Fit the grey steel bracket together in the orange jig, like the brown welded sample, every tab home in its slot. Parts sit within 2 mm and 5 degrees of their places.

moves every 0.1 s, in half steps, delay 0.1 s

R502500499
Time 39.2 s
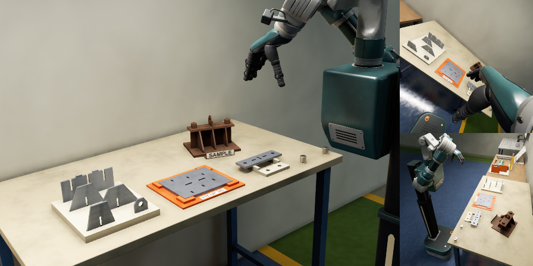C519 R538562543500600500436500577096t515488623i521606624m504606625r487607622l472604602e588510600

hold
Ri501500500r500489501l500498501
Ri502500500m501500500r500458494l502476507
Rm502500500r502436467l506446496
Rm502500500r503448447l507439468
Ri501500500r502476456l504462454
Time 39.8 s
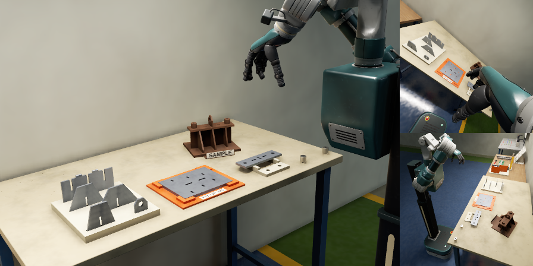C519 R538562544500600500436500577096t515488623i523605624m505606625r488563614l474578609e588510600

Rl502488463
Rl500500483
Rr500501495l501500495
Rr500501496 B500503500
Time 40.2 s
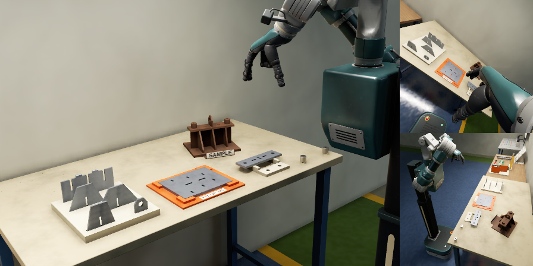C519 R538562544500600500436500577096t515488623i524605624m506606625r490539570l479539562e588510600

Rl500500499 B500509502
Rl500500499 B501519503
B502529505
B502538506
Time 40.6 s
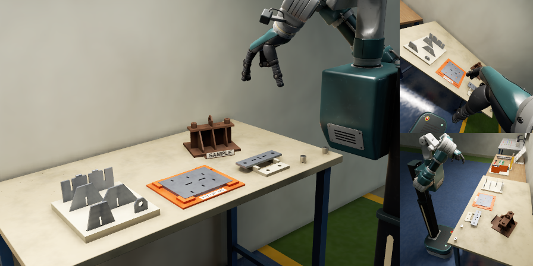C519 R537562542499600499435500576096t515488623i524605624m506606625r490540567l478539560e585510597

B502545508
B502552509
B502557510
B502560511
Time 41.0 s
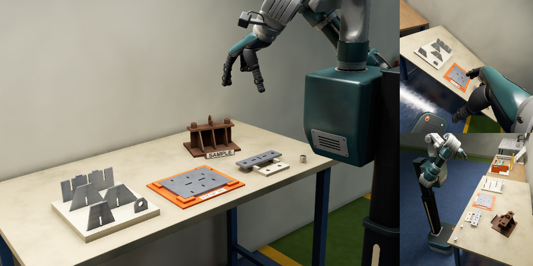C519 R522562529500600500434500575096t515488623i524605624m506606625r490540566l479539560e570510586

B502561511
B503562511
B503561511
B502559510
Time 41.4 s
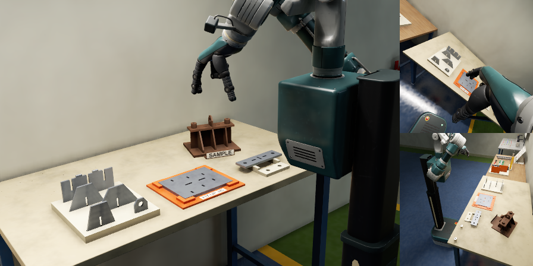C519 R502562510500600500432500573096t515488623i524605624m506606625r490540566l479539560e549510569

B502554509
B502549508
B502541508
B501534506
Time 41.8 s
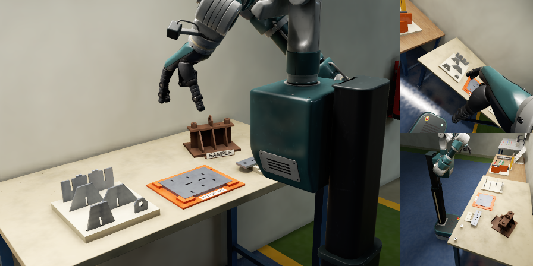C519 R485562492500600500430500571096t515488623i524605624m506606625r490540566l479539560e530510553

B501525504
B501515502
hold
hold
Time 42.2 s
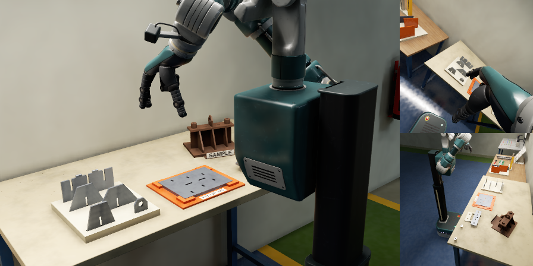C519 R477562484500600500429500570096t515488623i524605624m506606625r490540566l479539560e521510545

hold
hold
hold
hold
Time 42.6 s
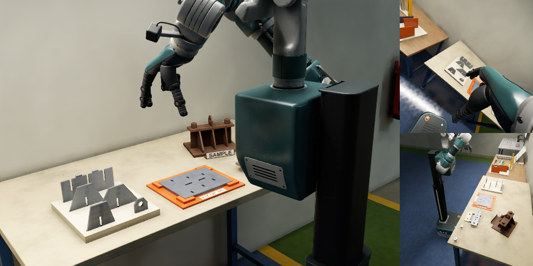C519 R477562484500600500429500570096t515488623i524605624m506606625r490540566l479539560e521510545

hold
hold
hold
R502504499
R502516499e500516500
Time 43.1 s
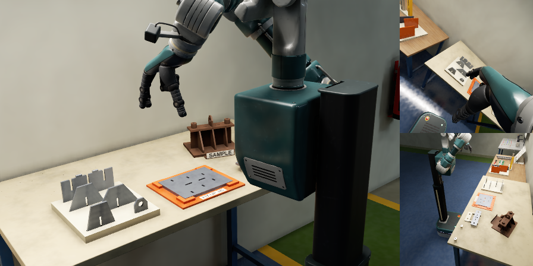C519 R477562484500600500429500570096t515488623i524605624m506606625r490540566l479539560e521510545

R502532499e500534500
R502548499e500546500
R502556499e497548499
R503552498e497546499
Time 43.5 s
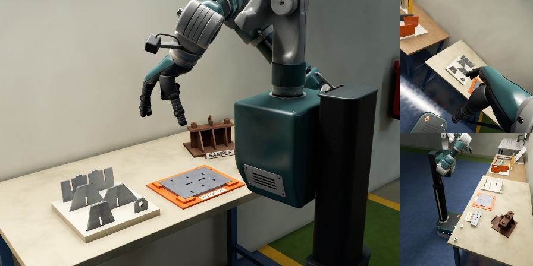C519 R477568484500600500429500570096t515488623i524605624m506606625r490540566l479539560e521515545

R503546498e497544499
R503540498e500542500
R502540499e500542500
R502540499e500542500
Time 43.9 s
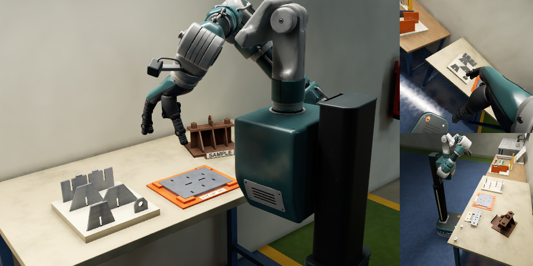C519 R477578484500600500429500570096t515488623i524605624m506606625r490540566l479539560e520525545

R502540499e500542500
R502532499e503540501
R502518499e504528500
hold
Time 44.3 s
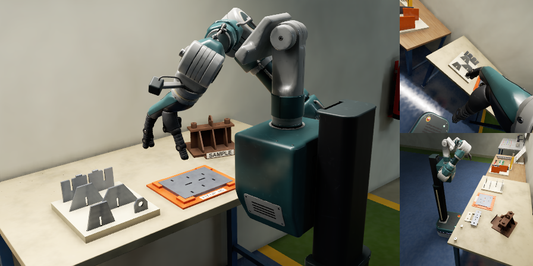C519 R477586484500600500429500570096t515488623i524605624m506606625r490540566l479539560e520533545

hold
hold
hold
R495496508e513492501
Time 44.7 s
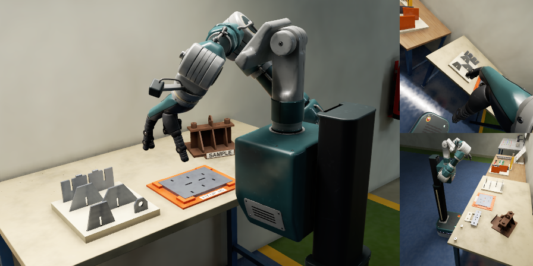C519 R477587484500600500429500570096t515488623i524605624m506606625r490540566l479539560e521535545

R486492519t500502501i500498501m500498500e527482504
R470492543500502500500t500505501i500496501r500500499e537476514
R458498560500504500500t500502501e538478519
R450508570t500506501m500498500e538480519
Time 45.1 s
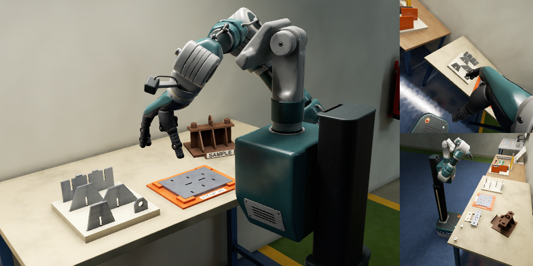C519 R475586487500600500429500570096t515489623i524605625m506605625r490540566l479539560e525532546

R450518570500502500500t500514503i500495502m500493501r500500498l500501498e519494523
R450526567501502502500t500504500i500497500m500495500r500500501l501500500e500510531
R453530563501504502500t500502500i500496500m500496500r500500501l500500501
R454532562m500496500r500500501
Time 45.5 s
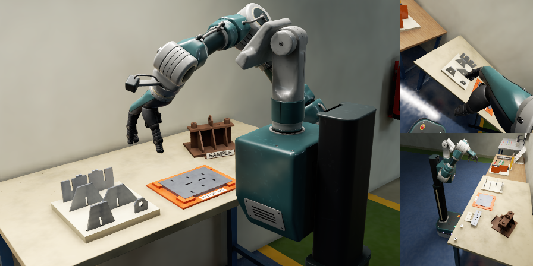C519 R464588501500600499430501572086t515499626i524599626m506601626r490540565l478539558e529530551

R455532560t500502499i500497499m500496499
R457532558500502500500i500497500m500496500e474538545
R457532558500504500500t500503500i500496500m500495500e471546547
R456532561501504502500t500502500i500499500m500498500e468556551
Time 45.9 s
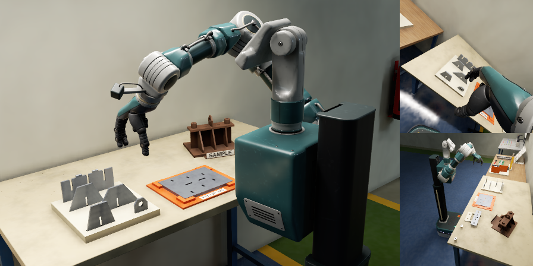C519 R453595516500600499432500573080t515500624i523594625m506595625r490540566l478539560e525536559

R456532561t500512501i500494501m500494500r500500498l501500498e471556547
R455532560501502502500t500501500i500499500m500498500r501500500l501500500e471562547
R455532560500504500500t500503500i500497500m500495500r500500501e477556538
R455532560t500501499m500495500r500500501l500500501
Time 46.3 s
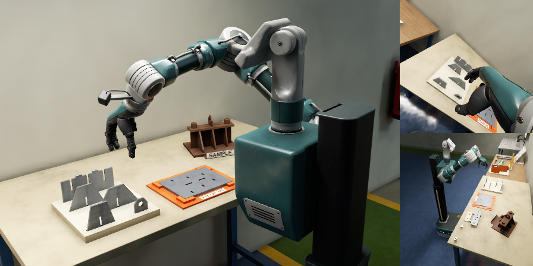C519 R444602529500600500433500574068t515507625i523590626m506590625r490540565l479539559e519548569

R455532560501504502500i500495500
R457532558t500503500i500492500m500495500
R457532558501502502500t500505500i500495500m500495500
R455532560500502500500i500497500m500495500
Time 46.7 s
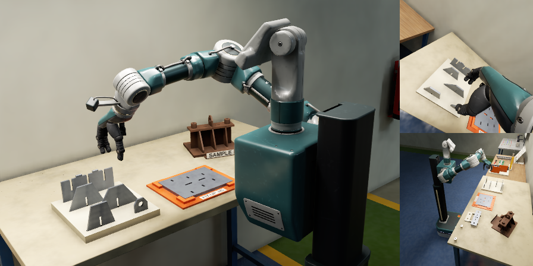C519 R434609542500600500435500576062t515508624i523586626m506585625r490540566l479539560e516556574

R453532561500504500500t500504500i500496500m500495500e486530509
R455532560t500504500m500495500e485536510
R455530560501502502500t500504500i500494500m500495500e481554515
R455532560501502502500t500504500i500495500m501495500e475572516
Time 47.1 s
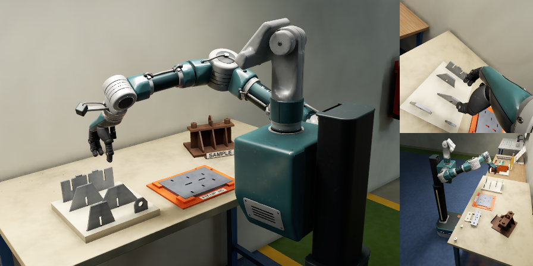C519 R424616555501600499437501577051t515513624i523580626m506578625r490540566l479539560e513563576

R455532560501504502500t500506500i500495500m501495500e475578513
R455534560t500504500i500494500m500495500e475576506
R455536560501502502500t500506500i500493500m500495500e476562496
R457538558501504502500i500494500m500495500
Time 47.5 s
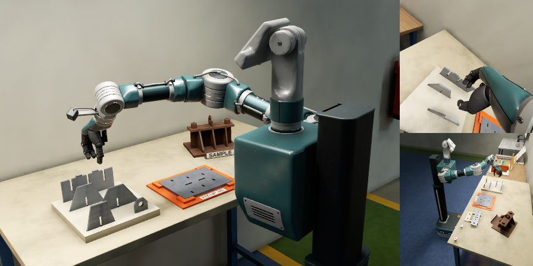C519 R416622567500600499438501578041t515518624i523575626m507573625r490540566l479539560e508578579

R457538556t500504500i500494500m500495500
R465538546501502502500t499504500
R475534532t499504500
R488520515t500505500
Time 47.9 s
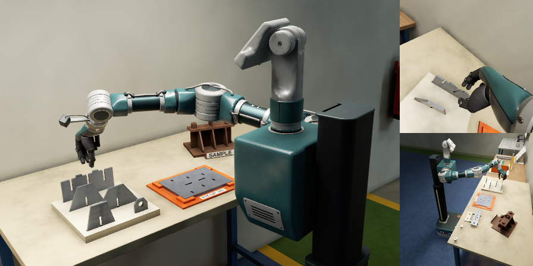C519 R406631580501600499439501580028t515524624i523566626m506566625r490540566l479539560e504586575

R497508502t501506499i500496499m500496499r500500499l500500499
Rt500502500i500500499m500499500r500500499l501500500
Rm500501500r499500500
Ri500502500r500500501
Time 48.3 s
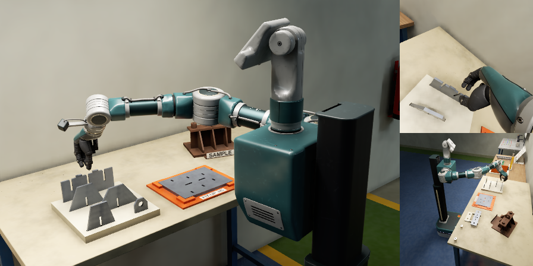C519 R404634582500600500440500580019t515529624i523563625m506563625r490540566l479539559e503588574

Rm500501500
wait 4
R503498498
hold
hold
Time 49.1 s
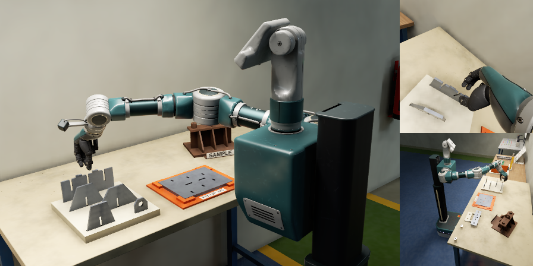C519 R404634582500600500440500580022t515528625i523565625m506565625r490540567l479539560e503588575

hold
R499508498
R498518501500502500500t500501500i500499500m500499500
R498530501t500505499m500498500r500500499l500500499
R500536500t500502500l499500500
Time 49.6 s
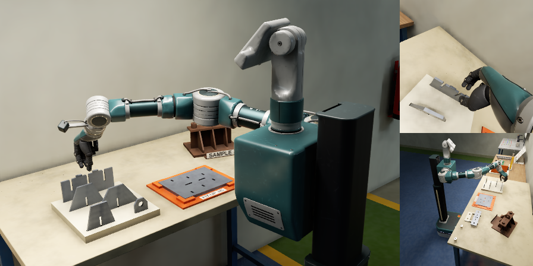C519 R404636582500600500440500580022t515528625i523565625m506565625r490540567l479539560e502589574

R501540497t500504499i500499500
R502538499t501509497i500496499m500496498r500500498l500501498e498536501
R502532499t500500499i500501500m500499500r500500501l501500500
R502524499t500505499i500498500m500497499r500500499l501500499
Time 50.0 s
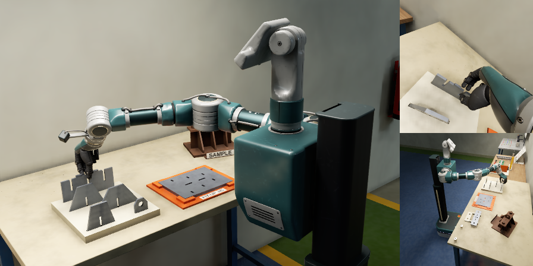C519 R404643583500600500440500580014t515534623i523563625m506563625r490540565l478539559e502594575

R502512496t501510497i499495499m500494498r500500498l500500498
Rt502518494i499491497m499491496l501500497
R502500499t499493502i500501500m500503501r500500502l500500502
Rt499491503m500503502l500500503
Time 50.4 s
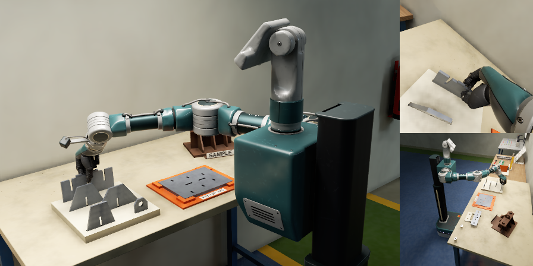C519 R404647583500600500440500580004t516540621i523560624m506559623r490540564l479539557e502597575

Rt500499500i500500501m500499500r500500501l500500501
Rt502513496i499494499m500493498r500500497l500500498
Rt502520493i499490497m499490496l501500497
Rt499493503i501499501m500503502r500500501l500500501
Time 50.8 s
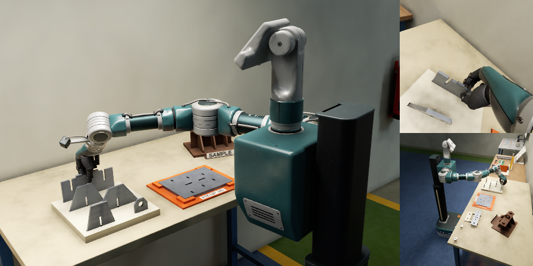C519 R404647583500600500440500580005t516539622i523559624m506558624r490540565l479539558e502597575

Rt500497501i500501500m500499500
Rt501507498i499497499m500496498r500501500l500501500
Rt502520492i498491497m500490496r500500497l501500497
Rt502515495i499493498m500492497l501500497
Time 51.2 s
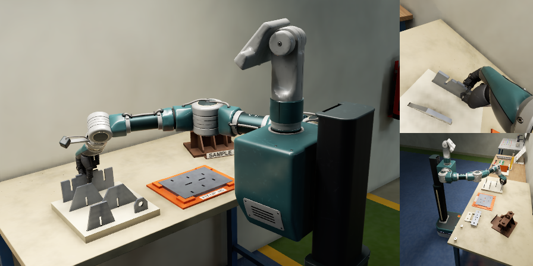C519 R404647583500600500440500580004t515539623i523558624m506558624r490540565l479539559e502597575

Ri499493498r500500497l501500498
Rt502514495i499493498m499492497r500500497l500500498
R502492499t502515494i499492497m499491496l500500498
R502484499r500500497l500500498
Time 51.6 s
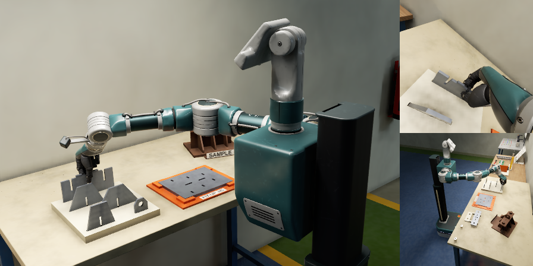C519 R404647583500600500440500580001t515541623i523557624m507557624r491540561l479540555e502597575

R502472499t502517493i499491497m499490496l500501498
R502460496r499501498l500501498
R502456496t503518493r499501498
R502458496t503518492m500490495l500501499
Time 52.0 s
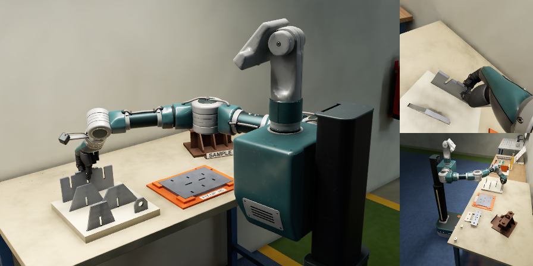C519 R404643583500600500440500580000t515540623i523556625m506556625r490540558l479540553e502595575

R503472498
R502484499i499490496r500502499l500501499
hold
R502492499
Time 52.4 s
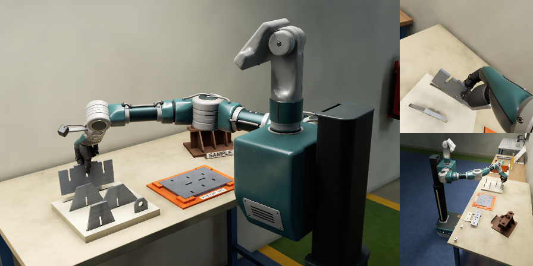C519 R404638583500600500440500580000t516541623i523556625m507555625r490541557l478541552e502593575

hold
hold
hold
R514488500
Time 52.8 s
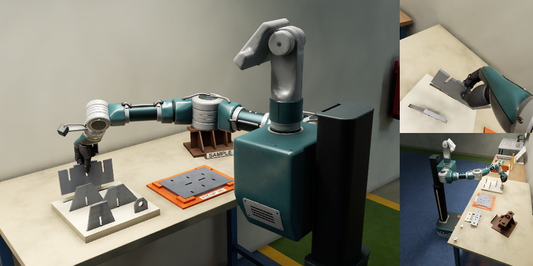C519 R404638583500600500440500580000t516541623i524556625m507555625r490542556l478542551e502593575

R528480503
R557474511e540482552
R585476517503498501500e567480576
R605482523e582488585
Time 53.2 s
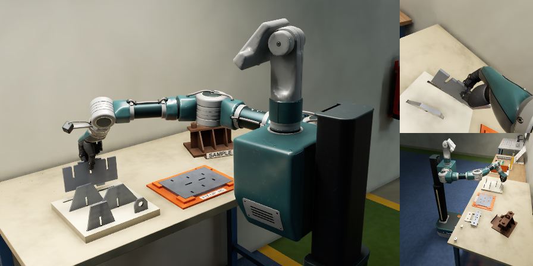C519 R407636583500600500440500580000t516541623i524556625m507555625r490542556l478542551e507591581

R613488525502498499500e588492579
R617494523502498499500e597496574
R615498521e598500565
R615500521500498500500e600500557
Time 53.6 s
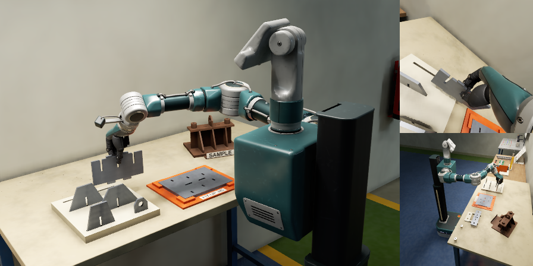C519 R431634589499600502439497579000t516541623i524556625m507555625r490542556l478542551e525588598

R614500522500498500500e602502549
R614500522502498499500e608502543
R614498522502498499500e610504535
R614498522502498499500e612504526
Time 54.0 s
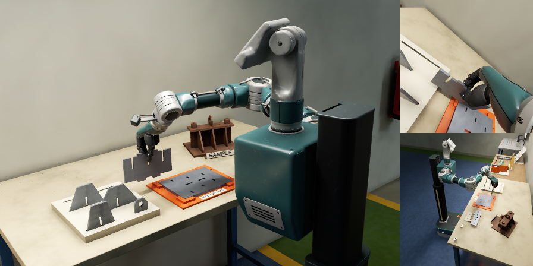C519 R455635594498600503438496578000t516541623i524556625m507555625r490542556l478542551e547589608

R611500522502498499500e614508520
R606504521502498499500e612510512
R596508517502498499500e605512504
R577512513e587512499
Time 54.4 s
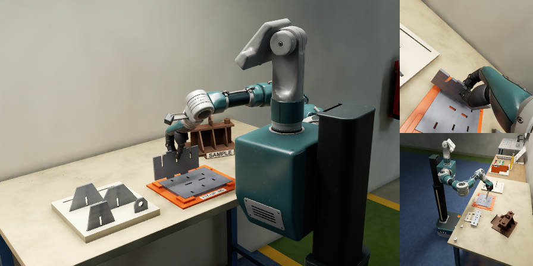C519 R475635598498600505437495577000t516541623i524556625m507555625r490542556l478542551e570590613

R555516508
R528510503500500500500
R510504501
hold
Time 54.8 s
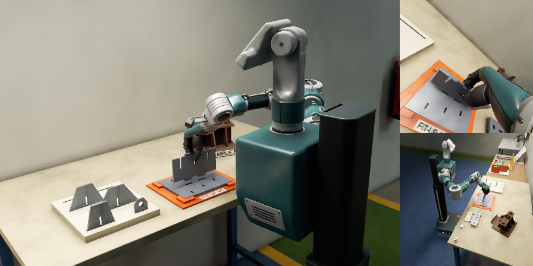C519 R490639601498600505436495577000t516541623i524556625m507555625r490542556l478542551e583593612

hold
hold
hold
hold
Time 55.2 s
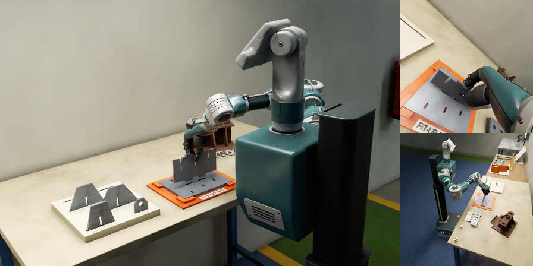C519 R490640602498600505436495577000t516541623i524556625m507555625r490542556l478542551e584593612

hold
hold
R498494497
hold
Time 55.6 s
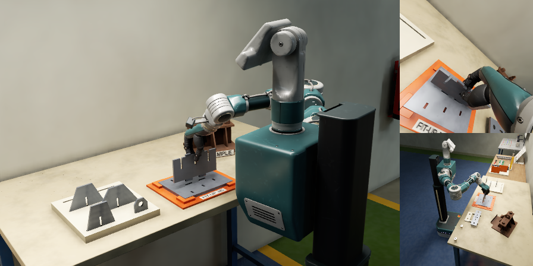C519 R490640602498600505436495577000t516541623i524556625m507555625r490542556l478542551e584593612

hold
hold
R501498497
R499500498
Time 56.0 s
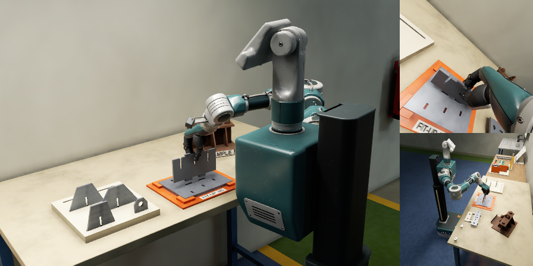C519 R490640602498600505436495577000t516541623i524556625m507555625r490542556l478542551e584593612

R499500498
R499500498500498500500
R500500500
R500502500
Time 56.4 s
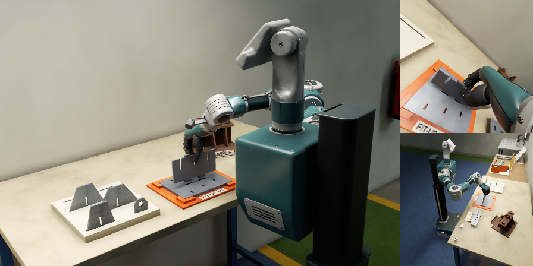C519 R490640602497600505436495577000t516541623i524556625m507555625r490542556l478542551e584593612

R500500500
R499498498
hold
Rt502517493i497489495
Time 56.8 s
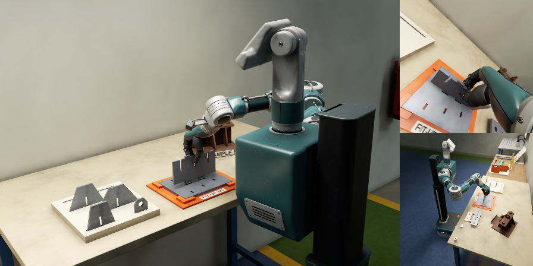C519 R490642603498600505436495576000t516541623i524556625m507555625r490542556l478542551e584594612

hold
hold
R501496497
hold
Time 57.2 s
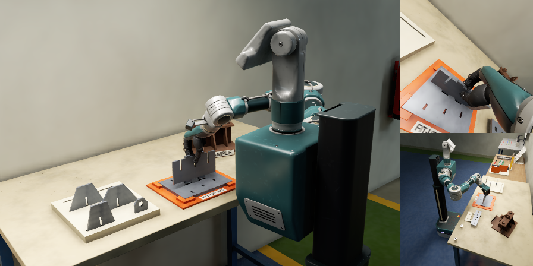C519 R490642603498600505436495576000t516540623i523556625m507555625r490542556l478542551e584594612

R501498497
hold
R501498497
Rt502518492i498491496
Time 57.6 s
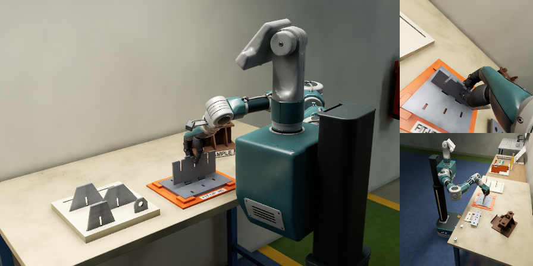C519 R490642603498600505436495576000t516540623i523555624m507555625r490542556l478542551e584594612

R501500497
R501502497
R501504497503500501500
R501506494
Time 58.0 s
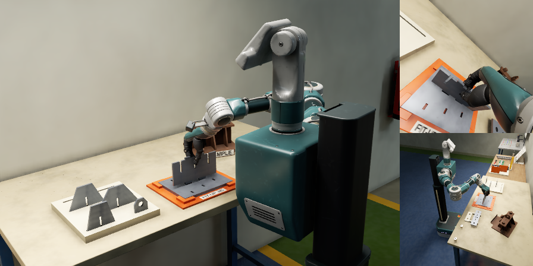C519 R490643603498600505436495576000t516540623i522556625m507555625r490542556l478542551e584595612

R500510493503500498500
R500512493505500497500
R497508495
hold
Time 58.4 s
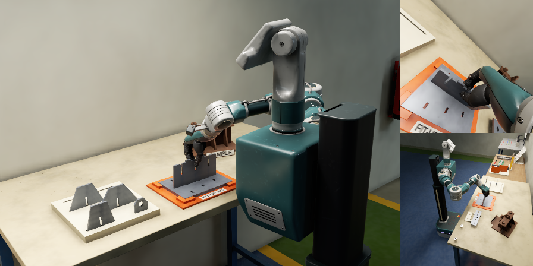C519 R490645602498600508436493576000t516540623i522556624m507555624r490542556l478542551e583596613

hold
R501502497
R501504497
hold
R501504497
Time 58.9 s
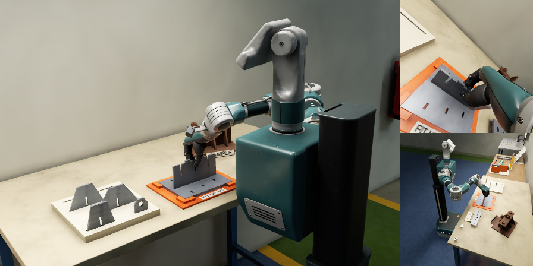C519 R490645602498600508436492576000t516540623i522556624m507555624r490542556l478542551e583596613

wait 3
R501508497t501509497i500495499m499495498
Rt500501500i500499500m500499500
Rt500499500i500501500m500501500
Rt500499500i499502500m500502500
Rt500498500i500502500m500502500
Rt500498500i500503500m500503500
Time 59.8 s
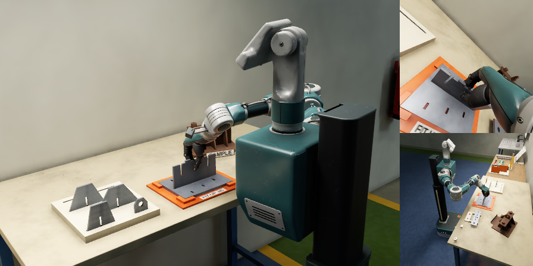C519 R490646602498600508436493576003t516538624i523557625m507556625r490542556l478542551e583596613

Rt500497500i500503500m500503500
Rt500496500i500502500m500504500r500499502l500499501
Rt500496500i501502500m500504500r500499504l500499503
Rl500499503
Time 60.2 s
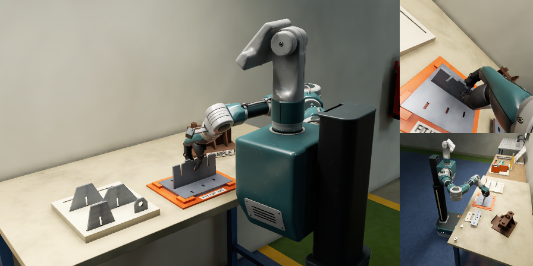C519 R490646602498600508436493576009t515536624i522560625m507559625r490542556l478542551e583596613

R501492497t500498501i501502501r500499506l501498505
R501482497t500498501l500500503
R501466497r500499505l500500503
R499454498r500500502l500500502
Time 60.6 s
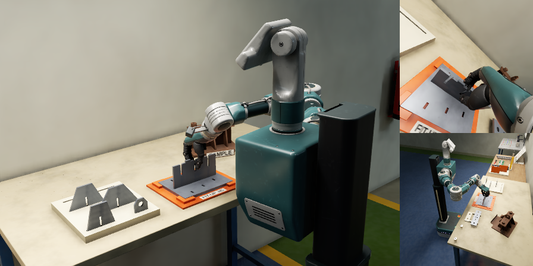C519 R490645602498600508436493576016t515532624i524563626m507563625r490541563l478539556e583596613

R496452493r500500502e499472498
R489462490498500501500e493480500
R475472480497500502500l501500501e478488502
R455476467494502506500e457488504
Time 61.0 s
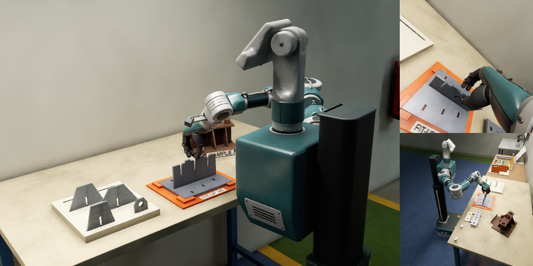C519 R489636601498600508436493576017t515531625i524563626m507563625r490540566l478539558e582591612

R436478451491502508500t500499500i500501500m500501501
R425482441488502510500
R420488437486502511500
R417494437487502513500e418498490
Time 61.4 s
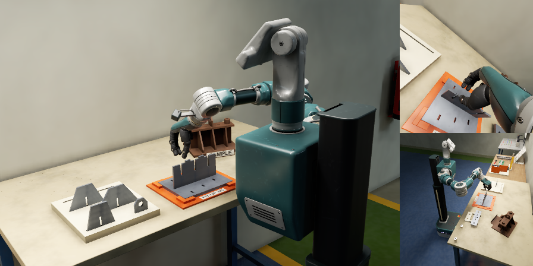C519 R477632593493600501437494577018t515530625i524563626m507564626r490540566l479540559e569589613

R416496435487502513500t500499500i500501500m500501500
R416496435487502513500
R417496437486502511500
R418498438487502513500
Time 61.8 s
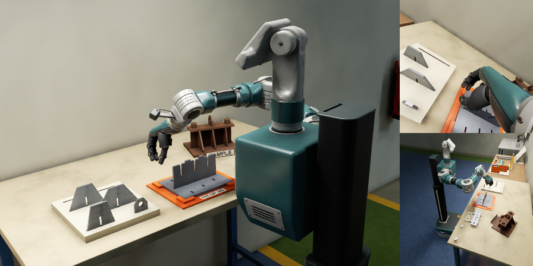C519 R459631580484598492438497579020t515529625i524564626m507564626r490540566l479540559e551589610

R424500440487502513500i500501500e428510472
R427504442489502512500e435510473
R438508452489502509500e446512475
R453516463493502507500
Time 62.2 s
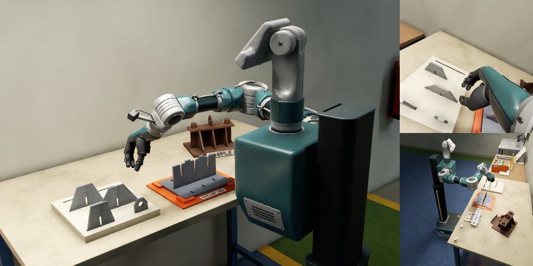C519 R442631568476596483440499580021t515529625i524565626m507565626r490540566l479540559e536591604

R471514476496500505500
R487508487
hold
R502502499
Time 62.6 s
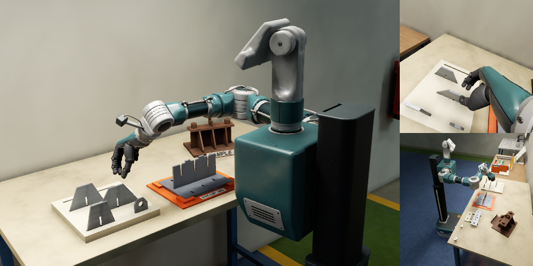C519 R435634563473594480440500580021t515529625i524565626m507565626r490540566l479540559e530594601

hold
hold
hold
R501508497
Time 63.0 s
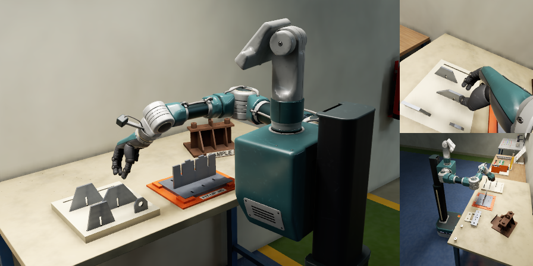C519 R435634563473594480440500580021t515529625i524565626m507565626r490540566l479540559e530594601

R502518499498500501500i500499500
R502530499
R502536499t500502500i500498500m500499500
R501540497
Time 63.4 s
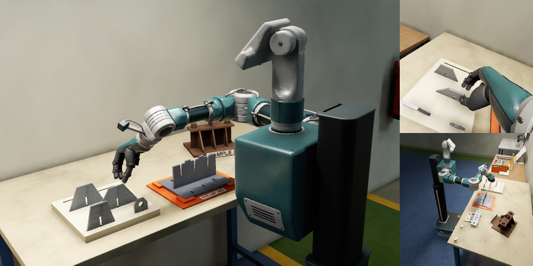C519 R436638563473594479440500580020t515529625i524565626m507565626r490540566l479540559e531597602

R501538497t500501500
R501532497t500501500i500499500m500498500e500510500
R501524497
R499512498
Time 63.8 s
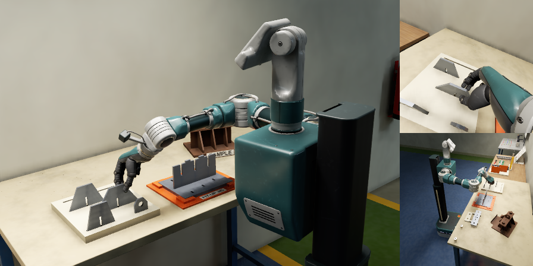C519 R436646563473594479440500580017t515531625i524563626m507563626r490540566l479540559e531601602

hold
hold
Rt500503500i500496500m500496500
Rt500505500i500494500m500494500
Rt500505500i500494500m500494500
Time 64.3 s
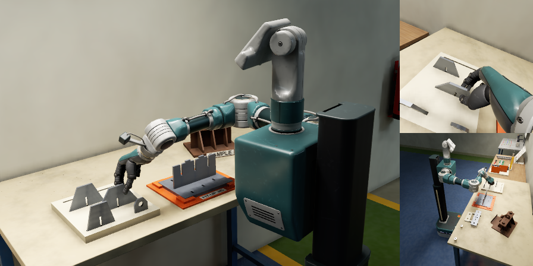C519 R436647563473594479440500580015t515532625i524562626m507561626r490540566l479540559e531601602

Rt500505500i500493500m500494500
Rt500505500i500493500m500494500
Rt500503500m500498499
Rt501509497i499496498m499496497r500500499
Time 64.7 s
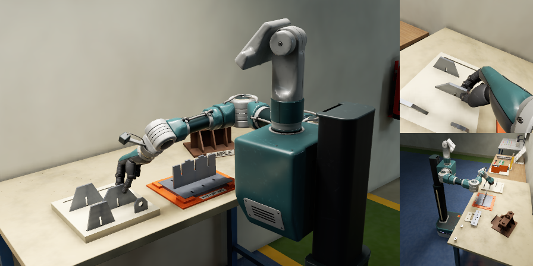C519 R436647563473594479440500580003t515536625i524555627m507555626r490540566l479540559e531601602

Rt502518493i498493496m499493495r500500497l500500498
R501498497t503524489i497490494m499490494
R501490497t502522490m499490495r500500497l501500497
R501478497t502522491i497488495m499488495r500500497
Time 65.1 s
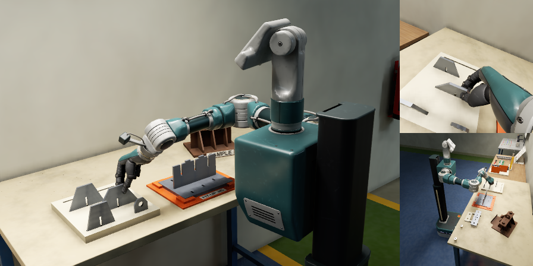C519 R436647563473594479440501580001t515538624i524554626m507554625r490540564l479540557e531601602

R501464497r500500497l501501498
R501456497r500500497l500500498
R501454497
R501458497m498491495r500500497l500500498
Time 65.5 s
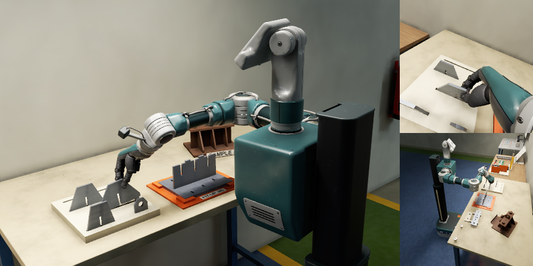C519 R436643563473594479440500580001t515537624i524553625m508553625r490540561l479540555e531598602

R501474497
R501488497
R501496497t503524490i498490496m498490495r500501498l500501498
hold
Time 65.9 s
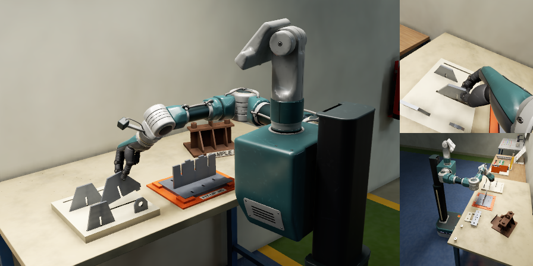C519 R436636563473594479440500580001t515537624i523553625m508553625r490540558l479540553e531596602

R501496497
Rr499502499l500501499
hold
hold
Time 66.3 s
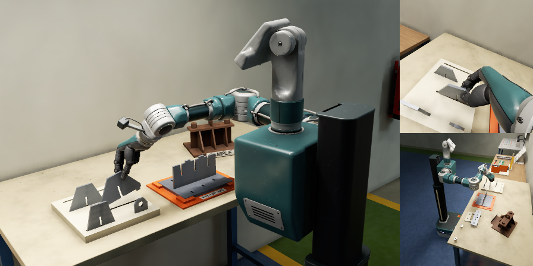C519 R436636563473594479440500580001t515537624i524553625m507553625r490542556l478542551e531596602

R506490501501494502500
R513482509501486502500
R522474517501476502500
R529472524500468500500
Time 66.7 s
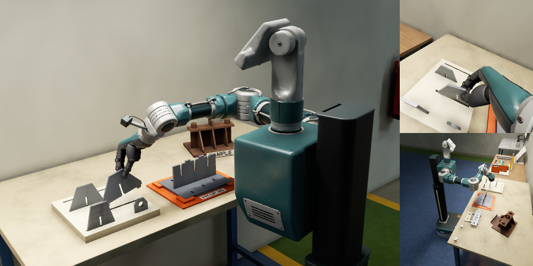C519 R437634564474594478435500576001t515537624i524553625m507553625r490543556l478542551e533596603

R533472526500462500500e565492527
R534474528498460501500
R533478526498460501500
R533480526500460500500
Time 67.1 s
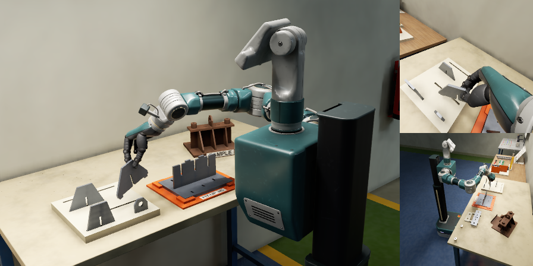C519 R444629570480594471417500556001t515537624i524553625m507553625r490543556l478542551e545594608

R533480526501462502500
R533480526501462502500
R533482526500460500500
R533484526500460500500
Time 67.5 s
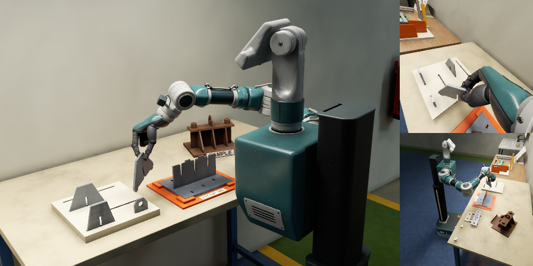C519 R452626576488594468405499531001t515537624i524553625m507553625r490543556l478542551e556596611

R533484526498460501500
R534484523500460500500
R534484523500460500500
R532484525500460500500e509506504
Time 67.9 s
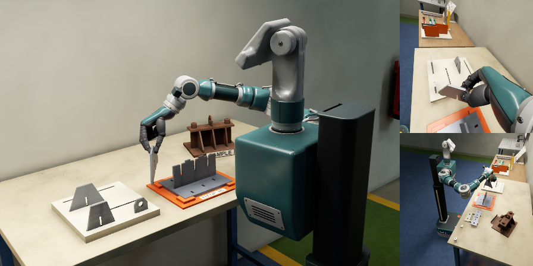C519 R459623581498594466400499503001t515537624i524553625m507553625r490543556l478542551e562599613

R533484526500460500500t504524490r500501500
R533484526501460502500
R534488523500460500500
R532488525500462500500
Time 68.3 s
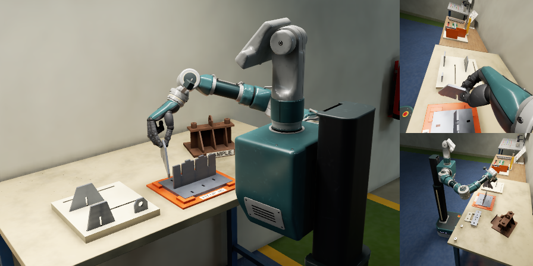C519 R466620587507594467403498475001t515537624i524553625m507553625r490543556l478542551e563600613

R532488525500462500500
R533490522500462500500
R531498518500464500500
R524504516500470500500
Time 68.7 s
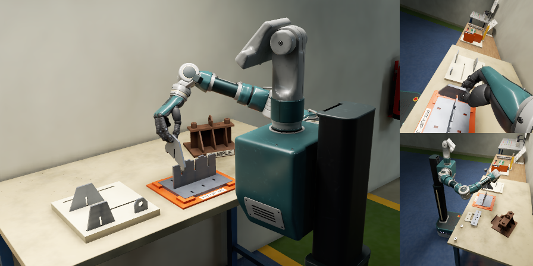C519 R473619593515594469414497450001t515538624i524553625m507553625r490543556l478542550e561601612

R514504510502482499500
R506502501
hold
hold
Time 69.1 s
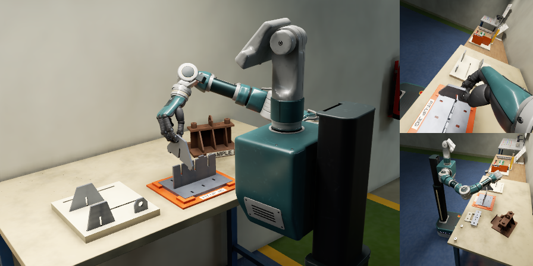C519 R476620595518594472420498441001t515538624i524553625m507553625r490543556l478542550e560602612

hold
hold
hold
R501502497
R502508499
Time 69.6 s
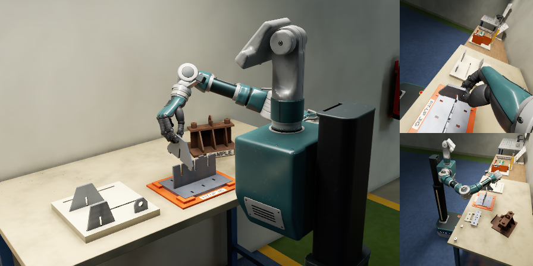C519 R476620595518594472420498441001t515538624i524553625m507553625r490543556l478542550e560602612

R503514501e503504501
R504516500e506502501
R503520498
R501524497
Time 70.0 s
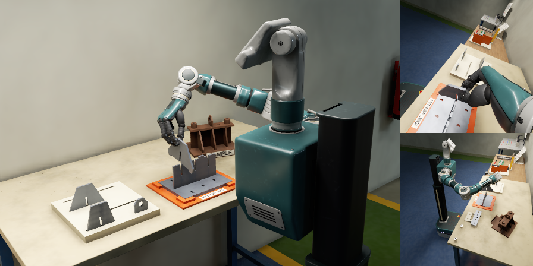C519 R477623595519594472420498441001t515538624i524553625m507553625r490543556l478542550e561603612

R501532497
R501536497
R501534497t505524490m498490495
R500528496
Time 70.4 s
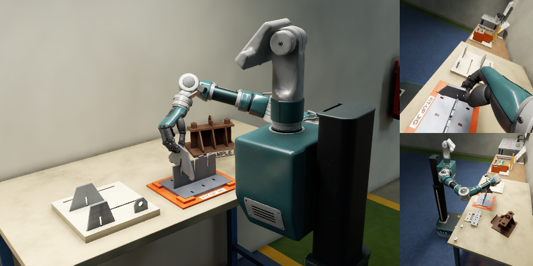C519 R477629596518594472419498441001t515538624i524553625m507553625r490543556l478542550e562606612

R501520497499500498500
R499514498
R497510502493500497500
R495508503488500493500
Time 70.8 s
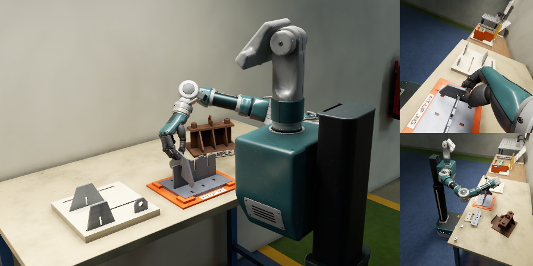C519 R477635596519594471419498441001t516538624i524553626m506553625r490543556l478542550e563609612

R494506506487500491500
R494506506487500491500
R494506506487500491500
R494508506486502490500
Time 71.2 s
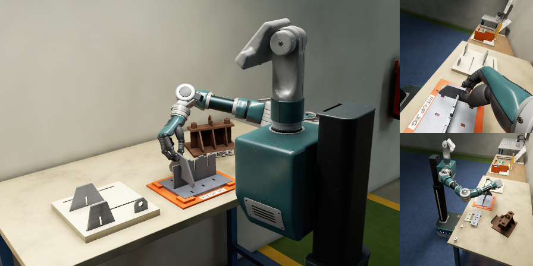C519 R476637597523590464419497441001t516538624i524553625m506553625r490543556l478542550e559610611

R496510505487502491500
R497512502488500493500
R498514501e488506496
R499518498e492504498
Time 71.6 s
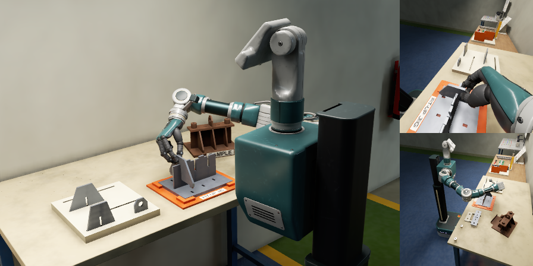C519 R475639598528585455419496442001t516538624i524553626m506553625r490543556l478542550e555612610

R501514497e497502499
hold
Rt503524490m500491496
R499498498
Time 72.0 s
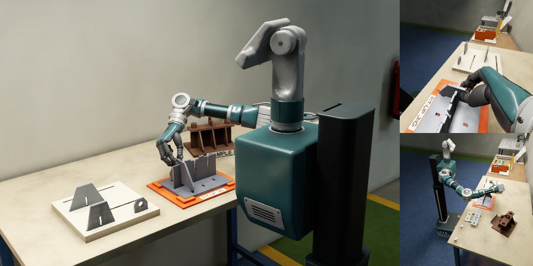C519 R475642598529584455419496442001t516538624i524553626m506553625r490543556l478542550e555613610

hold
hold
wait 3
R501498497498500501500
hold
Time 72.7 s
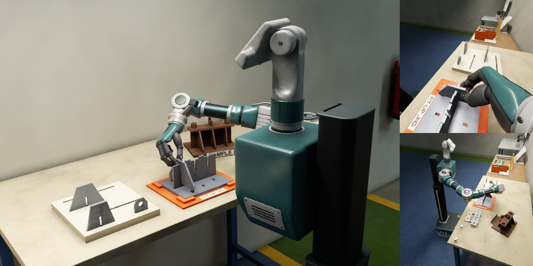C519 R475642599529584455419496442001t515538624i524553626m506554626r490543556l478542550e555613610

R501500497497502499500
R501504497
R501508497
R501508497
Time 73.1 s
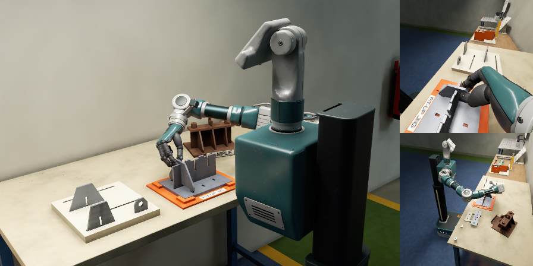C519 R475643599528584453418495442001t515538624i524553626m506554626r490543556l478542550e555614610

R501510497
R501510497
hold
hold
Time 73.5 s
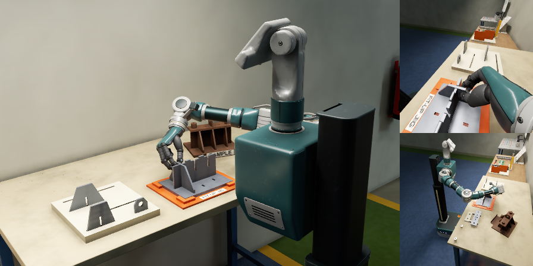C519 R475645599528584453418495442000t516538624i524553626m506554626r490543556l478542550e555615610

hold
R500504496t502512496i498494498m500495498
Rt499500500i500499500m500499500
Rt500499500i500501500m500501500
Rt500499500i500502500m500502500
Rt500499500i500503500m500503500
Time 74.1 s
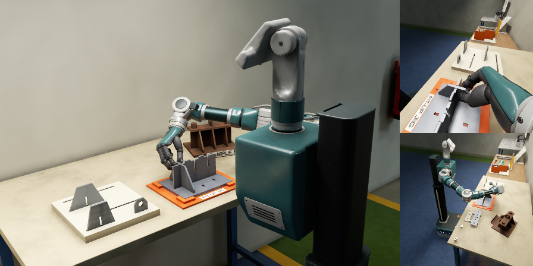C519 R475646599528584453418495442003t516536625i524554626m507554626r490543556l478542550e555615610

Rt500498500i500503500m500503500
Rt500493499i500507499m500508499r500498503l500499503
Rt500494499m500506499r500499503
Rt500497500r500498506l501498506
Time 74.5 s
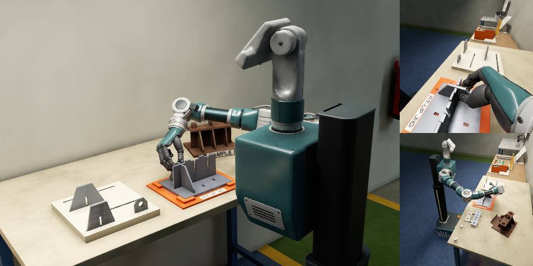C519 R475646598528584453418495442010t516533625i524558626m507558626r490543557l478542551e555615610

Rl500499503
R501492497l501498503
R501480497i499500501r500500502l501499503
R501464497r500500502
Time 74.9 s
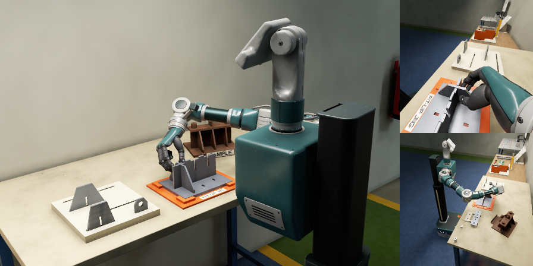C519 R475646598528584453418495442018t516530625i524563625m507563625r490541562l478540556e555615610

R501452497r500500502
R494454494500504500500r500500502l500500501
R485464488502512499500l500500501
R471474481503520498500r500499501
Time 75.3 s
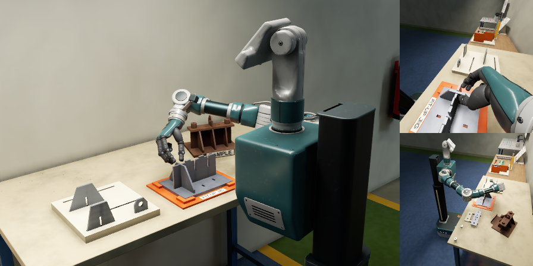C519 R474638598528584453418495443017t516530625i523563626m507563625r490541565l479539559e554612610

R458478475506530498500e502482503
R450484470506536498500
R448486471506540498500
R447492469506540498500i500501500m500501500
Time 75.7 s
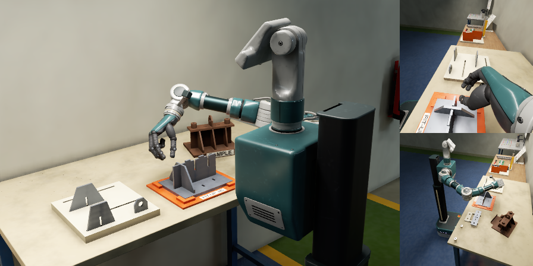C519 R466633594520585451408498460017t516530625i523563626m507563625r490540566l479539559e555609611

R447492469506540498500
R446494468506538498500
R447496469506538498500
R448498467506540498500e487476499
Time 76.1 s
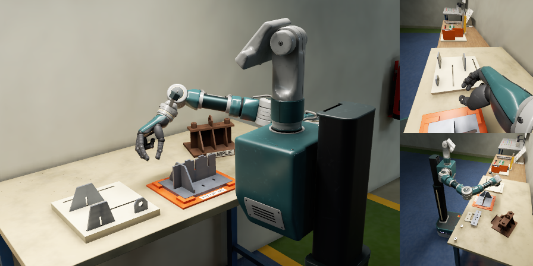C519 R455632589508587451401501487018t516530625i523563626m507564625r490540566l479539559e554606611

R449496468506540498500e482468497
R449496468509540499500
R446498468508538497500
R447498465506538498500t499499500i500501500m500501500
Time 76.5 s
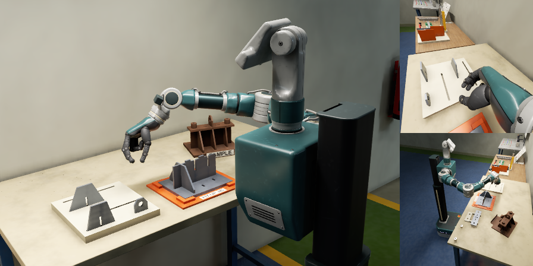C519 R443632583495589454401502515018t516530625i523563626m507564625r490540566l479539559e550600610

R446498468506540498500
R449498468506540498500
R446498468506540498500
R446498468508540497500t500499500
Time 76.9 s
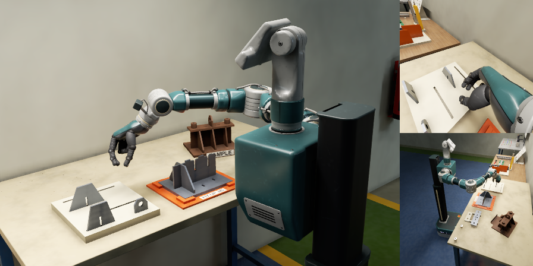C519 R432631577485591461409503541020t515529625i523564626m507565625r490540566l479539559e541594607

R446500468508540497500
R448502467506540498500i500501500e433472457
R448504467506540498500e428480451
R452508469506536498500e432486449
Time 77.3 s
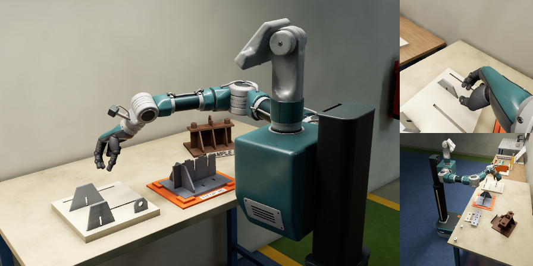C519 R420632571477593470424502565021t515529625i523565626m507565625r490540566l479539559e528589600

R458514472506530498500
R472514482504520500500
R487508491
R499504498
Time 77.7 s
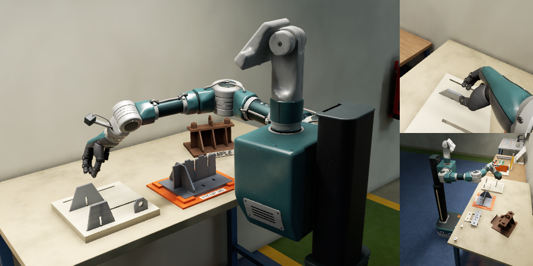C519 R411634567472594479439500579021t515529625i523565626m507565625r490540566l479539559e516587590

R502502499500500500500
hold
hold
hold
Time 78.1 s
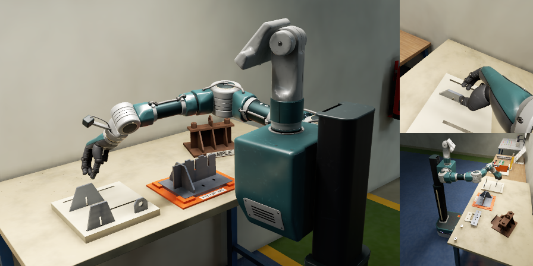C519 R411635567472594479440500580021t515529625i523565626m507565625r490540566l479539559e516587590

R501506497
R501516494502500499500t500501500i500499500
R501528494
R500534496i500498500
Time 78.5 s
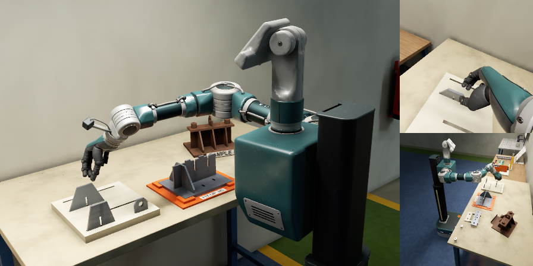C519 R411637566473594480440500580021t515529625i523565626m507565625r490540566l479539559e516588590

R501538497t500501500m500498500
R501536497t500502500i500498500
R501530497t501505499i500497499
R501524497t500501500i500499500
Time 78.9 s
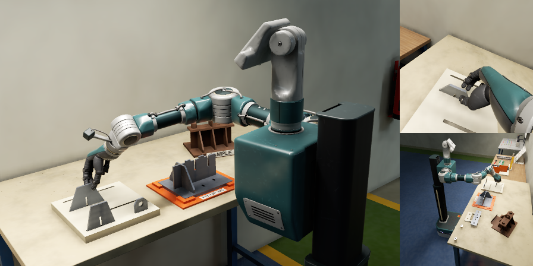C519 R411644566473594480440500580017t515531625i523563626m507563625r490540566l479539559e515592590

hold
hold
hold
Rt500505500i500494500m500495500
R501500497
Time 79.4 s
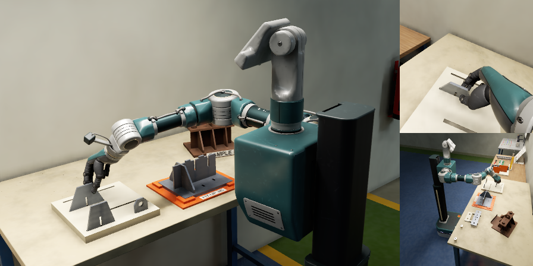C519 R411647566473594480440500580016t515531625i523562626m507563625r490540566l479539559e515594590

Rt500506500i500493499m500495500
Rt500505500i500493499m500495500
Rt500505500i500494500m500495500
Rt500500499i500499500m500495500
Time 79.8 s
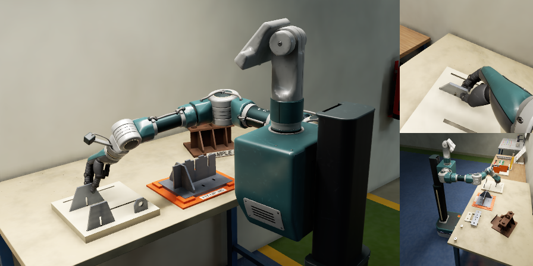C519 R411647566473594480440500580004t515537625i524555626m507556625r490540566l479539559e515594590

Rt500505498i499497499m499498499
Rt501513495i498494497m499496497r500501498l500501499
Rt502521493i498491496m499494496r500500497l501500497
Rt502522492i498490496m499492496
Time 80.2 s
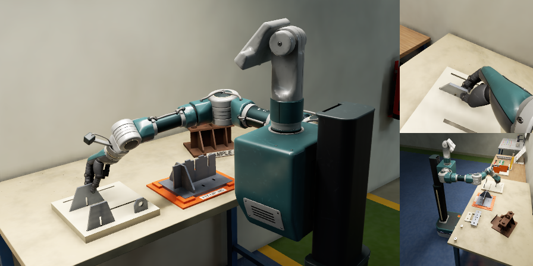C519 R411647566473594480440500580002t515537624i524554626m506554625r490540565l479539559e515594590

R502494499r500500497l501500497
R502484499i497489496r500500497
R501470497l500500498e498480497
R501460497r500500497l500500498
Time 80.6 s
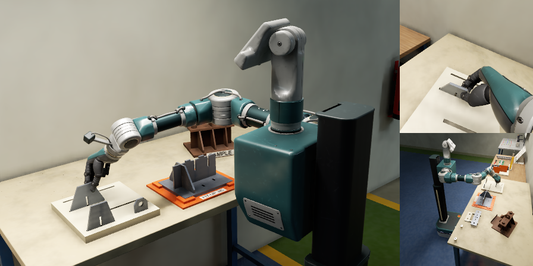C519 R411646566473594480440500580001t515539624i524554626m506555625r490540561l479539555e515594590

R501456497
R501458497i498488495r500501497l500501498
R501464497
R502478499
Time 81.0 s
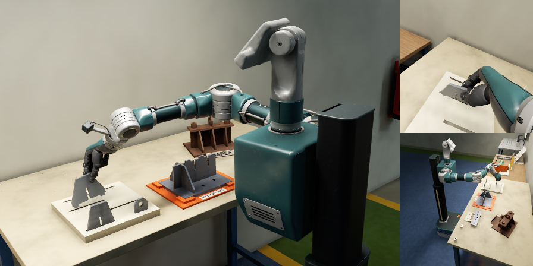C519 R411637566473594480440500580001t514539624i523554626m505555625r490540558l479540553e515589590

Rr500501499l500501499
hold
hold
Rt503520492r499501499l500501499
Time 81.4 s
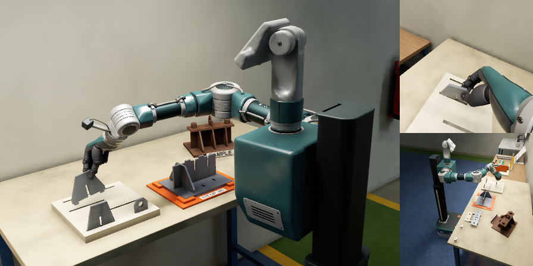C519 R411636566473594480440500580001t514539624i524554626m505555625r490542557l478541551e515588590

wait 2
R510490501500496500500
R520482506500490500500
R538472519500478500500
R553470528501468502500e564494549
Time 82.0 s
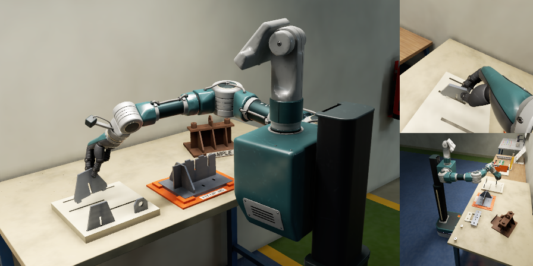C519 R414634567474594479436500577001t514538624i524554626m505555625r490542556l478542551e517588591

R565470535499464503500e580498556
R567474535498462501500e579502549
R567478535498460501500e581510546
R566480534500460500500e580514539
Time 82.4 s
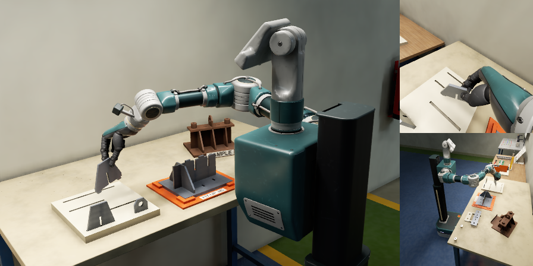C519 R425629573479594474421499561001t514539624i524554626m505555625r490542556l478542551e532587602

R568484533500460500500e575514533
R568484533500460500500
R566482534498460501500
R566482534498460501500
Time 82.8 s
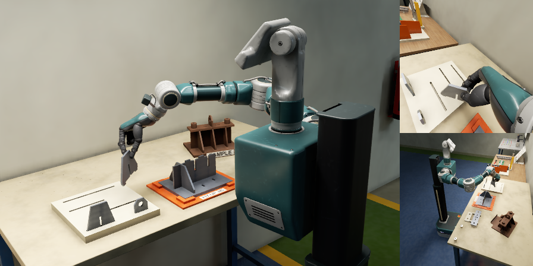C519 R441626582488594468406499533001t514538624i524554626m505555625r490542556l478542551e548589609

R566484534500460500500
R565484532500460500500
R565484532500460500500
R567484531500460500500
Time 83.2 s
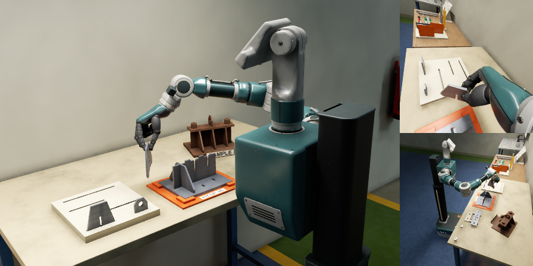C519 R454623588495594466400498509001t514538624i524554626m505555625r490542556l478542551e560594612

R568484533499460498500e528510503
R565484532499460498500e523506502
R565484532500460500500e520506502
R567486531500460500500e517506501
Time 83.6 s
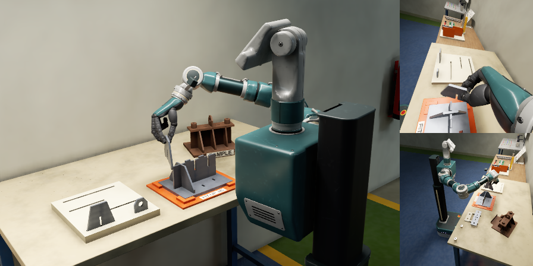C519 R468620595505594466402498481001t514538624i524554626m505555625r490542556l478542551e567597613

R567490531500460500500e513504501
R564492530500460500500
R554500525499466498500
R541510519501476497500t503519493i497488495r500501499
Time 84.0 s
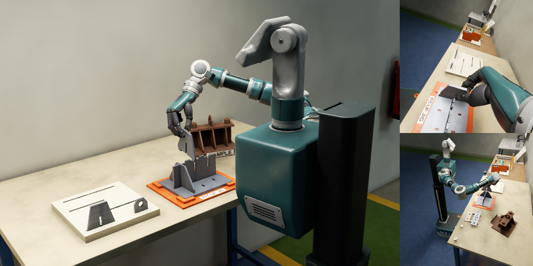C519 R483618603514594469413497451001t514538624i524554626m505555625r490542556l478542551e571597613

R523506509501486497500
hold
R500500496
hold
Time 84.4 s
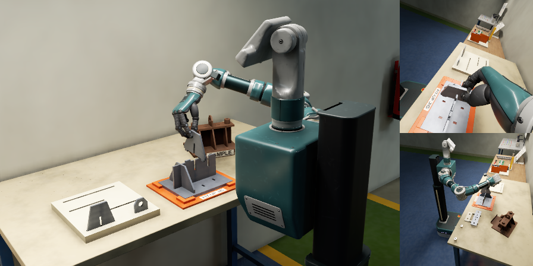C519 R488620605517594470417497444001t514538624i523553626m505555625r490543556l478542551e572599613

hold
hold
hold
R501504497
R500514496500502500500
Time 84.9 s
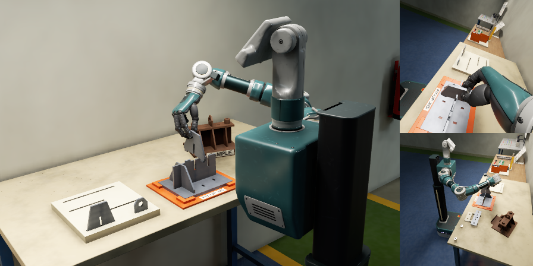C519 R487620605517594470417498444001t514538624i523553626m505555625r490543556l478542551e571599613

R501522494
R501524494500502500500
R501528497
R501534497
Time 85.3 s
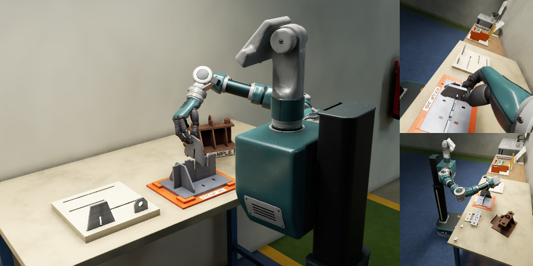C519 R488624605517594470417498445001t514538624i523553626m505555625r490543556l478542551e573601613

R501536497
R501538497
R501530497
R501522497
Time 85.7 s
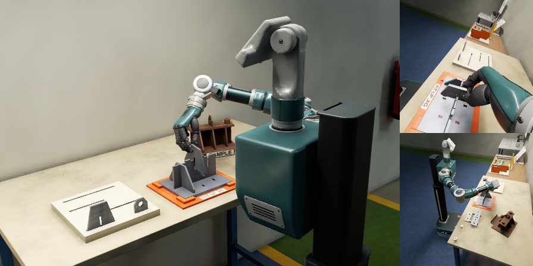C519 R488633605517594470417498445001t514538624i523553626m505555625r490543556l478542551e574604613

R497512499496500498500
R497510502492500495500
R495510503490500492500
R495510503487500491500
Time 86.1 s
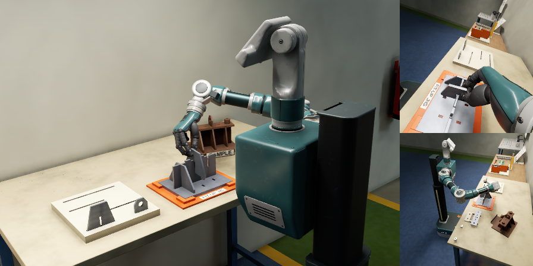C519 R487637605519592467416497445001t514538624i523553626m505555625r490543556l478542551e573606613

R493510504488500493500
R496512505491500494500e478502500
R497518502495500496500e487504499
R500520500497500499500e494508499
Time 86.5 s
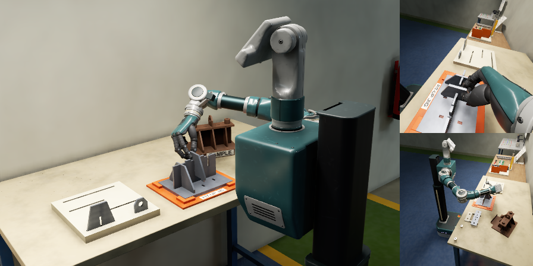C519 R486640607524589460416498445001t514538624i523553626m505555625r490543556l478542551e569608613

R501516497
hold
hold
R501498497
hold
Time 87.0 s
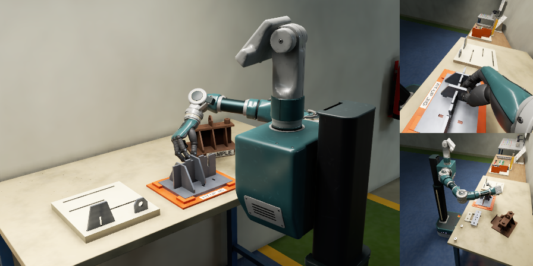C519 R486642607523588459416497445001t514538624i523553626m505555625r490543556l478542551e568609613

hold
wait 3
R501498497499500498500
hold
R500502496
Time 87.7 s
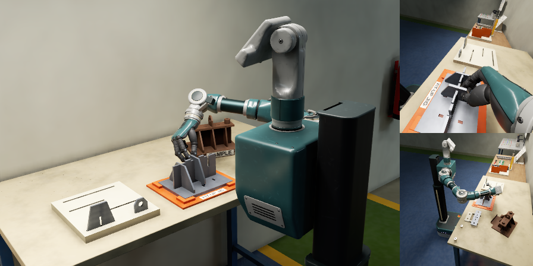C519 R486643607524588459416497445001t514538624i523553626m505555625r490543556l478542551e568609612

R500504496
R501506497
R499508498
R499510498
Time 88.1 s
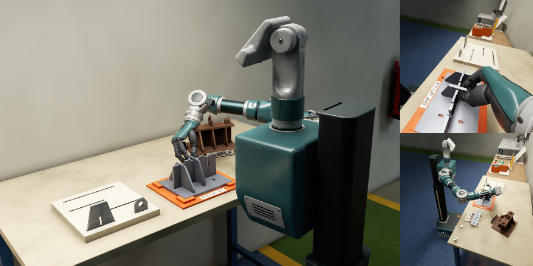C519 R486644607524588459416497445001t514538624i523553626m505555625r490543556l478542551e568610612

R501510497
hold
hold
hold
R500504496t501510497i499493497m500496498
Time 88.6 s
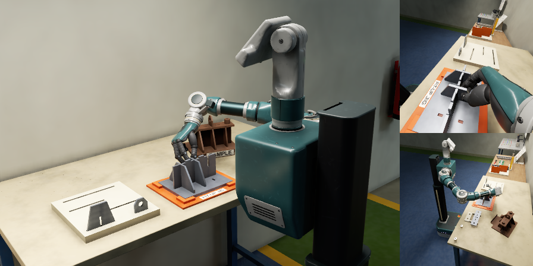C519 R486645607524588459416497445001t514538625i523553626m505555625r490543556l478542551e568610612

Rt499500500i500499500m500499500
Rt500499500i500501500m500501500
R502504496t500499500i499502500m500502500
Rt500499500i500503500m500503500
Rt500498500i500503500m500503500
Rt501494500i500508500m500507500r500499504l501498502
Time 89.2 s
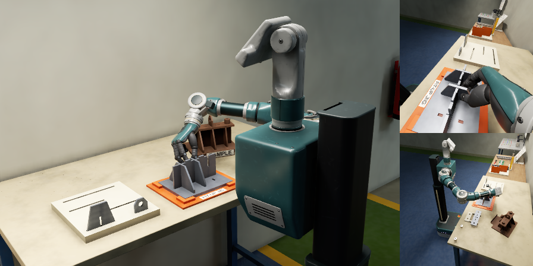C519 R486646607524588459416497445005t514536625i523556626m506557625r490543556l478542551e568611612

Rm500505500r500499503l501498503
Rt501497499i500505499r500498507l501498506
Rm501501500r500499504
Ri501500500
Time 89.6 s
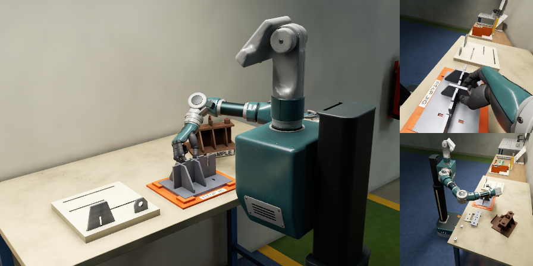C519 R486646607524588459416497445017t515531625i523563626m506563625r490541560l479540554e568611612

Rr500500502l500500502
R501492497r500500502l500500502
R501480497r500500502
R501464497r500500502l500500502
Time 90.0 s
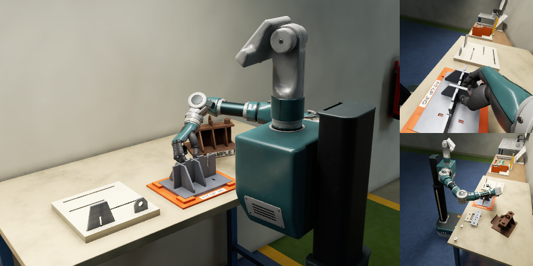C519 R486646607524588459416497445017t515531624i524563626m507563625r490541564l479539558e568611612

R498452497
R495454492500504500500
R488466481502508499500
R477476467502518499500e508488502
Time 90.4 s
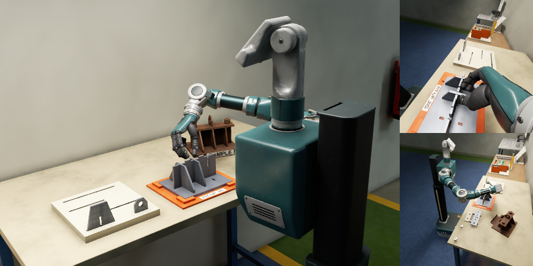C519 R486637606523588458415497447017t515531624i524563626m507563625r490541566l478539560e568608613

R464478452502528499500e511486502
R457482440504536500500e515488502
R452486436504538500500e510492501
R451492434504538500500e503490501
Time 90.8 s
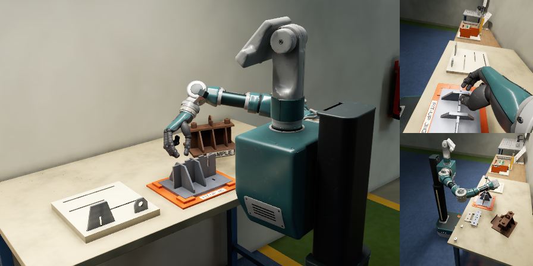C519 R478633596515589457406499465017t515531624i524563626m507563625r490541566l478539560e570605613

R451494434504540500500e498484501
R451498434504540500500t500499500i500501500m500501500
R452498431504540500500
R450498432504538500500
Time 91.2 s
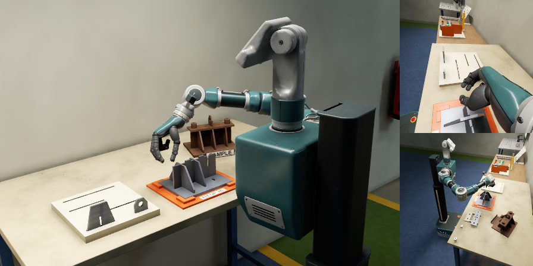C519 R467632583504590456400501492018t515531624i524563626m507563625r490541566l478539560e570602613

R450498432504538500500
R451500434503540498500
R453500433503540498500
R452500431504540500500t500499500e438464488
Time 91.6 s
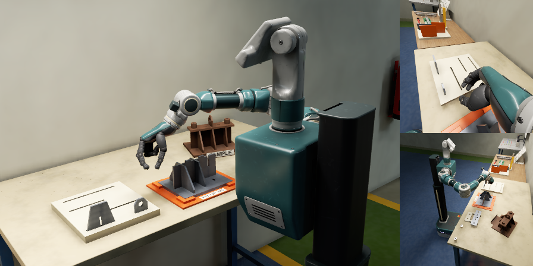C519 R456632570494591459402502520019t515530624i524564626m507564625r490541566l478539560e562597613

R450500432504540500500
R450500432504540500500i500501500m500501500
R450500432503540498500
R450500432504540500500
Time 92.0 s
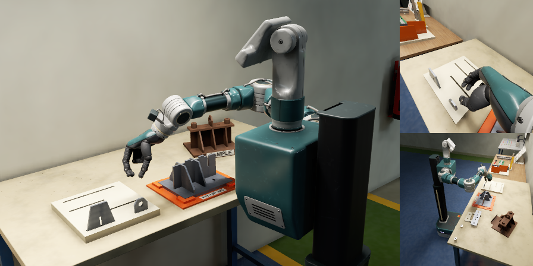C519 R446633557484592465411502546020t515529624i524564626m507564625r490541566l478539560e547590609

R450500432504540500500
R452504431504540500500t500499500e399482438
R452506431503538498500e400484428
R456512438503534498500e413490430
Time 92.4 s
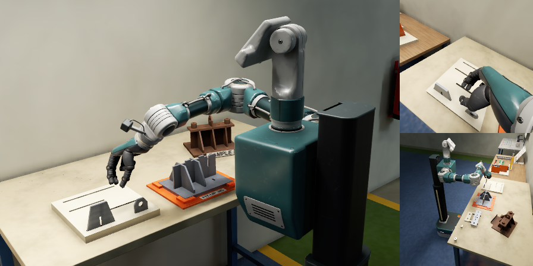C519 R435633544476593474427501569021t515529624i524565626m507565625r490541566l478539560e527587599

R464518452503528501500
R479516471503518501500
R491510486
hold
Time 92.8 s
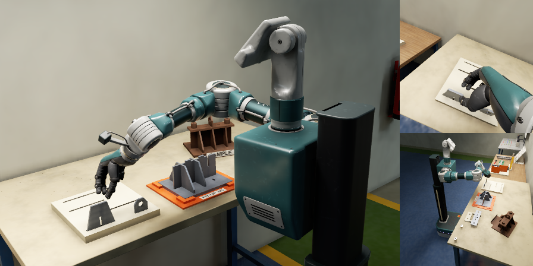C519 R428636536472594480440500580022t515528624i524565626m507565625r490541566l478539560e513586587

hold
hold
R501500497
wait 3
R501508497
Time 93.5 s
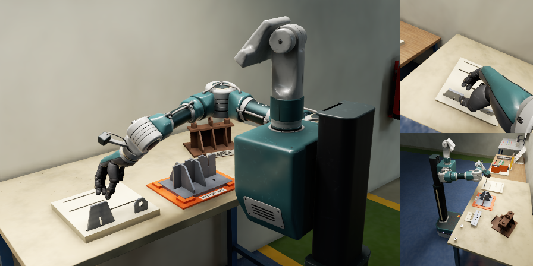C519 R428637536472594480440500580022t515528624i524565626m507565625r490541566l478539560e512587586

R501516497t500501501i500499500m500499500
R502528496t501503499i499497499m500498499l501500499
R502536496t500501500i500498500m500498500l501500500
R501540497t500503500i500498500
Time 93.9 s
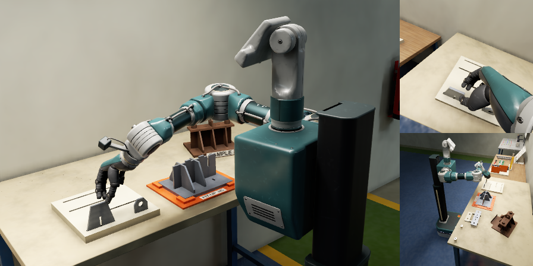C519 R428640535472594480440500580020t515529624i524564625m507564625r490541566l478539560e512588586

R501536497t501507499i500497499m500497499r500500498l500500498
R502530499t500499500i500499500m500499500r500499500l500499500e496514498
R502522499t500499500l500500501e500504500
R501512497l500500501e500502500
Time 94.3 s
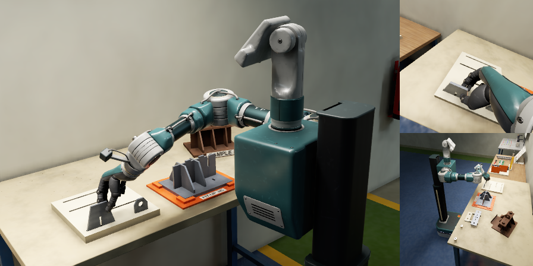C519 R428647535473594480440500580012t516534623i524561625m507561624r490541565l479539559e511593586

Ri500501500r500500501
hold
Rt500502500i500497500m500498500
Rt500504500i500495500m500495500
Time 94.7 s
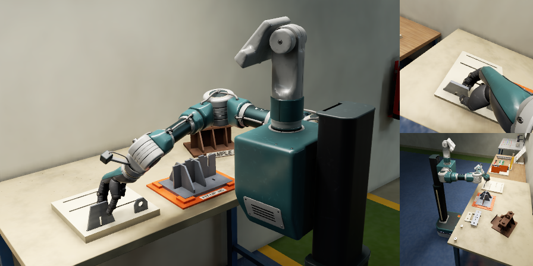C519 R428649535472594480440500580016t515531624i524562625m507562625r490540566l479539560e511593586

hold
Rt500504500i500495500m500495500
Rt500503500i500495500m500495500
Rt500503500i500495500m500495500
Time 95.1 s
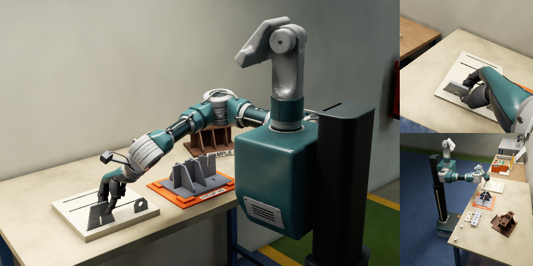C519 R428649535472594480440500580007t515535624i524557625m507557625r490540566l479539560e511593586

Rt500499500i500495500m500495500
Rt500505498i499497498m499498498r500500499l500500499
Rt501513496i498495498m499496497r500500497l501500497
Rt502520493i498494497m499494496
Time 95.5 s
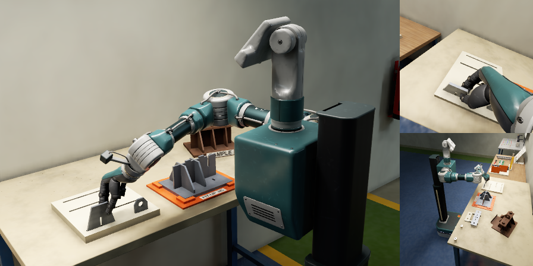C519 R428649535472594480440500580003t515535624i524553625m506553625r490540566l478539559e511593586

R502496499t502518494r500500497
R502488499i498491496m499492496r500500497l501500497
R501478497
R501466497r500500497
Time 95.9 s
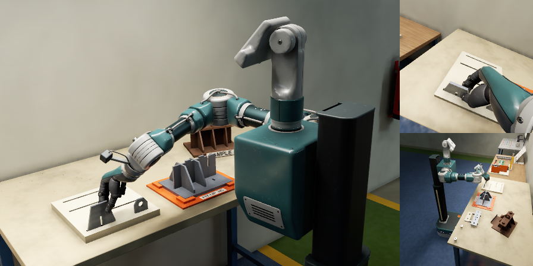C519 R428648535473594480440500580001t515538624i524554625m506554625r490540562l479539556e511593586

R502460499m500492496r500500497l500500498
R502458499
R502462499
R500474500i498492497r500501498l500501498
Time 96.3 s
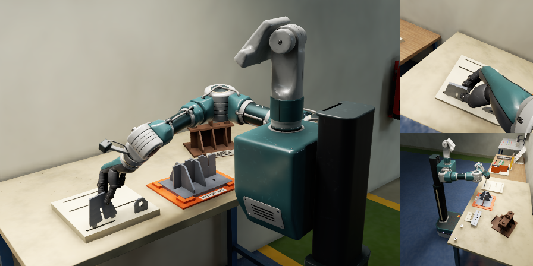C519 R428640535473594480440500580001t515537624i524553625m506554625r490539559l479539553e512589586

R500486500
hold
Rr499501499l500501499
hold
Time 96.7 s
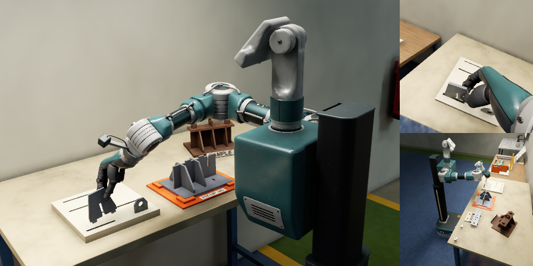C519 R428638536473594480440500580001t515537624i523553625m506554625r490541557l479540551e512588586

hold
Rm500493497r500502499l500501500
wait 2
R503500498
hold
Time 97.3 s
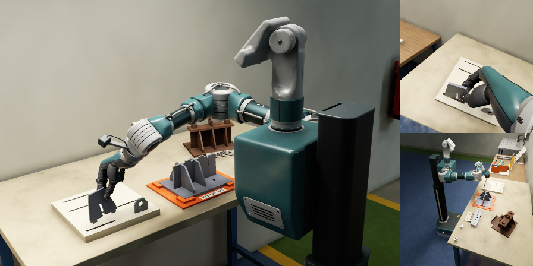C519 R428638536473594480440500580001t515538624i523553625m507554625r490542556l478542551e512588586

hold
hold
R506490506500496500500
R514484515500492500500
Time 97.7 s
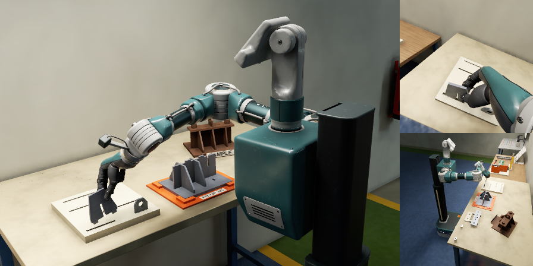C519 R428638536473594480440500580001t515538624i523553625m507554625r490543556l478542551e512588586

R529476531500482500500e548484543
R543472546500474500500
R555468560498466501500
R560472564498464501500
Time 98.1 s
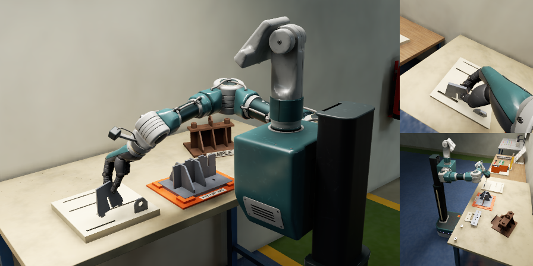C519 R433634541475594477431500572001t515538624i523553625m507554625r490543556l478542551e521585594

R559476567500462500500e608506562
R558478565500462500500e605506549
R557478563501462502500e608508543
R559482562500462500500e601510533
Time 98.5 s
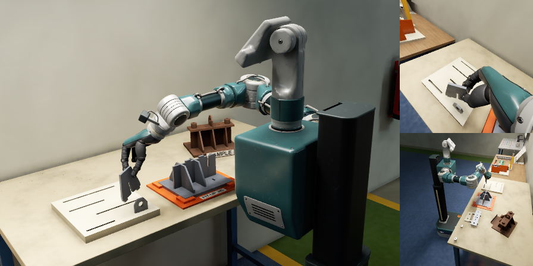C519 R444630553481594471416500555001t515538624i523553625m507554625r490543556l478542551e542586606

R560482564500462500500e596512524
R558480565500462500500e590516519
R557482563500462500500e579518512
R557482563500460500500
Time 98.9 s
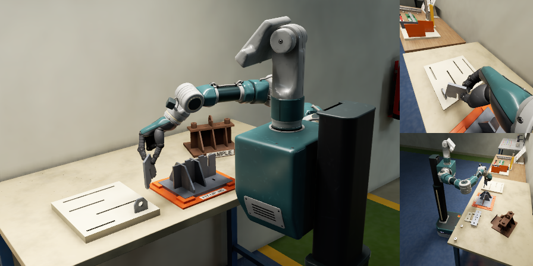C519 R459626569490594467404499527001t515538624i523553625m507554625r490543556l478542551e562589612

R557482563501460502500
R558480565501462502500
R557482563500462500500
R559482562500460500500
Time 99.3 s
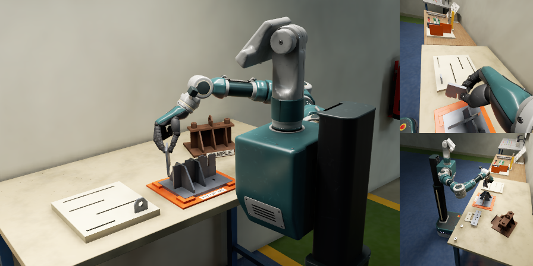C519 R469623581497594466400498504001t515538624i523553625m507554625r490543556l478542551e575593613

R559482562500460500500
R559482562500462500500e512506500
R556484562500462500500e504498500
R556486562500462500500e500498500
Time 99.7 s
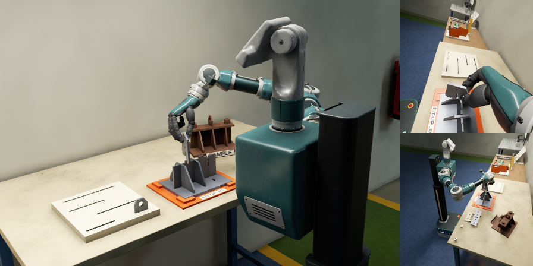C519 R483619596507594466404497473001t515538624i523553625m507554625r490543556l478542551e580596613

R558494561502462499500e496502500
R555504557502464499500e491504501
R541518543502472499500e489508502
R523524525502482499500e489512502
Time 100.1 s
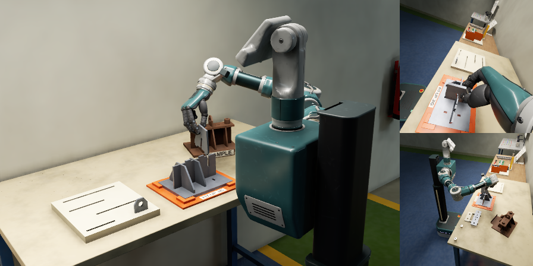C519 R496618609514594470414497449001t515538624i523553625m507554625r490543556l478542551e581596613

R510518508501490497500e493504500
R503510501
R501500497
hold
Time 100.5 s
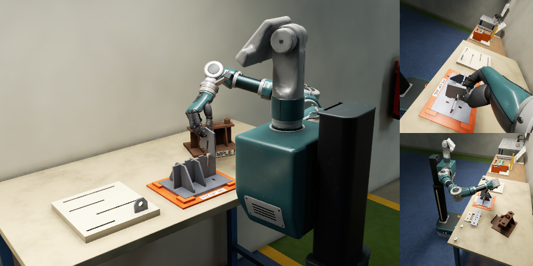C519 R499622613518594471419497442001t515538624i523553625m507554625r490543556l478542551e580597613

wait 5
R500498496
hold
hold
hold
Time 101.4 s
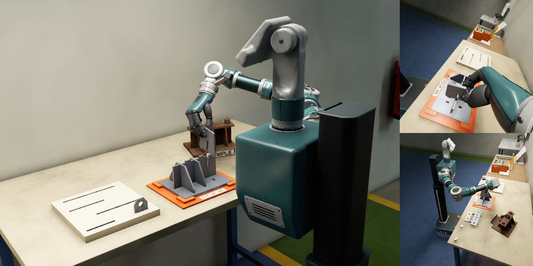C519 R499622613518594471419498442001t515538624i523553625m507554625r490543556l478542551e580597613

R500502496
R500508496500502500500
R498514494
R500516493500502500500
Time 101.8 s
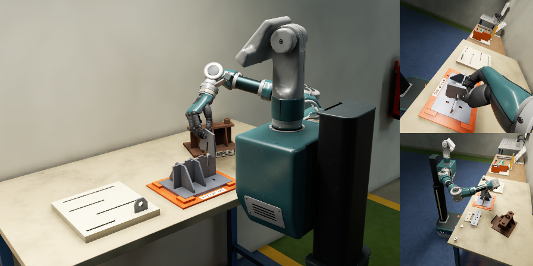C519 R499624613518594471418498443001t515538624i523553625m507554625r490543556l478542551e580598613

R501520494
R501526497
R501532497t503517494
R501536497
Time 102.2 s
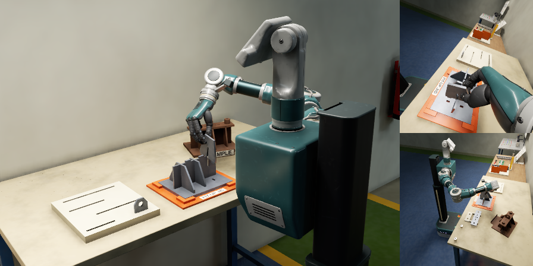C519 R499628612518594471418498443001t515538624i523553625m507554625r490543556l478542551e581600613

R501534497
R501528497
R498520497
R498516497499500498500
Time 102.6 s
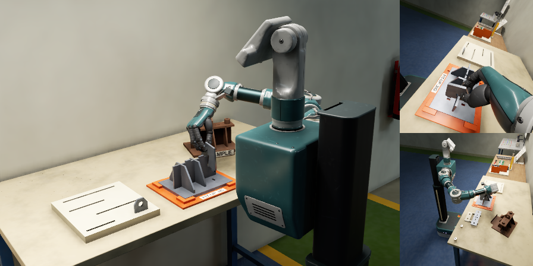C519 R499636612518594471418498443001t515538624i523553625m507554625r490543556l478542551e582603613

R496510500493500497500
R495508503490500495500
R493508504486502492500
R493506504486502492500
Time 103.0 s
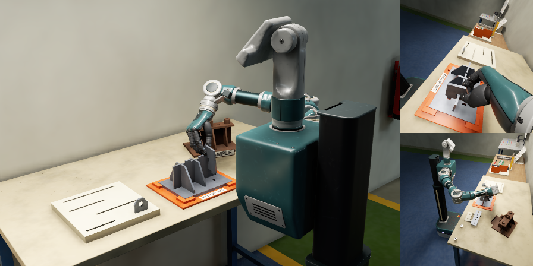C519 R498638613520592466418497443001t515537624i523553625m507554625r490543556l478542551e580604613

R493508504486500492500
R495508503487500491500
R495510503487500491500
R497512502488500493500
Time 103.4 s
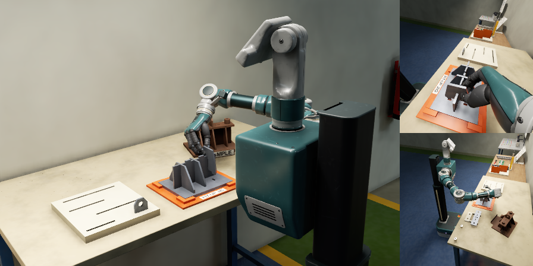C519 R497640614525587457417496444001t515537624i523553625m507554625r490543556l478542551e575606613

R498518501e487504499
R499518498497500499500
R499512498
hold
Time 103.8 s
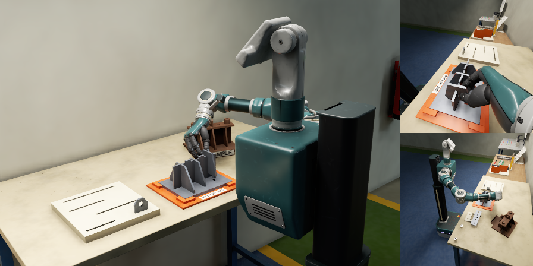C519 R497643615527584453417495444001t515537624i523553625m507554625r490543556l478542551e572607613

R501500497
hold
hold
hold
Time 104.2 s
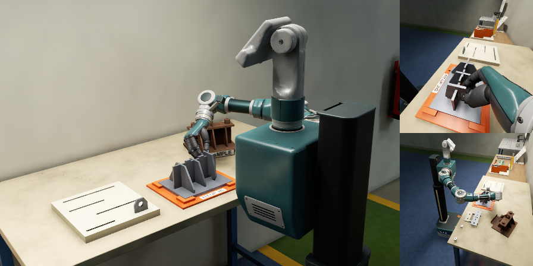C519 R497644615527584453417495444001t515537624i523553625m507554625r490543556l478542551e572608613

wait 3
R499498498500502500500
R499500498499504498500
R499502498497504499500t503517493i499493497m498492496
R501504497497504499500
R501506497
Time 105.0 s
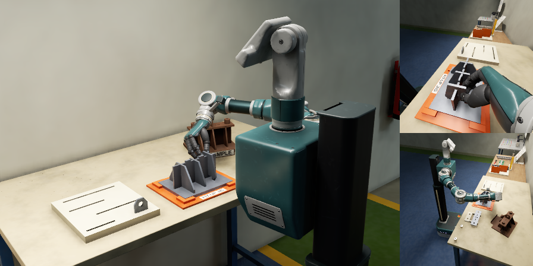C519 R497645615526583451416494446001t515537624i524553625m506554625r490543556l478542551e572608613

R501508497
R499512498
R499512498
hold
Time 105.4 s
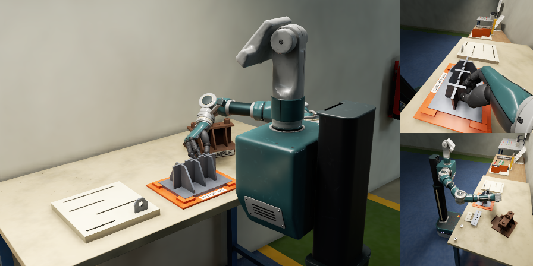C519 R497647615526583451416494447001t515538624i524553625m505554625r490543556l478542551e573609613

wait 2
R500504496t501509497i499497499m500496498
Rt499500500i499500500m500499500
Rt500499500i500501500m500501500
Rt500499500i500502500m500502500
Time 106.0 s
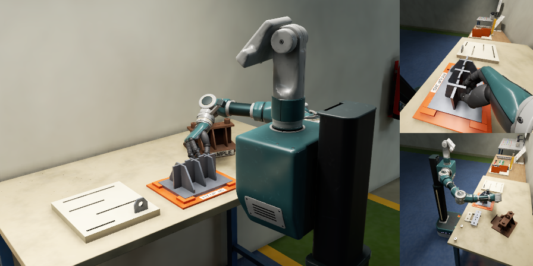C519 R497648615525583451416494447003t515536624i524554625m505554625r490543556l478542551e572610613

Rt500499500i501503500m500503500
Rt500498500i500503500m500503500
R501498497t500494500i500507500m500506500r500500503l501498502
Rm501506500r500499504l501498503
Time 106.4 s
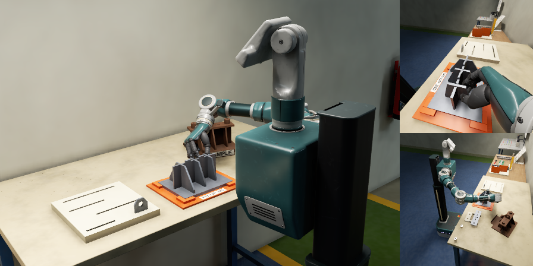C519 R497648615526583451416494447007t515534624i525556625m505557625r490543556l478542551e572610613

Rt500497500r500498507l501498506
Rt500501500
R501492497t500501500r500500504l500499503
R501478497r500500502l500500502
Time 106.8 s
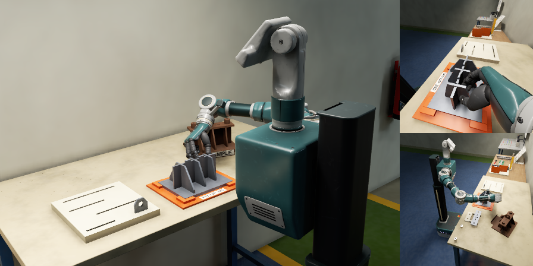C519 R497648615526583451416494447017t515530624i524562625m506563625r490541563l479539557e572610613

R501464497r500500502l500500502
R500454496
R506456498503504498500i499501500r500500502
R518464505506512498500r500499501
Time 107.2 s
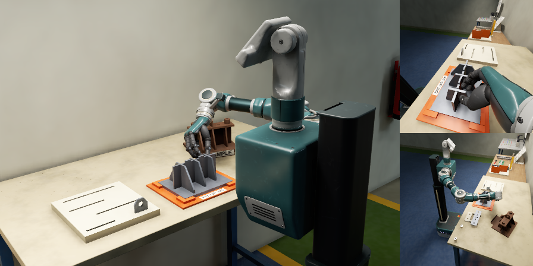C519 R497641615525583451415495447017t515531624i524562625m506563625r490541565l478539559e573608613

R531476511511522498500t500498500i500503500m500502500
R541486516512530497500e575478495
R545494519514536496500t500496500i500504500m500504500e582478491
R546498520517536496500e581486486
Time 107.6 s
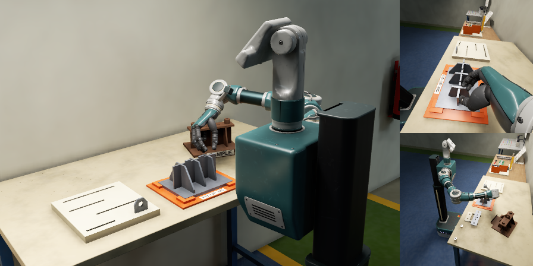C519 R503637618519586453408500462021t515529624i524565625m506565625r490540566l479539559e583604613

R544502521517536496500t500495500i500504500m500504500
R544506521516536495500t500497500m500503500
R546506520514536496500t500495500i500504500m500505500
R548506519517536496500t500497500m500503500
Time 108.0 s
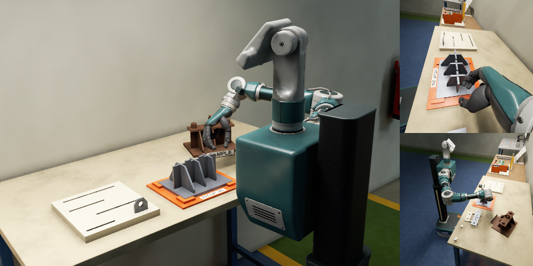C519 R513638624511591460401506487030t515525624i524569625m506569625r490540566l479539559e599602609

R545508519517536496500t500495500i500504500m500504500
R545508519517536496500i500503500m500503500
R545512519516536495500t500495500i500505500m500505500
R546512520516536495500
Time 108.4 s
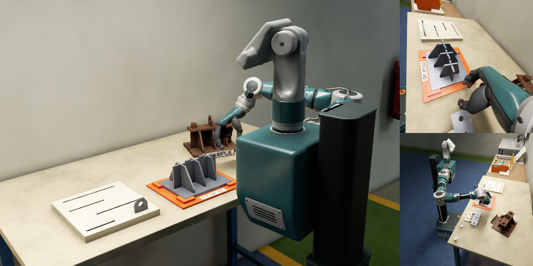C519 R522640628503595468401508514039t515520624i524574625m506574625r490540566l479539559e613601603

R545510519516536495500t500496500i500504500m500504500
R545510519515536498500i500503500m500503500e550490466
R545510519517536496500t500495500i500504500m500504500
R545512519517536496500
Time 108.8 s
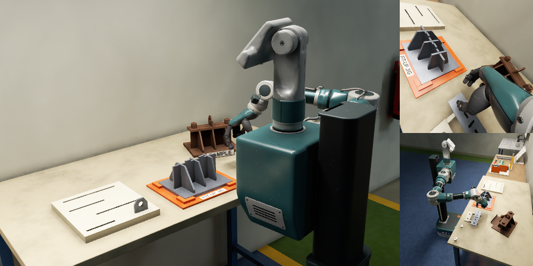C519 R531643633499598478409508540048t515516624i524578625m506579625r490540566l479539559e624600597

R543512520516534495500t500496500i500504500m500504500
R543514520516534495500t500497500i500503500m500503500
R543516520516536495500t500496500i500504500m500504500
R544518517517536496500i500504500m500503500
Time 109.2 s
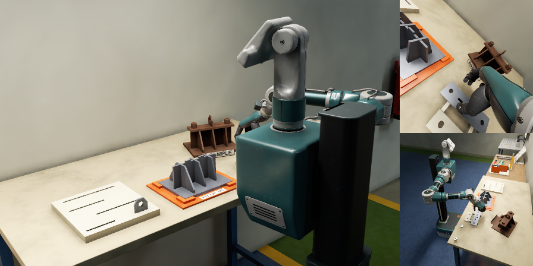C519 R540646639499599490422505562057t515511624i524583625m506583625r490540566l479539559e631598590

R540518517515534498500t500496500i500504500m500504500
R533522515512528497500
R523520509508518497500
R511512502503508498500
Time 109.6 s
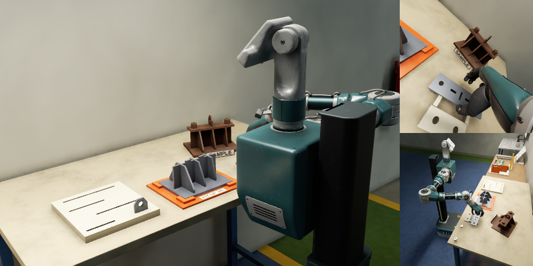C519 R547649642499600499437500577064t514507624i524587625m506587625r490540566l479539559e636598586

R503504498
hold
R499500498502500499500
R499498498
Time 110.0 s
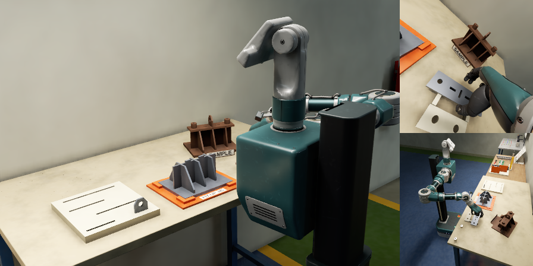C519 R549651643500600500440500580065t514507624i524587625m506587625r490540566l479539559e637597585

hold
hold
R501504497
R502514499t501502500
R502524499t501501500i500499500m500498500
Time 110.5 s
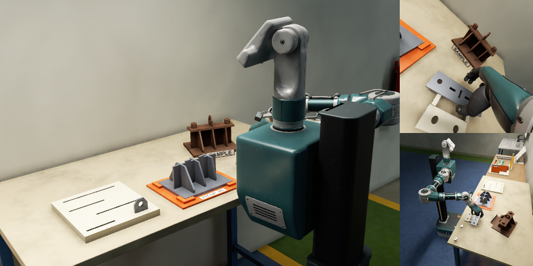C519 R549652643500600501440500580065t514507624i524587625m506587625r490540566l479539559e636597585

R500530500500502500500t500502500i500497500m500497500
R499526498t500506500
R501518497t500501500
R500508496
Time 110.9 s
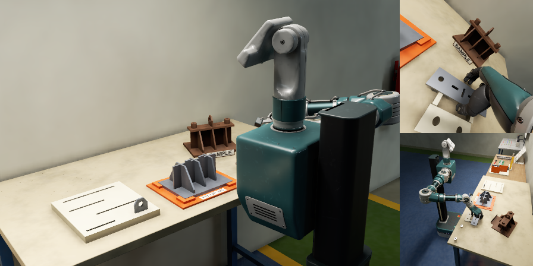C519 R549657644500600500440500580060t515509624i524585625m506585625r490540566l479539559e636598586

Rt500498500
hold
Rt500503500i500497500m500497500
Rt500505500i500495500m500495500
Rt500505500i500495500m500495500
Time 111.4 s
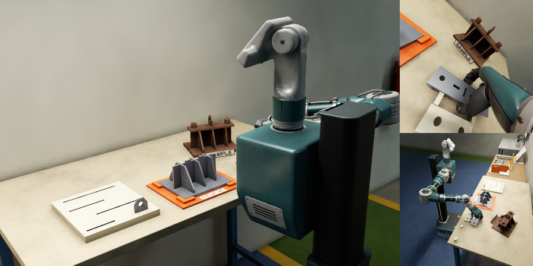C519 R549658644500600501440500580059t515510624i524584625m506584625r490540566l479539559e636598586

Rt500505500i500495500m500495500
Rt500499500i500499500m500499500
Rt501510499i499495499m500495498r500500499l500500499
Rt501522497i499490499m500490498r500500497l501500497
Rt502530494i499486498m500486496
R501496497r500500497
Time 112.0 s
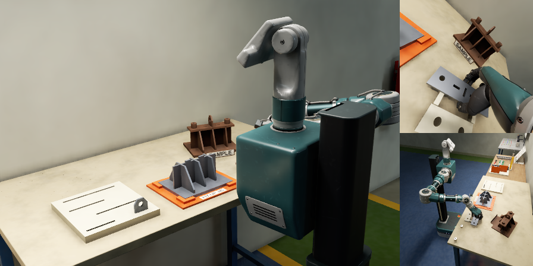C519 R549658644500600501440500580050t515514624i524579625m506579625r490540565l478539559e636598586

R501486497t502529493i499484497m499484496r500500497l501501498
R499474498l501501498
R499462498t502529493r500500497l500500498
R498456497m500485496r500500497l500500498
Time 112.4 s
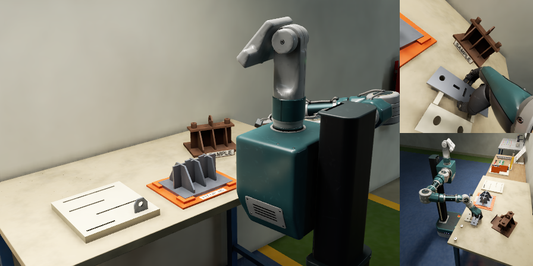C519 R549657644500600500440500580048t515515624i524578625m506578625r490540561l479540555e636597585

R500464496
R499478498r500501498l500501498
hold
hold
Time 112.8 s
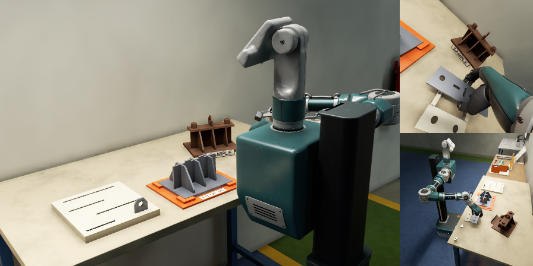C519 R549651643500600501440500580048t515515624i524578625m506578625r490540559l479540553e637597585

Rr499501499l500501499
hold
hold
R497484495t502530493r500501499
R492470491
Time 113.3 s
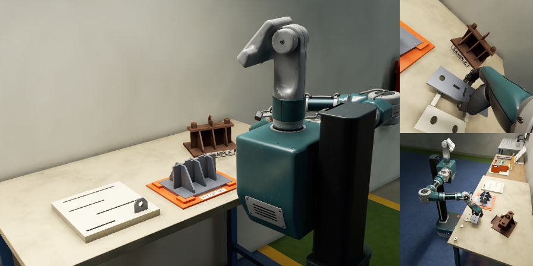C519 R549651644500600500440500580048t515515624i524578625m506578625r490541557l478541551e636597585

R479448482
R464434473
R445430459
R432438449
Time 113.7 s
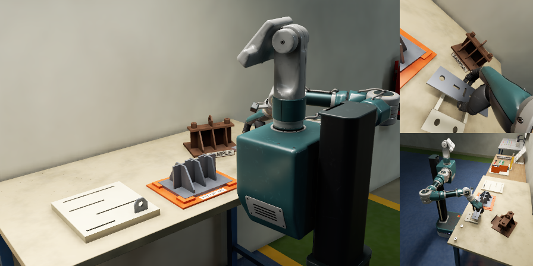C519 R544641640500600501440500580048t515515625i524578625m506578625r490542556l478541551e635597587

R420454442
R415468438501500497500
R414480436e429502552
R412484435
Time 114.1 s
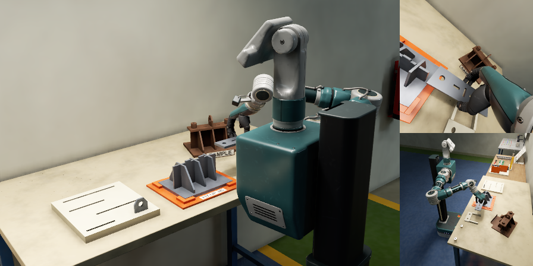C519 R527633629501600501440500580048t515515625i524578625m506578625r490542556l478541551e624599596

R412486435
R412488435
R414488436
R417490437
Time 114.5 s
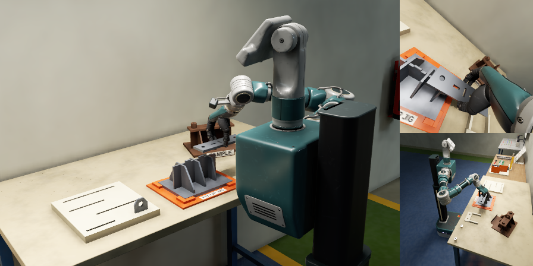C519 R509631616501600501440500580048t515515625i524578625m506578625r490542556l478541551e606599607

R422492441
R427496445
R442504457
R458508467502500499500
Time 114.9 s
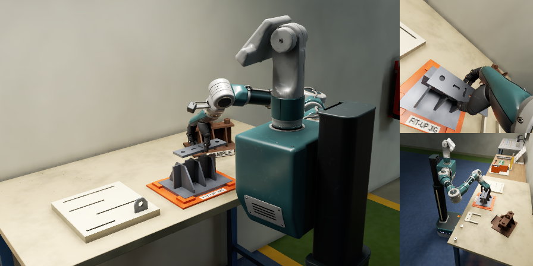C519 R495631606501600501440500580048t515515625i524578625m507578625r490542556l478541551e585601612

R481508481
R494502490500500500500
hold
Re508470502
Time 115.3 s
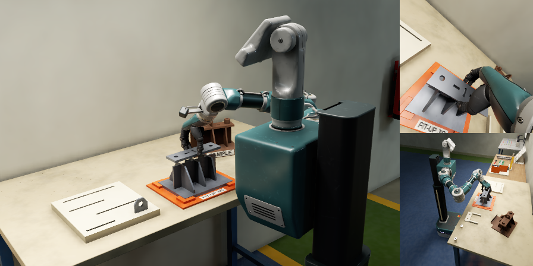C519 R489633602502600501441500580048t515515625i524578625m507578625r490542556l478541551e578602613

R499496498
hold
hold
hold
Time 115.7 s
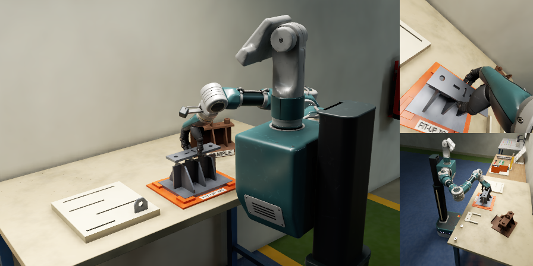C519 R489633602502600501440500580048t515515625i524578625m507578625r490542556l478541551e579598613

R501498497
R501502497
R501504497
R501504497
R501504497
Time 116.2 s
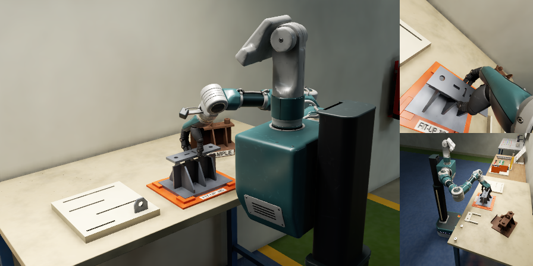C519 R489634602502600501440500580048t515515625i524578625m507578625r490542556l478541551e579599613

R501504497500502500500
R501504497
R501504497
R501504497
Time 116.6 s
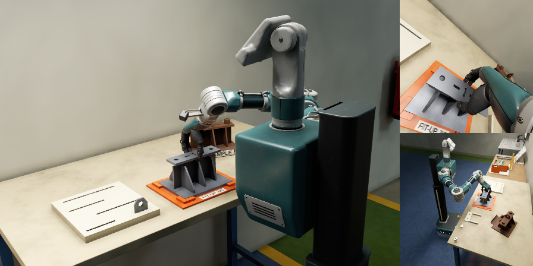C519 R489636602502600501441501581048t515515625i524578625m507578625r490542556l478541551e579599613

R501506497
R501508497
R501510497t503530493i498485498r500501499
hold
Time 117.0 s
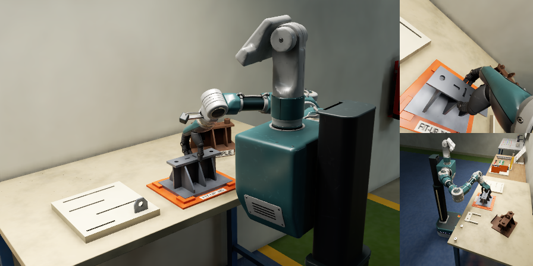C519 R489638602502600501441501581048t515515625i524578625m507578625r490542556l478541551e579600613

R501500497501500497500
hold
hold
R501502497t502523495i499489498m499489497
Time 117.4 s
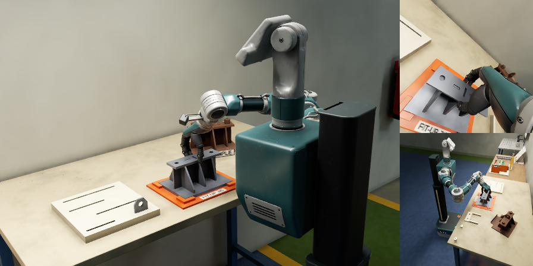C519 R489639602503600501441501581048t515515625i524578625m507578625r490543556l478541551e579601613

Rt501508499i500496499m500496499
Rt500499500i500501500m500501500
Rt500499500m500501500
Rt500499500i500502500m500502500
Rt500498500i500502500m500502500
Rt500494500i500506500m500506500r500499501l500499501
Rr500497503l501498503
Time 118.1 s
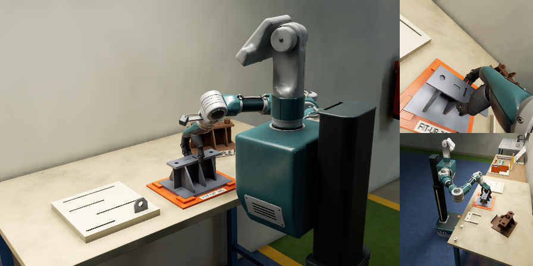C519 R490639602503600501441501581053t515512624i524580625m506581625r490543556l478541551e579601613

Rt500497500i500503500m500503500r500498506l501498506
Rl500500504
Rt500501500m500499500r500500503l500500502
R498488497r500500502l500500502
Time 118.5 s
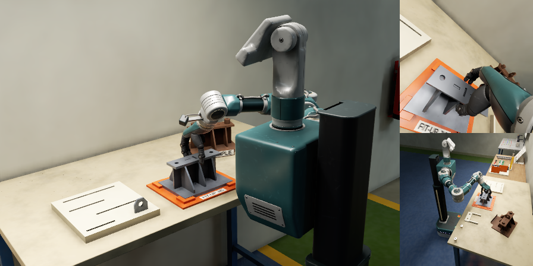C519 R490639602503600501441501581063t515507625i524585625m506586625r490540560l479539555e579601613

R501476497t500501500r500500502
R511474502501502502500r500500502
R525478510500506500500r500500503l500500502
R549480521500514500500t500505500i500497500m500498500r500500502
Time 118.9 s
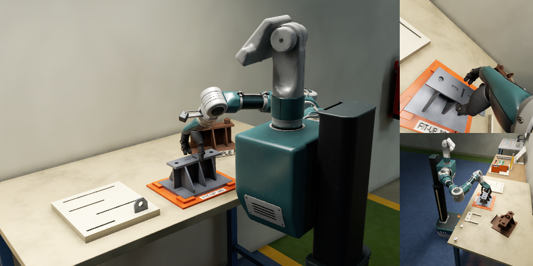C519 R490636603503600501441501581062t515508624i524585625m506585625r490540564l478539558e579600613

R570482531500520500500t500502500i500498500r500500502
R588488541501526502500t500506500i500497500m500497500r499500500
R598496547500528500500t500501500i500499500m500499500r500500501
R599504548500528500500t499500500
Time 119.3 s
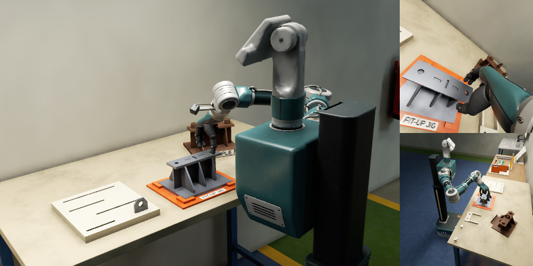C519 R501633608502600501450501587057t515511625i524583625m506583625r490540566l478539559e592599611

R599510548500528500500t500499500
R599512548502528499500i500499500m500499500
R601512547502528499500t500501500i500498500m500498500
R600514545500528500500t500506500i500497500m500497500r500500499
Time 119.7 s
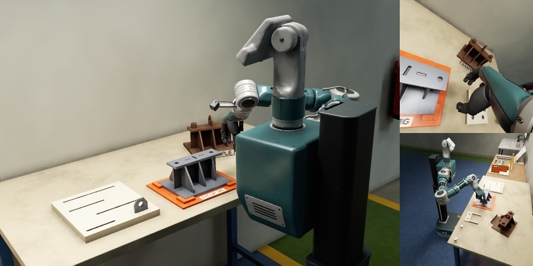C519 R524635620502600500471500596055t515512625i524582625m506582625r490540566l478539559e612599604

R598512547500530500500t500502500i500498500
R599512548502530499500t500505500i500497500m500497500
R599512548503528501500t501511499i499493500m500493499r500500497l501500498e567496445
R601514547501528502500t500502500i500499500m500499500r500500501l501500500e560498445
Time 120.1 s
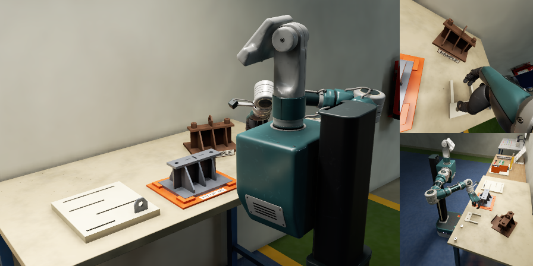C519 R545637630502600500492500600049t515516625i524579625m506579625r490540566l478539559e628597593

R601512547500528500500i500499500m500499500r500500501e552500448
R601512547502528499500t499495500e543496452
R601512547502528499500t500498500i500499500m500499500e538498455
R599512548500530500500
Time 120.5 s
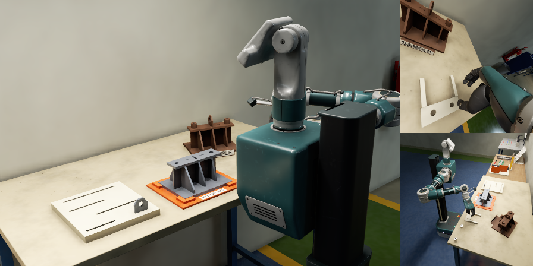C519 R566641640501600500512500599043t515518624i524577625m506577625r490540566l479539559e639597582

R599512548501530502500t500501500i500498500m500498500
R598514547503528501500t500505500i500498500
R600512545502528499500t500502500i500498500m500498500
R598512547502528499500t500505500i500497500m500498500
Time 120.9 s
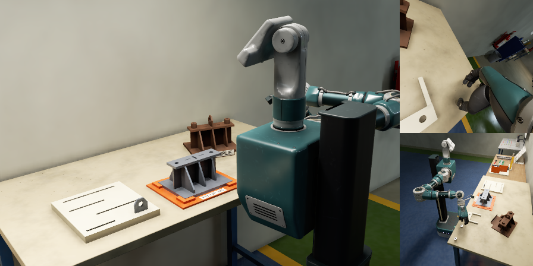C519 R587643650500600500532500595041t515519624i523575625m506575625r490540566l479539559e644596575

R596514546502528499500t501510498i500494499m500494499r500500497l500500498
R591516542502526499500t500502500i500499500m500499500r499500500l500499500
R581518538500524500500r500500501l500500501e502506499
R564520530501518502500t499495501
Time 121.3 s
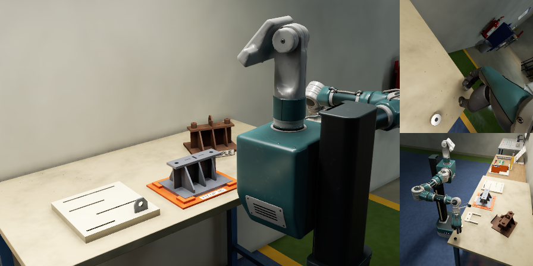C519 R605646659501600500548500588030t516526624i523571625m506571625r490540565l479539558e646595572

R544522521502512499500
R523516509502506499500t500498500
R506508501
hold
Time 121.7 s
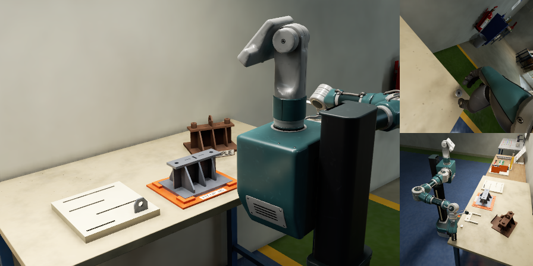C519 R617651665500600500558500582035t515522624i523573625m506573625r490540566l479539560e646596573

hold
R499498498
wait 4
R497498499
hold
hold
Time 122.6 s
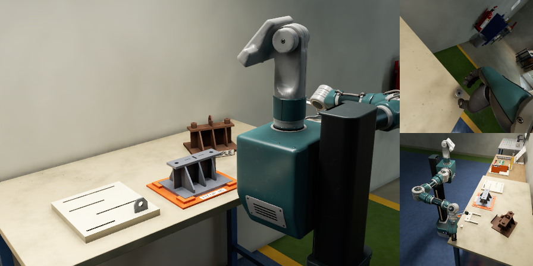C519 R617651665500600501558500581036t515521624i523573625m506573625r490540566l479539560e646596573

hold
R499506498
R499516498t500502500i500498500m500498500
R497528499t500505500r500500499l500500499
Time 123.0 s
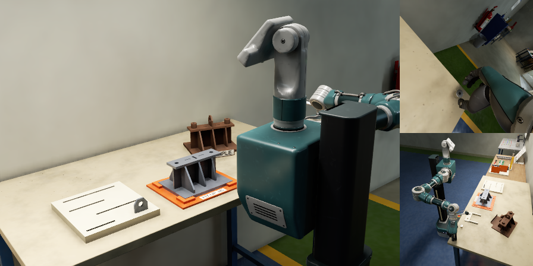C519 R617652665500600501558500581036t515521624i523573625m506573625r490540566l479539560e645596573

R497534499t500502500
R497530499t500503500i500499500m500499500
R499522498t500506498i500496499m500496499r500500498l500500499
R499512498t500501500i500499500m500499500r500500501l500500501
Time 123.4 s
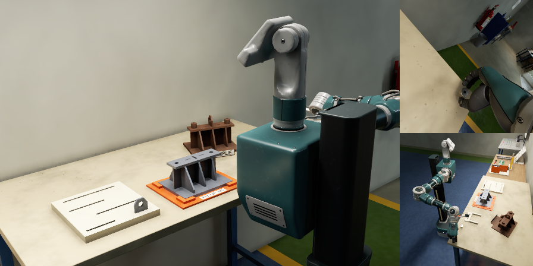C519 R617659666500600500558500581030t515525624i523570625m506570625r490540565l479539559e645596574

Rt500498500
hold
Rt500501500i500498500m500498500
Rt500504500i500495500m500496500
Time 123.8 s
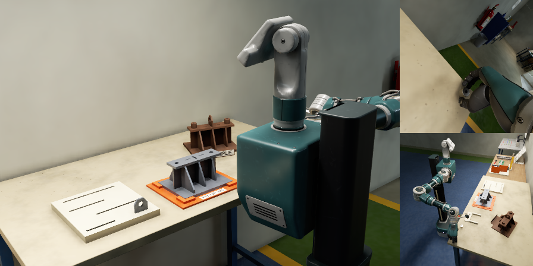C519 R617660666500600501558499581029t515525624i523569625m506569625r490540566l478539560e644596575

Rm500496500
Rt500503500i500495500m500496500
Rt500503500i500495500m500496500
Rt500503500i500495500m500496500
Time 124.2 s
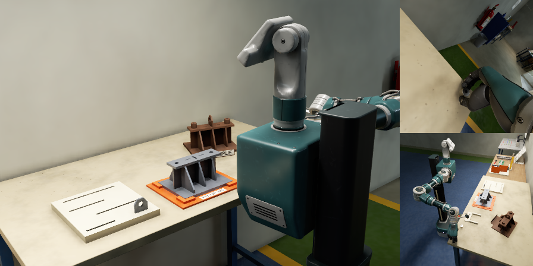C519 R617660666500600501558499581020t515529624i523564625m506565625r490540566l478539560e644596575

Rt500499500i500495500m500501500
Rt500503499i500499499m500499499r500500499l500500499
Rt500508498i499498499m500497499r500500498l501500498
Rt501509498m500496499r500500497l501500497
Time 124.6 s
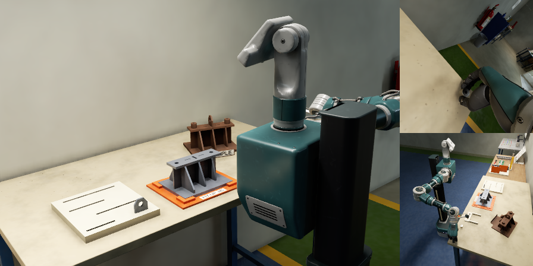C519 R617660666500600501558499581019t515529624i524561625m506564625r490540566l478539560e644596575

R501496497t501506498m500497499r500500497
R501486497t501506499i500497499m500496499r500500497l500500497
R499476498r500500497
R498466497r500500497l500500498
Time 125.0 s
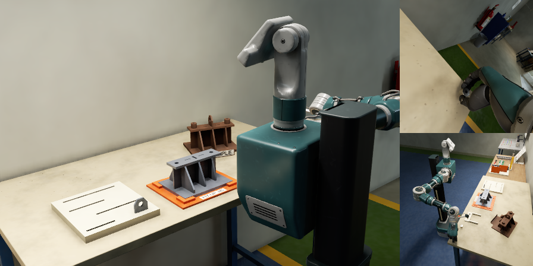C519 R617658666500600501558500581017t516530624i524561625m506564625r490540562l479539556e645596574

R498462497r500500497l501501498
R501472497t500508498m500496498l501501498
R499486498t500509498i499497499r500501497l500501498
R499494498t500510497i499496499m500495498l500500498
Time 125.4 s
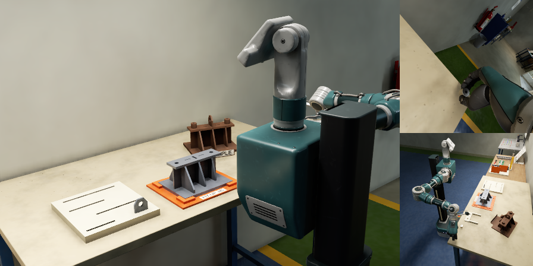C519 R617653666500600501558500581017t515530624i524561625m507563625r491540559l479540554e645595574

R499496498l500501498
Rt501511497i499495499m499493498r499501499
Rl500501499
hold
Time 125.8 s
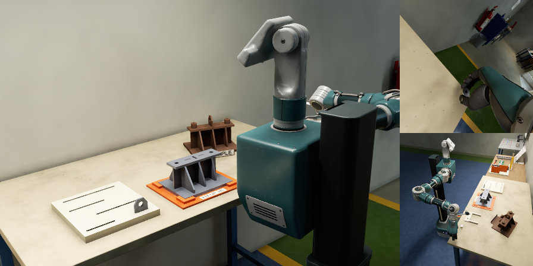C519 R617652666500600501558500581016t515531624i524561625m506563625r490541557l479541551e645595574

Rr500501499
R498498497
R491492494500498500500
R478486488500494500500
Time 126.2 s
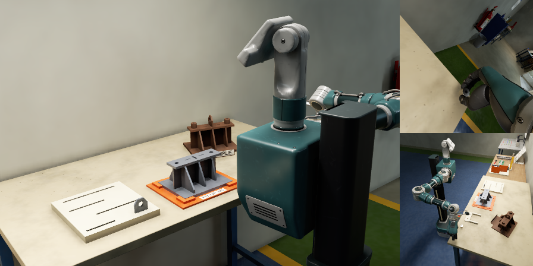C519 R617652666500600501558500581016t515531624i523561625m506563626r490542556l478542551e645595574

R457476477500486500500
R436472467502480499500
R419470459502474499500e500506500
R407472455500472500500e498506504
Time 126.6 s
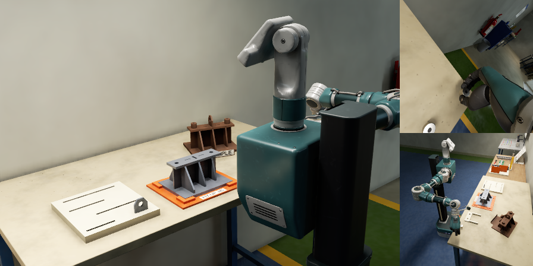C519 R607648661500600501549499587016t515531624i523561625m506563626r490542556l478542551e646595573

R402474453500470500500e493508512
R401476452500468500500
R402478451500468500500
R402480451500468500500
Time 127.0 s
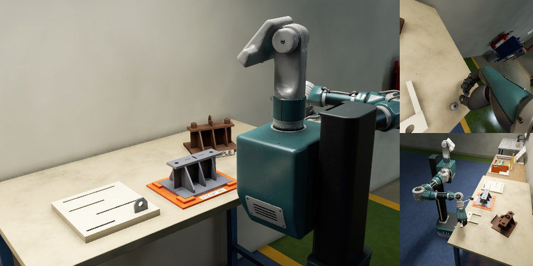C519 R587643652501600502529498596016t515531624i523561625m506563626r490542556l478542551e645596574

R401480452500468500500
R401480452500468500500
R402480451500468500500
R402480451500468500500
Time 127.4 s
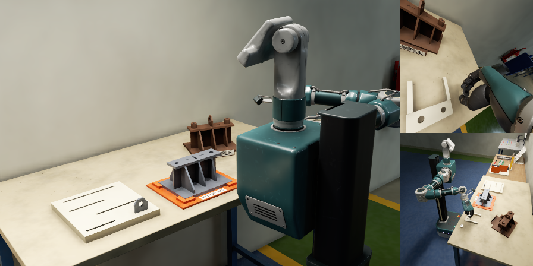C519 R566639642501600502506498600016t515531624i523561625m506563626r490542556l478542551e641597580

R402480451500468500500
R402480451500470500500
R403478452500470500500
R402478451500468500500t500510497m500493497r500501500
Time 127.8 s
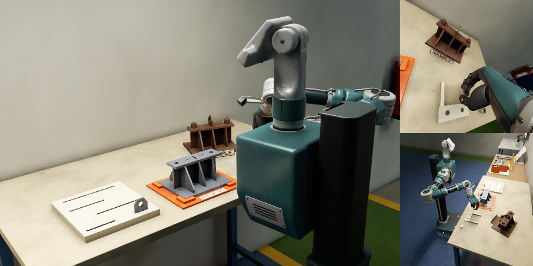C519 R546635633501600503484497599016t515531624i523561625m506563626r490542556l478542551e632597589

R402480451500468500500
R402480451500468500500
R405480451500470500500
R406482453500470500500
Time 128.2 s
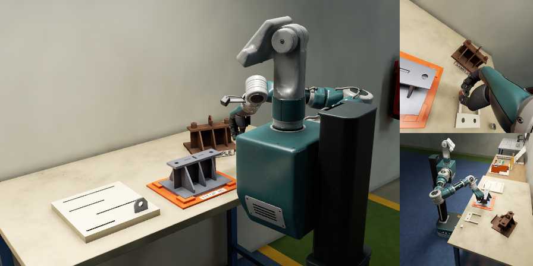C519 R526631623500600503462497592016t515530624i523560625m506563625r490543556l478542551e619599600

R412486454502472499500
R418490457502472499500
R435498465501478502500
R453506475501484502500
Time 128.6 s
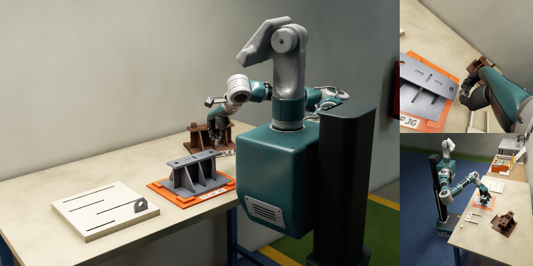C519 R508629615501600504444497583016t515530624i523560625m506563625r490543556l478542551e602600608

R477508486
R491506494
hold
hold
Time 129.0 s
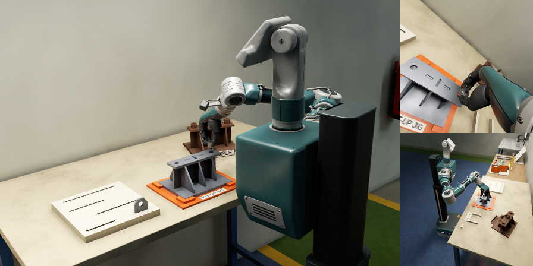C519 R504630613500600504440497580016t515530624i523560625m506563625r490543556l478542551e597601610

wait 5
R501498494
hold
hold
hold
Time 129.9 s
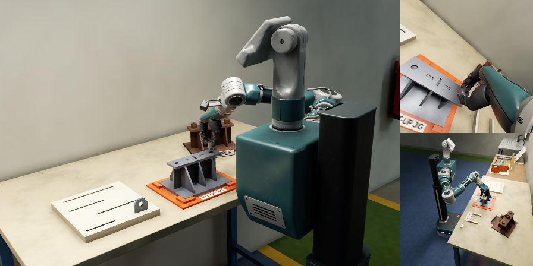C519 R504630613500600504440497580016t515530624i523560625m506563625r490543556l478542551e597601610

R501504497
R500510496
R500512496
R500512496e511482498
R500510496t499510497
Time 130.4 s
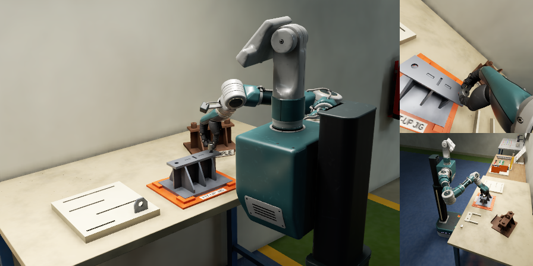C519 R504632613500600504441497580016t515530624i523560625m506563625r490543556l478542551e597601610

R501508497500500500500
R501512497
R501514497
hold
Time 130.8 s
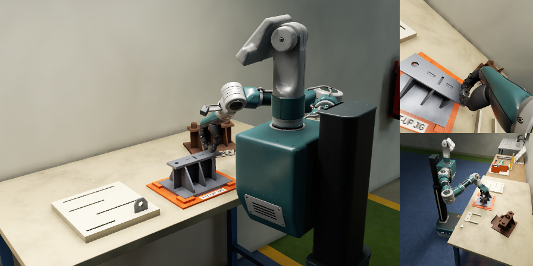C519 R504634612500600504440497580016t514530624i523560625m506563625r490543556l478542551e598599609

hold
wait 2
Rt500505499i500498500m500496499
Rt500499500i500499500m500499500
Ri500501500m500501500
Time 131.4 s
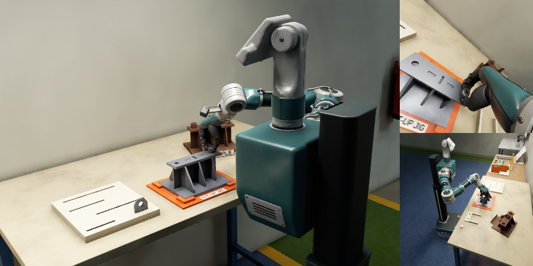C519 R504635613500600504441497580016t514530624i524560626m506563625r490543556l478542551e599599609

Rt500499500i500502500m500502500
Rt500498500i500503500m500503500
Rt500497500i500503500m500503500
Rt500495500i500508500m500505500r500499502l500500502
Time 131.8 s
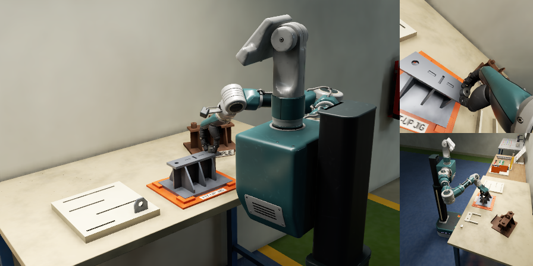C519 R504636613500600504440497580020t514528624i524562626m506565626r490543556l478542551e599600609

Rt501497500r500498506l500499503
Ri500505500m500502500r500499505l501497504
Rr500499503l501498505
R501492497r500500502l500500503
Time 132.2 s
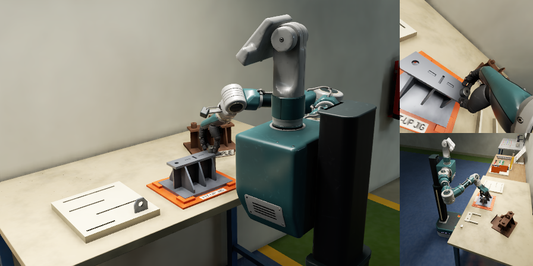C519 R504636612500600504440497580031t515524624i524570626m506570626r490541561l479540555e599600609

R501480497r500500502l500500503
R503472498r500500502
R507472500500498500500r500500502l500500502
R527478509500494500500r500500502l500500502
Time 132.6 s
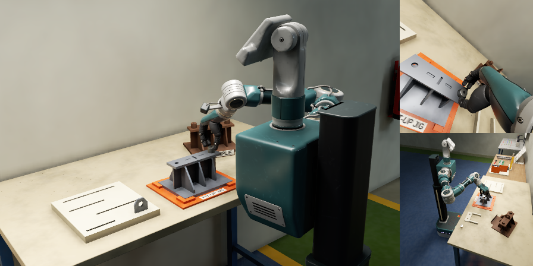C519 R504632613500600504440497580031t515524624i524570626m506570626r490541564l479539558e598599609

R554482518500490500500
R579490528499486498500t500499501m501501500r500499501
R595502534499482498500r500499501
R603514539498480501500t500499500i500501500
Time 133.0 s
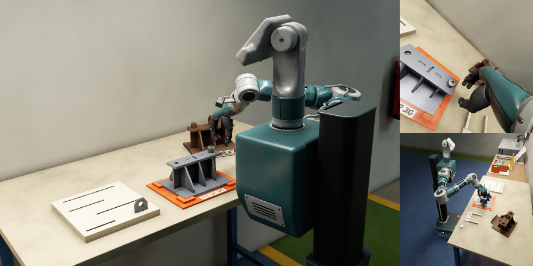C519 R516629617501600503434498575031t515524625i524570626m506570626r490540565l478539560e611598605

R605522538498480501500e613500416
R605524538500480500500e597498417
R604526536499480498500e581498418
R602524537499480498500t500499500e569498423
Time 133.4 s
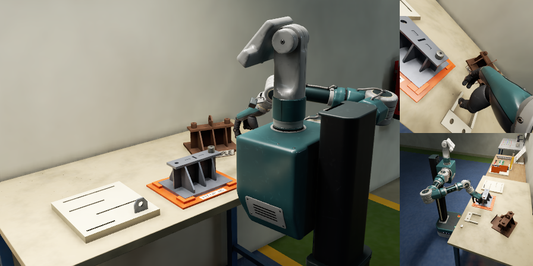C519 R536633624500600503425498566033t515523624i524571626m507571626r490540566l478539560e633597589

R602526537499480498500
R603526539500480500500i500501500m500501500
R605528538500482500500
R604526536500482500500
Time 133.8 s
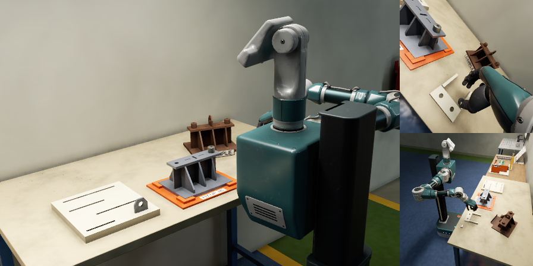C519 R560640634500600502416499553034t515522624i524571626m507571626r490540566l478539560e645597574

R601526535499480498500
R596528536499480498500e509512485
R588530534499482498500e505516492
R574530527499486498500t500499500m500501500
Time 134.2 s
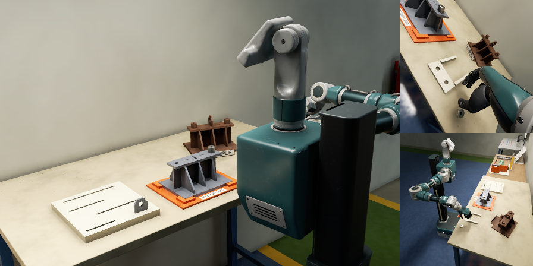C519 R580645641500600501409500542034t515522624i524572626m507572626r490540566l478539560e649597567

R557530518501488497500
R534524512502492499500
R515514505
hold
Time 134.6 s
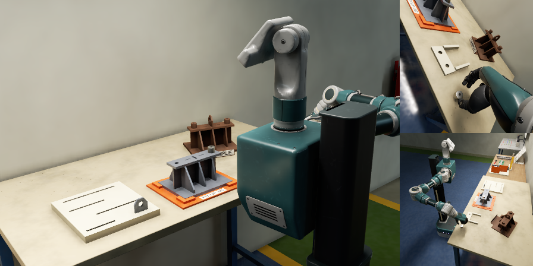C519 R591651645500600501406500535036t515522624i524572626m507572626r490540566l478539560e649599566

hold
R498500497
hold
hold
hold
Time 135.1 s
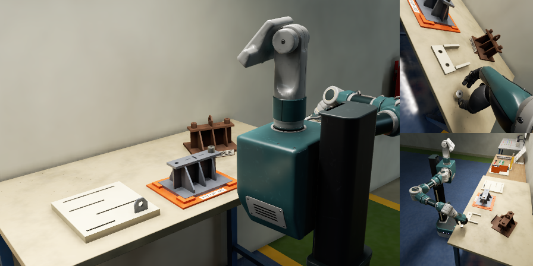C519 R591652645500600501406500535036t515522624i524572626m507573626r490540566l478539560e649599566

R499506498
R499516498i500499500m500499500
R499528498t501505499i500496499m499497499r500500499l500500499
R499532498t500502500i500498500m500497500r499500500
R498530497t500503500i500498500m500498500
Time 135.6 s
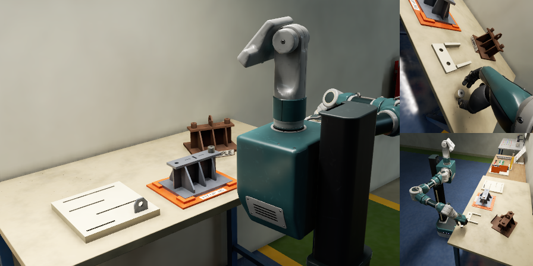C519 R591655645500600501406500535034t515522624i524571626m507572625r490540566l478539560e649599566

R498522497t500506499i500497499m500497499r500501498l501500498
R498512497t500501500i500499500m500499500r500500501l501500500
Rt500499500i500501500
Rt500497501m500501501
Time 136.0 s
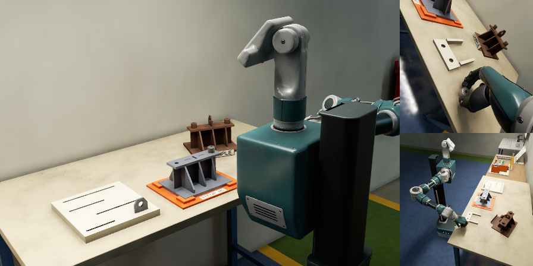C519 R591660645500600501406500535025t515528623i524567625m506568625r490540565l479539558e649599567

Rt500500501i500498500m500498500l500500501
Rt500504500i500495500m500495500
Rt500505500m500494500
Rt500505500i500495500m500495500
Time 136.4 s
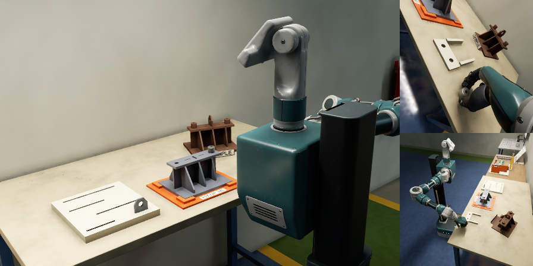C519 R591660645500600501406500535023t515527624i524566625m506566625r490540567l479539560e649599567

Rt500504500i500495500m500494500
Rt500499500i500495500m500500499
Ri500495500m500500499
Rt500505499i500499500m500497499r500500499
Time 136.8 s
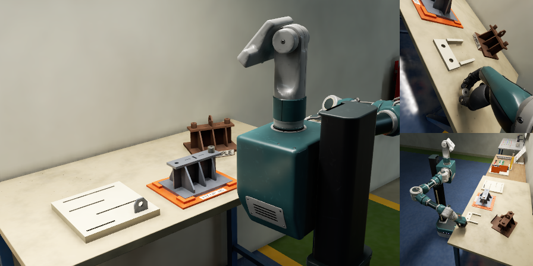C519 R591660645500600501406500535019t515528625i524561626m507563626r490540567l479539560e649599567

Rt501511498i499499499m500494499r500501498l500500498
Rt501510498r500500497
R499498498t501510498i499497499r500500497l501500497
R499488498m499494498r500500497
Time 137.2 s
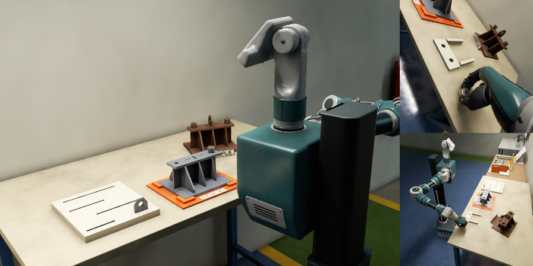C519 R591660645500600501406500535017t515530625i524561625m507563626r490540564l478539558e649599567

R499476498r500500497l501501497
R499464498r500500497
R499462498i499496498r500500497l500500498
R499472498t500511497i499495498m500493497r500501497l500500498
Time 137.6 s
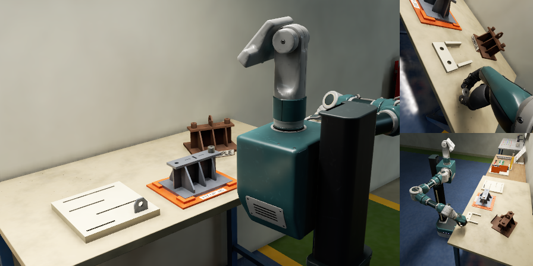C519 R591655645500600501406500535017t516530625i524561626m506563626r490540561l479540555e649599566

Rt500512497l500500498
R499496498m500492497r500501497l500501498
Rt500512496l500501498
Rr500501498
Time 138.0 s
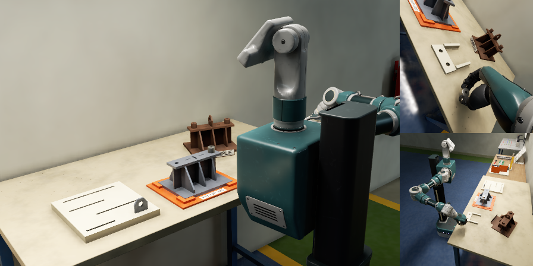C519 R591652645500600501406500535016t516530625i523561625m506562626r490541558l478541552e649598566

R498498497
hold
Rt499512497r500502499l500501499
R498498497
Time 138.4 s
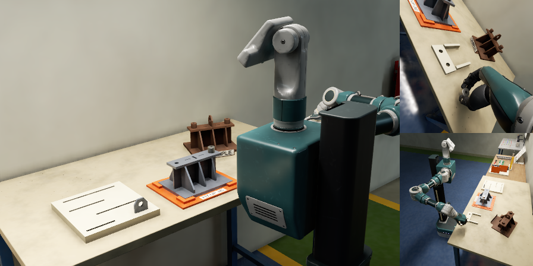C519 R591652645500600501406500535016t516530624i523561625m506562626r490542556l478541551e649598566

R488492493
R475484487500502500500
R451474475500504500500
R427466463502506499500e499498503
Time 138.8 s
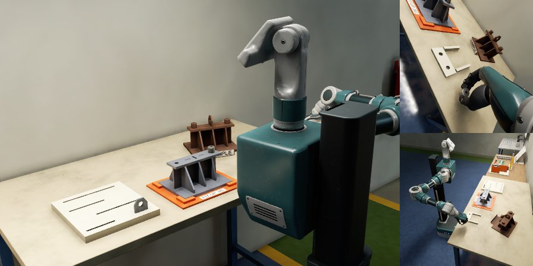C519 R588651644500600501407500536016t515530624i523560625m506562626r490543556l478542550e649598566

R410464455502506499500e497498507
R401464452503508501500e492496514
R397470450501508502500e486494526
R396472448501508502500e481498533
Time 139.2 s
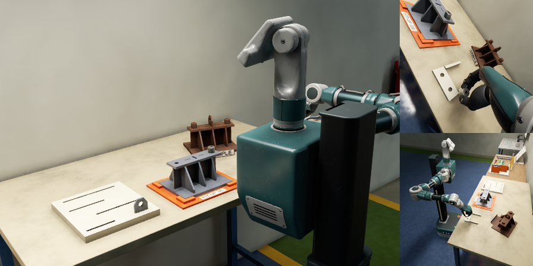C519 R569644635501600502409500541016t515530624i523560625m506562626r490543556l478542550e649597568

R397472450501508502500
R397472450502508499500
R397472450502508499500
R397472450503508501500
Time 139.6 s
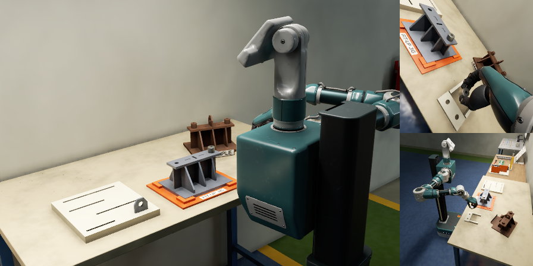C519 R548638625501600503411500546016t515530624i523560625m506562626r490543556l478542550e643596576

R397472450501508502500
R397472447501506502500
R397472447502506499500
R398472448502508499500
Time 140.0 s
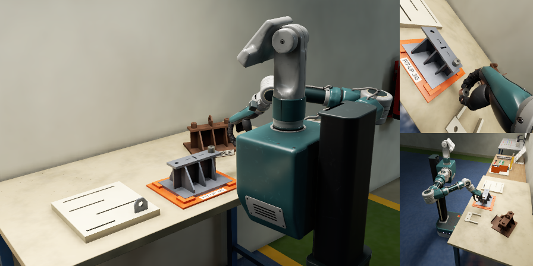C519 R527633615501600504414499550016t515530624i523560625m506562626r490543556l478542550e630598591

R397472450503508501500i500496499m500491496
R398472448503508501500
R397472447503508501500
R398472448502508499500
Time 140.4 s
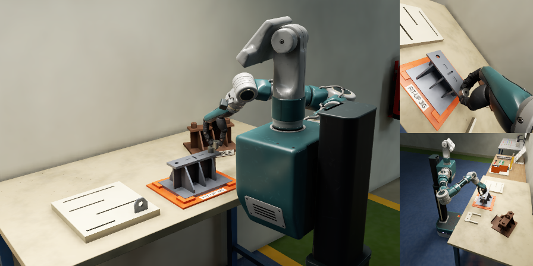C519 R508628607502600505416498554016t515530624i524560625m507562626r490543556l478542550e607599606

R401476449502508499500e375466527
R404484450503508501500
R411496453503506501500
R421514458502506499500
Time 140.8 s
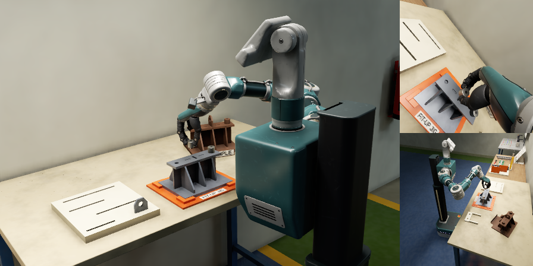C519 R485623596502600507420498560016t515530624i524560625m507562626r490543556l478542550e579593613

R447532472
R470540483501502502500
R490528492
R497512495
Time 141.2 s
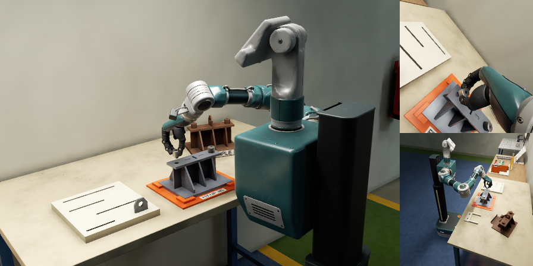C519 R475630591503600507421498562016t515530624i524560625m507562626r490543556l478542550e564595613

hold
R501500497
hold
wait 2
R501502497
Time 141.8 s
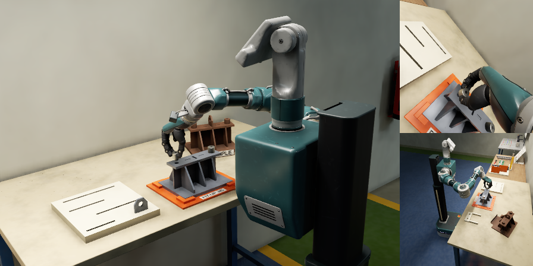C519 R475631591502600507421498562016t515530624i524560625m507562626r490543556l478542550e564596613

R501508497
R501510497500502500500
R501510497
R501510497
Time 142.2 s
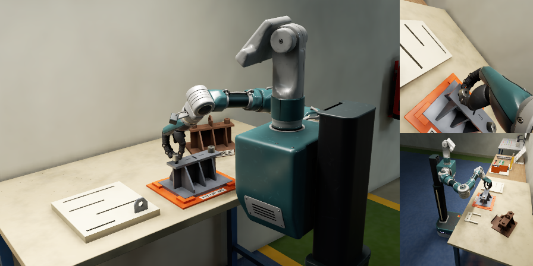C519 R475632591502600507422498562016t515530624i524560625m507562626r490543556l478542550e564597613

R501512497
R502512499496500500500
R502510499494500502500
R502506499
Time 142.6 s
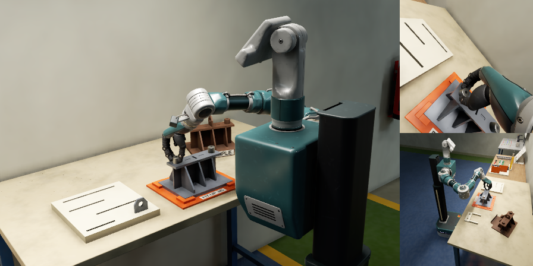C519 R475635591502600505422499562016t515530624i524560625m507562626r490543556l478542550e565599613

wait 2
Rt500509498i499498500m499493497
Rt500503499i500499500m500498499
Rt500499500i500501500m500501500
Rt500499500
Rt500498500i500502500m500502500
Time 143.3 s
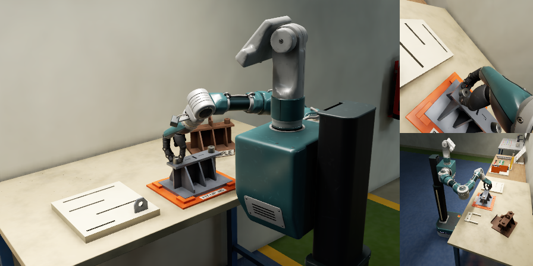C519 R475635591502600504422499562019t515528625i524561625m507563626r490543556l478542550e566599613

Rt500498500i500503500m500502500
Rt500495500i500507500m500506500r500499501l500499501
Rt500496500i500507500r500499502l501497503
Rr500498506l500499504
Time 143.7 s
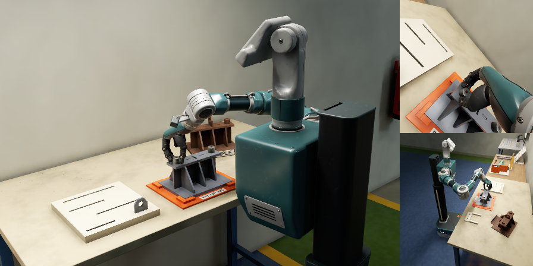C519 R475635591502600504422499562027t515525625i524566625m507568626r490543556l478541551e566599613

Rr500499504l501499506
Rr500498507l501499505
R501486497l500500503
R500474496r500499504l500500502
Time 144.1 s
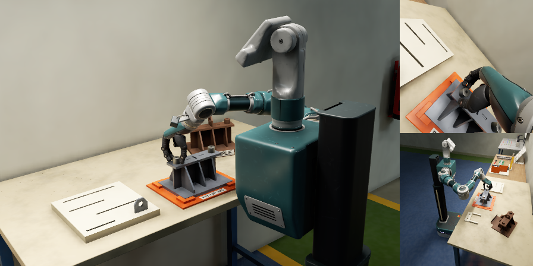C519 R475635591502600504422499562031t515523625i524569625m507570626r490540563l479539557e566599613

R495468492l500500502e492478498
R488472481500502500500t500501500i500499500m500499500
R476482458498508501500
R461494435498512501500
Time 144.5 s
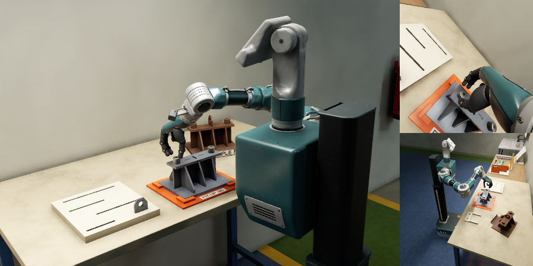C519 R474630589502600504423499563031t515524625i524569625m507570626r490540565l478539559e564596613

R446508416498514501500t501506499i499498500m500497499l500500499
R441522407498516501500t500503500i500498500l501500500
R442530404498518501500t500504499m500497499e393504462
R444532408498518501500t500501500i500498500m500499500r500500501
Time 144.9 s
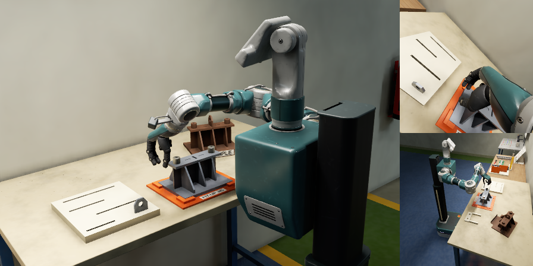C519 R463632572501600502430500571024t515527624i524567625m507567625r490540565l479539559e544596608

R450534413497516502500t500503500m500499500r499500500
R454538420497514502500t500500501e422504452
R463536438499510503500t500502500i500498500m500498500e440486458
R474530455501506502500t500499500i500499500m500500501e458478467
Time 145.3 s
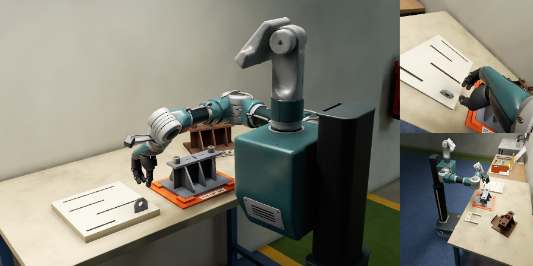C519 R452640555500600500438500579021t515529624i524565625m507566625r490540566l479539560e525597598

R488520477500504500500i500501500e481488486
R496510490i500501500
hold
hold
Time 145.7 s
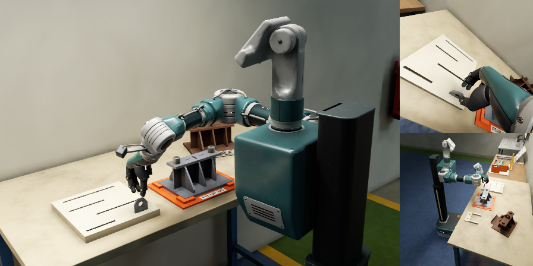C519 R449643551500600500440500580022t515529624i524566625m507566626r490540566l479539560e519594594

hold
R499506498
R499516498t500502500i500498500m500498499
R499526498500498500500t500504499m500497498
R501530497t500502500i500498500m500497500
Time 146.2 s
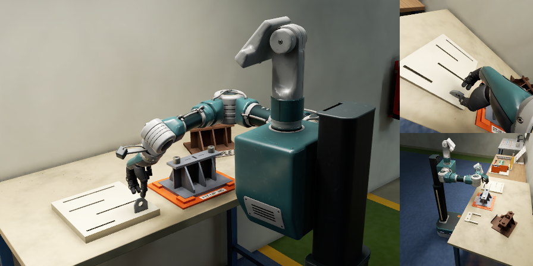C519 R449645552500600500440500580021t515529624i524565625m507565626r490540566l479539560e519595594

R501528497t500502500m500499500
R501520497t500506499i500497499m500497500r500501498l500500499
R501510497t500499500i500499500m500499500r501500500l500499500
Rt500504499i500497499m500497499r500500499l500500499
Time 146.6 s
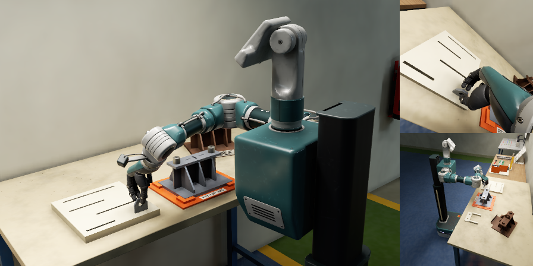C519 R449650552500600500440500580015t515532624i524563625m507562625r490540565l479539559e519598594

Rt500497501i500501501m500501501r500500501l500500501
Rt500502501i500496501m500496501
Rt500502501m500496501
Rt500504500i500494500m500494500
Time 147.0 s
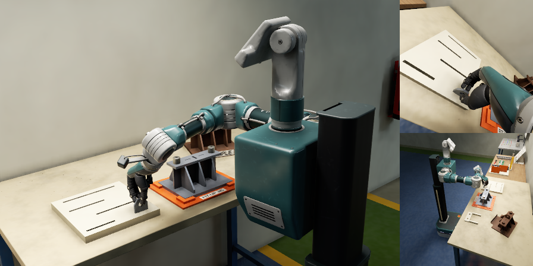C519 R449651552500600500440500580012t515533624i524560626m507560626r490540566l478539560e519599594

Rt500505500i500493499m500494499
Rt500505500i500493500m500494500
Rt500501500i500497500m500499500
Rt500507497i499497498m499498498r500500499l501500499
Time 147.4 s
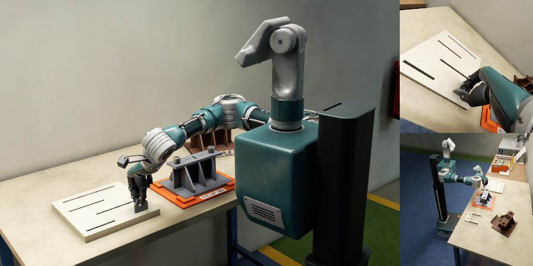C519 R449651552500600500440500580003t515536625i524555626m507555626r490540566l478539560e519599594

Rt501512495i498495496m499495496r500500497l501500497
Rt502516494i498495496m499494496
Rt502514495i498494497r500500497l501500497
R501494497i499492497m500493497r500500497l501500497
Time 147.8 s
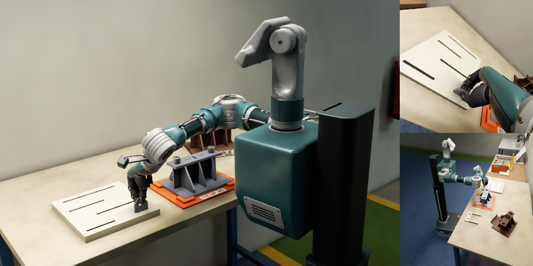C519 R449651552500600500440500580001t515538624i523555625m506554625r490540563l479539557e519599594

R501486497
R502476499r500500497l500500498
R502470499r500501497l500500498
R499472498
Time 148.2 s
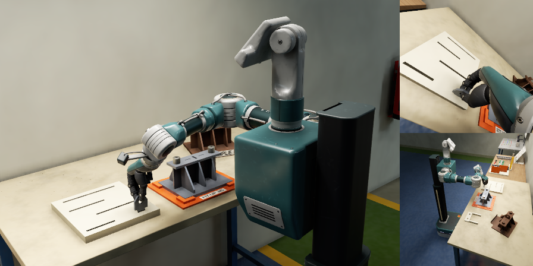C519 R450648552500600500440500580001t515538624i525554625m507554625r490540560l479539554e519598594

R498482497r500501498l500501498
hold
R501498497
Rr500501499l500501499
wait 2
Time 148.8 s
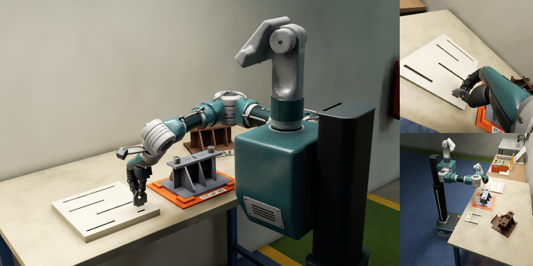C519 R449645552500600500440500580001t515538624i525554625m507554625r490541557l478541552e519596594

R505490504500496500500r499501499l500501499
R512482511500488500500
R522470524501478502500e543482530
R529464534503470501500e561474540
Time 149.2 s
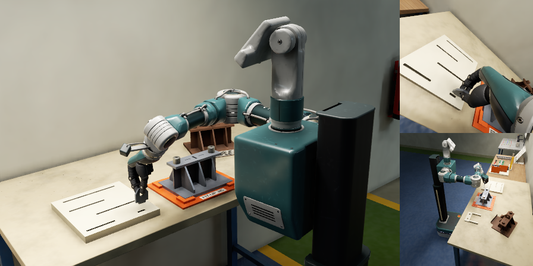C519 R450643553500600500437500577001t515538624i525554625m507554625r490542556l478542551e521595595

R533460541503464501500
R536464541502460499500
R536464541502460499500
R533466541502462499500
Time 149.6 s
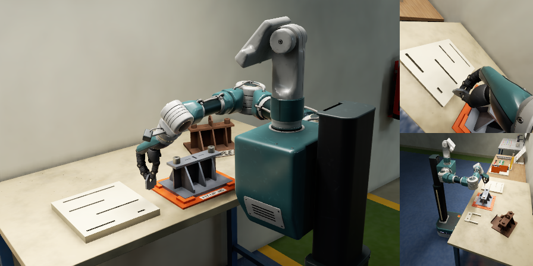C519 R458635562500600502418499557001t515538624i525554625m507554625r490542556l478542551e536591604

R533468541503462501500
R536468541501462502500
R536468541500462500500
R536468541502462499500
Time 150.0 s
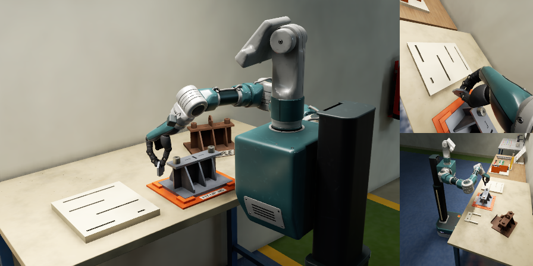C519 R465628571499600503405498533001t515538624i525554625m507554625r490542556l478542551e553590610

R533468541503460501500e575498509
R534468542503460501500
R534468542502462499500
R536470541502462499500
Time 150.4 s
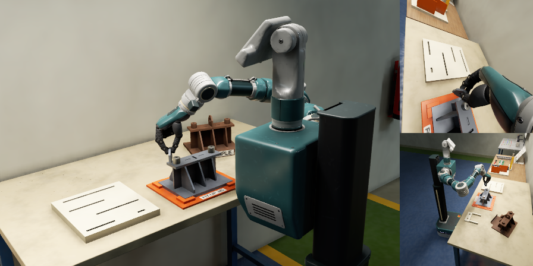C519 R472622580498600504400498505001t515538624i525554625m507554625r490542556l478542551e568590613

R535470540502462499500t503514496r500501500
R536470541503460501500
R534474542503460501500
R534480542502462499500
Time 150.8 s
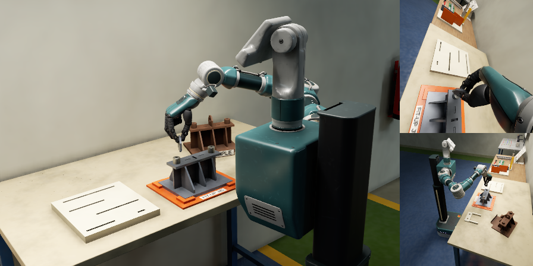C519 R480616589497600505403498477001t516538624i525554625m507554625r490543556l478542551e578592613

R535490540502462499500
R534502538502462499500
R531526535502464499500
R525546529502470499500e522522498
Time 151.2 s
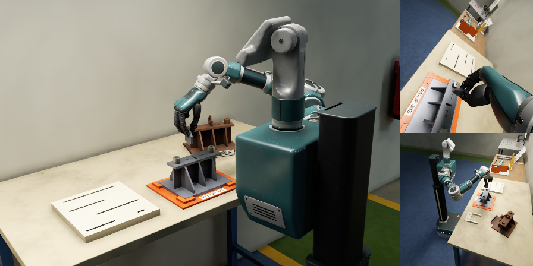C519 R487615598496600505412499452001t516538624i525554625m507555625r490543556l478542551e584594613

R516552518502482499500e519516497
R507544507502492499500e514516500
R502526499
R501512497
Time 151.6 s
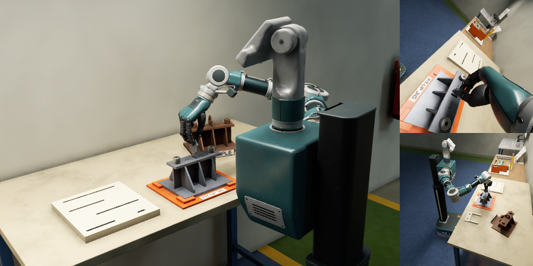C519 R490625602496600505418499442001t516538624i525554625m507555625r490543556l478542551e587598612

hold
hold
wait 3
R501504497501498502500
R501508497
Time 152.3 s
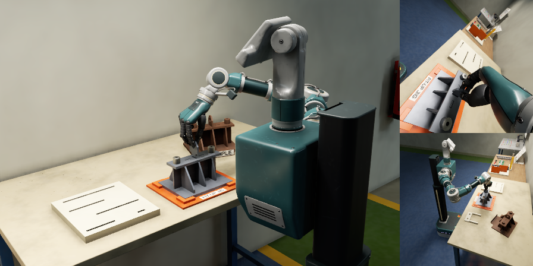C519 R490626602496600505418499442001t516538624i525554625m507555625r490543556l478542551e587599612

R501510497500498500500
R501510497
R500510496
R500510496
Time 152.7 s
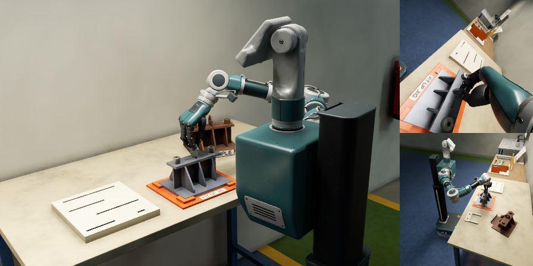C519 R490628602495600505419499441001t516538624i525554625m507555625r490543556l478542551e587600612

R498510497
R499510498502500499500
hold
hold
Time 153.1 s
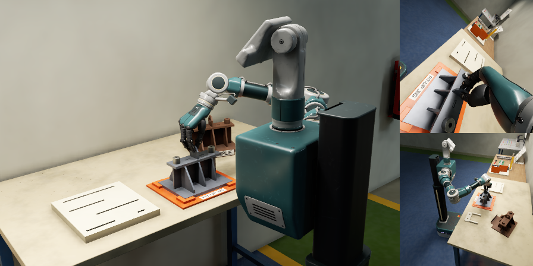C519 R490630602496600505419499441001t516538624i525554625m507555625r490543556l478542551e587601612

R501502497
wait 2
Rt501507498i499496499m499496499
Rt501500500i500499500m500499500
Rt500499500i500501500m500501500
Rt500499500i500502500m500502500
Rt500499500i500503500m500503500
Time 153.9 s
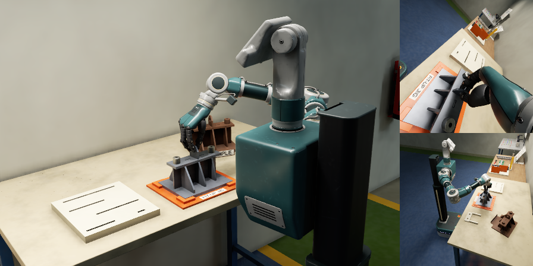C519 R490630602496600505419500441004t516536625i525555625m507555626r490543556l478542551e587601612

Rt500498500i500503500m500503500
Rt500494500i500506500m500506500r500498503l500499503
Rt499495500i499505500r500497504
Ri499504500r500498507l501498506
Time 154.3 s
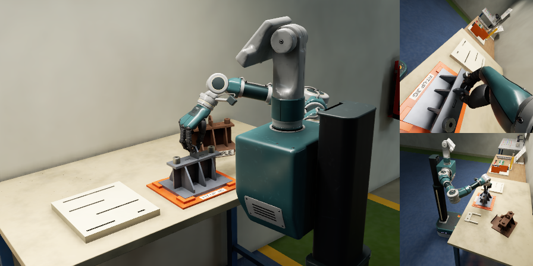C519 R490631602496600505419500441013t516533625i525560625m507560626r490542558l478541552e588601612

Rl501499503
Rr500500504l500500503
Rl500500502
R500494496r500500502
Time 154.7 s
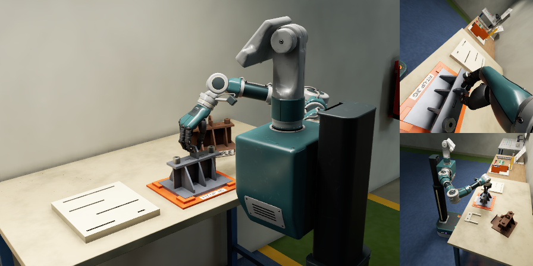C519 R490631602496600505419500441017t515531625i524563625m507563626r490540564l478540557e588601612

R500484496r500500502
R500468496l501500501
R501448497
R507434493t500499500i500501500m500501500
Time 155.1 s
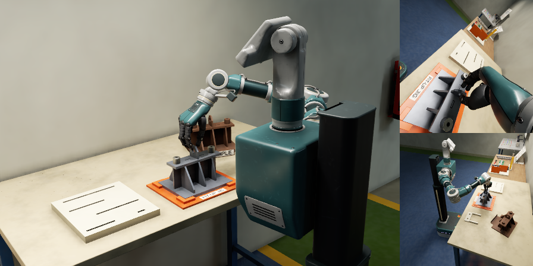C519 R490626602496600505419500441017t515531625i524563625m507563626r490540566l478540558e587600612

R519426485l500499501
R533432477t500497500i500503500m500504500e518470495
R546442471i500503500
R555454467t500496500i500504500m500504500
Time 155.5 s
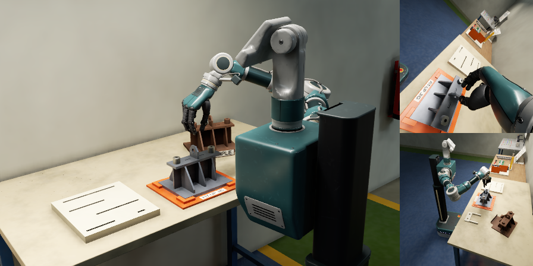C519 R494612599496600506419500441021t515529625i524565625m507565626r490540566l478539559e588595612

R556462465i500503500
R546470471t500497500i500503500m499502500
R531480478
R517488487
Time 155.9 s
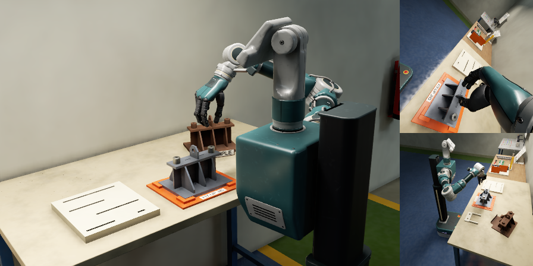C519 R505605593495600506419500441028t515525625i524569625m506568626r490540566l478539559e596592610

hold
hold
hold
hold
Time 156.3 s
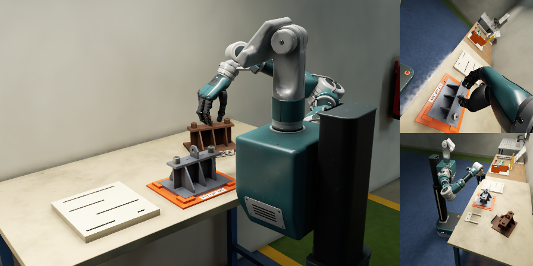C519 R506604592496600505419500441029t515525625i524569625m506569626r490540566l478539559e597592609

hold
hold
hold
hold
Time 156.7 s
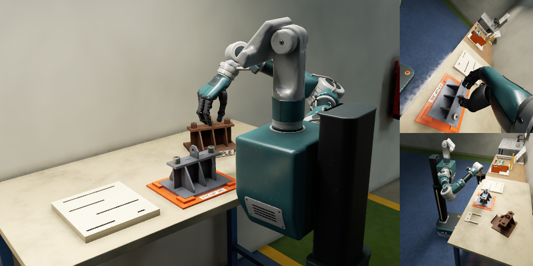C519 R506604592496600505419500441029t515525625i524569625m506569626r490540566l478539559e597592609

hold
hold
hold
hold
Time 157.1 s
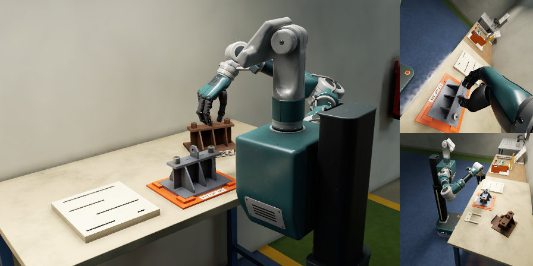C519 R506604592496600505419500441029t515525625i524569625m506569626r490540566l478539559e597592609

done
